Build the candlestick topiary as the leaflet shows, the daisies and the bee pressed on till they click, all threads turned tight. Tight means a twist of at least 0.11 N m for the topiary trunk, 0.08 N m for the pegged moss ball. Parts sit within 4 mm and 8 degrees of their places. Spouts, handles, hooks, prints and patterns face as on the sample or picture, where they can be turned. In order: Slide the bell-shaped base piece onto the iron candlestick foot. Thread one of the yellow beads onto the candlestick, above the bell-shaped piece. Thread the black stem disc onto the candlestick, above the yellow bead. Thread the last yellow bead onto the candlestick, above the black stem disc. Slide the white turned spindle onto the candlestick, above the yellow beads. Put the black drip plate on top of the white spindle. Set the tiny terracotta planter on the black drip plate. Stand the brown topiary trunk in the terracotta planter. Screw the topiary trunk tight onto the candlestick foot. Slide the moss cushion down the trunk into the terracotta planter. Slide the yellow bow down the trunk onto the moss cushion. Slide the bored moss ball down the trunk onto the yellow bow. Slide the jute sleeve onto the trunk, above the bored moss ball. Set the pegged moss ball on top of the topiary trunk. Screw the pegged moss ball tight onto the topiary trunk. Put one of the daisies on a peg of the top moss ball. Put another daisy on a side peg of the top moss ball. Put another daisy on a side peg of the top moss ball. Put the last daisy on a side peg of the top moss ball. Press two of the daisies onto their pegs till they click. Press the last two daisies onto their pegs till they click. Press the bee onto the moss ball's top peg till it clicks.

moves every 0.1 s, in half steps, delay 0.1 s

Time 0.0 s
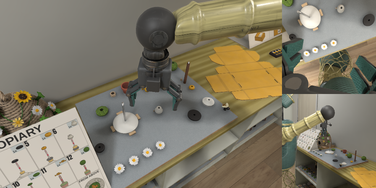C546 R507602339500600500599500485112e627535335

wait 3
R500502500e499494504
Re498488506
Re498484506
Re498484508
Re498482508
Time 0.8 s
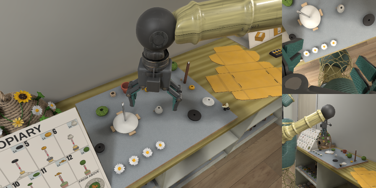C546 R507603339500600500599500485112e627533336

Re498480508
Re497478510
Re497476510
Re497478510
Re496478509
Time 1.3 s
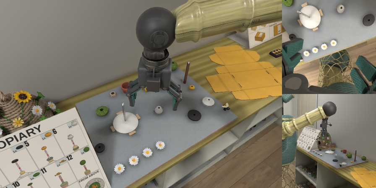C546 R507603339500600500599500485112e626527339

R500500500e496476509
Re496476509
R501500498e496478509
Re496478509
Re496478509
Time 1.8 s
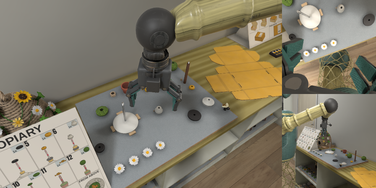C546 R507603339500600500599500485112e625521341

R500498500e496478507
Re496484507
Re497488505
R498498499e497490503
Re498492501
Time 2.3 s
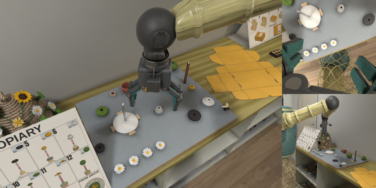C546 R507603339500600500599500485112e624516343

hold
hold
hold
R502498501 B500500501
R504498501 B500500503
R506500502500502500500 B500500506
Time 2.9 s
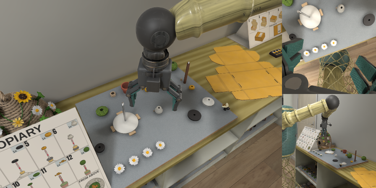C546 R507603339500600500599500485112e623515344

R508500502 B500500508
R510498503500502500500 B500500511
R513498504500504500500 B500500514
R517500507500504500500 B500500516
R520500508500504500500 B500500517
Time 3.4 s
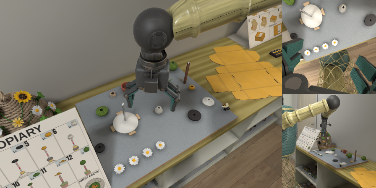C546 R505602338500600500599500487112e621515346

R524498510500506500500 B500500519
R528498509500508500500 B500500521
R530500511500508500500 B500500522
R532500512500506500500 B500500522
R534500513501508498500 B500500523
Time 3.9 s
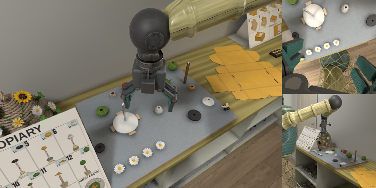C546 R503603337499600500599501488112e619514350

R536500512501510498500 B500500523
R536500513500508500500 B500500522
R536498512500508500500 B500500521
R538498513498508499500 B500500520
R534500512498508499500 B500500519
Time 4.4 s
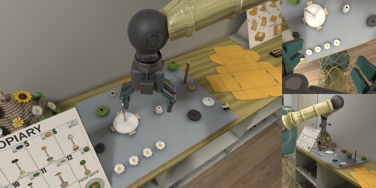C546 R503603337499600501599501489112e618514355

R532500512500508500500 B500500518
R530500511500508500500 B500500515
R528500511501506498500 B500500513
R525500509501506498500 B500500511
R519498506500506500500 B500500508
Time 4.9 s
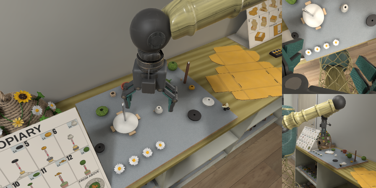C546 R504603338500600500599500488112e618514358

R518498506500504500500 B500500505
R516500505500502500500
R511500504500502500500
R508500502500502500500
hold
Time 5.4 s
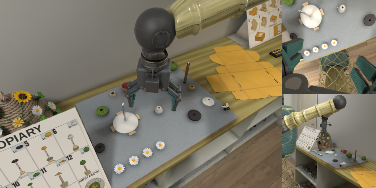C546 R506603339500600500599500486112e621514358

R502500501
hold
hold
R509506505500504500460
R520512514500508500460
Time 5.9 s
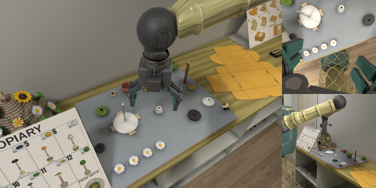C546 R507603339500600500599500486112e622514358

R539524528500514500460
R554534542500520500473
R566540549500524500500
R573544553500528500500
R575548554500530500500
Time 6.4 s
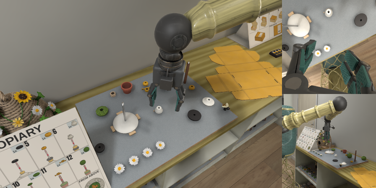C546 R519610348499600500596501470069e634518357

R576548557500528500500
R574546556501528498500
R576546557501528498500
R574546556501528498500e563534484
R574546556501530498500
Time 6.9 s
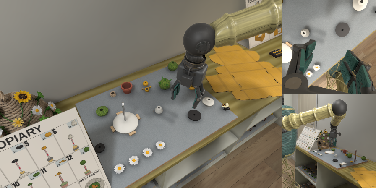C546 R540623364500600500584500445069e653526354

R574546556500530500500
R574546556500528500500
R577546555501528498500
R574546556501528498500
R571544554501528498500
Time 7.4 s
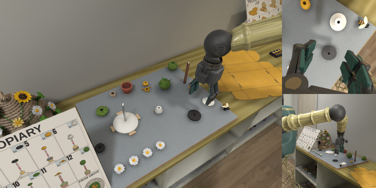C546 R562637379500600500565500424069e669535348

R568544550501526498500e537532485
R554538542503520499500
R540536531502516501500
R520526517
R508518507501504498500
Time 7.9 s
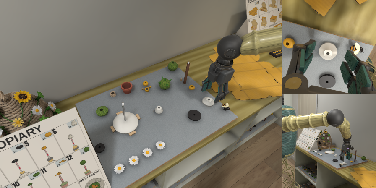C546 R578648392499600500547500412069e678542345

R502510501
hold
hold
hold
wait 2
R498498499
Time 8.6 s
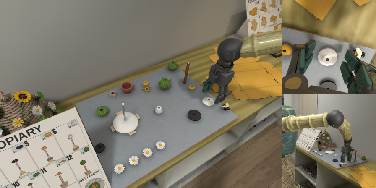C546 R579651393500600500545500411069e678543345

hold
R498498499
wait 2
R497508498
R496516495
R496526495
R498530496
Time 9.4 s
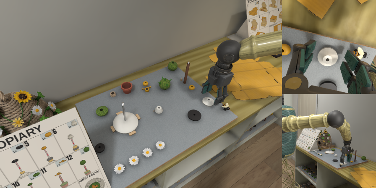C546 R579653392500600500546500411069e677544345

R498526499
R498516499
hold
R500500500
R500500500
hold
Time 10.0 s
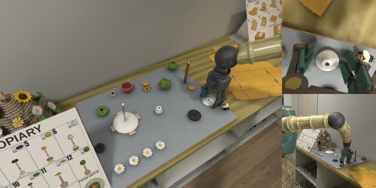C546 R579658392500600500546500411069e676546347

hold
hold
R500498500500500500481
hold
hold
R498500499
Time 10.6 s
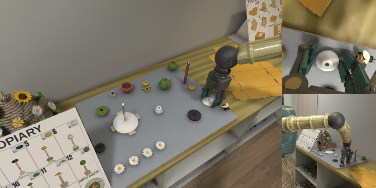C546 R579658392500600500546500411053e676546347

hold
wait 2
R500488500
R497474498
R475460492
R450454482500502500500
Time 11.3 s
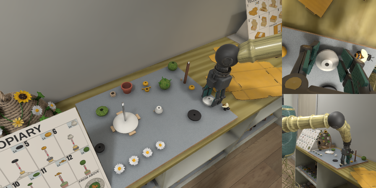C546 R579656392500600500545500411053e676545346

R427456475500504500500
R411460470500504500500e445482530
R406464467500504500500
R406466467500504500500
R408466466500504500500
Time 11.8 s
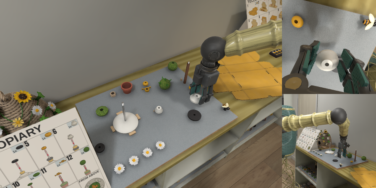C546 R558644385500600500543500410053e663538353

R404462466
R407464468499504502500
R406464467499504502500
R407466468500504500500
R406464467500504500500e420484517
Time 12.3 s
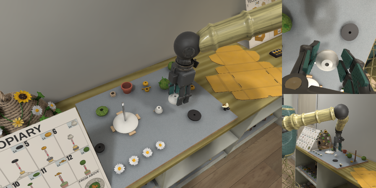C546 R532634376500600500539500408053e642531360

R407464465500504500500
R407466465499504502500
R410466467499504502500
R417468472500504500500
R433476476
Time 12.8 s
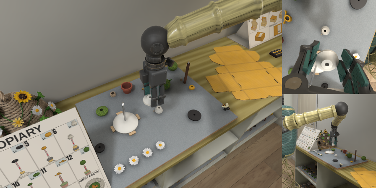C546 R506625366500600500536500407053e619526363

R447482483
R465492488499502502500
R481498493
R492500498
hold
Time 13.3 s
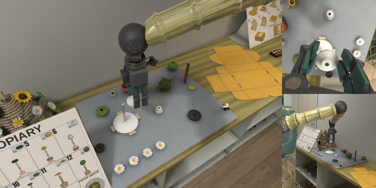C546 R494621362500600500534499406053e607523364

hold
hold
R498500499
R493500500
R483502501
R471504501
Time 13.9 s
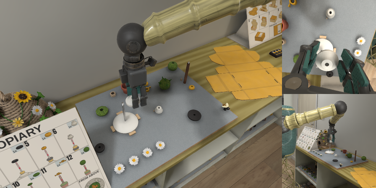C546 R492621362500600500534500406053e606524364

R461506503
R460504504
R466504503502500501500
R477506503
R491510499
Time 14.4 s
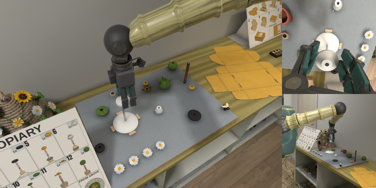C546 R483622363500600500534500406053e597525364

R499510502
R500510500
R500508500
hold
hold
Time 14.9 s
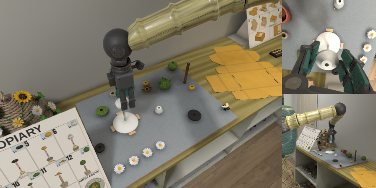C546 R482625363500600500534500406053e595527365

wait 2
R500512500
R500526500
R501540498497500505500
R501548498496500511500
R502554501496500514500
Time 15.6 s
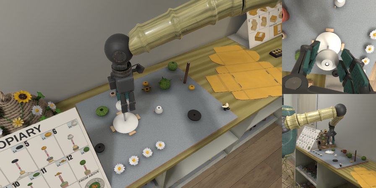C546 R482630363498600499534500406052e596530366

R502556501495500516500
R501556498494500518500
R503556499495500516500
R503554499497500510500
R500548500
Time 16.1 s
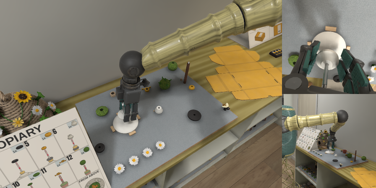C546 R483646363484599495534500406052e603543369

R498536499
R500522500
R500510500
hold
hold
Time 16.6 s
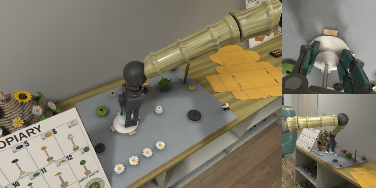C546 R483654364482598494534500406052e603549370

R500500500
hold
hold
hold
R500500500500500500516
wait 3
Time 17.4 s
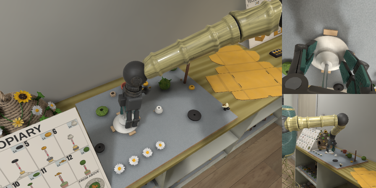C546 R483654364482598494534500406069e603549370

hold
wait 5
R501488498
R505474499500500500477
R523458500499504497500
R549450499499510497500
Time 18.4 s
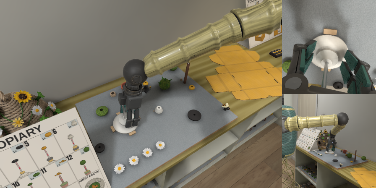C546 R483651363482598494534500406064e604547370

R577464499498516496500
R598486500497520493500
R604500501498522492500
R605506500500522493500
R605506500499522495500
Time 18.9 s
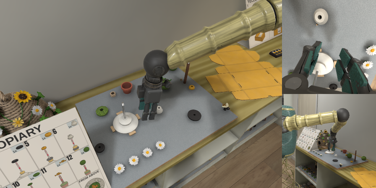C546 R505644364486599495519498402045e622538366

R606506502497522493500
R605506511498522492500e585494474
R600506524500522493500
R587506549500524493500
R571506572500524493500
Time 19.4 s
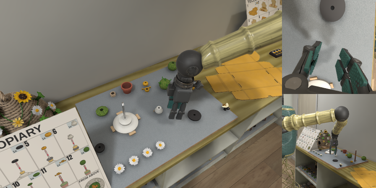C546 R534646366490599497497497400045e647535359

R557506588500524493500
R547504593500522493500
R546504595501522491500
R543506596501522494500
R541506592503520495500
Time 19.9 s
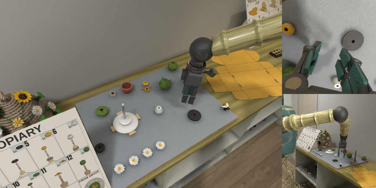C546 R550647390496600498475497403045e654536356

R539504586503520495500e500516504
R533506573503516495500e497514505
R524512554502512497500
R514514532502508497500
R505514512
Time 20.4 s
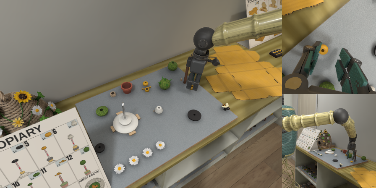C546 R560649411499600499459499409045e654540357

R500508504
hold
hold
hold
R497506501
R496514502
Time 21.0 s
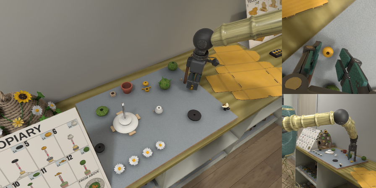C546 R561651413500600500458500409045e653541358

R496524502
R498528503
R499524502
R500514500
hold
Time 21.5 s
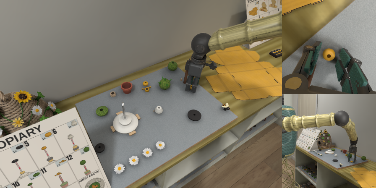C546 R560657414500600500458500409045e652544359

R498500499
hold
hold
R500500500500500500476
hold
hold
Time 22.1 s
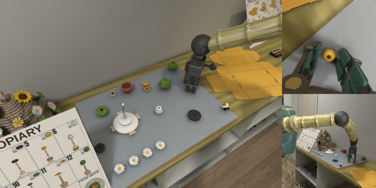C546 R560658414500600500458500409043e651544360

hold
hold
hold
R498486499500500500494
R498470496
R492446482500498500500
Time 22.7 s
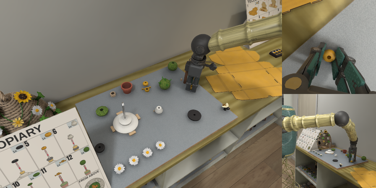C546 R560657414500600500458500409026e652544359

R486432464500494500500
R475440436500486500500
R465456414500482500500
R461468405498480499500
R459474401497480501500
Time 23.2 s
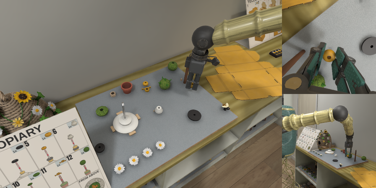C546 R555643400500600501466501406026e654534356

R459478401497480501500e492482498
R460478399498480499500e486484501
R460478399498480499500e478476501
R454476405499478502500e470476503
R437476418499478502500e452480511
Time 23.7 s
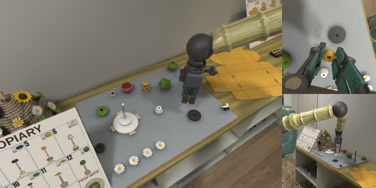C546 R544636373500600501485501401026e651527355

R420476439498478499500e432484520
R404476466498478499500
R396476491498478499500
R391478503499478502500
R392478506501480503500
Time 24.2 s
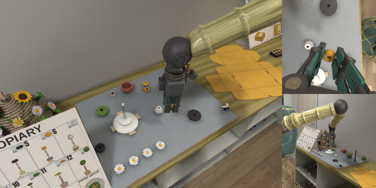C546 R522629359501600500506500400026e631522360

R394478507501480503500
R394478507500480500500
R401480506500480500500
R408482506502482501500
R427486505501486503500
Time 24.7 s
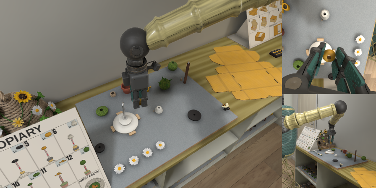C546 R492623361501600499525499403026e604523363

R447494503501490503500
R468502502
R483508501502498501500
R493506500500498500500
R498502499
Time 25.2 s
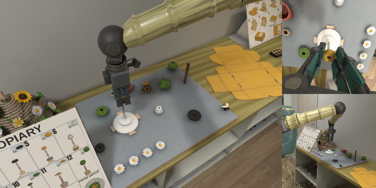C546 R479622362500600500533500406026e593525364

hold
hold
R500504500
R500510500
R500512500
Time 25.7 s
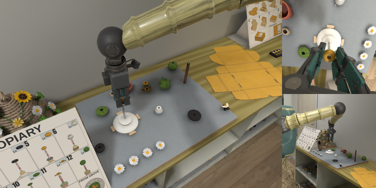C546 R479623362500600500534500406026e592526364

R500508500
R500504500
hold
hold
R500510500
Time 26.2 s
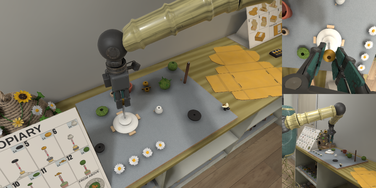C546 R479625362500600500534500406026e592527364

R500524500
R500544500
R500558500
R500566500
R498566499
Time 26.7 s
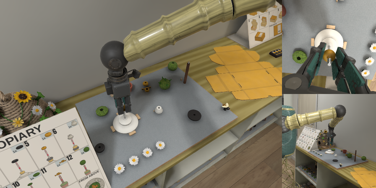C546 R479636362500600500534500406026e590531366

R499554497
R501540498
R500526500
R500518500
hold
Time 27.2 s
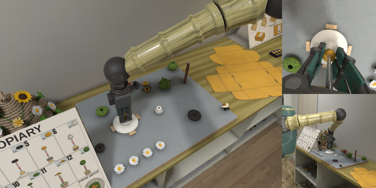C546 R479648362500600500534500406026e587539367

hold
hold
R500500500500500500517
hold
hold
hold
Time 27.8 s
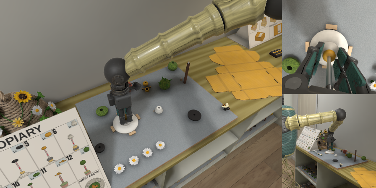C546 R479648362500600500534500406043e587539367

hold
hold
R498488499
R496474500500502500512
R487458499497514501500
R475448499496530500500
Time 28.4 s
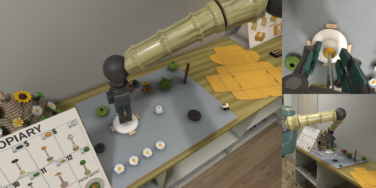C546 R478645362500600500532500405051e587538367

R457458498492550498500
R441478493489564496500
R438498491487570495500
R441508490487572495500
R450510482488570493500
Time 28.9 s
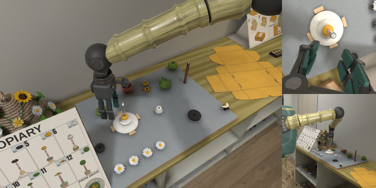C546 R465638361500599490477490403055e577535365

R459510475487570490500
R469510465488570488500
R479508457488570486500
R488508449488570486500
R496508444489570484500
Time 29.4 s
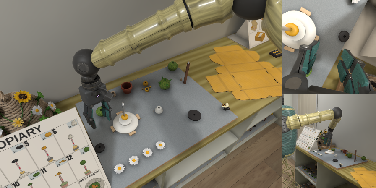C546 R455640352500597477421486441055e566536362

R503510441488568481500
R504510442487562483500
R505512449489550484500
R503516460492536486500
R499516474495520492500
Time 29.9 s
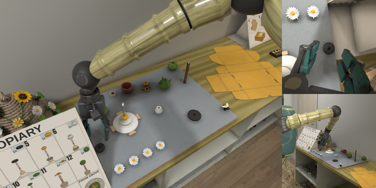C546 R456644337500594467400498494055e562532360

R501514487498508499500
R502508497500502500500
hold
hold
hold
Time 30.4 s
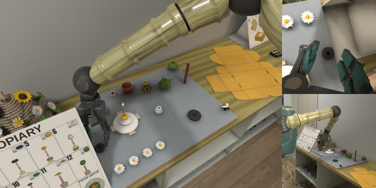C546 R456646334500594466400500500055e560533359

R499508497
R497516493
R496524491
R496528491
R497530489
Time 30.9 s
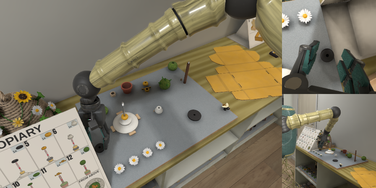C546 R455650333500594466400500500055e559535359

R499528490
R501520491
R501512494
R499506497
hold
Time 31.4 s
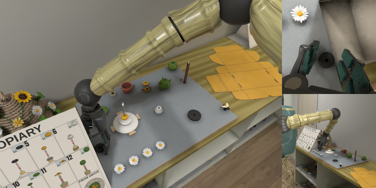C546 R455656330500594466400500500055e557538359

R500500500
hold
R500498500500500500475
hold
R500500500
hold
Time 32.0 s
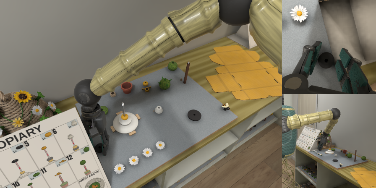C546 R455656331500594466400500500038e557538359

hold
hold
R500498500
R503482507
R513460517
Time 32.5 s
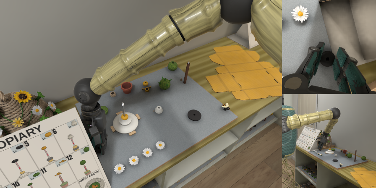C546 R455655331500594467400500500031e557537359

R527440530e540460503
R540432535
R530454525
hold
hold
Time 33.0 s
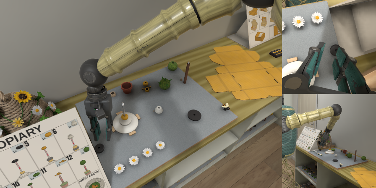C546 R462641338499594466400499500030e567529360

R498502499
hold
R500500500500500500520
R497502498500504500500
R492506493503508499500
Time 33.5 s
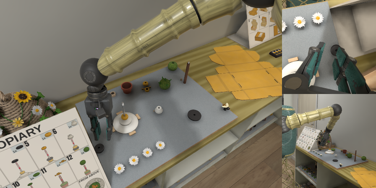C546 R462641338500594466400500500035e567529360

R487512487505516499500
R478518482507526500500
R476518481507528500500
R480518483505526499500
R485514486504518500500
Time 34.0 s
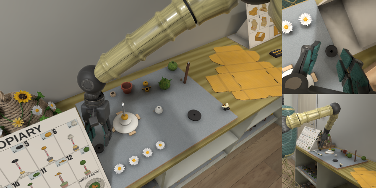C546 R457645334495596471402500518050e561525357

R491510492502512501500
hold
hold
R496510495
R494522490
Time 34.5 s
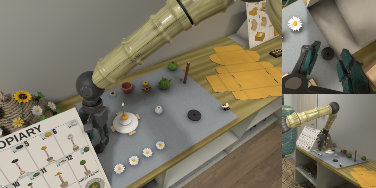C546 R455647332492596473404500528050e558524355

R494530487
R494530490503500499500
R496526491
R498520492
R499512497
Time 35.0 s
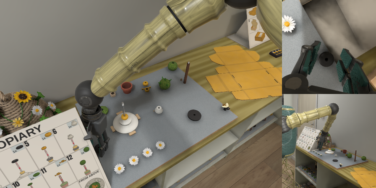C546 R454655330493596474404500528050e553527355

hold
hold
hold
R500500500
R500502500
R500504500
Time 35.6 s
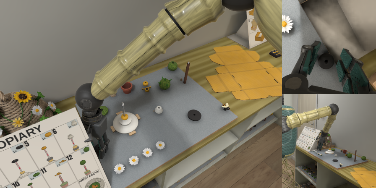C546 R454656329492596474404500528050e553528355

R500506500
R500506500
R501506498
R500500500
hold
hold
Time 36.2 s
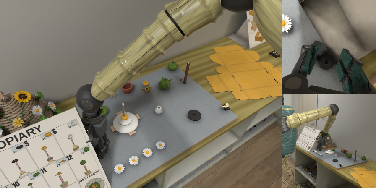C546 R454657329493596474404500528050e552529355

R501500498
hold
hold
R500498500497500501500
R501498498497500501480
hold
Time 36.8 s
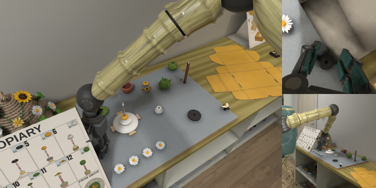C546 R454657329492596473404500528050e553529355

R498500499
hold
R500500500
hold
hold
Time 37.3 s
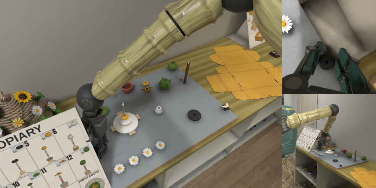C546 R454657329492596473404500528039e553529355

hold
R501490503
R503476507
R513456517
R526440527
R540430535
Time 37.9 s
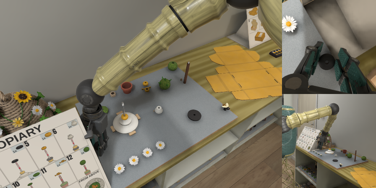C546 R455652331492596473404500528039e557526356

R550428541
R554426546
R552426545
R548432540
R543440537
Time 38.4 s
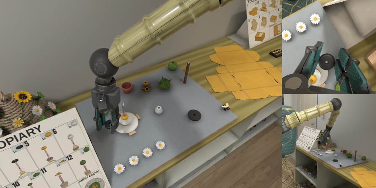C546 R468632342492596473404499528039e576515357

R535452530
R528464524
R518478517
R509490512
R503498507
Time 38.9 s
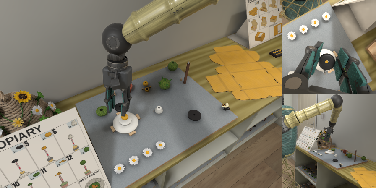C546 R477620350492596473404500528039e588510357

hold
R500500500
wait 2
R499502509
R500504519
R503506527
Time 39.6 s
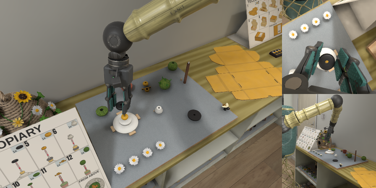C546 R478619352492596473404500528039e589510357

R502506532
R501506526
R500508516
R499510506
R499510502
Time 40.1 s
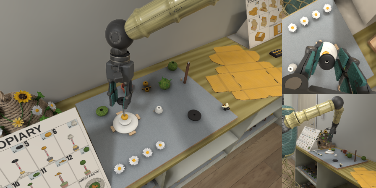C546 R478621359492596473404500528039e589513359

R500508500
R500508500
hold
hold
hold
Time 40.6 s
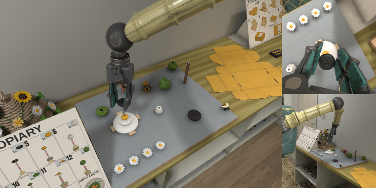C546 R478624359492596473404500528039e589515359

R500512500
R501530498
R500552500
R500568500
R498564499e480530509
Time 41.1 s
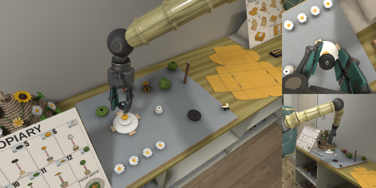C546 R478630359492596473404500528039e587518360

R498552499e483520506
R501534498
R500520500
R500510500
hold
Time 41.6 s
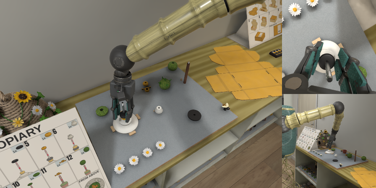C546 R478643359492596473404500528039e584524362

hold
R501500498500500500514
hold
R500500500
hold
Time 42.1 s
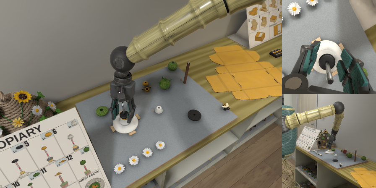C546 R478643359492596473404500528053e584524362

hold
hold
R500488500
R501478505500500500492
R510478527504494500500
R520486552508488502500
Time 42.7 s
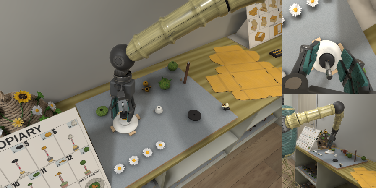C546 R478641359492596473404500528050e585523362

R528500575511484502500
R534512588512480500500
R535516593513478501500
R535516593513478501500
R535516593513478501500
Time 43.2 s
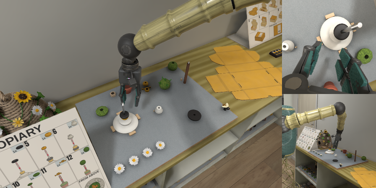C546 R486641380495598482401497512045e591526364

R535516593513476498500
R535516593513476498500
R534516592514478499500
R534516588513480498500
R530514578511480497500
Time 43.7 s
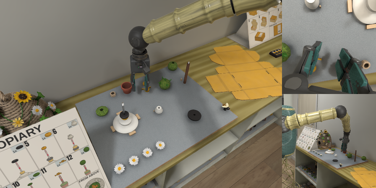C546 R496645406498600492401497489045e595533366

R524516565510484499500
R517518550507488500500
R511518528505492499500
R505514512
R499508502
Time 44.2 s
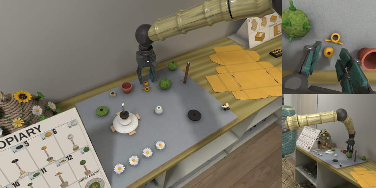C546 R503650422500600499403500476045e595539368

hold
hold
R496506500
R493514500
R494524499
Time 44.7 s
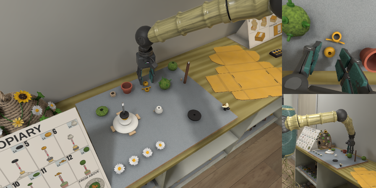C546 R502652423500600500403500476045e595540368

R497528501502500501500
R499522502
R500512500
hold
R500502500
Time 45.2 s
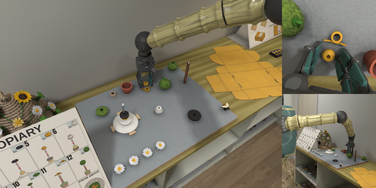C546 R501658423500600500403500476045e593544369

hold
hold
R498500499500500500477
hold
hold
hold
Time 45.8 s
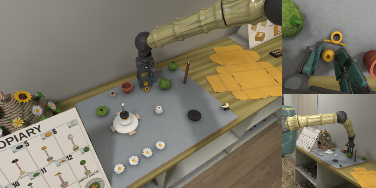C546 R501658423500600500403500476029e593544369

hold
hold
R501486498500500500493
R500472496500498500504
R492456482500486500500
R486450461500470500500e505460491
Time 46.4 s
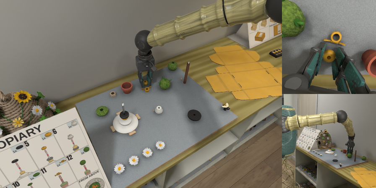C546 R501655422500600500403500475026e594542369

R477448437498450499500
R469448419498436499500
R468450413500432500500
R466448412500430500500
R468450413498430499500
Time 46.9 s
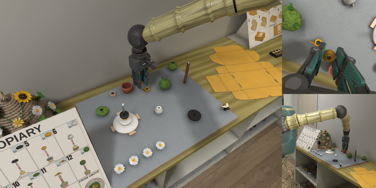C546 R495641405500600501426500433026e596531366

R468450413497430501500
R468452413497432501500
R468450413498432499500
R469452419498436499500
R471458424498442499500
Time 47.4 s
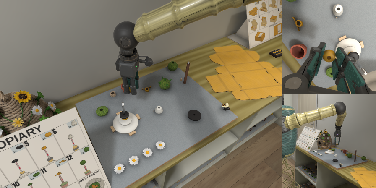C546 R486627381500600500484500401026e596524364

R477470437500450500500
R480480448499460502500
R484492460497470501500
R489502472498478499500
R494512483500486500500
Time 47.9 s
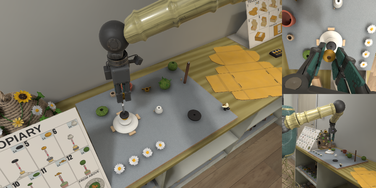C546 R480620364500600500527500404026e593521362

R498514492500494500500
R501510498
hold
hold
hold
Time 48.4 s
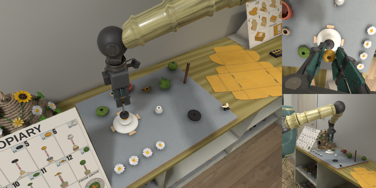C546 R479623362500600500534500406026e591523363

R498504499
R498510499
R500512500
R500510500
hold
hold
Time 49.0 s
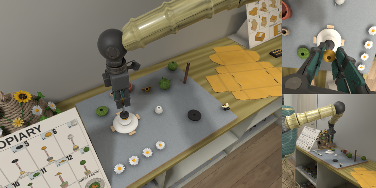C546 R479625362500600500533500406026e591524363

hold
R500510500
R500526500
R498544499
R498556499
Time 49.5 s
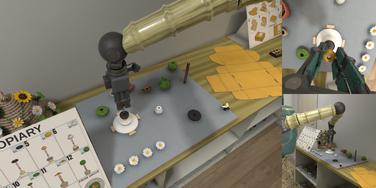C546 R479628362500600500533500406026e590526364

R498556499
R500546500
R500530500
R500518500
R500508500
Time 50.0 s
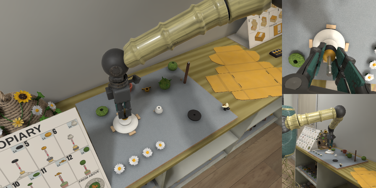C546 R479641362500600500534500406026e588532366

hold
hold
R500500500500500500517
hold
hold
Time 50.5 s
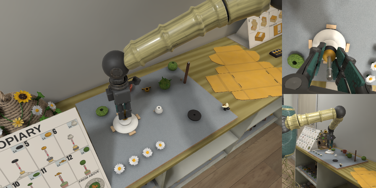C546 R479642362500600500534500406034e587533366

hold
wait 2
R500488500
R504476500500500500509
R523472509
R547478519
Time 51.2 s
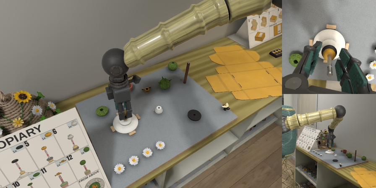C546 R479639362500600500533500406049e588532365

R570496528
R586512535
R592518536
R591516535
R581518532
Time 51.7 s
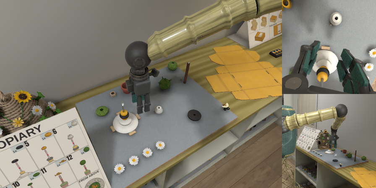C546 R499639370500600500534500406052e607530366

R568522527
R549528520
R532530512
R518526506
R506520501
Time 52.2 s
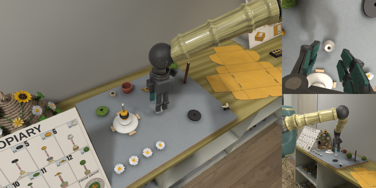C546 R515646377500600500534500406052e622533365

R500510500
hold
hold
R497506501500510500500
R496518502500518500500
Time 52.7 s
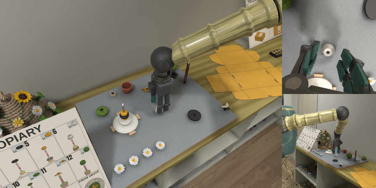C546 R516648377500600500533500406052e622535366

R497532501500516500500
R499542502500512500500
R500536500500508500500
R500524500
R498510499
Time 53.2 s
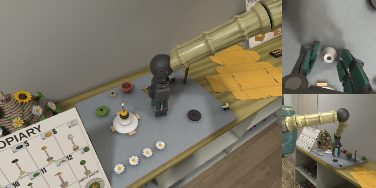C546 R516657377500600500521500402052e619539367

hold
hold
hold
R500500500500500500476
hold
hold
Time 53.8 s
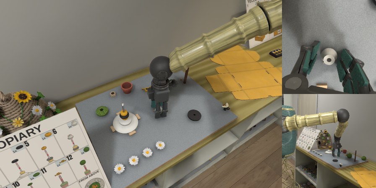C546 R516658377500600500521500402052e619540367

hold
hold
hold
R500500500500500500494
hold
hold
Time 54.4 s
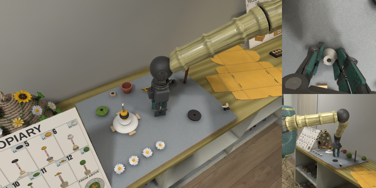C546 R516658377500600500521500402032e619540367

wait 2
R498486499
R497472498
R484454493500498500500
R465440484500496500500
R444432476500494500500
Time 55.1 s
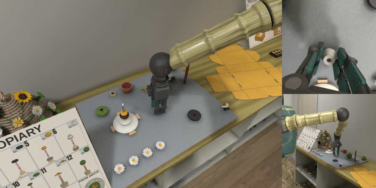C546 R514652377500600500522500402032e619536366

R430430472500492500500
R427432470500492500500
R429432471500494500500
R429432471500494500500
R433438472500492500500
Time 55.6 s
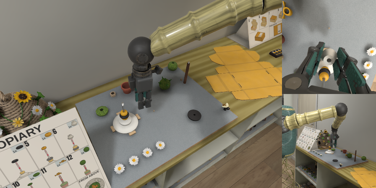C546 R496633369500600500528500404032e606527365

R439446473500492500500
R449460479
R461478484500496500500
R471492490
R482506494
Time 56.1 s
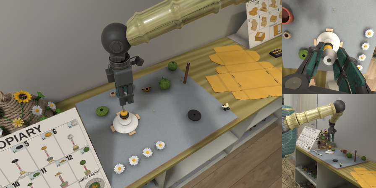C546 R481621363500600500533500406032e594521362

R493514496
hold
hold
R500500500
hold
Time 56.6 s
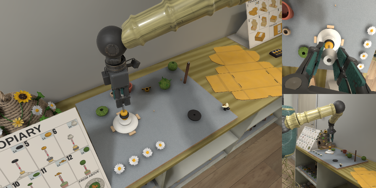C546 R479622362500600500534500406032e591522363

hold
hold
R500504500
R500508500
R500512500
R501510498
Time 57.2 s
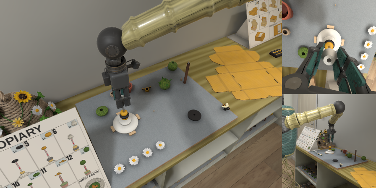C546 R479624362500600500534500406032e591523363

hold
R500502500
hold
hold
R498508499
R498518499
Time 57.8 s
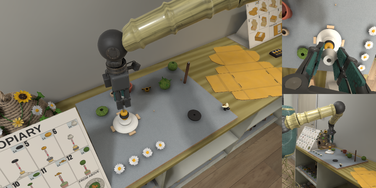C546 R479625362500600500534500406032e591524363

R500534500
R500544500
R500540500
R500532500
R500522500
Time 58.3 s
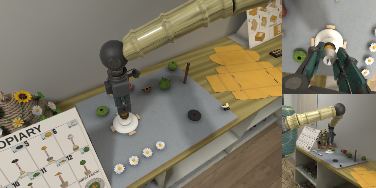C546 R479634362500600500534500406032e589528364

R500514500
R500506500
hold
hold
R500500500500500500518
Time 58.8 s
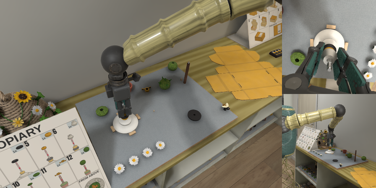C546 R479637362500600500534500406032e588530365

hold
hold
hold
hold
hold
R501488498
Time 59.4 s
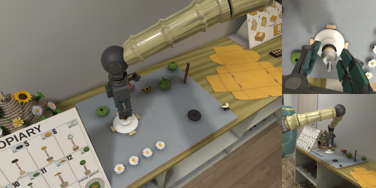C546 R479637362500600500534500406050e588530365

R504474500500500500525
R520456502
R540450503
R567472505
R590504509
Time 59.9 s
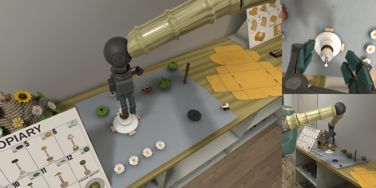C546 R483629363500600500533500406076e594525364

R598524512
R597532509
R597534509
R597532509
R597530509
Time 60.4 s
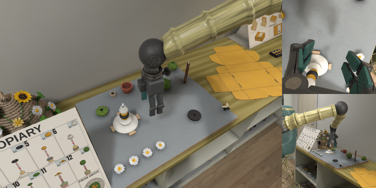C546 R509635365500600500534501406075e618525363

R599532510
R597532509
R596532511
R594530510
R588528508
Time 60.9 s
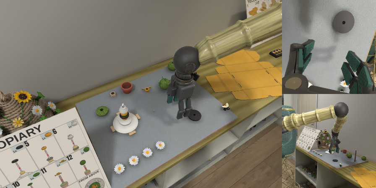C546 R537644368500600500534500406075e642529359

R569526506e562520481
R552526506
R530524504
R512518500
R503510499
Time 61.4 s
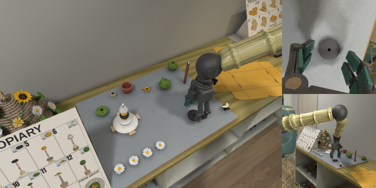C546 R554651370500600500534500406075e657533354

hold
hold
R499512502
R499524502
R499526502
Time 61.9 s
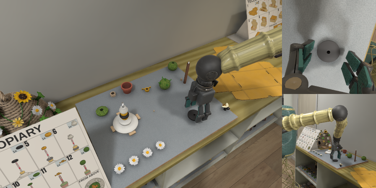C546 R555654370500600500534500406075e657535355

R499522502
R498512499
hold
hold
hold
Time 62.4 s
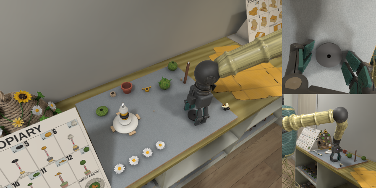C546 R555658370500600500534500406075e655537356

R500500500500500500475
hold
hold
hold
hold
hold
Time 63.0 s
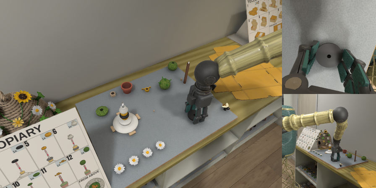C546 R555658370500600500534500406056e655537356

R500498500500500500492
hold
hold
hold
R498488499
R496474500
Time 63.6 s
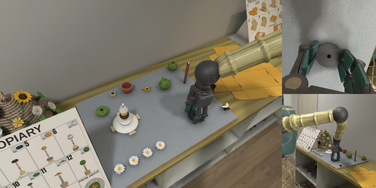C546 R555658370500600500534500406056e655537356

R478460498
R454452496
R430452493
R413454490
R407458489
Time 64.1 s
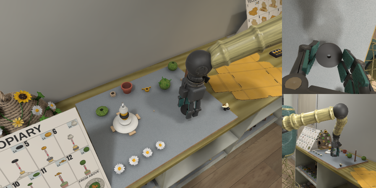C546 R543646369500600500534500406056e649531357

R407458489
R407458491e425488516
R406456490
R406458490
R407458489
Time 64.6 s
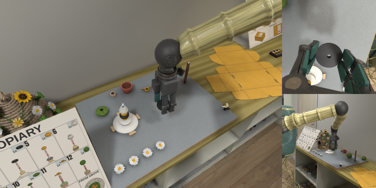C546 R517634366501600500534500406056e627525362

R407458489
R408458490
R413460490
R419462491
R430472493
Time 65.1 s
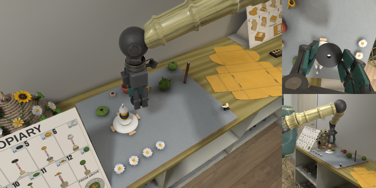C546 R492623363500600500534500406056e605521363

R445484495
R461496495
R473504495
R483512497
R493516500
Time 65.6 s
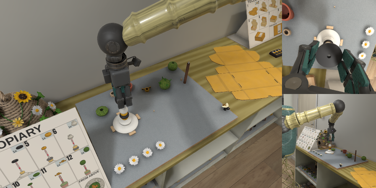C546 R479621362500600500534500406056e592521362

hold
hold
hold
hold
R500506500
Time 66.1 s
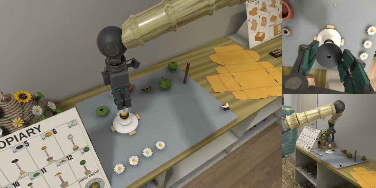C546 R479622362500600500534500406056e591522362

R500510500
R500510500
R498510499
hold
hold
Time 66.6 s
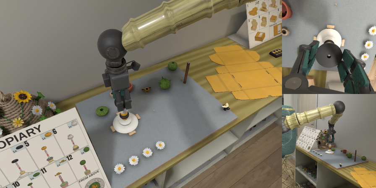C546 R479625362500600500534500406056e590523363

hold
R501506498
R501514498
R500518500
R500520500
R500518500
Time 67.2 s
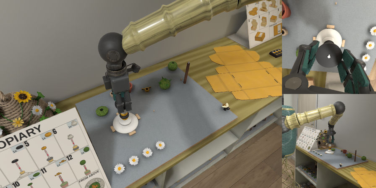C546 R479628362500600500534500406056e590524363

R500514500
hold
hold
hold
R500500500500500500517
hold
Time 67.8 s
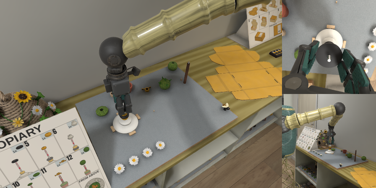C546 R479631362500600500534500406056e589526364

hold
hold
hold
hold
R500488500
R500474504
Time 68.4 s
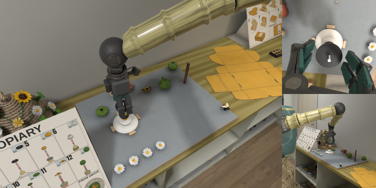C546 R479631362500600500534500406073e589526364

R499460521
R499456544
R498478573
R499508592
R500526602
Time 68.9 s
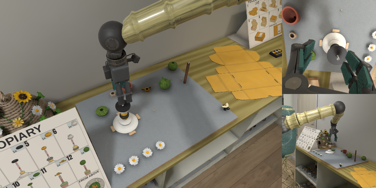C546 R479622372500600500534500406073e591524363

R498530601
R500530598
R499534595
R499544588
R498554573
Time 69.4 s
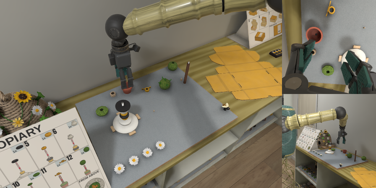C546 R479630399500600499534499406073e588537367

R499558548
R499554525
R498540508
R500526500
R501512498
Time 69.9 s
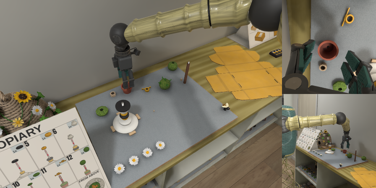C546 R478644411500600499534499406073e584548368

hold
hold
R497506501
R496516502
R497528501
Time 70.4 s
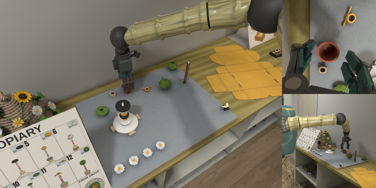C546 R478646411500600500534500406073e583549369

R497532501
R498526499
R498516499
R500506500
hold
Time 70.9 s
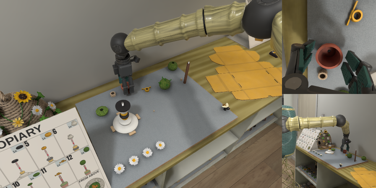C546 R478653411500600500534500406073e582553369

hold
hold
R499500497500500500478
hold
R500500500
hold
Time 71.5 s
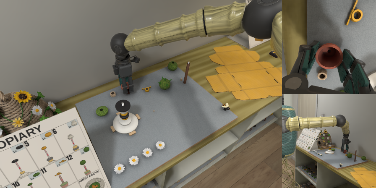C546 R478653411500600500534500406055e582553369

hold
R500500500500500500495
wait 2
R500486500
R500470496
R500452477
R501438456
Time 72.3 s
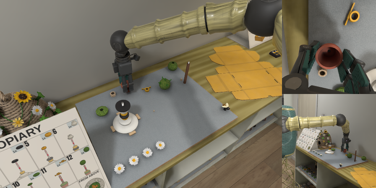C546 R478649410500600500534500406055e583551369

R501432436
R501432419
R501434412
R503434413
R503434413
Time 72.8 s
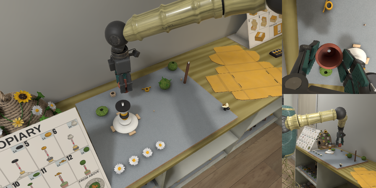C546 R478631390500600501534501406055e589536367

R501434412e513440482
R500436414e507442481
R501444419
R502472434
R501500447
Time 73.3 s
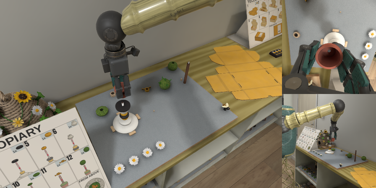C546 R479614367500600501534501406055e593520362

R500516469
R499518490
R498512499
R500504500
hold
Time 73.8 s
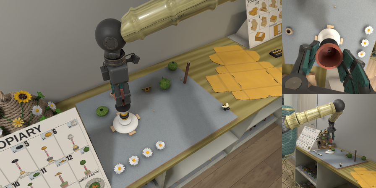C546 R479618362500600500534500406055e592520362

hold
R500504500
R499508502
R499510502
R500510500
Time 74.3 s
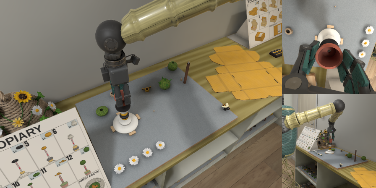C546 R479619362500600500534500406055e592520362

hold
hold
hold
R500506500
R500512500
R501514498
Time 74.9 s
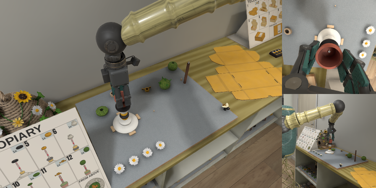C546 R479620362500600500534500406055e591521362

R501512498
hold
hold
R500500500500500500515
hold
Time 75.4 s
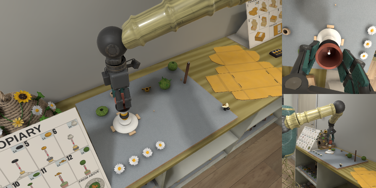C546 R479623362500600500534500406055e591522363

hold
hold
hold
hold
R500488500
R503472502500500500464
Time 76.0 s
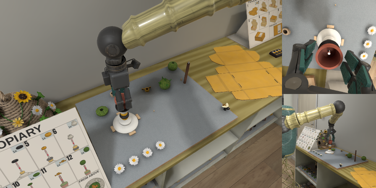C546 R479623362500600500534500406070e591522363

R520456517
R541452533
R563468551
R574490563
R580502569
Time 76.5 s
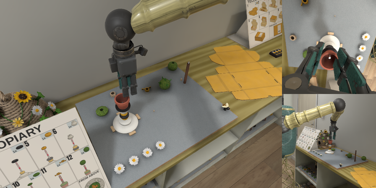C546 R487613369500600500534500406034e601518362

R582506570
R581508567
R581506567
R581506567
R582506570
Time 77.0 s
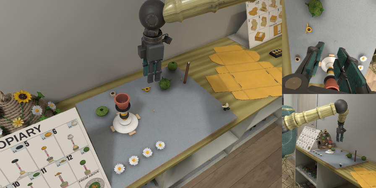C546 R510614388499600500534500406034e622522362

R580506569
R580506569
R579506566
R581506567
R579506566
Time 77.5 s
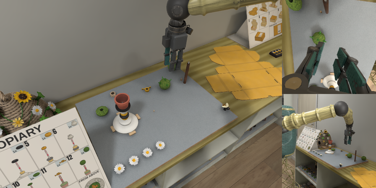C546 R533616407499600500534500406034e638527359

R574506563
R562508553
R546512539
R528514524
R512514512
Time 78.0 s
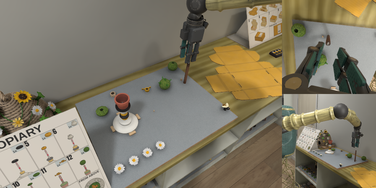C546 R551619422499600499534500406034e648531358

R503510502
hold
hold
R498498499
hold
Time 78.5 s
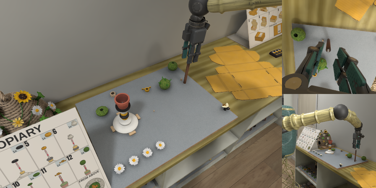C546 R553621424500600500534500406034e649532358

hold
R499510502
R501522503
R502536504
R501544503
R499546502
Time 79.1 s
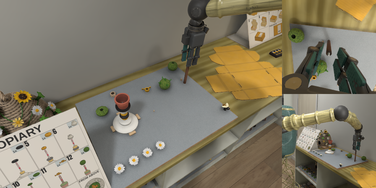C546 R553627425500600500534500406034e648534359

R500544500
R499534497
R498520499
R500508500
R500502500
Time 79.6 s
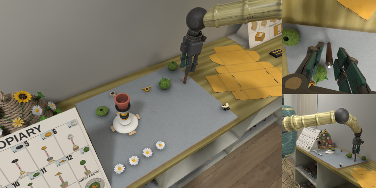C546 R553636425500600500534500406034e647539360

hold
hold
R498500499500500500466
hold
hold
hold
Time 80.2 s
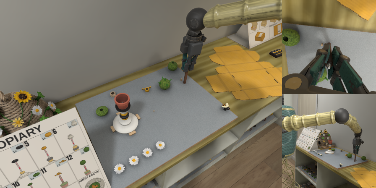C546 R553636425500600500534500406008e647539360

hold
hold
hold
hold
R500486500
R497472498
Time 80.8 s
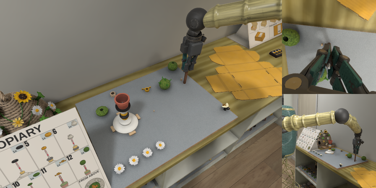C546 R553636425500600500534500406007e647539360

R480458483
R460450465
R439450450
R426456440
R426458437
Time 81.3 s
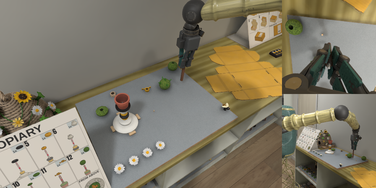C546 R545625418500600500534500406007e644533359

R424458436
R424458436
R424460436
R426460437
R426458437
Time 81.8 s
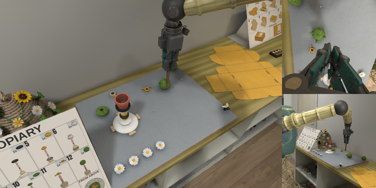C546 R524614400500600500534500406007e632523360

R424460436
R422458435
R424460436
R426460437
R426458437
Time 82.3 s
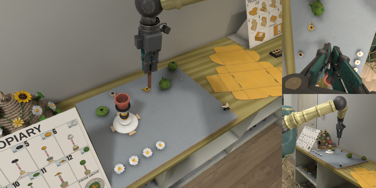C546 R503603383500600500534500406007e617515359

R424460436
R426468437
R430480442
R448508458
R470534475
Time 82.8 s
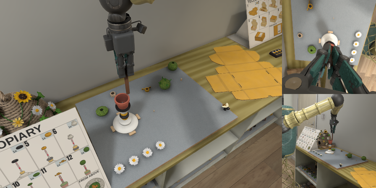C546 R483593365500600500534500406007e599507357

R488538488
R498526496
R498510499
hold
R500500500
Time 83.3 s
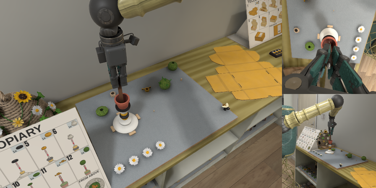C546 R479600362500600500534500406007e594510358

hold
hold
R500504500
R502508501
R502512501
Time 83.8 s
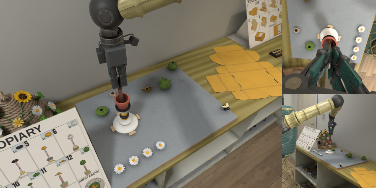C546 R479601362500600500534500406007e594510358

R501512498
R499512497
R498510499
R500500500
hold
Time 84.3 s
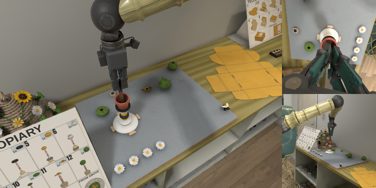C546 R479603362500600500534500406007e594511358

hold
hold
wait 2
R498500499500522500500
R498500499500546500500
R498500499500572500500
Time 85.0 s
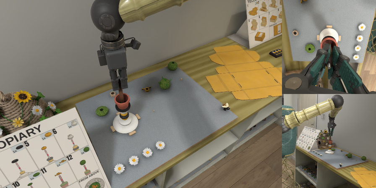C546 R479603362500600500522500402007e594511358

R500500500500592500500
R500500500500600500500
R500500500501602498500
R500500500501604498500e470448464
R500500500501602498500
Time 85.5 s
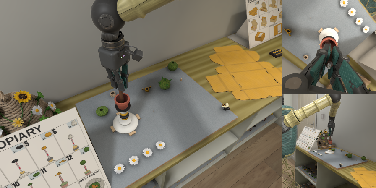C546 R479603362499600500438500422007e590500352

R500500500501602498500
R500500500501602498500
R500500500501602498500e459448452
R500500500500602496500
R500500500500604496500
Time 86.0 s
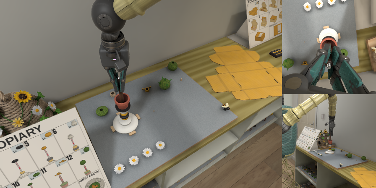C546 R479603362499600500400499508007e582487341

R500500500502602497500e452454444
R500500500502602497500e447456441
R499500502502600497500
R500500500502580497500e472480469
R500500500501556498500e499500497
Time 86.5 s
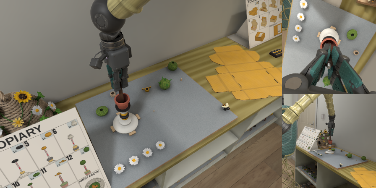C546 R479603362500600500449500586007e569475326

R501500503501530498500
R502500501501510498500
R500500500
hold
hold
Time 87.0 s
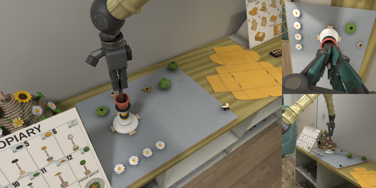C546 R479603362500600500467500595007e569475326

hold
R500500500500500500517
hold
hold
hold
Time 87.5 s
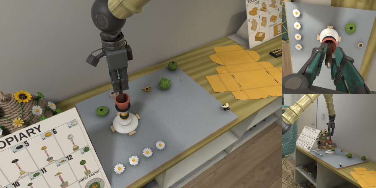C546 R479604362500600500468500595024e569475326

R498500499500486500500e511508513
R500500500500462500500e538530546
R502500501500434500500
R501500503500406500500
R498500499500390500500
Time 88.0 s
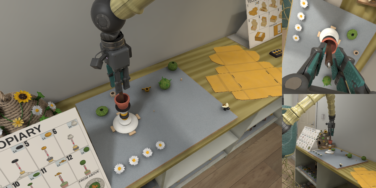C546 R479604362500600500435500576024e575480334

R498500499500386500500
R500500500499388502500
R500500500499388502500
R498500499500390500500
R498500499500390500500
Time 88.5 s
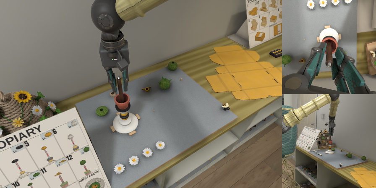C546 R479603362500600500402500478024e587495348

R498502499500390500500
R500502500500392500500
R501500498500396500500
R499500497500396500500
R498500499498394499500
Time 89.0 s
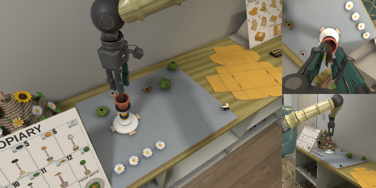C546 R479603362500600501469500405024e593509357

R500500500498396499500
R500500500499396502500
R498500499499396502500
R500500500500396500500
R500500500500396500500
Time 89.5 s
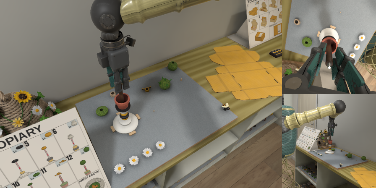C546 R479603362500600500563500422024e597521363

R498500499500394500500
R498500499500394500500
R500502500500398500500
R500500500500400500500
R501500498500400500500
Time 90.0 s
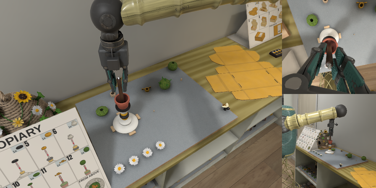C546 R479604362500600500599500511024e598531366

R498500499500400500500
R498500499500402500500
R498500499500400500500
R500500500500408500500
R500500500500424500500
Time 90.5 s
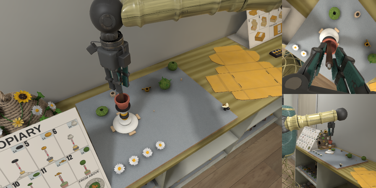C546 R479604362500600500549500587024e598537368

R500500500500448500500
R501500498500476500500
R501500498500494500476
R500500500
R500500500500502500500
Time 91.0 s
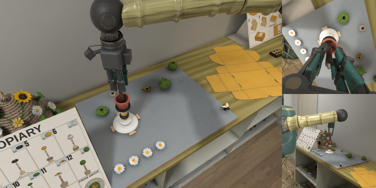C546 R479603362500600500519500598014e599540368

hold
R498500499500512500500
R498500499500534500500
R498500499500560500500
R498500499500582500500
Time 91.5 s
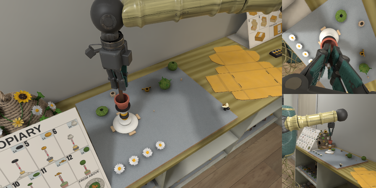C546 R479604362500600500537500593007e599539368

R498500499500596500500e496482495
R498500499500600500500
R498500499500598500500
R498500499500600500500
R498500499500602500500
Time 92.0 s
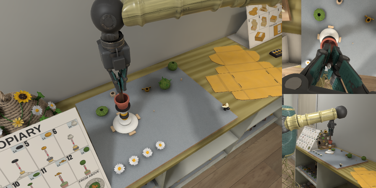C546 R479604362500600500596500528007e598533367

R498500499500602500500
R498500499500602500500
R498500499500602500500
R498500499498606499500
R498500499498606499500
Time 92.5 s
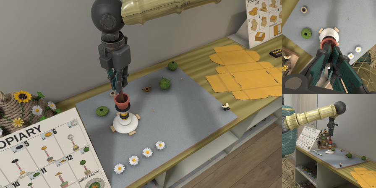C546 R479604362500600500576501435007e597524364

R500500500500606500500
R500500500501604498500
R498500499501604498500e488468486
R498500499500604500500
R500500500500604500500
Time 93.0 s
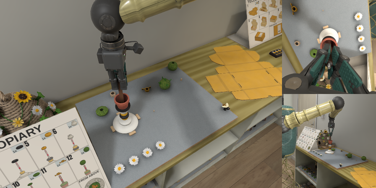C546 R479604362500600500485500401007e595514360

R500500500501604498500
R498500499499608497500
R500500500500608500500e476448467
R500500500501608498500
R498500499501610498500
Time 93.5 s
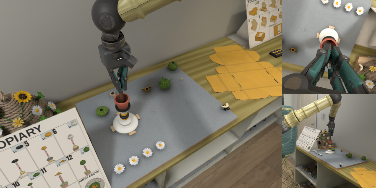C546 R479604362499600500408499461007e591502353

R500500500501612498500
R500500500499614497500
R500500500499614497500
R500500500501614498500
R500500500501606498500e453450446
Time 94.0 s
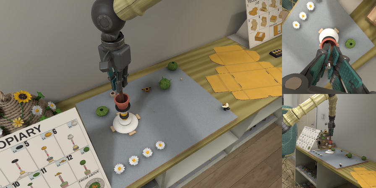C546 R479604362499600500422500563007e582488341

R499500502499584497500
R499500502501556498500
R500500500501526498500
hold
hold
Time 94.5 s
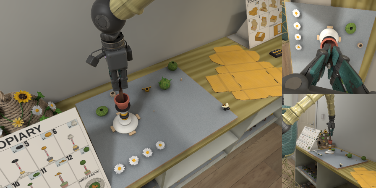C546 R479604362500600500468500595007e574479332

R499500502500500500517
hold
R500500500
hold
R500500500501490498500
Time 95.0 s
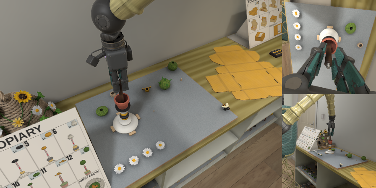C546 R479604362500600500468500595024e574479332

R500500500500466500500
R500500500500440500500
R500500500500412500500
R500500500500392500500e540546550
R500500500500386500500
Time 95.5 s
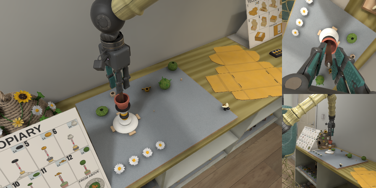C546 R479604362500600500423500564024e579485338

R500500500500386500500
R501502498498388499500
R500502500498390499500
R498500499499390502500
R498500499499390502500
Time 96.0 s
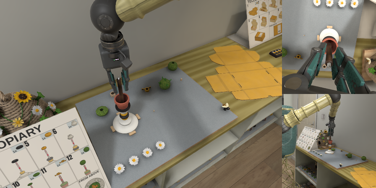C546 R479604362500600500408500462024e589499351

R500500500500394500500
R500502500500396500500
R498500499500394500500
R501500498500394500500
R501500498500396500500
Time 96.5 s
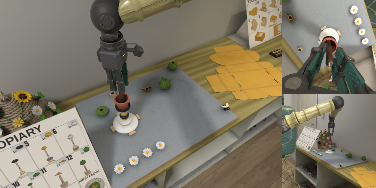C546 R479604362500600500484500401024e594513359

R498500499500396500500
R498500499500394500500
R500500500498396499500
R500500500498396499500
R500500500500398500500
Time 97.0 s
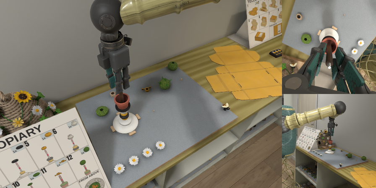C546 R479604362500600500575500434024e597524364

R498500499500400500500
R498500499500398500500
R500502500500398500500
R500502500500400500500
R498500499499402502500
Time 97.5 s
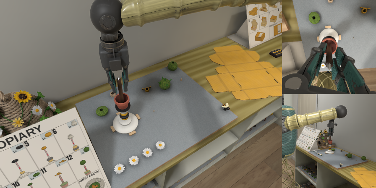C546 R479604362500600500597500525024e598532366

R501500498500400500500
R500498500500400500500
R500500500500404500500
R500500500500420500500
R498500499500442500500
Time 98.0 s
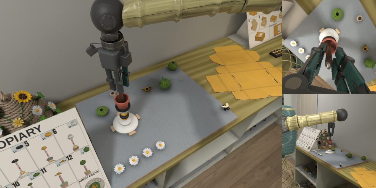C546 R479604362500600500539500592024e599539368

R498500499500468500500
R501500498500490500476
hold
R500500500
hold
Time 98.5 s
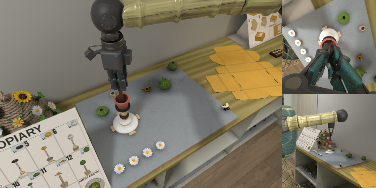C546 R479604362500600500519500598008e599541368

R498500499500506500500
R498500499500528500500
R498500499500554500500e498496499
R498500499500576500500
R498500499500592500500
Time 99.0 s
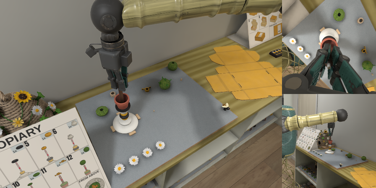C546 R479604362500600500546500589007e599540368

R498500499500600500500
R498500499500600500500
R500500500500600500500
R498500499500600500500
R498500499501600498500
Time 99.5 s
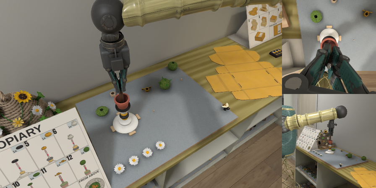C546 R479604362499600500599501514007e598533366

R498500499500600500500
R500500500500600500500
R498500499498602499500
R498500499498604499500
R498500499500606500500e491470488
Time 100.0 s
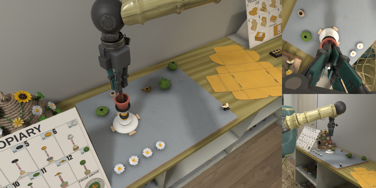C546 R479604362500600500567500426007e597524364

R500500500500604500500
R500500500500604500500
R498500499501604498500
R500500500499604497500
R500500500500606500500
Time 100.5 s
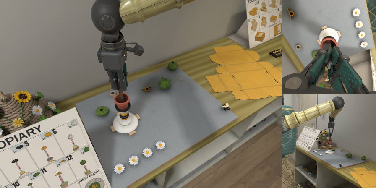C546 R479604362500600500474500403007e595514359

R500500500501606498500
R500500500501606498500
R500500500501608498500
R500500500499610497500
R500500500499610497500
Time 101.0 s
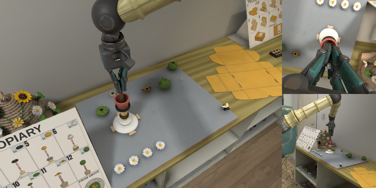C546 R479604362499600500404499472007e590502352

R500500500501612498500
R500500500501614498500
R500500500499616497500e455444447
R500500500499612497500
R500500500501592498500
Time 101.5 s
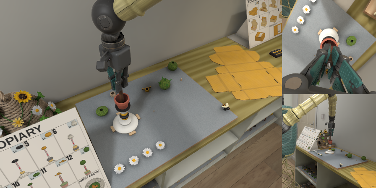C546 R479604362499600500431500573007e581487341

R500500500501566498500
R499500502501538498500
hold
hold
R500500500500500500517
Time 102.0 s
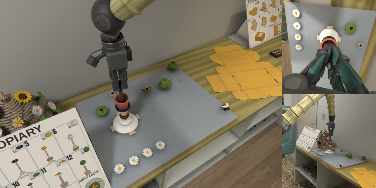C546 R479604362500600500468500595007e575480333

hold
hold
R500500500501498498500
R500500500501496498500
R500500500500478500500
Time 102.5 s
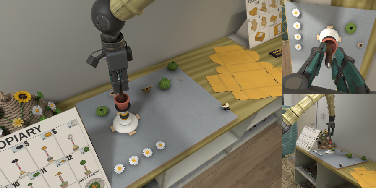C546 R479604362500600500467500594024e575480333

R500500500500452500500
R500500500500422500500
R500500500500398500500
R500500500500388500500
R500500500499386502500
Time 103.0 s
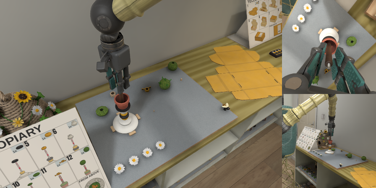C546 R479604362500600500415500553024e581487341

R500500500497386501500
R500500500500390500500
R498500499500392500500e521544531
R499500497500390500500
R500500500500392500500
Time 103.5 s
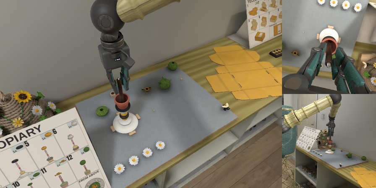C546 R479604362500600500413500451024e590502353

R500502500500394500500
R500500500500394500500
R498500499500396500500
R498500499500394500500
R500502500500394500500
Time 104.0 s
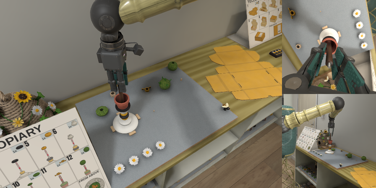C546 R479604362500600500496500400024e595515360

R500500500498396499500
R501500498498396499500
R498500499499396502500
R500500500499396502500
R500500500500398500500
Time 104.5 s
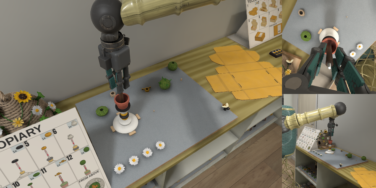C546 R479604362500600500582500443024e597526364

R498500499500400500500
R498500499500400500500
R500500500500402500500
R500500500500400500500
R501500498500400500500
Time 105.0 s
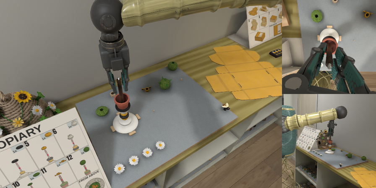C546 R479604362500600500594500535024e598534367

R498500499500400500500
R500500500500402500500
R500500500500414500500
R498500499500430500500
R498500499500458500500
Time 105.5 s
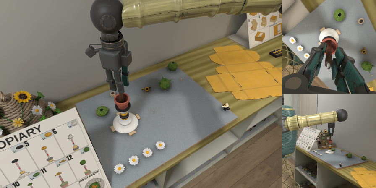C546 R479604362500600500532500595024e599540368

R500500500500484500476
hold
hold
hold
hold
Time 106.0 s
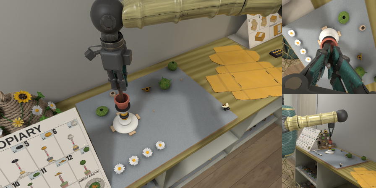C546 R479604362500600500519500598007e599541369

R498500499500518500500e502504501
R498500499500542500500
R498500499500568500500
R498500499500588500500
R498500499500598500500
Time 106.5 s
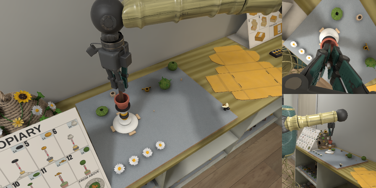C546 R479604362500600500555500583007e599540368

R498500499500600500500
R498500499500600500500
R498500499501600498500e497478493
R498500499501600498500
R500500500500600500500
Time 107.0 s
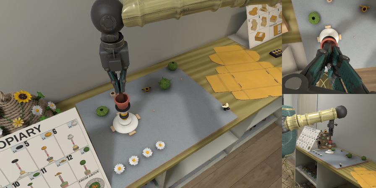C546 R479604362500600500600500502007e598533366

R500500500500598500500
R498500499500602500500
R498500499500604500500
R498500499500604500500
R498500499498604499500
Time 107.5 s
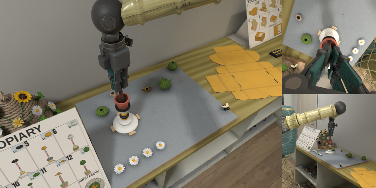C546 R479604362500600500558500419007e597524364

R498500499498604499500
R500500500501604498500
R500500500501606498500
R500500500501606498500
R500500500501604498500
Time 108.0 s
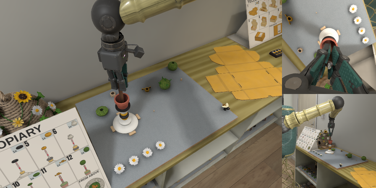C546 R479604362500600500462500407007e595513359

R500500500501604498500
R500500500501606498500
R500500500501606498500
R500500500499608497500
R500500500499610497500
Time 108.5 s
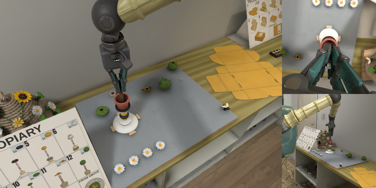C546 R479604362499600500402499483007e590501352

R500500500501610498500
R500500500501610498500
R500500500499612497500
R500500500499606497500
R500500500501584498500
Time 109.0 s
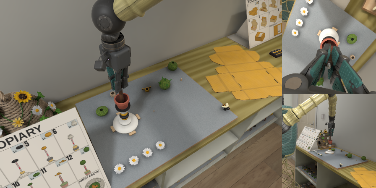C546 R479604362499600500437500578007e581487341

R500500500501554498500
R500500500501526498500
hold
hold
R500500500501500498517
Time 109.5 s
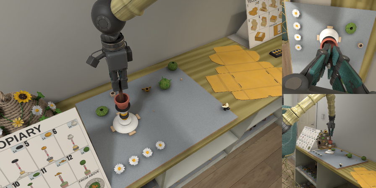C546 R479604362499600500468500595007e576481335

hold
hold
R500500500500498500500
hold
R500500500500480500500
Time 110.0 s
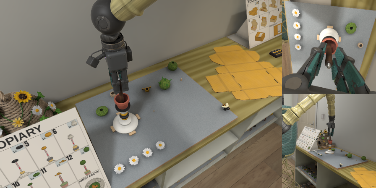C546 R479604362500600500467500594024e576481335

R500500500500454500500
R500500500500426500500
R500500500500400500500
R500500500500390500500
R500500500500390500500
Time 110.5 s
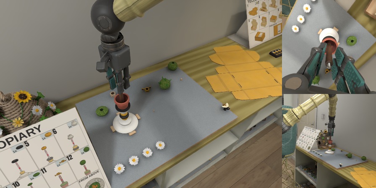C546 R479604362500600500417500555024e582489342

R500500500500388500500
R498500499498390499500
R498502499498392499500
R498502499499394502500
R500500500499396502500
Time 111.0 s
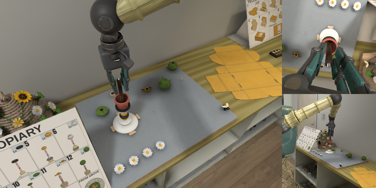C546 R479604362500600500411500455024e590504354

R500500500500396500500
R500500500500396500500
R498500499500396500500
R498500499500396500500
R500500500500396500500
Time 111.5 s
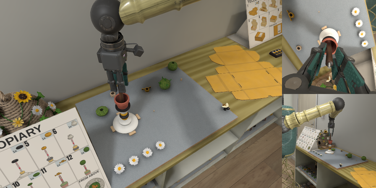C546 R479604362500600500490500400024e595516360

R500500500500396500500
R501500498500396500500
R499500497498396499500
R500500500500396500500
R498502499500398500500
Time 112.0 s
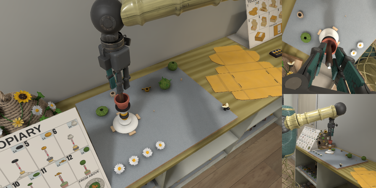C546 R479604362500600500579500438024e597526364

R500500500500400500500
R498500499500400500500
R500500500500400500500
R500500500500400500500
R500500500500400500500
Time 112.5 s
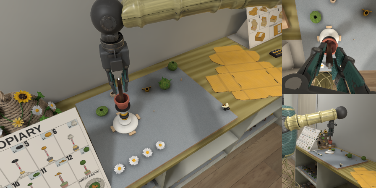C546 R479604362500600500595500530024e598534367

R498500499500400500500
R498500499500400500500
R500500500500408500500
R500500500500426500500
R501500498500450500500
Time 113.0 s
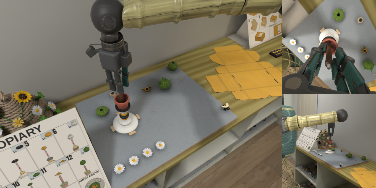C546 R479604362500600500535500594024e599540368

R500500500500476500500
R500500500500494500476
hold
hold
hold
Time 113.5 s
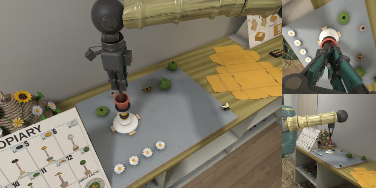C546 R479605362500600500519500598008e599542369

hold
hold
R498500499500510500500
R498506499500530500500
R498512499500548500500
R498518499500560500500
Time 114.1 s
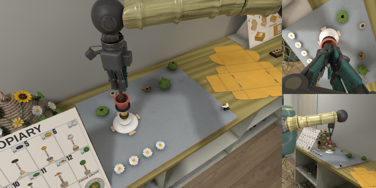C546 R479605362500600500529500596007e599541368

R498518499500566500500
R498518499500568500500
R498516499498570499500
R498516499498570499500
R498516499500568500500
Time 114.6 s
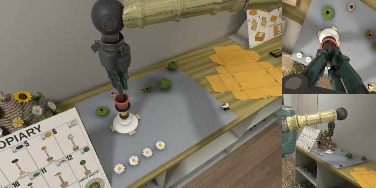C546 R479605362500600500579500561007e599536367

R498516499500570500500
R498516499498570499500
R498516499498570499500
R498518499498568499500
R498518499498568499500
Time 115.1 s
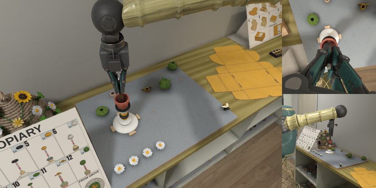C546 R479605362500600500600501500007e598531366

R498516499498570499500
R498516499498570499500
R498518499498568499500
R498518499498568499500
R498518499498570499500
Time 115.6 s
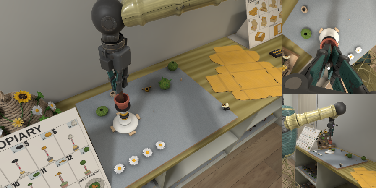C546 R479605362499600500579501439007e597525364

R498518499498570499500
R498516499498568499500
R500516500498568499500
R500518500498570499500
R498518499498570499500
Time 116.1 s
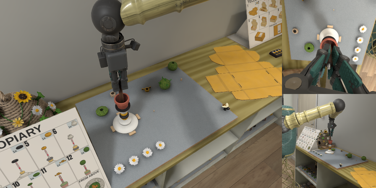C546 R479605362499600500526500403007e596518361

R498516499499570497500
R498516499501570498500
R500518500500570500500
R500518500500568500500
R500516500498568499500
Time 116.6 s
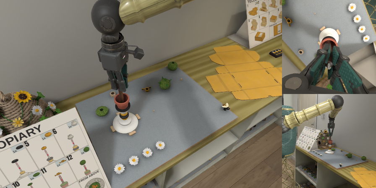C546 R479605362499600500461500408007e593511358

R500518500498570499500
R500518500501570498500
R500516500501568498500
R500518500499568497500
R500518500499570497500
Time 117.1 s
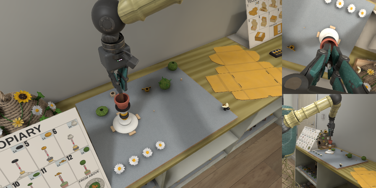C546 R479605362499600500413499450007e590503353

R500516500501566498500
R500516500499558497500
R500518500499550497500
R500518500501542498500
R500516500500538500500
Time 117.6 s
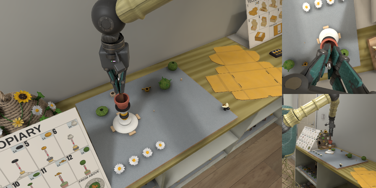C546 R479605362499600500400499505007e586495348

R500518500498538499500
R500518500499538497500
R500518500499538497500
R500516500498534499500
R500518500500524500500
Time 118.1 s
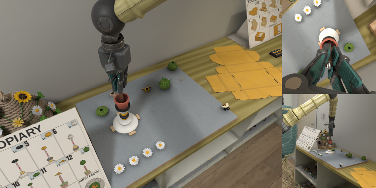C546 R479605362500600500408500539007e583491344

R499502502500500500500
hold
hold
hold
hold
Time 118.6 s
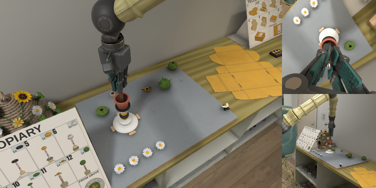C546 R479605362500600500410499544007e583490343

R500502500500500500527
hold
hold
hold
hold
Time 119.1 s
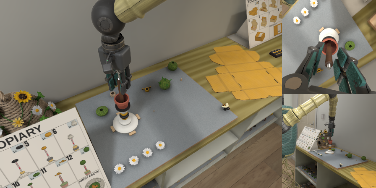C546 R479605362500600500410500544034e583490344

hold
R498496499500488500536
R498492499500472500500
R500488500500450500500
R500486500500432500500
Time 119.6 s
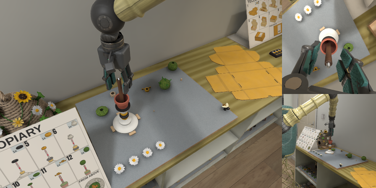C546 R479604362500600500404500530062e584491345

R500484500500424500500
R500482500500422500500
R500482500500420500500
R500484500500422500500
R500484500498422499500
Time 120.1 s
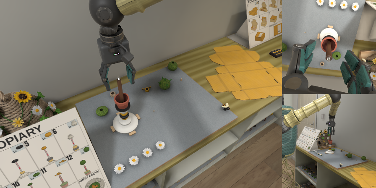C546 R479599362500600500410500457070e591499351

R498482499498420499500
R498482499500420500500
R500482500500422500500
R501482498500422500500
R499484497500420500500
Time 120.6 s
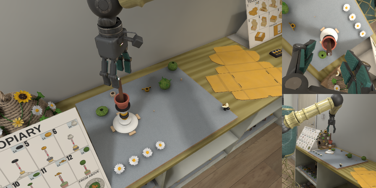C546 R479594362500600500464500407070e595508356

R498484499499420502500
R499482502499422502500
R500484500500428500500
R498486499500440500500
R498490499500456500500
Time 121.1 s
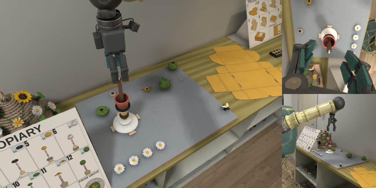C546 R479589362499600500535500406070e598515360

R500494500500472500500
hold
hold
hold
R491502504
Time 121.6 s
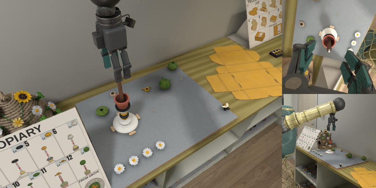C546 R479588362499600500551500414070e598517361

R478504510
R457510521
R439516531
R425518539501498498500
R416522543
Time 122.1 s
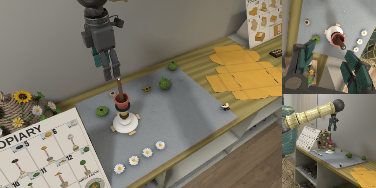C546 R468591368500600499551499414070e589519361

R421538539
R436558534
R461578523
R481594512
R493598503
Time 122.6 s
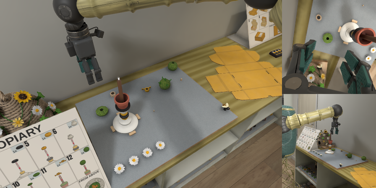C546 R451606377501600499551499414070e569530361

R500600500
R501598498
R501598498
R501594498
R501586498
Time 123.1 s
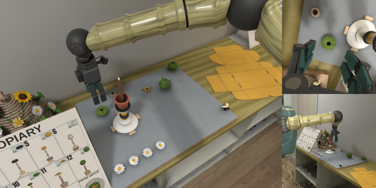C546 R451634377501600500551499414070e566544364

R500572500
R500554500
R501538498
R501520498
R500508500
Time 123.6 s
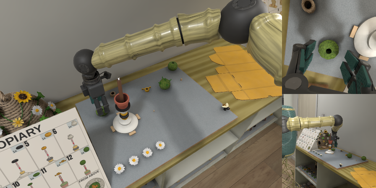C546 R451650377501600500551500414070e564554365

R500502500
hold
hold
R500506500
R499516502
R499528502
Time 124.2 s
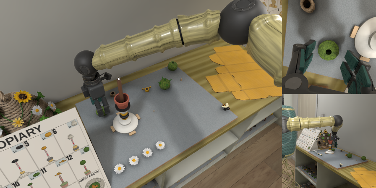C546 R451651377500600500551500414070e564555365

R499532502
R502526501
R502516501
R500508500
hold
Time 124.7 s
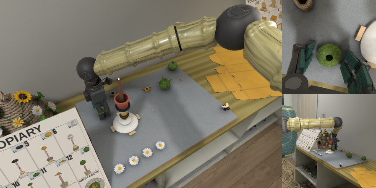C546 R451658377500600500551500414070e563559365

hold
hold
R501500498502500501488
R501500498502500501483
R500498500500498500500
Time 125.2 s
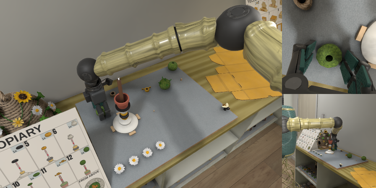C546 R451658377500600501551501414064e563559365

hold
hold
R500500500500500500497
R500500500500500500496
R501500498500500500510
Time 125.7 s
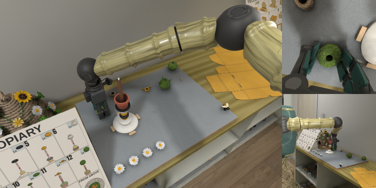C546 R451658377500600500552500415051e563559365

hold
hold
R500500500500500500490
hold
hold
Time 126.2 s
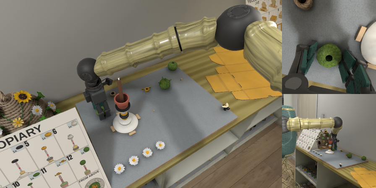C546 R451658377500600500552500415058e563559365

hold
R500488500
R500472500
R500448500
R500428500
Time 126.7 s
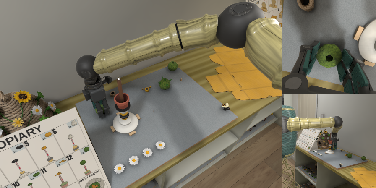C546 R451654377500600500552500415053e564558365

R500412500
R498404499
R500400500
R500396500
R500398500
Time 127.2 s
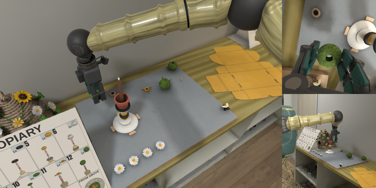C546 R451628377500600501552501415053e567544364

R500400500
R500400500
R504400498498502499500
R521408489
R541420478
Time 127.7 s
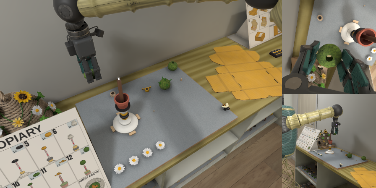C546 R452600377500600500551500414053e570530361

R564444466
R579470456
R579486456
R570494460
R556498468
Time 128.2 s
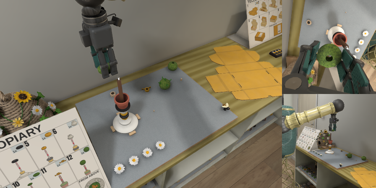C546 R471589367500600501551501414053e588519361

R541502478
R524508487
R511512493
R505510496
R501504498
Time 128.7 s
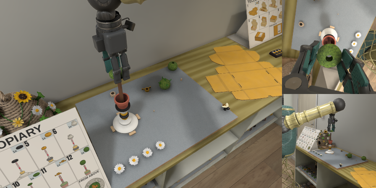C546 R479591362500600500551500414053e598518361

hold
hold
R500508500
R500514500
R498516499
R498514499
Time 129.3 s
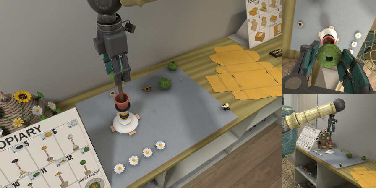C546 R479592362500600500551500414053e598519362

hold
R501502498
hold
R500500500
hold
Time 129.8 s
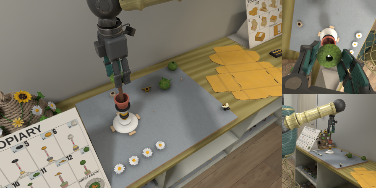C546 R479594362500600500551500414053e598519362

R499504502
R499508502
R498512499
R498518499
R500536500
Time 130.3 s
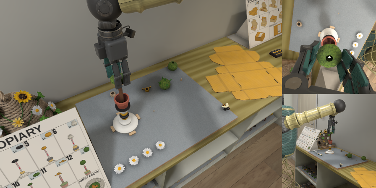C546 R479597362500600500551500414053e597520362

R500552500
R500562500
R500562500
R501552498
R501538498
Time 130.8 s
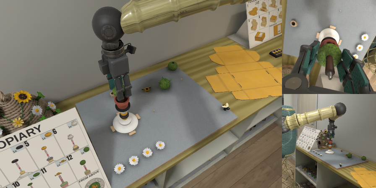C546 R479612362501600500551500414053e596527364

R500526500
R500516500
R500508500
hold
hold
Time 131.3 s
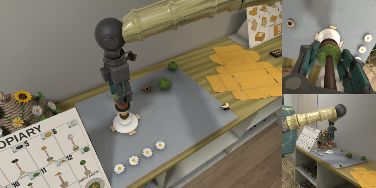C546 R479617362500600500551500414053e595530365

hold
R498498499500500500515
hold
hold
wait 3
R501490498
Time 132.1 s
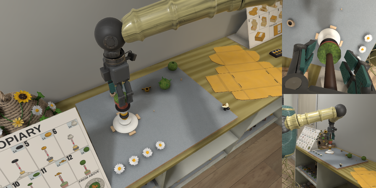C546 R479617362500600500551500414068e595530365

R504476500500502500472
R515458509
R531454518500502500500
R552488531500506500500
R567530540500508500500
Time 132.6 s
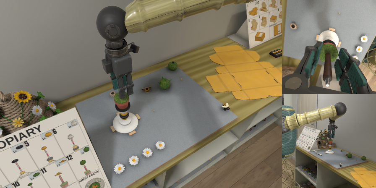C546 R482609364500600500550500414040e599526364

R571554545500508500500
R570558546500508500500
R562560548500508500500
R552562557500508500500
R533562566500508500500
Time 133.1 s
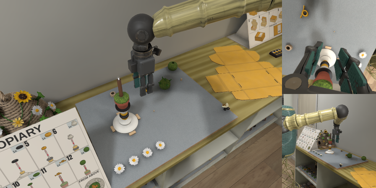C546 R501622376500600500543500410040e616533366

R514562574500508500500
R502560578501508498500
R494558580501508498500e474548512
R488556579503508499500e470550512
R489554573502506501500
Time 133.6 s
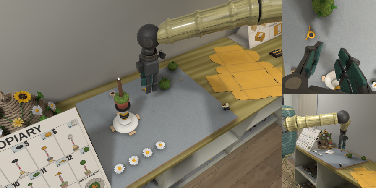C546 R505639397500600499536499407040e616545369

R491546558502504501500
R494538541502504501500
R496528523
R497518510
R497508501
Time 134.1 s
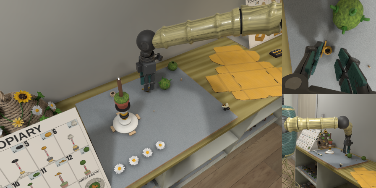C546 R504651411500600499532499405040e610555371

hold
hold
hold
R499506502500502500500
R499514502
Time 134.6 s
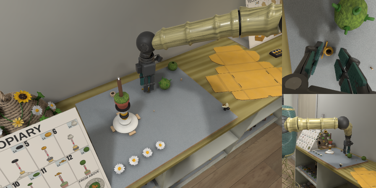C546 R503652412500600500532500405040e609555371

R500520500500504500500
R500522500
R499520502501504498500
R499514502
hold
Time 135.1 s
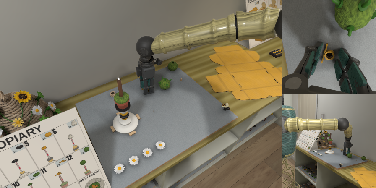C546 R503658412500600500529500404040e608558371

hold
hold
R500500500500500500476
hold
hold
hold
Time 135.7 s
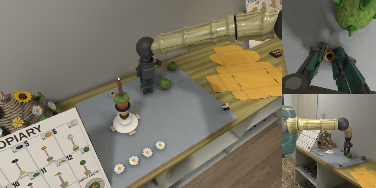C546 R503658412500600500529500404024e608558371

hold
hold
R500488500500500500490
R500472500500502500500
R500450500500514500500
R500432500500530500500
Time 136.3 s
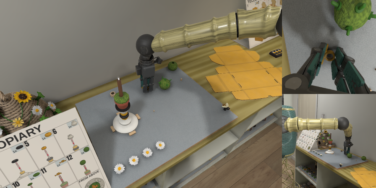C546 R503654412500600500527500404024e608557371

R499418497500550500500
R498408499500568500500
R498404499500574500500
R499404497500576500500
R494410490500576500500
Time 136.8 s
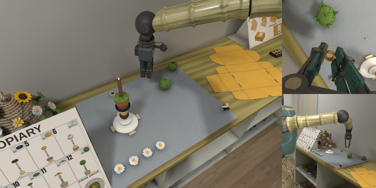C546 R503630412500600500471500404024e610542369

R488418481498576499500
R481428465498576499500
R473436451500576500500
R467446438500574500500
R462452431498576499500
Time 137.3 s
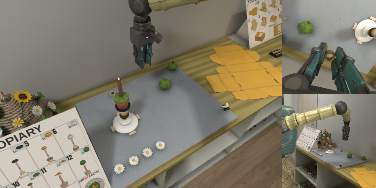C546 R498610403500600501414500448023e609524364

R460454427498576499500
R459454424500578500500
R461454425500576500500
R462454426498574499500
R461454428498576499500
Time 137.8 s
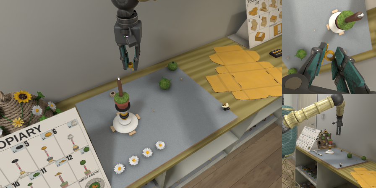C546 R487597382500600501402500518023e600506356

R461454428500576500500
R464458435500568500500
R468466441500560500500
R475480452500548500500
R480490463499538502500
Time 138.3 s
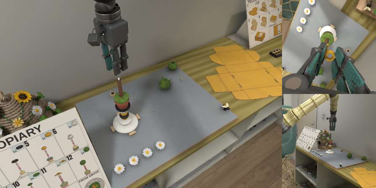C546 R478586364500600501433500574023e589489344

R486504473499528502500
R491514483498520499500e486498496
R494518490498512499500
R496516495500504500500
R498510499
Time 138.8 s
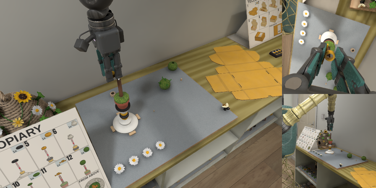C546 R475589359500600500449500586023e584485340

hold
hold
hold
R509502505
R516504512
R520510517
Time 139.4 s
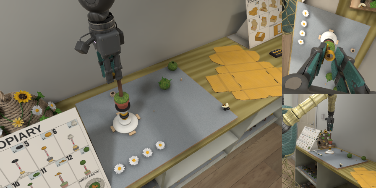C546 R475590359500600500449500586023e584485340

R520516514
R512518507
R503518502
R500516500
R498512499
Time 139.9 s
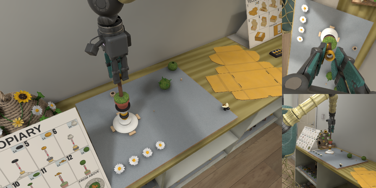C546 R479594362500600500449500586023e587487342

R500510500
R500510500
hold
hold
hold
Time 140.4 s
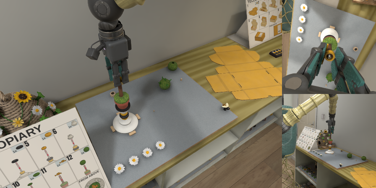C546 R479596362500600500449500586023e586488342

R500512500
R500528500
R498548499
R500562500
R500560500
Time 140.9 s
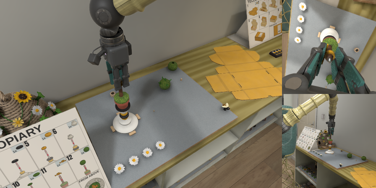C546 R479602362500600500449500586023e584490344

R501546498
R501532498
R499520497
R498508499
R500502500
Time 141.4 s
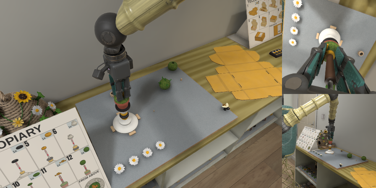C546 R479614362500600500449500586023e581494346

hold
hold
R500500500500500500514
hold
hold
hold
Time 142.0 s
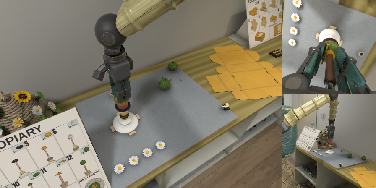C546 R479614362500600500449500586038e581495347

hold
hold
R500486500
R505476503500500500533
R525480520
R551494540
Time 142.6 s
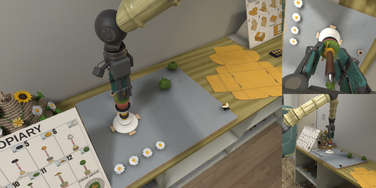C546 R480611363500600500449500586038e582493346

R571510556
R581522564
R581526567
R581526564
R580526564
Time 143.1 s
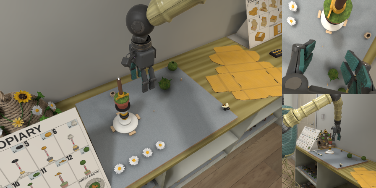C546 R500615379500600500449500586071e598497350

R579526566
R578526568
R572526571
R564526580
R552528589
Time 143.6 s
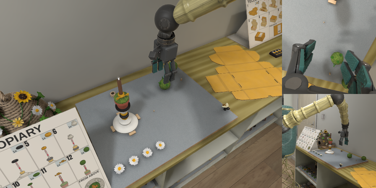C546 R522623398500600500449500586071e615504354

R539528595
R531526597
R528526601
R527526600
R527526600
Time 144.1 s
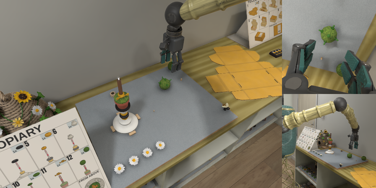C546 R533630425500600499449501586071e618517360

R526526597
R524526589
R518526578
R512530558
R507532539
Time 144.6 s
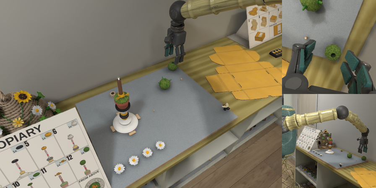C546 R540638450500600499449501586071e614533366

R502528520
R498522508
hold
R498502499
hold
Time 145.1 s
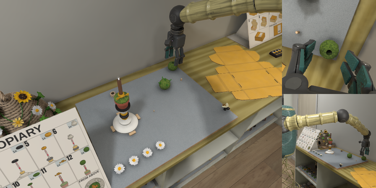C546 R541644454500600500449500586071e611540368

hold
R497506501
R497516501
R498528499
R500538500
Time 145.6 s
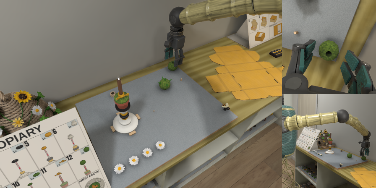C546 R540646454500600500449500586071e611541368

R500540500
R500536500
R500524500
R500514500
R500506500
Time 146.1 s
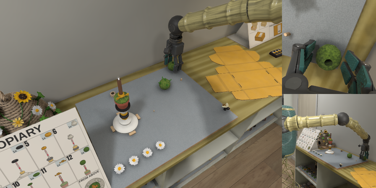C546 R540656454500600500449500586071e609547370

hold
hold
hold
R498498499500500500479
hold
R500500500
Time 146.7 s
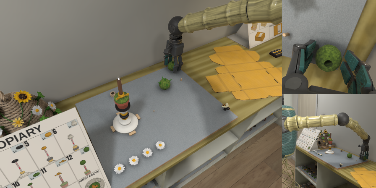C546 R540656454500600500449500586063e609548370

hold
hold
R500500500500500500494
hold
hold
R500488500
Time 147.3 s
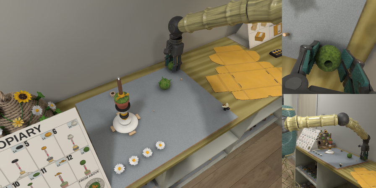C546 R540656454500600500449500586054e609548370

R498472496
R486454480
R474442461
R462438443
R453442430
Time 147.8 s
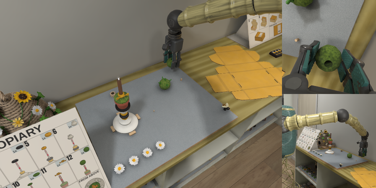C546 R537645448500600501449499586054e611540368

R449444425
R447444424
R449444425
R449442425
R449442425
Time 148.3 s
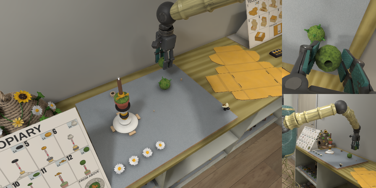C546 R523630428500600501449499586054e610523363

R448444423
R449444425
R449442425
R449444425
R449444425
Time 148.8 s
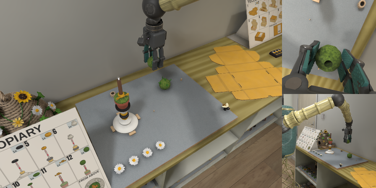C546 R509614407500600501449500586054e606508357

R449444425
R451444426
R449442425
R449444425
R449444425
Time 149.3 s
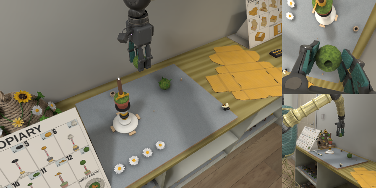C546 R495598386500600500449500586054e599495349

R451444426
R451446426
R454456433
R460482441
R472508458
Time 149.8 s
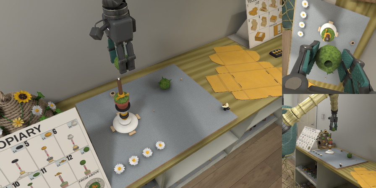C546 R482585366500600500449500586054e591484340

R484518479
R494518494
R500512500
hold
hold
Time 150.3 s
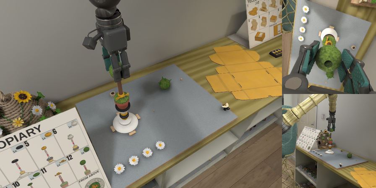C546 R479589362500600500449500586054e587484340

hold
R498506499
R498514499
R500516500
R500514500
R501512498
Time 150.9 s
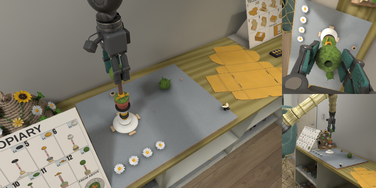C546 R479591362500600500449500586054e586485340

R501510498
R500510500
R500508500
R500504500
hold
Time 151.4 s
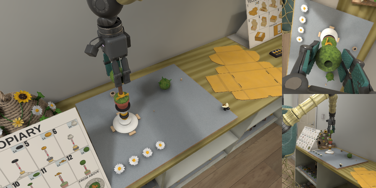C546 R479594362500600500449500586054e586486341

hold
R500510500
R500522500
R500540500
R500552500
R500550500
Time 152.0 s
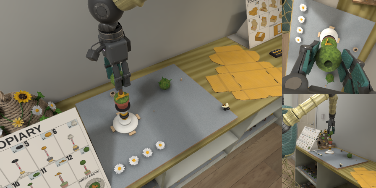C546 R479599362500600500449500586054e584488342

R500538500
R501526498
R500516500
R500508500
hold
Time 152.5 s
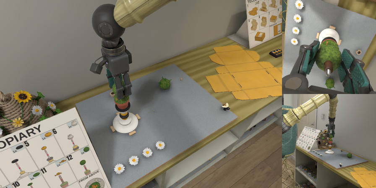C546 R479609362500600500449500586054e581491344

hold
R500500500500500500515
hold
hold
hold
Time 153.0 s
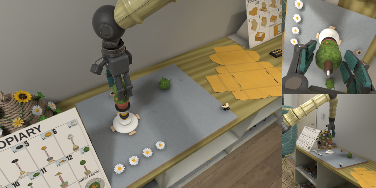C546 R479609362500600500449500586069e581492345

hold
hold
R498486499
R498470499
R501444498
R500422500
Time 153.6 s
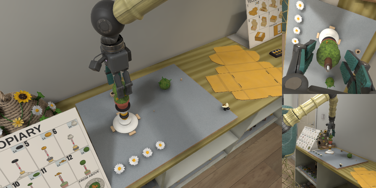C546 R478605362500600500449500586069e582490344

R497408510
R489416522500500500472
R478462552
R466514577
R460544590
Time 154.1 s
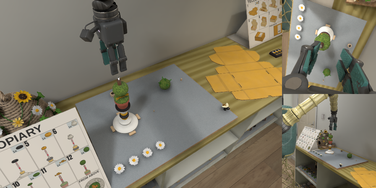C546 R475587370500600500449500586041e585486341

R460552590
R462552584
R464552583
R466562580
R469574572
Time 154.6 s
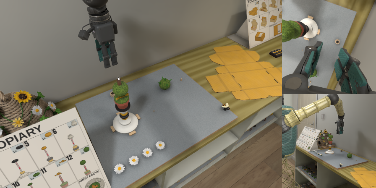C546 R465601394500600499449501586041e571504350

R478588549
R486600527
R496608511
R499608502
R499606497
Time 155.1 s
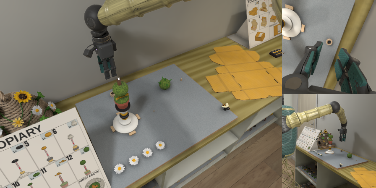C546 R461626404500600499449501586041e562523356

R501600498
R500582500
R500564500
R499542497
R499524497
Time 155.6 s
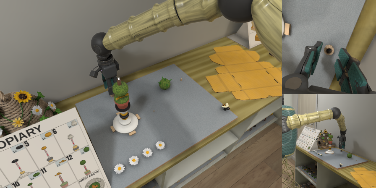C546 R461649404500600500449500586041e558537359

R501512498
hold
hold
hold
R499504502
R498512503
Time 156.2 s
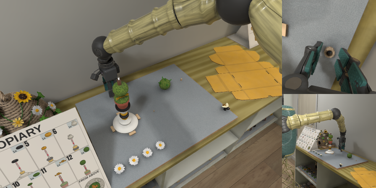C546 R461652404500600500449500586041e558538360

R499522502
R501526503
R500520500
R500512500
hold
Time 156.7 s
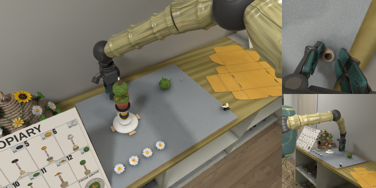C546 R460657404500600500449500586041e556542360

hold
R499500497
hold
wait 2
R500500500500498500482
hold
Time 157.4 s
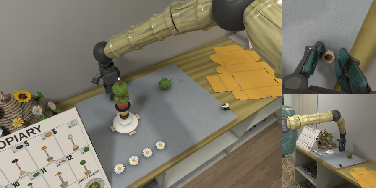C546 R460658404500600500449500586041e556543360

hold
R500498500
hold
hold
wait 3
R500486500
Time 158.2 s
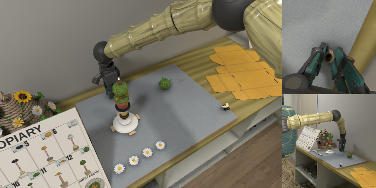C546 R460658404500600500448500586023e556543360

R500470500
R500442500
R501420498
R502402497
R505396487
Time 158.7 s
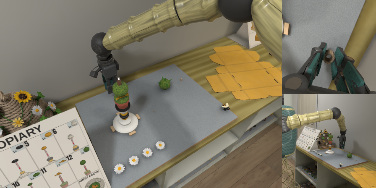C546 R460646404500600500448500586023e559535359

R512398472
R519406456
R525414443e538418476
R530418434
R530422430
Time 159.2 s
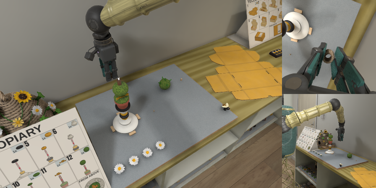C546 R465619395500600501448499586023e568514354

R529422431
R529424431
R529424431
R529424431498502499500
R530430434
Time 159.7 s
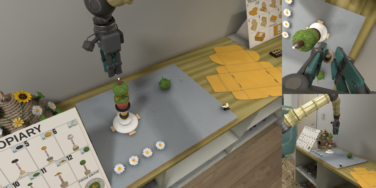C546 R473597376499600501448499586023e580494346

R525460443
R519490456
R511512474
R502518492
R498512499
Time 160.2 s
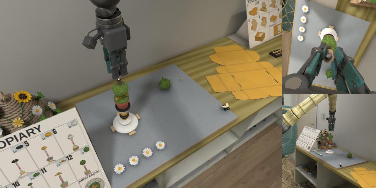C546 R479589362500600501449499586023e587484339

hold
hold
R501508498
R500518500
R500520500
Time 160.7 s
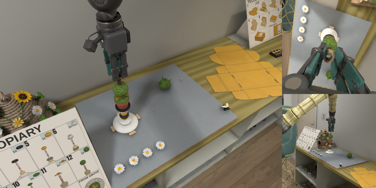C546 R479591362500600500449500586023e587485340

R500516500500500500503
R501512498
R500512500
R500514500
R500516500
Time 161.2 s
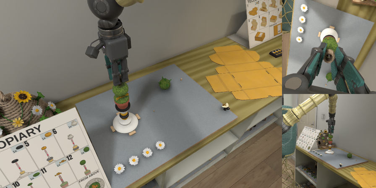C546 R479595362500600500449500586023e585487341

R500516500
R500514500
hold
hold
hold
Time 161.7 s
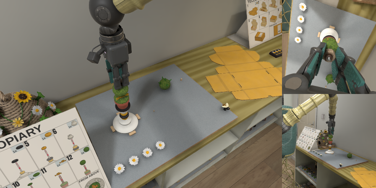C546 R479599362500600500449500586026e584488342

R498500499500500500513
hold
R500500500
hold
hold
hold
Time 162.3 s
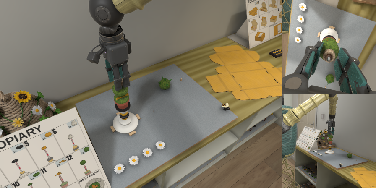C546 R479599362500600500449500586039e584488342

R498488499
R502474501500500500537
R509456508500496500500
R520448521500492500500
R538482541500488500500
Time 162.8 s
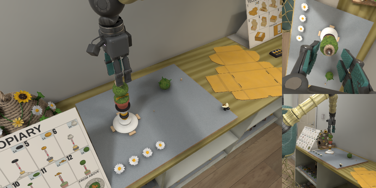C546 R480592363500600500447500585064e587486341

R552526557500482500500
R556554566498480499500
R554560562500480500500
R551558558500482500500
R554558558500482500500
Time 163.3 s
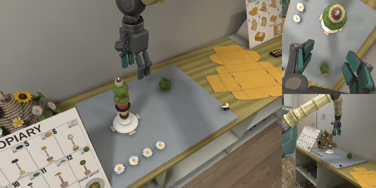C546 R494601379500600500433500575076e599494348

R555560561500480500500
R555562561502480501500
R553560559503482499500
R551556558501482498500
R551558558500482500500
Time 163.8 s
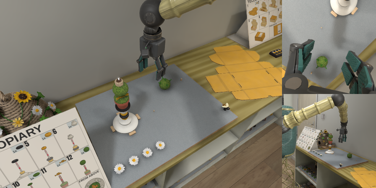C546 R509618396500600500421500561076e609507356

R553560559502482501500
R551558558502482501500
R548552552500482500500
R538546541501486498500
R527540530503490499500
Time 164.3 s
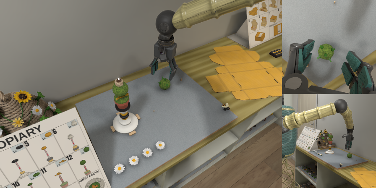C546 R523634412500600499412500547076e618521362

R514528515
R506518506500498500500
R499508502
R498504499
hold
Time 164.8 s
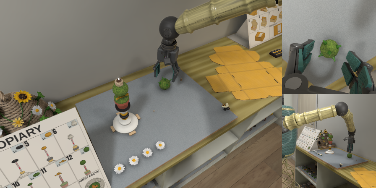C546 R526640415500600500410500543076e619526363

hold
R498510503
R497522505500502500500
R498536503
R499544502
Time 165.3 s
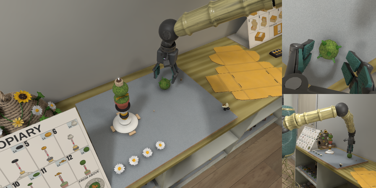C546 R526643416500600500410500544076e618528364

R500548500
R498546499
R498534499
R498520499
R501510498
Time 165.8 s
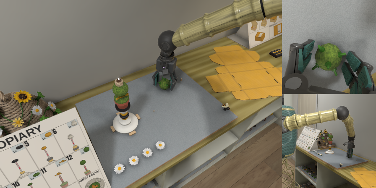C546 R526655416500600500410500544076e616534366

hold
hold
hold
R498500499500500500474
hold
hold
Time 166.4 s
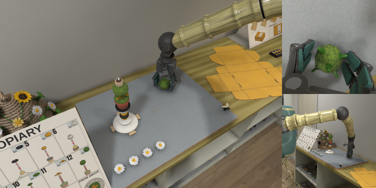C546 R526656416500600500410500544070e615535367

R500498500
hold
hold
R500500500500500500495
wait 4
R500488500
R498472499
R497446498
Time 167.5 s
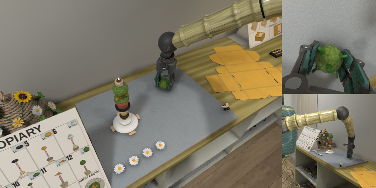C546 R526655416500600500410500544053e616535366

R494426494500502500500
R487414483500506500500
R476414470501508498500
R463418457500512500500
R452428448498516499500
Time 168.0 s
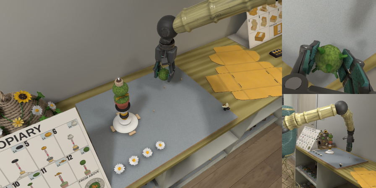C546 R523635412500600501412499548053e617522362

R446432442498518499500
R447436440500518500500
R448436439500516500500
R448436439498516499500
R447436441498518499500
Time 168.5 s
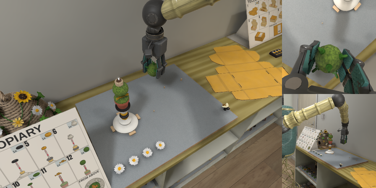C546 R509616396500600501421499561053e610507356

R447436441500518500500
R448436439499516502500
R448436439499516502500
R449436442500518500500
R447436441498518499500
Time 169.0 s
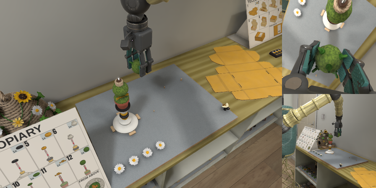C546 R494598379500600501432499573053e600494348

R449440442498516499500
R451450445500516500500
R459478455499514502500
R471506466499510502500
R484518484
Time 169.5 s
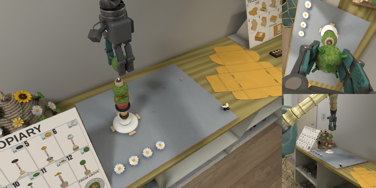C546 R481585364500600500444500583053e590483339

R496518495
hold
R500502500
hold
hold
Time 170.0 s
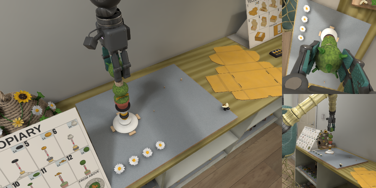C546 R479588362500600500446500584053e587484339

R500500500
R500504500
R500508500
R500510500
R500510500
R501510498
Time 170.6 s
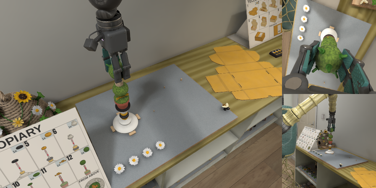C546 R479590362500600500446500584053e587485340

R501510498
R500500500
hold
hold
hold
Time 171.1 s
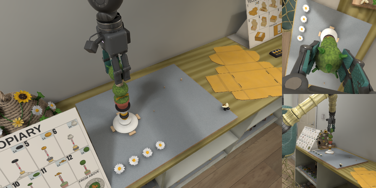C546 R479591362499600500446500584053e587485340

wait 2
R500500500500514500500
R500500500500530500500
R500500500501534498500
R500500500501532498500
R500500500500520500500
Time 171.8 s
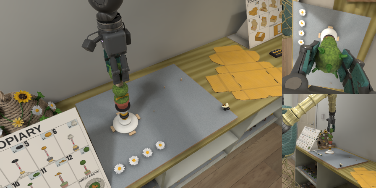C546 R479591362500600500461500592053e585482338

hold
hold
R500500500500500500530
hold
hold
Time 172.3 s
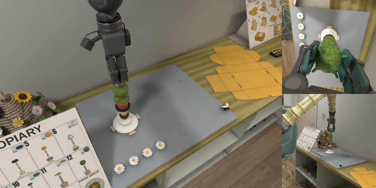C546 R479591362500600500470500595054e584481336

hold
R500498500500496500500
R500500500500478500500
R500500500500456500500
R500500500500428500500
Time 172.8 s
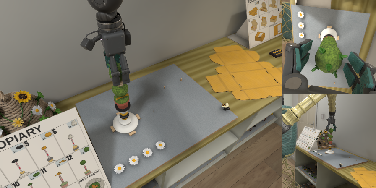C546 R479591362500600500463500593084e585482337

R500500500500408500500
R500500500500400500500
R498500499500398500500
R499500497498398499500
R499500497498398499500
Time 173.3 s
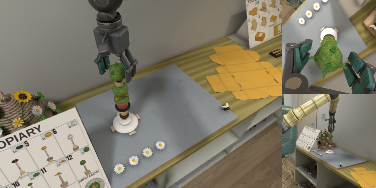C546 R479591362500600500406500534084e591494348

R498502499500398500500
R500500500499400502500
R500500500499400502500
R500500500500398500500
R498500499500398500500
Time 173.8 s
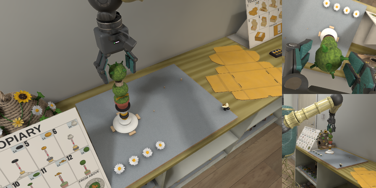C546 R479591362500600500419500441084e596507356

R498500499500400500500
R500502500500398500500
R500500500500400500500
R498500499500420500500
R499500497500444500500
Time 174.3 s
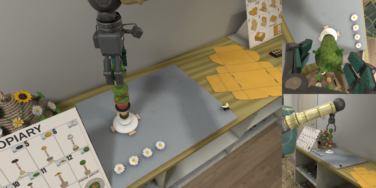C546 R479591362500600500504500400084e598518361

R501500498500470500500
R500500500500490500466
hold
hold
hold
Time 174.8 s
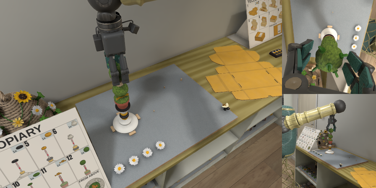C546 R479591362500600500531500405070e598521363

hold
hold
R500500500500504500495
R500500500500522500500
R500500500500546500500
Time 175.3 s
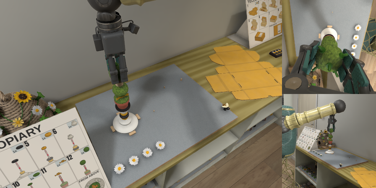C546 R479591362500600500527500404054e598521362

R500500500500572500500e498480492
R501500498500592500500
R501500498500598500500
R501500498500602500500
R499500497500602500500
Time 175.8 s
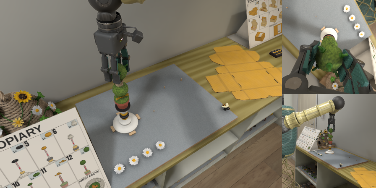C546 R479591362500600500451500413054e597514359

R499500497500602500500
R501502498500602500500
R501502498500602500500
R499502497500602500500
R499502497498602499500
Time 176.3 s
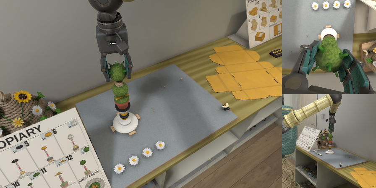C546 R479591362499600500400499492054e594501353

R499502497500602500500
R498502499501602498500
R498502499501602498500
R498502499500598500500
R498502499500580500500
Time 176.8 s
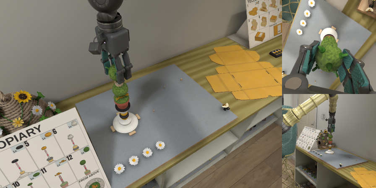C546 R479591362500600500438500578054e588488343

R498502499500556500500
R498500499500530500500
hold
hold
R500502500500500500530
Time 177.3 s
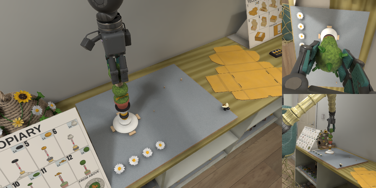C546 R479591362500600500470499595054e584481336

hold
R498500499
hold
R500498500500494500500
R500500500500476500500
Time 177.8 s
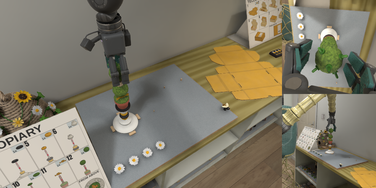C546 R479591362500600500470499595084e584481336

R500500500498452499500
R500500500498422499500
R500500500500398500500
R500500500499392502500
R498500499499390502500
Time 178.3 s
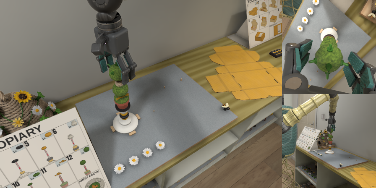C546 R479591362500600500416500555084e589489344

R500502500500392500500
R498502499500392500500
R498500499500394500500
R500500500500394500500
R500500500500394500500
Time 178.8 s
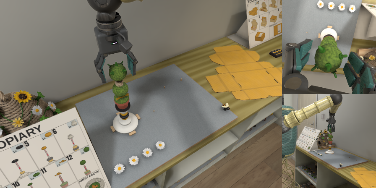C546 R479591362500600500410500456084e595504354

R498500499500394500500
R498500499500394500500
R501500498500394500500
R501500498500396500500
R500502500499396502500
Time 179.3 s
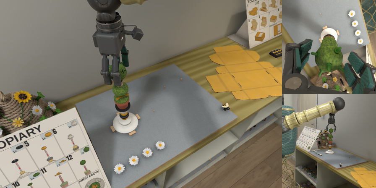C546 R479591362500600500490500400084e598516360

R498502499500398500500e503546518
R498500499500400500500
R500500500500398500500
R500500500500400500500
R501500498500400500500
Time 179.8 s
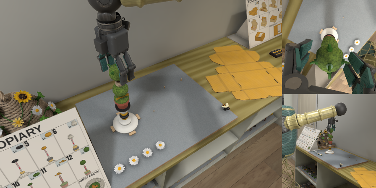C546 R479591362499600500577501437084e599527365

R500500500500400500500
R500500500501400498500
R498500499500416500500
R498500499500436500500e499524506
R500500500500462500500
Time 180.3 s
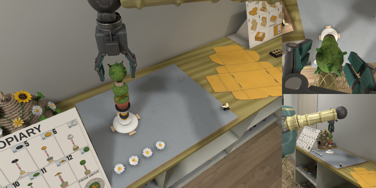C546 R479591362500600500598500519084e599534367

R500500500500486500466
hold
hold
hold
R500502500500502500500
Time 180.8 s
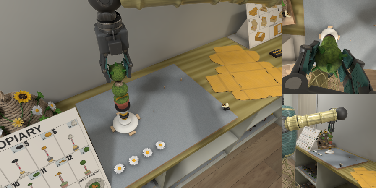C546 R479591362499600500595501531053e599536367

R498502499501520498500
R498500499501544498495
R498502499500568500500
R500502500500590500500
R498502499498600499500
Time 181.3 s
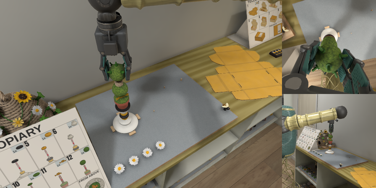C546 R479591362499600500600501491053e599533367

R498502499498602499500e495474492
R498502499499600497500
R498502499499600497500
R498502499500602500500
R498502499500600500500
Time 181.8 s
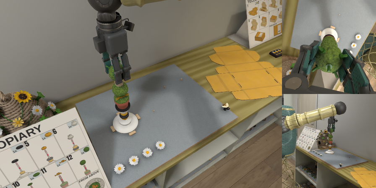C546 R479591362500600500548501412053e599525364

R498502499498602499500
R498502499498604499500e494470487
R498502499500604500500
R498502499500604500500
R498502499500604500500
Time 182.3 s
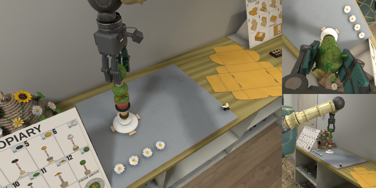C546 R479591362500600500453500412053e597514360

R498502499500606500500
R498502499500608500500
R498502499500608500500
R498502499500606500500
R498502499500606500500
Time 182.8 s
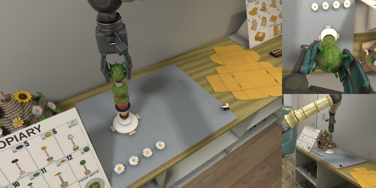C546 R479591362500600500400500494053e594502353

R498502499500610500500
R498502499500610500500
R498502499500610500500
R500502500500596500500e475460464
R500502500501572498500
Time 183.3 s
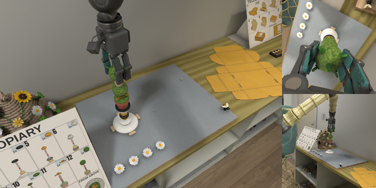C546 R479591362499600500444500583053e588487342

R500502500501546498500
hold
hold
R500502500500500500530
hold
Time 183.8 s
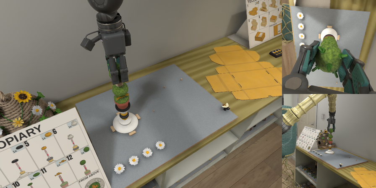C546 R479591362500600500470500595054e585483338

R498500499
hold
hold
R500500500500484500500
R500500500500460500500
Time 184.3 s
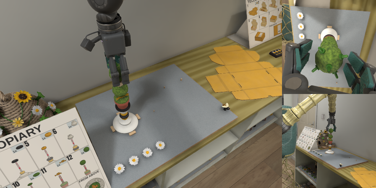C546 R479591362500600500469500595083e585483338

R500500500500432500500
R500500500500408500500
R500500500500394500500
R500500500500390500500
R498500499500390500500
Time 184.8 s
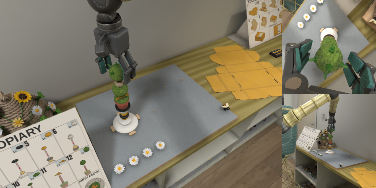C546 R479591362500600500410500544083e590492346

R498500499500392500500
R500500500498394499500
R500500500498394499500
R500502500499394502500
R498502499499396502500
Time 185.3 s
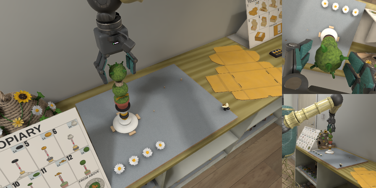C546 R479591362500600500416500445083e595507356

R500500500500394500500
R500500500500394500500
R499500497500394500500
R499500497500398500500
R500500500500398500500
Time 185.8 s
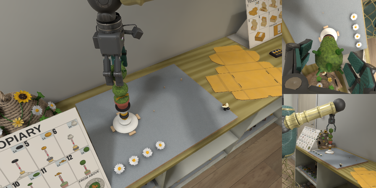C546 R479591362500600500502500400083e598518361

R500500500500400500500e504542516
R500500500500400500500
R498502499500400500500
R498500499500400500500
R500500500500400500500
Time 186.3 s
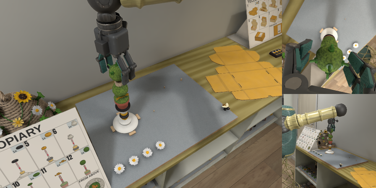C546 R479591362500600500584500446083e599529365

R500500500500398500500
R500500500500408500500
R500500500500426500500
R498500499500450500500e500518504
R499500497500478500500
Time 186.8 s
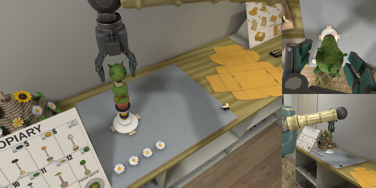C546 R479591362500600500597500525083e599535367

R500500500500496500466
hold
hold
hold
hold
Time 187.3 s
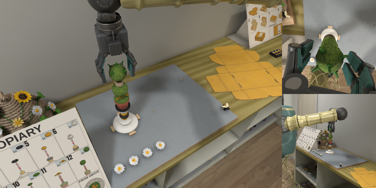C546 R479591362500600500595500530070e599537368

hold
hold
hold
R498500499501510498495
R498500499501532498500
R498500499500558500500
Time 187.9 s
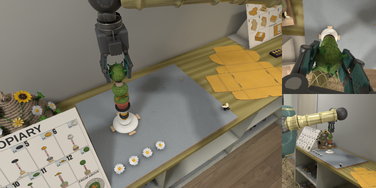C546 R479591362499600500596501527053e599536367

R501500498500582500500
R498500499498598499500
R498500499498600499500e495476492
R498500499499600497500
R500500500500602500500
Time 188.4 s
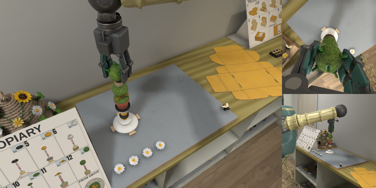C546 R479591362499600500588501452053e599530366

R501500498500600500500
R498500499498600499500
R498500499498602499500e493472489
R498500499498604499500
R498500499498604499500
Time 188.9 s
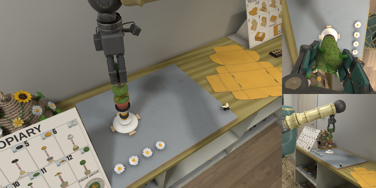C546 R479591362500600501509501400053e598520362

R498502499498606499500
R498500499500606500500
R498502499500606500500
R500502500499606502500
R498502499499606502500
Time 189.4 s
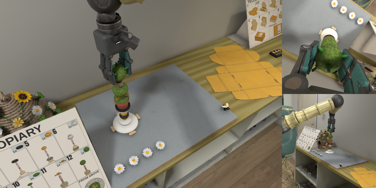C546 R479591362500600500420501439053e596509357

R498502499500606500500e487460476
R498502499500606500500
R500502500500608500500
R500502500500610500500
R498502499501612498500
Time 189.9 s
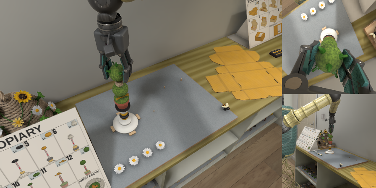C546 R479591362500600500407500537053e592496349

R500502500501604498500
R500502500501582498500
R500502500500556500500
R500500500500530500500
hold
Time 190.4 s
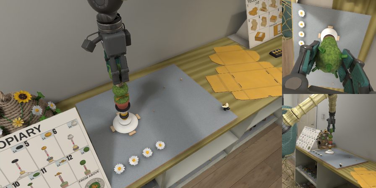C546 R479591362500600500467500594053e586484339

hold
R500500500500498500530
hold
hold
hold
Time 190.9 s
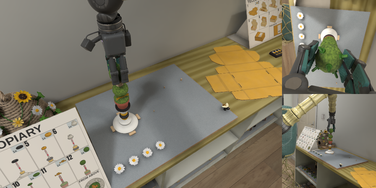C546 R479591362500600500470500595067e586484339

hold
hold
R500500500500494500500
R500500500500472500500
R500500500500446500500
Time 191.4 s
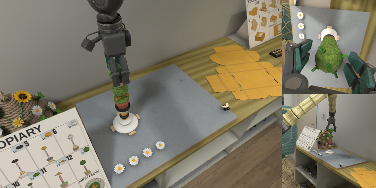C546 R479591362500600500468500595083e586484339

R500502500500418500500
R498500499500396500500
R498500499500390500500
R500500500500388500500
R500502500500392500500
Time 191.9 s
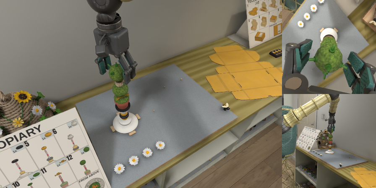C546 R479591362500600500409500542083e592495348

R500502500500394500500
R500500500500394500500
R498500499500396500500
R498500499500394500500
R500500500498394499500
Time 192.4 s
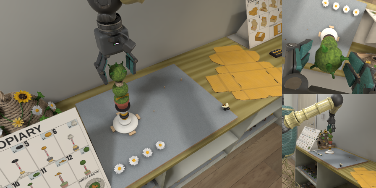C546 R479592362500600500417500444083e596509357

R501500498500394500500
R500500500500396500500
R498500499500396500500e505546519
R498500499500398500500
R500502500500400500500
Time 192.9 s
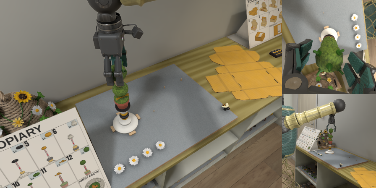C546 R479591362500600500504500400083e598521362

R501500498500400500500
R499500497500398500500
R500500500500398500500
R500500500500400500500
R500500500500400500500e498534511
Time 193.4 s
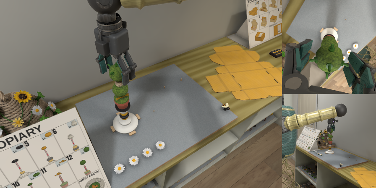C546 R479591362499600500585501448083e599530366

R498500499500404500500
R500502500501418498500
R498500499500438500500
R498500499500468500500
R500500500500490500466
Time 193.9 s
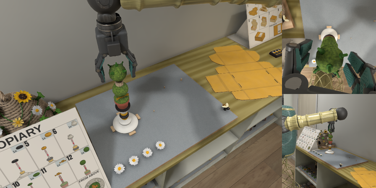C546 R479592362500600500596500526083e599537368

hold
hold
hold
hold
hold
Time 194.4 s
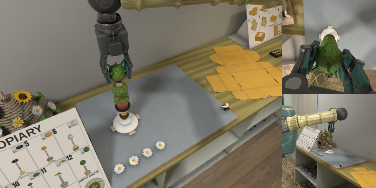C546 R479592362499600500595501531053e599537368

R498500499501504498495
R498500499501524498500
R500500500500548500500
R500500500500574500500e500484496
R498500499499592497500
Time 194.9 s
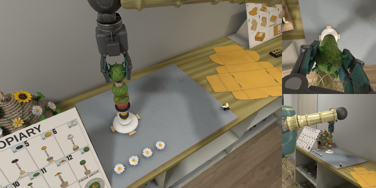C546 R479592362499600500599501512053e599535367

R498500499499600497500
R500500500498600499500
R500500500498602499500e498474492
R500500500499602497500
R498500499499600497500
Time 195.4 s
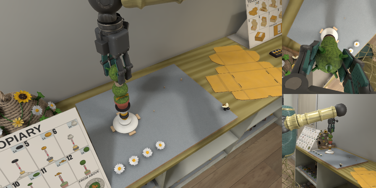C546 R479592362499600500568501427053e599528365

R498500499498602499500
R498500499498602499500
R498500499498604499500e494468487
R498500499500604500500
R498500499500604500500
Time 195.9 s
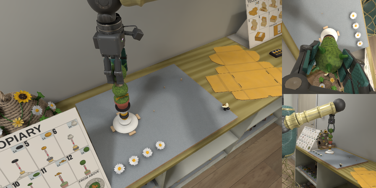C546 R479592362500600500477501403053e598518361

R500500500499606502500
R498500499499608502500
R498500499500606500500
R498500499500606500500
R498500499500606500500e488460477
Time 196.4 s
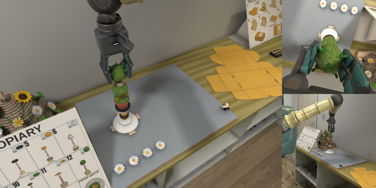C546 R479592362500600500405500468053e595506355

R498500499500608500500
R500500500500610500500
R500500500500610500500
R498500499501610498500
R500500500501592498500
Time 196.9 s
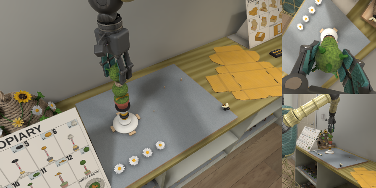C546 R479592362500600500425500566053e591493347

R500500500500568500500
R500500500500538500500
R500500500500514500500
hold
hold
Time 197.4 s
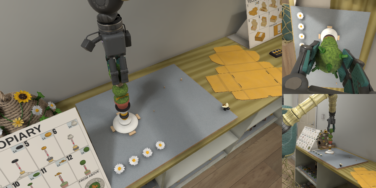C546 R479592362500600500470500595053e586485340

R500500500500500500531
hold
hold
hold
R498500499500490500500
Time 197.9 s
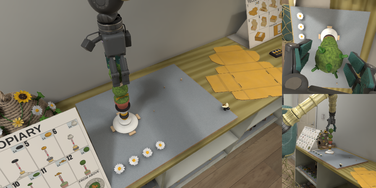C546 R479592362500600500470500595084e586485340

R498500499500468500500
R500500500500442500500
R500500500500414500500
R500500500500396500500
R500500500500390500500
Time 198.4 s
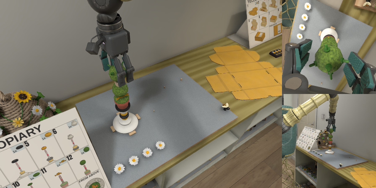C546 R479592362500600500433500574084e590491345

R500500500500390500500
R498500499500392500500
R498500499500394500500
R500502500500394500500
R500502500499396502500
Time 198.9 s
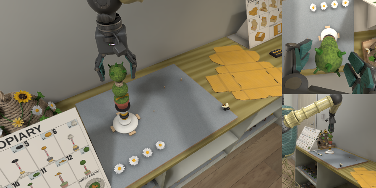C546 R479592362500600500402500479084e595505355

R498500499499394502500
R500500500500394500500
R501500498500394500500
R498500499500394500500e505546519
R498500499500398500500
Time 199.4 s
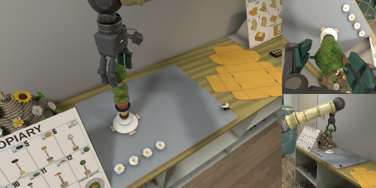C546 R479592362500600500467500406084e598517361

R500500500500400500500
R500500500500398500500
R501500498500398500500
R498500499500400500500
R498500499500398500500
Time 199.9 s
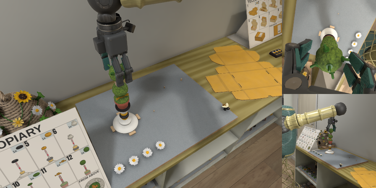C546 R479592362500600500560500420084e599527365

R500500500500398500500e498536511
R500500500500400500500
R500502500500404500500
R500500500500420500500
R499500497500442500500
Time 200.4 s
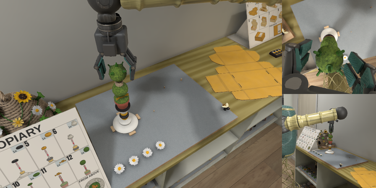C546 R479592362500600500600500503084e599536367

R500500500500470500500
R500500500500492500465
hold
hold
hold
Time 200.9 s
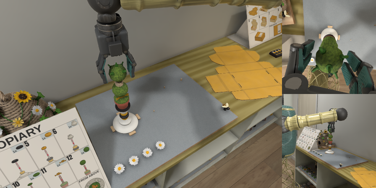C546 R479592362500600500595500530064e599537368

hold
hold
R498500499501504498495
R498500499501526498500
R498500499500552500500
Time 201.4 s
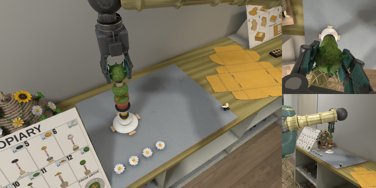C546 R479592362500600500596500529053e599537368

R500500500500576500500e500484496
R500500500500592500500
R498500499501600498500
R498500499501600498500
R498500499498602499500e498474492
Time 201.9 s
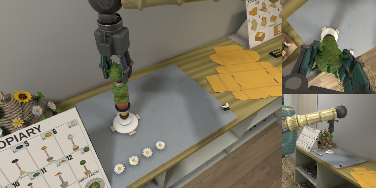C546 R479592362500600500590501457053e599531366

R500500500498602499500
R500500500498600499500
R498500499498600499500
R498500499498602499500e494470490
R498500499500602500500
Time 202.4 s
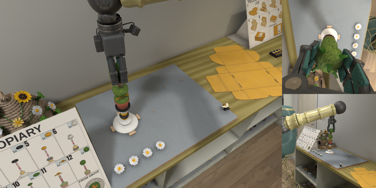C546 R479592362500600500516501401053e598522363

R498500499500602500500
R498500499500604500500
R498500499500606500500
R498500499500606500500
R500500500499606502500e493464480
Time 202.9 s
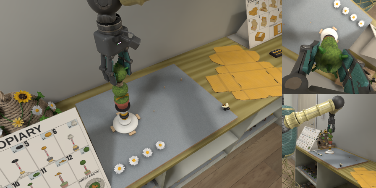C546 R479592362500600501425500433053e596511358

R500500500499606502500
R498500499500604500500
R498500499500606500500
R498500499500606500500
R500500500500606500500
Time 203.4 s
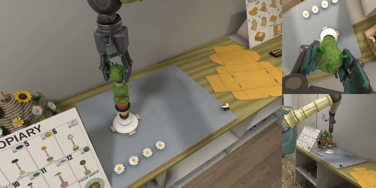C546 R479592362500600500404500529053e593499351

R500500500500608500500
R500500500501594498500
R500500500501570498500
R500500500501542498500
R500500500500516500500
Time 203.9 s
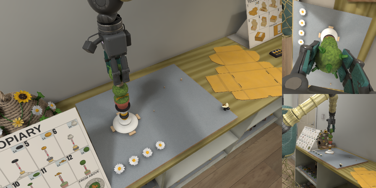C546 R479592362500600500463500593053e587487341

hold
hold
R500500500500500500531
hold
hold
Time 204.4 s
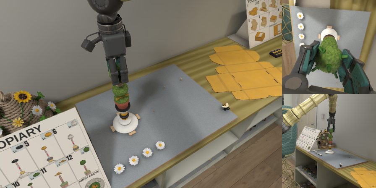C546 R479592362500600500470500595054e587486341

hold
R498500499
hold
R500500500500492500500e505508508
R500500500500472500500e510518518
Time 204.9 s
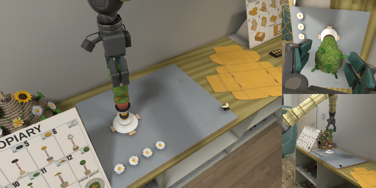C546 R479592362500600500470500595084e586486341

R500500500500446500500
R500500500500416500500
R498500499500398500500
R500500500500392500500
R500500500500392500500
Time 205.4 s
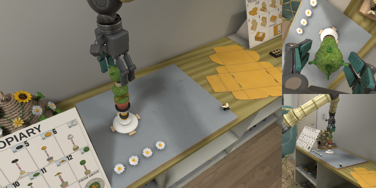C546 R479592362500600500421500561084e591495348

R498500499500394500500
R498500499500396500500
R500502500500396500500
R500502500500394500500
R500500500500394500500
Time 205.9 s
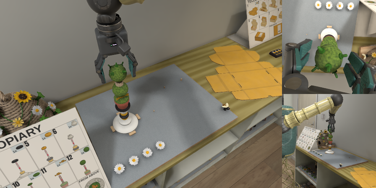C546 R479592362500600500407500463084e596508357

R498500499500394500500
R499500497500396500500e508548521
R501500498498398499500
R500500500498400499500
R498500499500400500500
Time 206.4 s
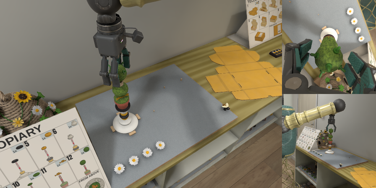C546 R479592362500600500481500402084e598520362

R498500499500400500500
R500500500500400500500
R500500500500398500500
R500500500500398500500
R500500500500400500500e501536510
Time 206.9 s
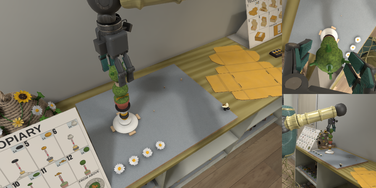C546 R479592362500600500571500429084e599529365

R500500500500400500500
R500502500500400500500
R498500499500416500500
R499500497500434500500
R500500500500462500500
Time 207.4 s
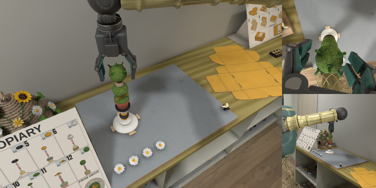C546 R479592362500600500599500514084e599537367

R500500500500486500465
hold
hold
hold
hold
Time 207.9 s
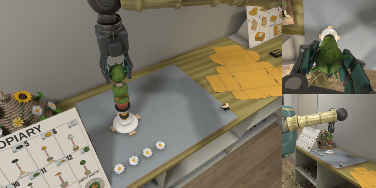C546 R479592362500600500595500531054e599538368

hold
R498500499501500498495
hold
hold
hold
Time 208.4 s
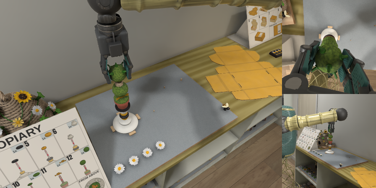C546 R479592362499600500595500531053e599538368

hold
R500502500500508500500
R500504500500528500500
R498508499498546499500
R498510499499558497500
R498512499501564498500
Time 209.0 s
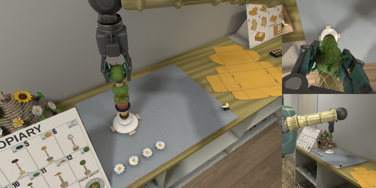C546 R479592362499600500600501506053e599536367

R498510499500568500500
R498510499498568499500
R498510499498568499500
R498510499500568500500
R498510499500568500500
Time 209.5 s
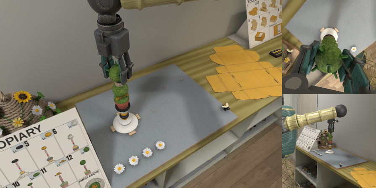C546 R479592362500600500584500445053e599531366

R498512499500568500500
R498512499500568500500
R498512499498570499500
R498512499498568499500
R498510499500568500500
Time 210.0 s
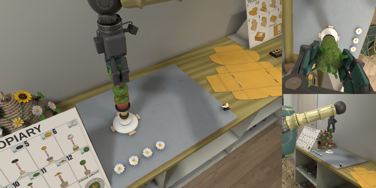C546 R479592362500600500533500406053e599524364

R498510499500568500500
R498512499500564500500
R498512499500556500500
R498512499498548499500
R498512499498542499500
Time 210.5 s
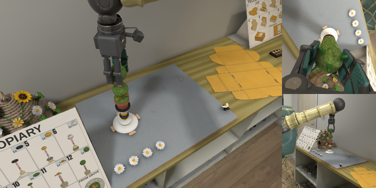C546 R479592362499600500476500403053e598517361

R498512499500540500500
R498510499500538500500
R498510499498536499500
R498512499498536499500
R498512499500536500500
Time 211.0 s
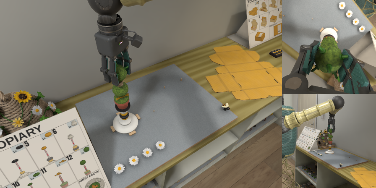C546 R479592362500600500443500418053e597513359

R498510499500538500500
R498512499498538499500
R498512499498538499500
R498512499500534500500
R498510499500524500500
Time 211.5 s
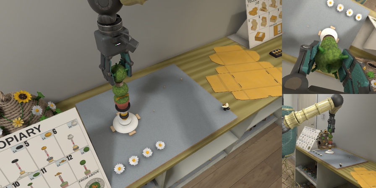C546 R479592362500600500418500442053e596509357

R498510499500516500500
R499500502500498500500
R499500502500492500500
hold
hold
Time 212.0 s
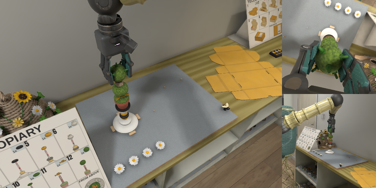C546 R479592362500600500416500446053e596508356

R498500499
R498500499500500500531
hold
hold
hold
hold
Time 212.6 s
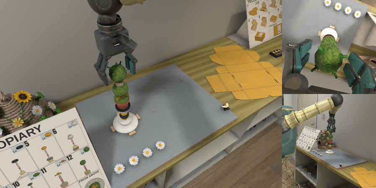C546 R479592362500600500416500446085e596507356

hold
R500490500
R500478500
R498458499
R498442499
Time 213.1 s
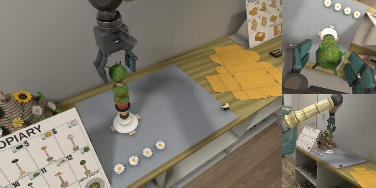C546 R479589362499600500416500446084e596506356

R498442499
R500450500
R500464500
R500480500
R498492499
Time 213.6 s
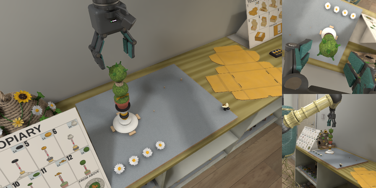C546 R479576362499600500416500446084e597501352

hold
R500500500
hold
R500498500
R501488498500502500500
R505482491499506502460
R516494472498522503500
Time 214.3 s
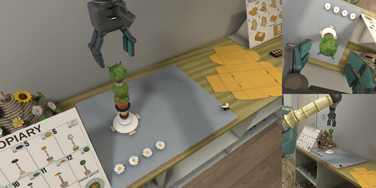C546 R479574362500600500415500447084e597500352

R529514452496538507500
R535534437495548509500
R542550430494554510500
R543558428492556509500
R543558428489558510500
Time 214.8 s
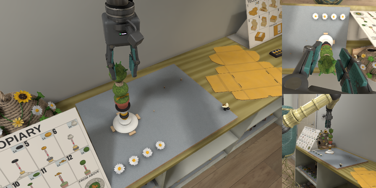C546 R486580348492600498402492481044e608495348

R543558428488558509500e539486486
R542560430486558508500
R536572440485560510500
R526582453483562509500
R516592470482562508500
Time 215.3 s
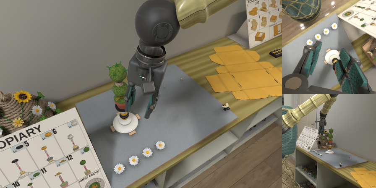C546 R498598330481598495409484537044e616489344

R507596488482558508500
R503600495480556507500
R500600496481554505500e423492496
R499594497481550505500e392470475
R498582499482546503500e378464462
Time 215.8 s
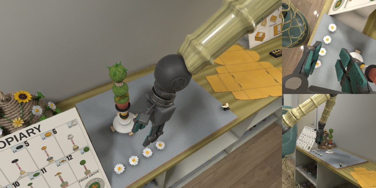C546 R500625325470595491444490582044e603488344

R499568502486536503500e391478468
R501554503492524502500e415494479
R502536501495514501500e443500490
R500522500e465502493
Re481500496
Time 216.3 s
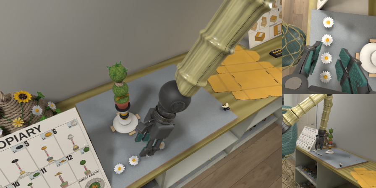C546 R500643325464593489471500596044e578484338

R500502500
hold
hold
R500502500500500504500
R500506500497502512500
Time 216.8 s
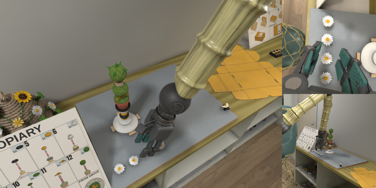C546 R500644325464593489471500596044e576484337

R502510501493502524500
R503512502489502533500e592568569
R505518503489502538500e615592580
R505522503490502536500
R502524501493500528500
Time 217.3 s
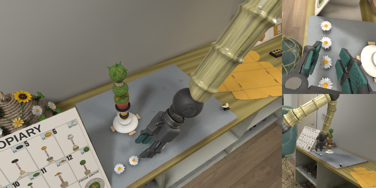C546 R500647326443581484472500596044e593498350

R500526500494500518500
R500524500
R500518500
R498508499
hold
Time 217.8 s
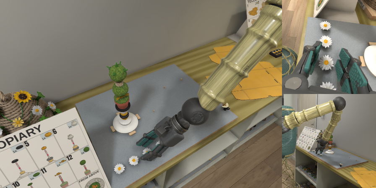C546 R501654326432571481473500596044e606516360

R500500500
hold
R500500500500500500491
hold
hold
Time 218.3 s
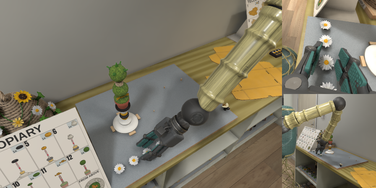C546 R501654326432571481473500596036e606516360

hold
hold
hold
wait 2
R498490499
R498480499
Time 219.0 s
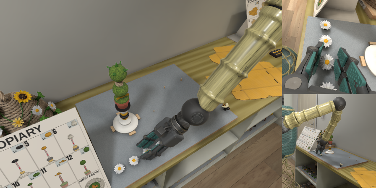C546 R501654326432571481473500596036e606516360

R500468500502500501500
R499456502503498499500
R487438506514490492500
R474424512528482484500
R462412517538474476500
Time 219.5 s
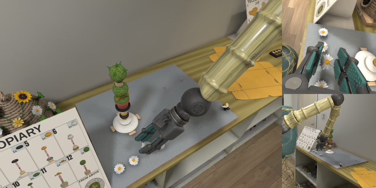C546 R499641327436575483468494594036e607505355

R457406521541470471500
R460402525540466468500
R462402524538464467500
R461404523536462468500
R456404523532462466500
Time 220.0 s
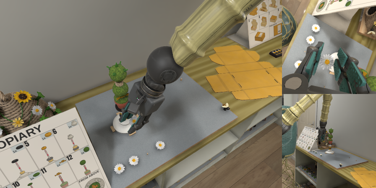C546 R488615333463593499436476573036e593476333

R458404524529462464500
R458404524527460463500
R462410521523462465500
R465422519519468467500
R472440520515474471500
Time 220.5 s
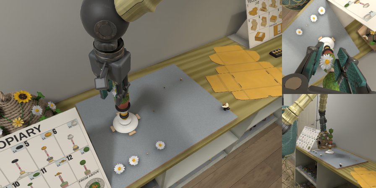C546 R477588339494599516409488539036e585470324

R481460521510478476500
R489486522506486485500
R499506518
R501508510
R501502503500500500500
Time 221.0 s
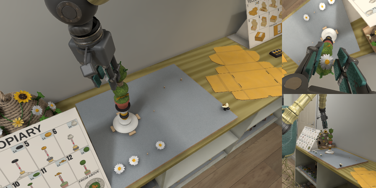C546 R474582344506597522403500526036e576469321

R500500500
hold
hold
R500502504
R498504508
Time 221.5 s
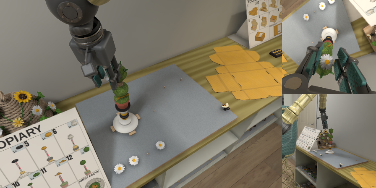C546 R474582344506597522403500526036e576469321

R498506511
R499504509
R501504505
R501504505
hold
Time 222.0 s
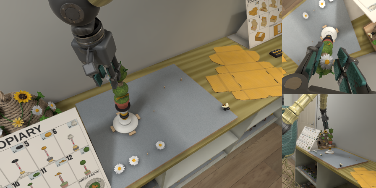C546 R474584347506597522403500526035e576470323

hold
hold
R502500501
R501502505
R500504507
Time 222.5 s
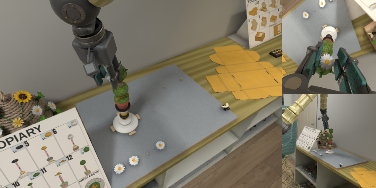C546 R474584348506597522403500526035e576471323

R501504505
hold
hold
hold
R500500500500500500510
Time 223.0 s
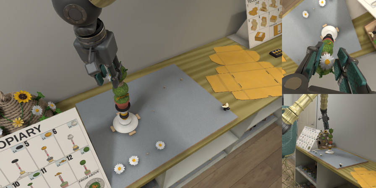C546 R475585349506597522403500526035e576471324

hold
hold
hold
hold
hold
hold
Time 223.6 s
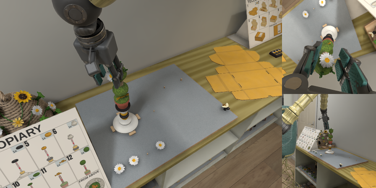C546 R475585349506597522403500526046e576471324

hold
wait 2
R499490495
R498476487
R506456482499500502500
R522450478496502502500
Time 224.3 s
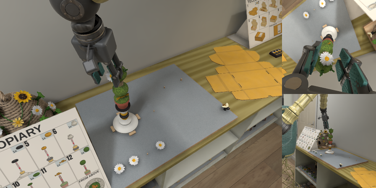C546 R474581347506597522403500526045e577470323

R555482474490506506500
R581524469483510509500
R593544469480510509500
R593548469480510509500
R592550466480510509500
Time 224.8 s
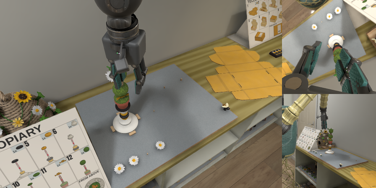C546 R493583339500599510406496533045e596469324

R587552468480510509500
R572566473479512508500
R554584479478512510500
R530596488479510508500
R513602494480510507500
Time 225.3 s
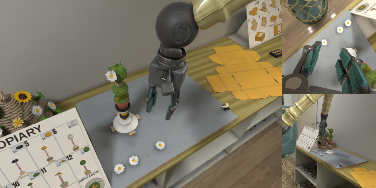C546 R513602332490599491410494543045e618478333

R502606497480510507500
R499608497480510507500
R499602497483508506500
R499594497484508507500
R499580497485508505500
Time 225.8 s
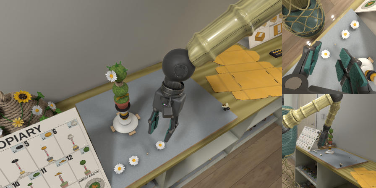C546 R513631331483595474414498552046e617499350

R500562500489506503500
R500542500
R500524500
R498510499
hold
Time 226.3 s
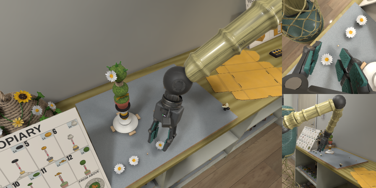C546 R513644331480593469416500555046e616513358

hold
hold
R500502500495500504500
R501506503489500507500
R501510505478500513500
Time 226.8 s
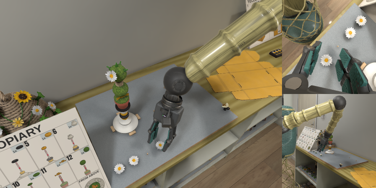C546 R513645331478592466416500555045e617515359

R500512504470500519500
R501518505468500523500
R503522507469500521500
R501526505476500516500
R498528503485502510500
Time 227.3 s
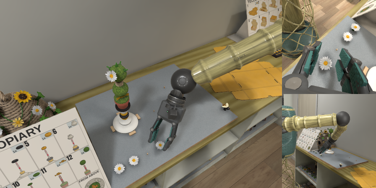C546 R514649333464575444416500554045e638545364

R498524499
R498516499499500502500
R498508499
R500502500
hold
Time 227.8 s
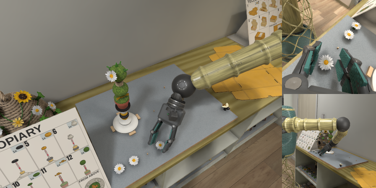C546 R514654333461571441416500555046e641555365

hold
R500500500500500500489
hold
hold
hold
hold
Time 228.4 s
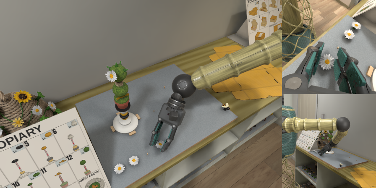C546 R514654333461571441416500555035e641555365

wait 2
R499492497
R498480499
R500468500
R499458502503496502500
R494442510517484510500
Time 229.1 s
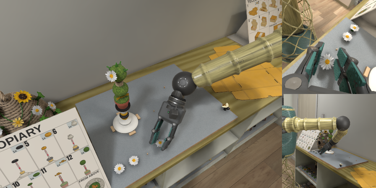C546 R514650333461571441416500555035e642553364

R487430518531470518500
R484424523541460525500
R482420526547452526500
R480418530549448522500
R480418530549446520500
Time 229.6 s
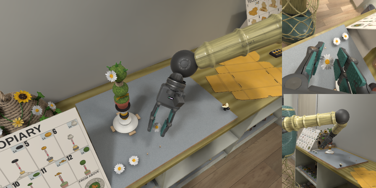C546 R510631338464581453407472523035e643539362

R481418528547446519500
R483418529546444516500
R483420529545442510500
R480418530546442509500
R480420530544442505500
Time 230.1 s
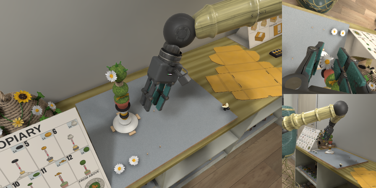C546 R506608347470592475418461457035e639524358

R481420528543440502500
R481422528542442500500
R482428526537446496500
R481446521531454495500
R480466518524464495500
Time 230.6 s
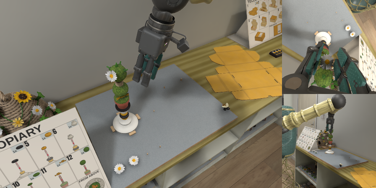C546 R500586354476597498457488410035e633512354

R480488514514480497500
R483504509505492499500
hold
hold
hold
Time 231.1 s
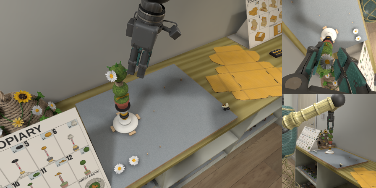C546 R496582358478597506474500403035e628509354

hold
hold
hold
R496502500
R491504499
R489504498
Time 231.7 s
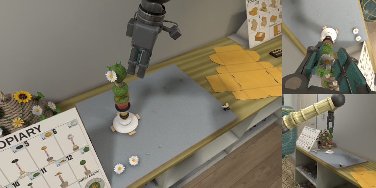C546 R496582358478597506474500403035e628509354

R491504499
R493504500
R495504501
hold
hold
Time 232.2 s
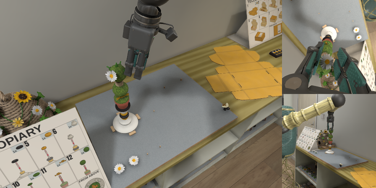C546 R494584358478597506474500403035e625509355

hold
R497502501
R493504500
R492504502
R495502501
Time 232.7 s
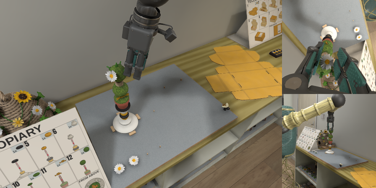C546 R493584358478597506474500403035e625510355

R496502500
hold
hold
hold
R500500500500500500511
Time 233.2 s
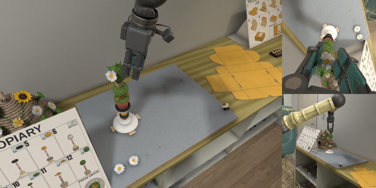C546 R492585358478597506474500403035e624510356

hold
hold
hold
hold
hold
R507488497
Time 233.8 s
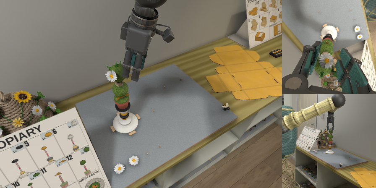C546 R492585358478597506474500403046e624510356

R510472494502498501500
R512454488504490500500
R507450476505478499500
R496480456510456499500
R487516436517434499500
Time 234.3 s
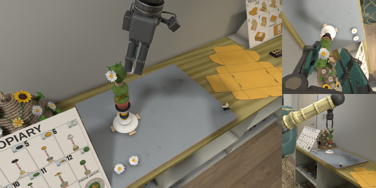C546 R494575354477597507487504401046e627507353

R485536428520424498500e480526518
R483538427523422497500e474526520
R483542427523424497500
R484542425523422497500
R484544432521424496500
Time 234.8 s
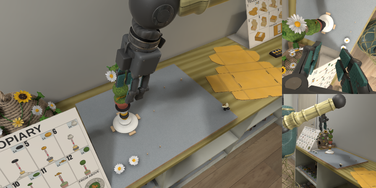C546 R490586334474596509556523420046e621511357

R486548441521424496500
R489556452524424495500
R493562465524426495500
R496570479524424495500e478540517
R499576490526424495500e482546519
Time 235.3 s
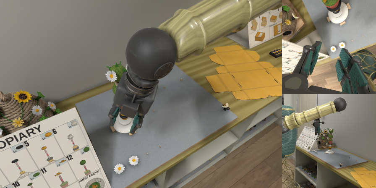C546 R487601321471595511594530484046e611518361

R500582496526424495500
R499582497526426495500
R498582499526426495500
R500582500527426493500e478530510
R502578501527430493500e473528507
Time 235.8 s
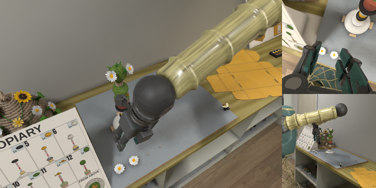C546 R486624320468594513580520557046e606528365

R501576498525434494500e474520505
R501564498520448493500e476512505
R500550500516462496500e477514503
R500536500510478499500
R500524500503490499500
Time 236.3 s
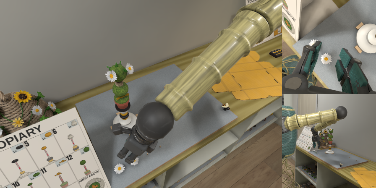C546 R487642320466593515542501591046e599534367

R500512500
hold
hold
R501502498504500505500
R501504498507500511500
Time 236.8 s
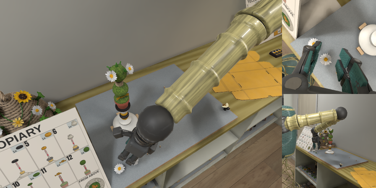C546 R487644320465593515539500592046e598536367

R504508498510502522500
R505512499514502532500e553582517
R508518498515502537500e562608516
R507520497515502534500e563618512
R503524495511502525500e545602506
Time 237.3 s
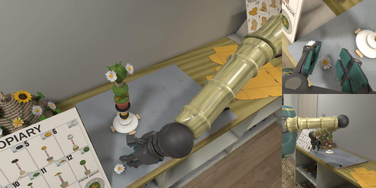C546 R488648320444579525540500591046e608552370

R502528497508502518500e528578503
R500524500e516548500
R500518500e503526502
R500510500e498510499
hold
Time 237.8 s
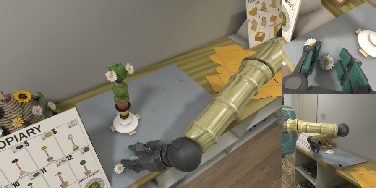C546 R488654319436571529541500591046e615570371

hold
hold
R500500500500498500489
hold
hold
hold
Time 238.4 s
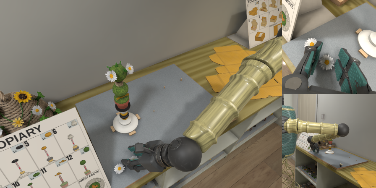C546 R488654320436571529541500591035e615570371

hold
hold
hold
R498490499
R498482499
R500472500
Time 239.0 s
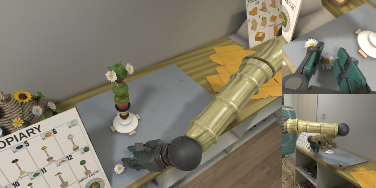C546 R488652320435571529541500591035e615569371

R500462500501500498500e498464499
R500442500500500493500e494430499
R500424500495498485500e489394491
R498408499493498477500e486372485
R497402501493496473500e479354473
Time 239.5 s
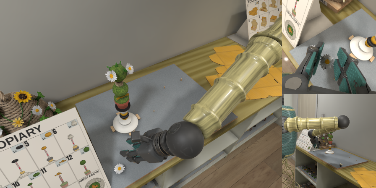C546 R489637320441576527540499592035e614553370

R484404507491496472500e469344463
R467408516491496469500e457356456
R445420526489496468500e442392461
R431432534490496471500e431432471
R424444538490496473500e425464481
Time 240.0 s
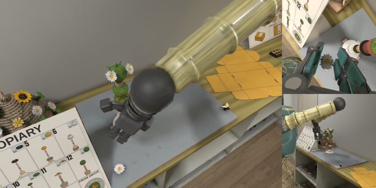C546 R480613324464592518536496593035e604516361

R421448539490496473500e419484487
R427448545490496473500e422504493
R438446554490496471500e430522500
R456446567490496471500e442520500
R473446577490496473500
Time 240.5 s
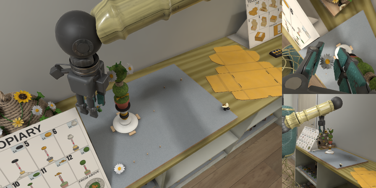C546 R461598337490599507531497595035e583514358

R488448583490496473500
R496450586490496473500
R498454582491498476500
R500460574493498480500
R506474560497498482500
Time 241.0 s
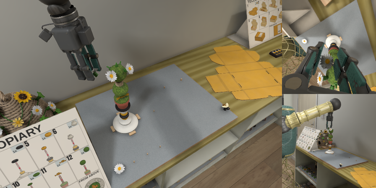C546 R458584359514599496527500596035e571516356

R512488542498498485500
R513502524
R511510509
R509508501501500498500
R504502498
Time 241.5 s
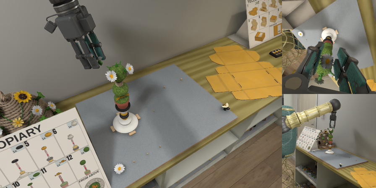C546 R461582367522597494526500597035e567517356

hold
hold
R506502501
R512504500
R512504500
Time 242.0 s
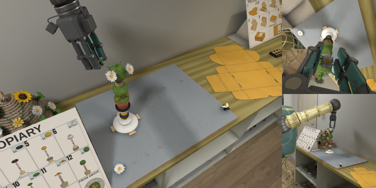C546 R462583367523597494526500597035e567518356

R510504499
R507504497
R505504496
hold
hold
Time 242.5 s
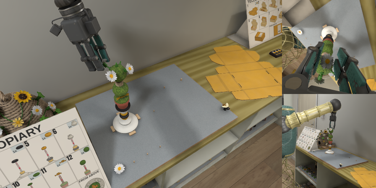C546 R464584366523597494526500597035e570518357

R500500500
hold
hold
R503502499
R505504499
R508504498
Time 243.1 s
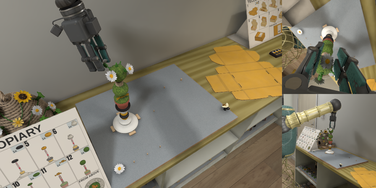C546 R465584366523597494526500597035e570518357

hold
R503502499
hold
hold
hold
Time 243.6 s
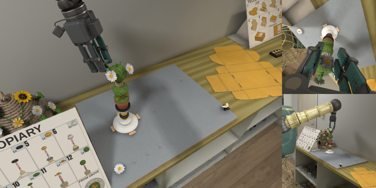C546 R466585366523597494526500597035e571518357

R500500500500500500511
hold
hold
R501498498
hold
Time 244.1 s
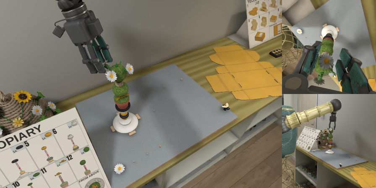C546 R466585366523597494526500597046e571518357

hold
hold
R495490501
R489474503e490486489
R488454493499498502500e492474486
R493442477500498504497
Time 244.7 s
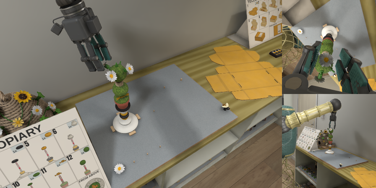C546 R465582367523597494526500597046e571517356

R505462445501498510500
R517494412501496514500
R524510398500494516500
R525514396500492516500
R523514395500492516500e543490502
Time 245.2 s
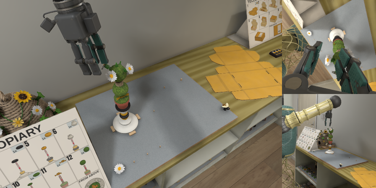C546 R467576349513599495522502597043e579511356

R522516397500494516500e535490500
R522518397500494516500e532494501
R523524399500492516500e528498503
R519544413499492518500e523510509
R513566431499492521500
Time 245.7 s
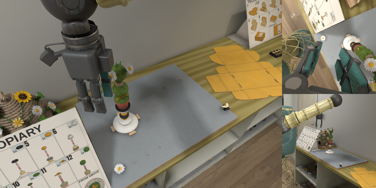C546 R473581321498600497515503599043e588508356

R508590458500492519500
R503602483501494517500
R500608496501494517500
R498608499501492517500
R500606500501492517500
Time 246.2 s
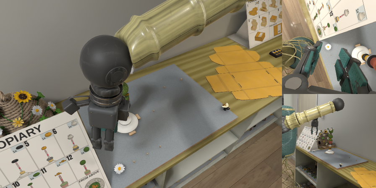C546 R475605311481598498507503600043e591519361

R501606498501494517500
R498602499502494515500
R498596499505494515500
R500582500505496512500e498564515
R500564500502498508500
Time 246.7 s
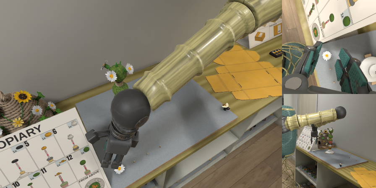C546 R474633311467594499501501600043e591536367

R502544501501498505500
R500526500
hold
hold
R500500500
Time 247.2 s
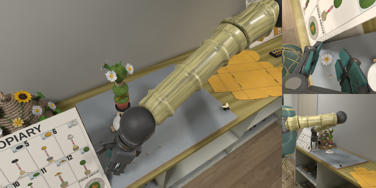C546 R474644311463593500499500600043e591545369

hold
R500498500500502500500
R500492500502508501500
R502486501504518500500
R504478500509534501500e485492498
R505472503511546502500
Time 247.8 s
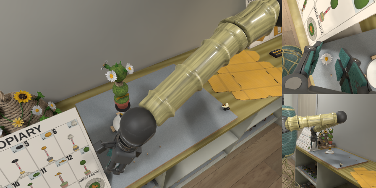C546 R474643311462593504506499600043e590544368

R505476503512552507500
R505482503514556511500e459504494
R503494502515556514500e453520497
R503506502516554516500
R502522501516554521500
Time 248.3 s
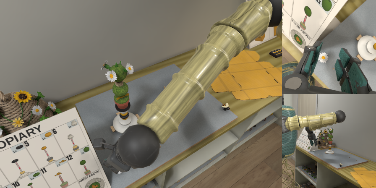C546 R476637312464588532553490584043e581544367

R500536500516552524500e437566497
R499544502514544523500
R499546502513536522500
R501544498509526517500
R501538498506516510500
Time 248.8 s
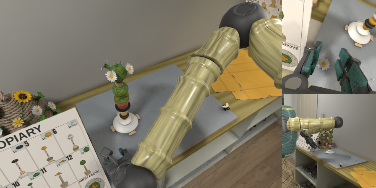C546 R476646313467574559586497552043e566560366

R501532498504508505500
R500524500
R500512500e502516501
Re503512502
hold
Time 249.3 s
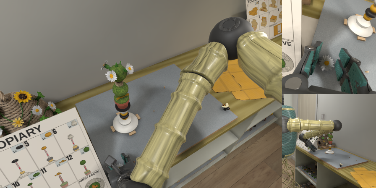C546 R476654313468571563589500545043e562568365

hold
R500500500500500500492
hold
hold
hold
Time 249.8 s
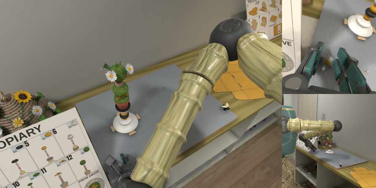C546 R476654313468571563589500545035e562568365

hold
hold
hold
R500492500
R500482500
R500470500
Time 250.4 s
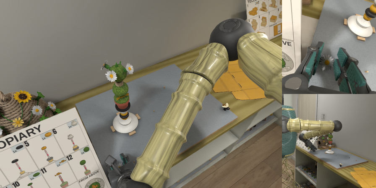C546 R476653313468571563589500545035e562568365

R500458500498500499500
R500436500493502500500
R500414500485506502500e542466508
R501402498477510503500e555470514
R500396500476512502500e555470514
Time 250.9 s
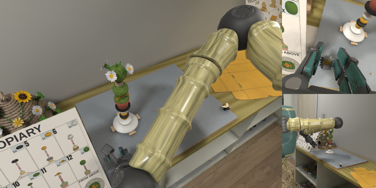C546 R476638313469574559590503543035e568559366

R498396499476512502500e548470510
R498398499474512501500e542472504
R497394501474514501500e534470502
R499394502474514501500e530476501
R499394506475514499500e528478503
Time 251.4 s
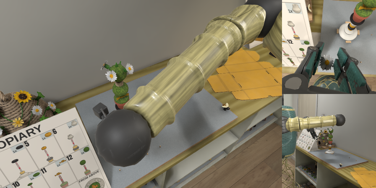C546 R477609312474587543594513530035e580551368

R501400517473516498500
R504416544472516497500
R506434571472516497500e556508508
R510454592472518497500e558524509
R510468601474516496500e551526507
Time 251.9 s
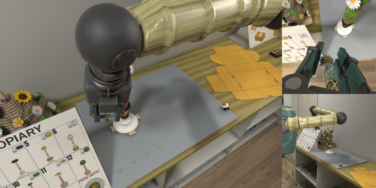C546 R478584321480596522598517512035e591547369

R509474603477516496500e544518505
R508476600478516494500e533514503
R511474599478514494500e525504501
R511474599478514494500e524468495
R510474601479516492500e519466495
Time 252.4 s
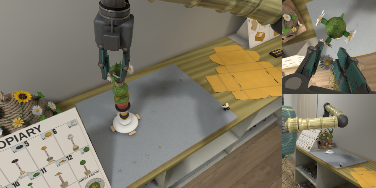C546 R481576349487599501599513493035e602552370

R511472602479516492500e502478497
R510480601479516492500e497462493
R511490595480516490500e491470495
R507516567487512495500e490502501
R502546536493506496500
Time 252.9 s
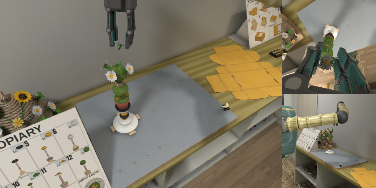C546 R484570377493598480597502477035e603543369

R501554510
R497544493
R497530486
R497518486
R498510492
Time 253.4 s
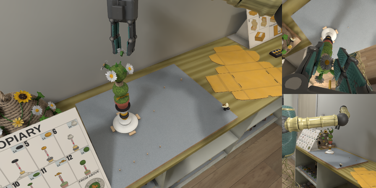C546 R484581380494597477597500474035e603549370

hold
hold
hold
R500502496
R501504491
R501504491
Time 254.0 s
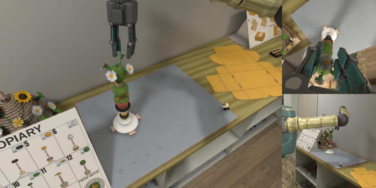C546 R484582379494597478597500474035e603549370

R498504492
hold
hold
hold
R500500496
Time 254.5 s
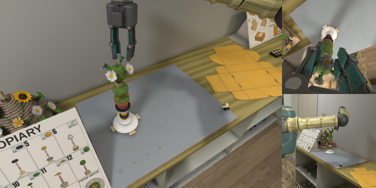C546 R483583378494597478597500474035e603550370

R500502493
R497504493
R497504493
hold
hold
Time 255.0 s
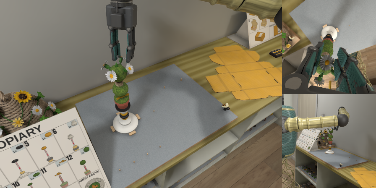C546 R483584376494597478597500474035e603550370

hold
R500500500500500500540
R500500500500500500540
R501500498500500500540
R501500498500500500540
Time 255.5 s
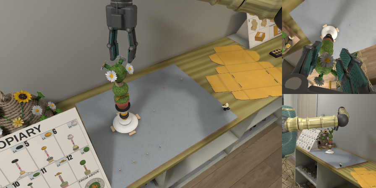C546 R483584376494597478597500474058e603550370

R498500499500500500531
hold
hold
hold
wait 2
R498498492503500499500
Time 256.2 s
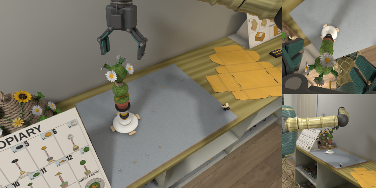C546 R483584376494597478597500474110e603550370

R495498481508500498500
R489498463516500496500
R486498450522500494500
R484500449525500494500
R486504457520500493500e480476495
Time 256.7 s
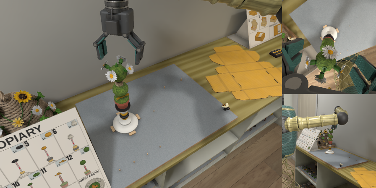C546 R481584369497599489597500474110e601545369

R491506472512500495500
R495510488505500499500
hold
R501502498
hold
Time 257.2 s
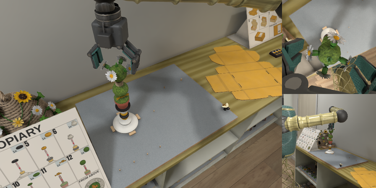C546 R479586362500600500597500474110e598541369

hold
R500500500500498500476
hold
hold
hold
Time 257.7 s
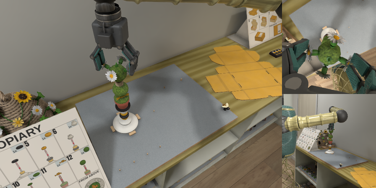C546 R479586362500600500597500475093e598542369

hold
R498502499
hold
hold
hold
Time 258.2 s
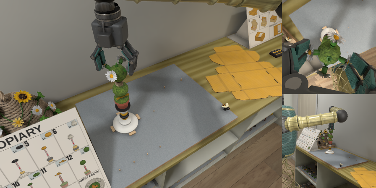C546 R479585362500600500597499475092e598541369

R500502500502500501517
hold
hold
hold
R498500499500502500500
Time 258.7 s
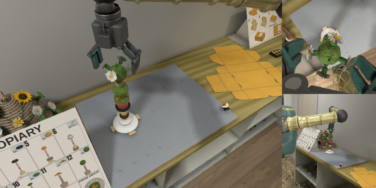C546 R479586362500600500597500475109e598541369

R498500499500514500500
R500500500500528500500
R500498500500548500500
R500498500500566500500
R498500499500574500500e502486497
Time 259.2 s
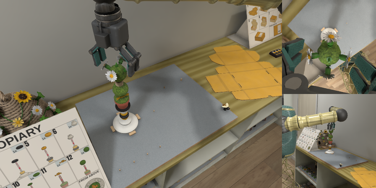C546 R479586362500600500585500448109e598539368

R500500500500574500500
R500500500500576500500
R501498498500576500500
R501500498500576500500e505484496
R500500500500574500500
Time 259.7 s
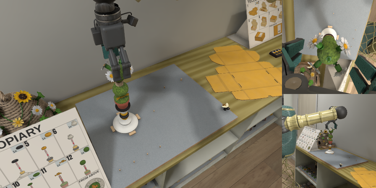C546 R479586362500600500529500404109e599534367

R499500502500566500500
R498498499500558500500
R499500497500540500500
R500498500500524500476
hold
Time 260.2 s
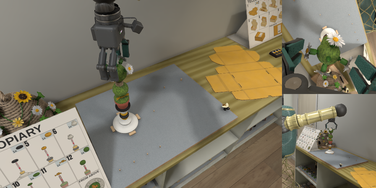C546 R479586362500600500477500403109e599529365

R500500500
hold
hold
hold
hold
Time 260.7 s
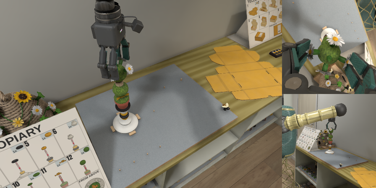C546 R479585362500600500474500403091e599528365

R499506497500498500505
hold
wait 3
R500500500500500500500
hold
hold
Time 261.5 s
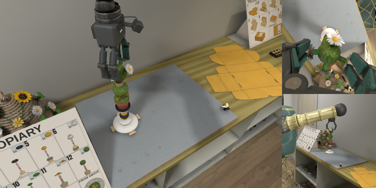C546 R479585362500600500474500403091e599528365

hold
R500500500500500500500
hold
hold
hold
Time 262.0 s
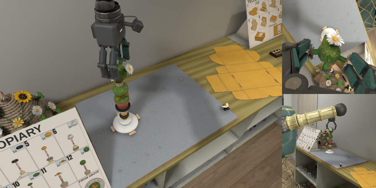C546 R479585362500600500474500403090e599528365

R500500500500500500516
hold
hold
hold
hold
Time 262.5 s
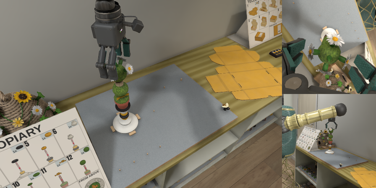C546 R479585362500600500474500404106e599528365

hold
R498492499
R499480497500498500500
R501452498
R506430501500498500460
R532436505500494500460
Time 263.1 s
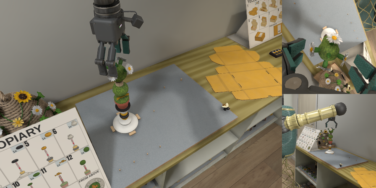C546 R479580362500600500475500403106e599525364

R560466508498490499460
R579506512498486499462e574518505
R583542512500486500500e584538508
R583560512500486500500
R583560512498484499500
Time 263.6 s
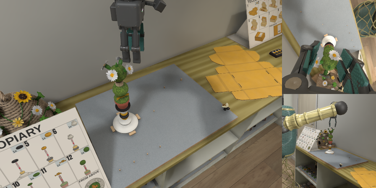C546 R495575365500600500484500401052e615526364

R583556512500484500500
R583558512500486500500
R583558512499486497500e580544491
R583560512499486497500
R583560512500486500500
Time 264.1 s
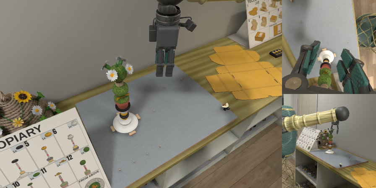C546 R519592368500600500499500400052e639537362

R584558511500486500500
R582556511500486500500e577544476
R583558512500484500500
R583560512499484497500
R583558512499486497500
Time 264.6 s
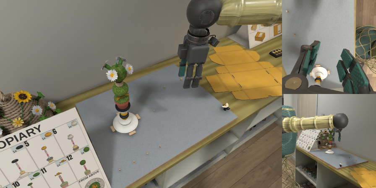C546 R542608372499600500513500401052e662549356

R582558511500486500500
R582558511500486500500e568538459
R583558512500486500500e569538455
R583558512500486500500e565536453
R582558511501486498500
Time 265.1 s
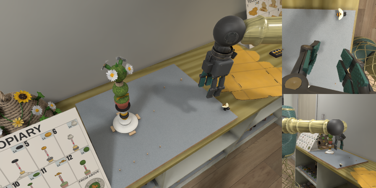C546 R566625375500600500527500404052e682558344

R582556511501486498500
R579556512500486500500
R574552512500486500500
R560548508501490498500
R543540507501492498500e524520475
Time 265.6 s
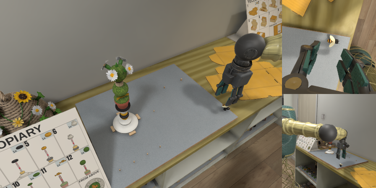C546 R588641379500600500540500408052e697565331

R524530503e513518487
R509520501500498500500
R503510499
hold
hold
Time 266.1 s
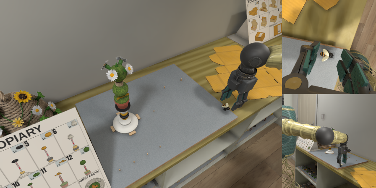C546 R595649379500600500544500410052e701569327

hold
hold
hold
R496498500
hold
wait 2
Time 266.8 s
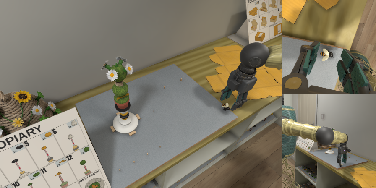C546 R594648379500600500543500410052e700568327

R499504502500492500500
R500510504500484500500
R499520506500480500500
R499526506500480500500
R498524503500486500500
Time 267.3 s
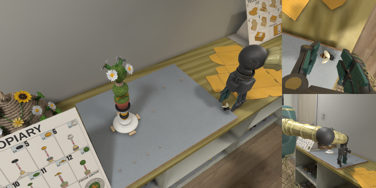C546 R594652380500600500554500416052e700569328

R497516501
R498508499
hold
hold
R500500500500500500474
hold
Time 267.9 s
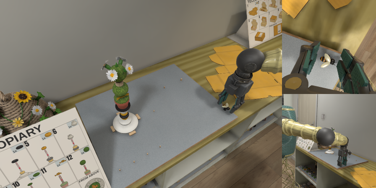C546 R594655381500600500557500418052e699570329

hold
hold
hold
hold
R498486499
R494470499500498500490
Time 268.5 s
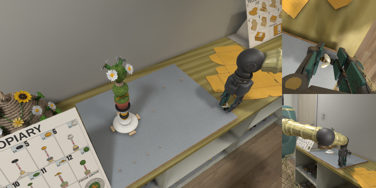C546 R594655381500600500557500418033e699570329

R476452497500492500500e491488511
R455440494500484500500
R431434491501476498500
R416436489500470500500
R411434489500468500500e438474554
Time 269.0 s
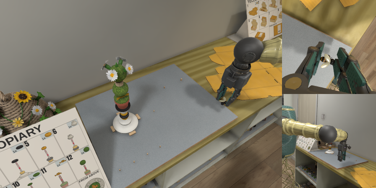C546 R585642380500600500567500425033e694565334

R412436487500468500500e440476550
R412438487500468500500e433472551
R411436489499468502500e429468549
R412438487500468500500e430466544
R412436487500468500500e426466542
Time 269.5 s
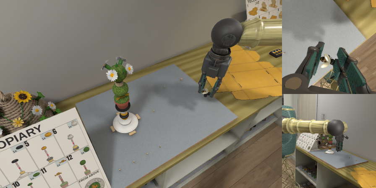C546 R561624376500600500586500449033e677557348

R412438487500470500500e425468539
R411436489499470502500e422468537
R414438488499468502500e422470533
R414438488500468500500e422470530
R412438487500468500500
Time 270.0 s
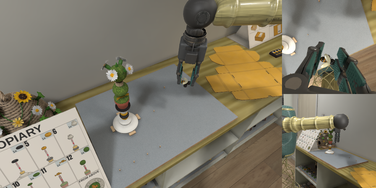C546 R536606373500600500598500478033e655548358

R411436489500468500500
R411438489500468500500
R412436487499468502500
R414438488502468501500e416474513
R412438487502468501500e412478511
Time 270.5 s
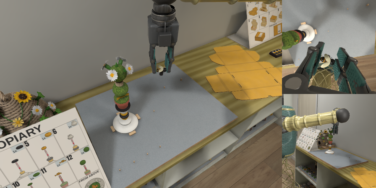C546 R512589370501600499600499509033e631538365

R412438487500470500500
R411438489499468502500
R412442487502468501500
R417450488502470501500
R433482491500476500500
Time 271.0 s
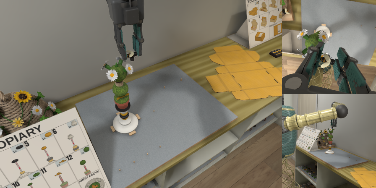C546 R487572367500600500592500539033e606530366

R453512493500484500500
R478526498501492503500
R496522500
R503512499
hold
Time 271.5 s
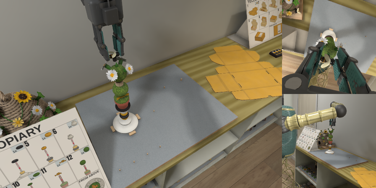C546 R477573365500600500586500551033e596531366

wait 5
R500500500
hold
hold
hold
R501502498
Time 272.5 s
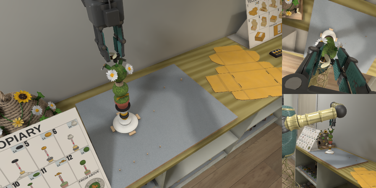C546 R477573365500600500586500551033e596531366

R501506498
R501508498
R501510498
R498510499
R498510499
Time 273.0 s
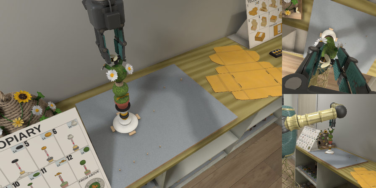C546 R477575365500600500586500551033e596532366

R498508499
R498508499
R500500500
hold
R498500499
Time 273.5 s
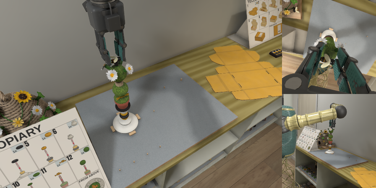C546 R477576365500600500586500551033e596533366

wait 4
R498504499
R498506499
R498510499
R498514499
R498518499
R498522499
R499500502
R497500501
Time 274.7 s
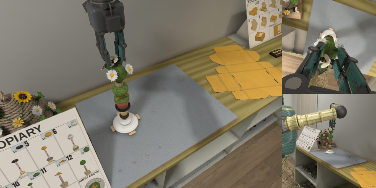C546 R477576365500600500586500551033e596533366

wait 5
R498502499
R498506499
R498510499
R498514499
R498518499
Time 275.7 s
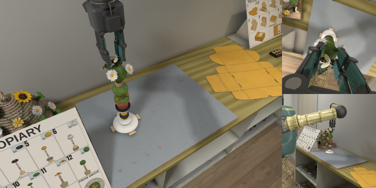C546 R477577365500600500586500551033e596532366

R499500502500500500500
R497500501
R498502499
hold
hold
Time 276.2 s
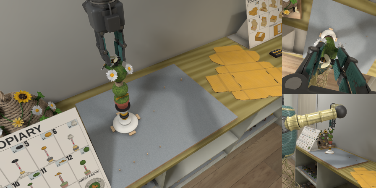C546 R477576365500600500586499551033e596532366

hold
hold
R498504499
R498508499
R498512499
R498516499
R498518499
R499500502
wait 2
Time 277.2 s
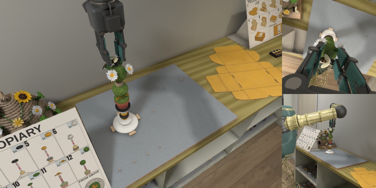C546 R477576365500600500586499551033e596532366

hold
R498502499
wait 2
R498506499
R498510499
R498514499
R498518499
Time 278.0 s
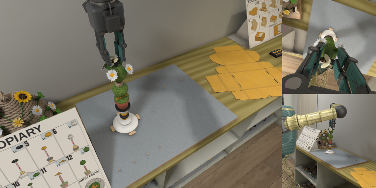C546 R477577365500600500586499551033e596532366

R498522499
R498526499
R497528501
R497528501
R497530501
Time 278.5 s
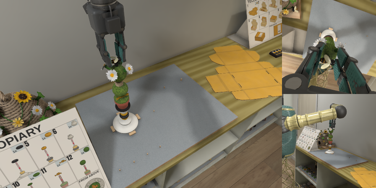C546 R477578365501600500586499551033e596533366

R497530501
R497530501
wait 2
R497522501
R497516501
R497510501
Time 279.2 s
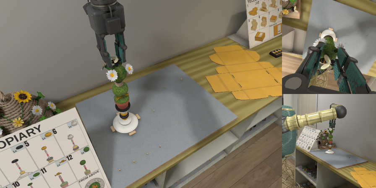C546 R477578365501600501586499551033e596533366

R497504501
hold
hold
R500500500500500500500
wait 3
R498500499500500500519
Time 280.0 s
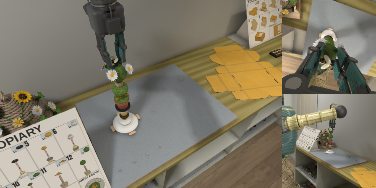C546 R477578365501600501586499551033e596532366

hold
hold
hold
hold
R500500500
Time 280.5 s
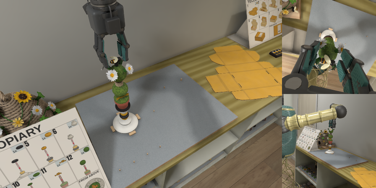C546 R477578365501600501586499551052e596532366

hold
hold
R500490500
R498478499499500502518
R498462499
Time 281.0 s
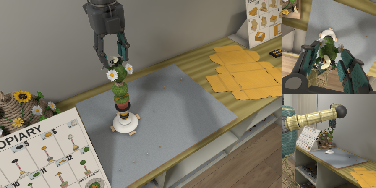C546 R477577365501600501586499551052e596532366

R500450500
R500444500
R498448499
R500460500
R500476500
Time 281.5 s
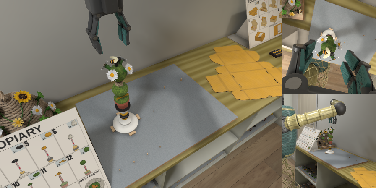C546 R477564365500600500586500551070e596525364

R500488500
hold
hold
hold
hold
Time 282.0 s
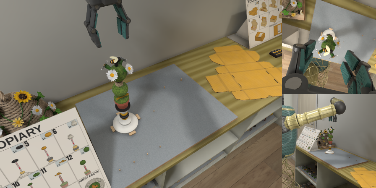C546 R477561365500600500586500551070e595524363

hold
hold
hold
hold
hold
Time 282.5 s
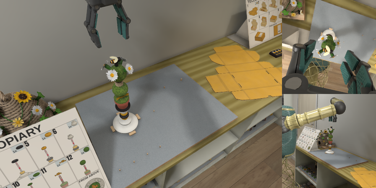C546 R477561365500600500586500551070e595524363

done
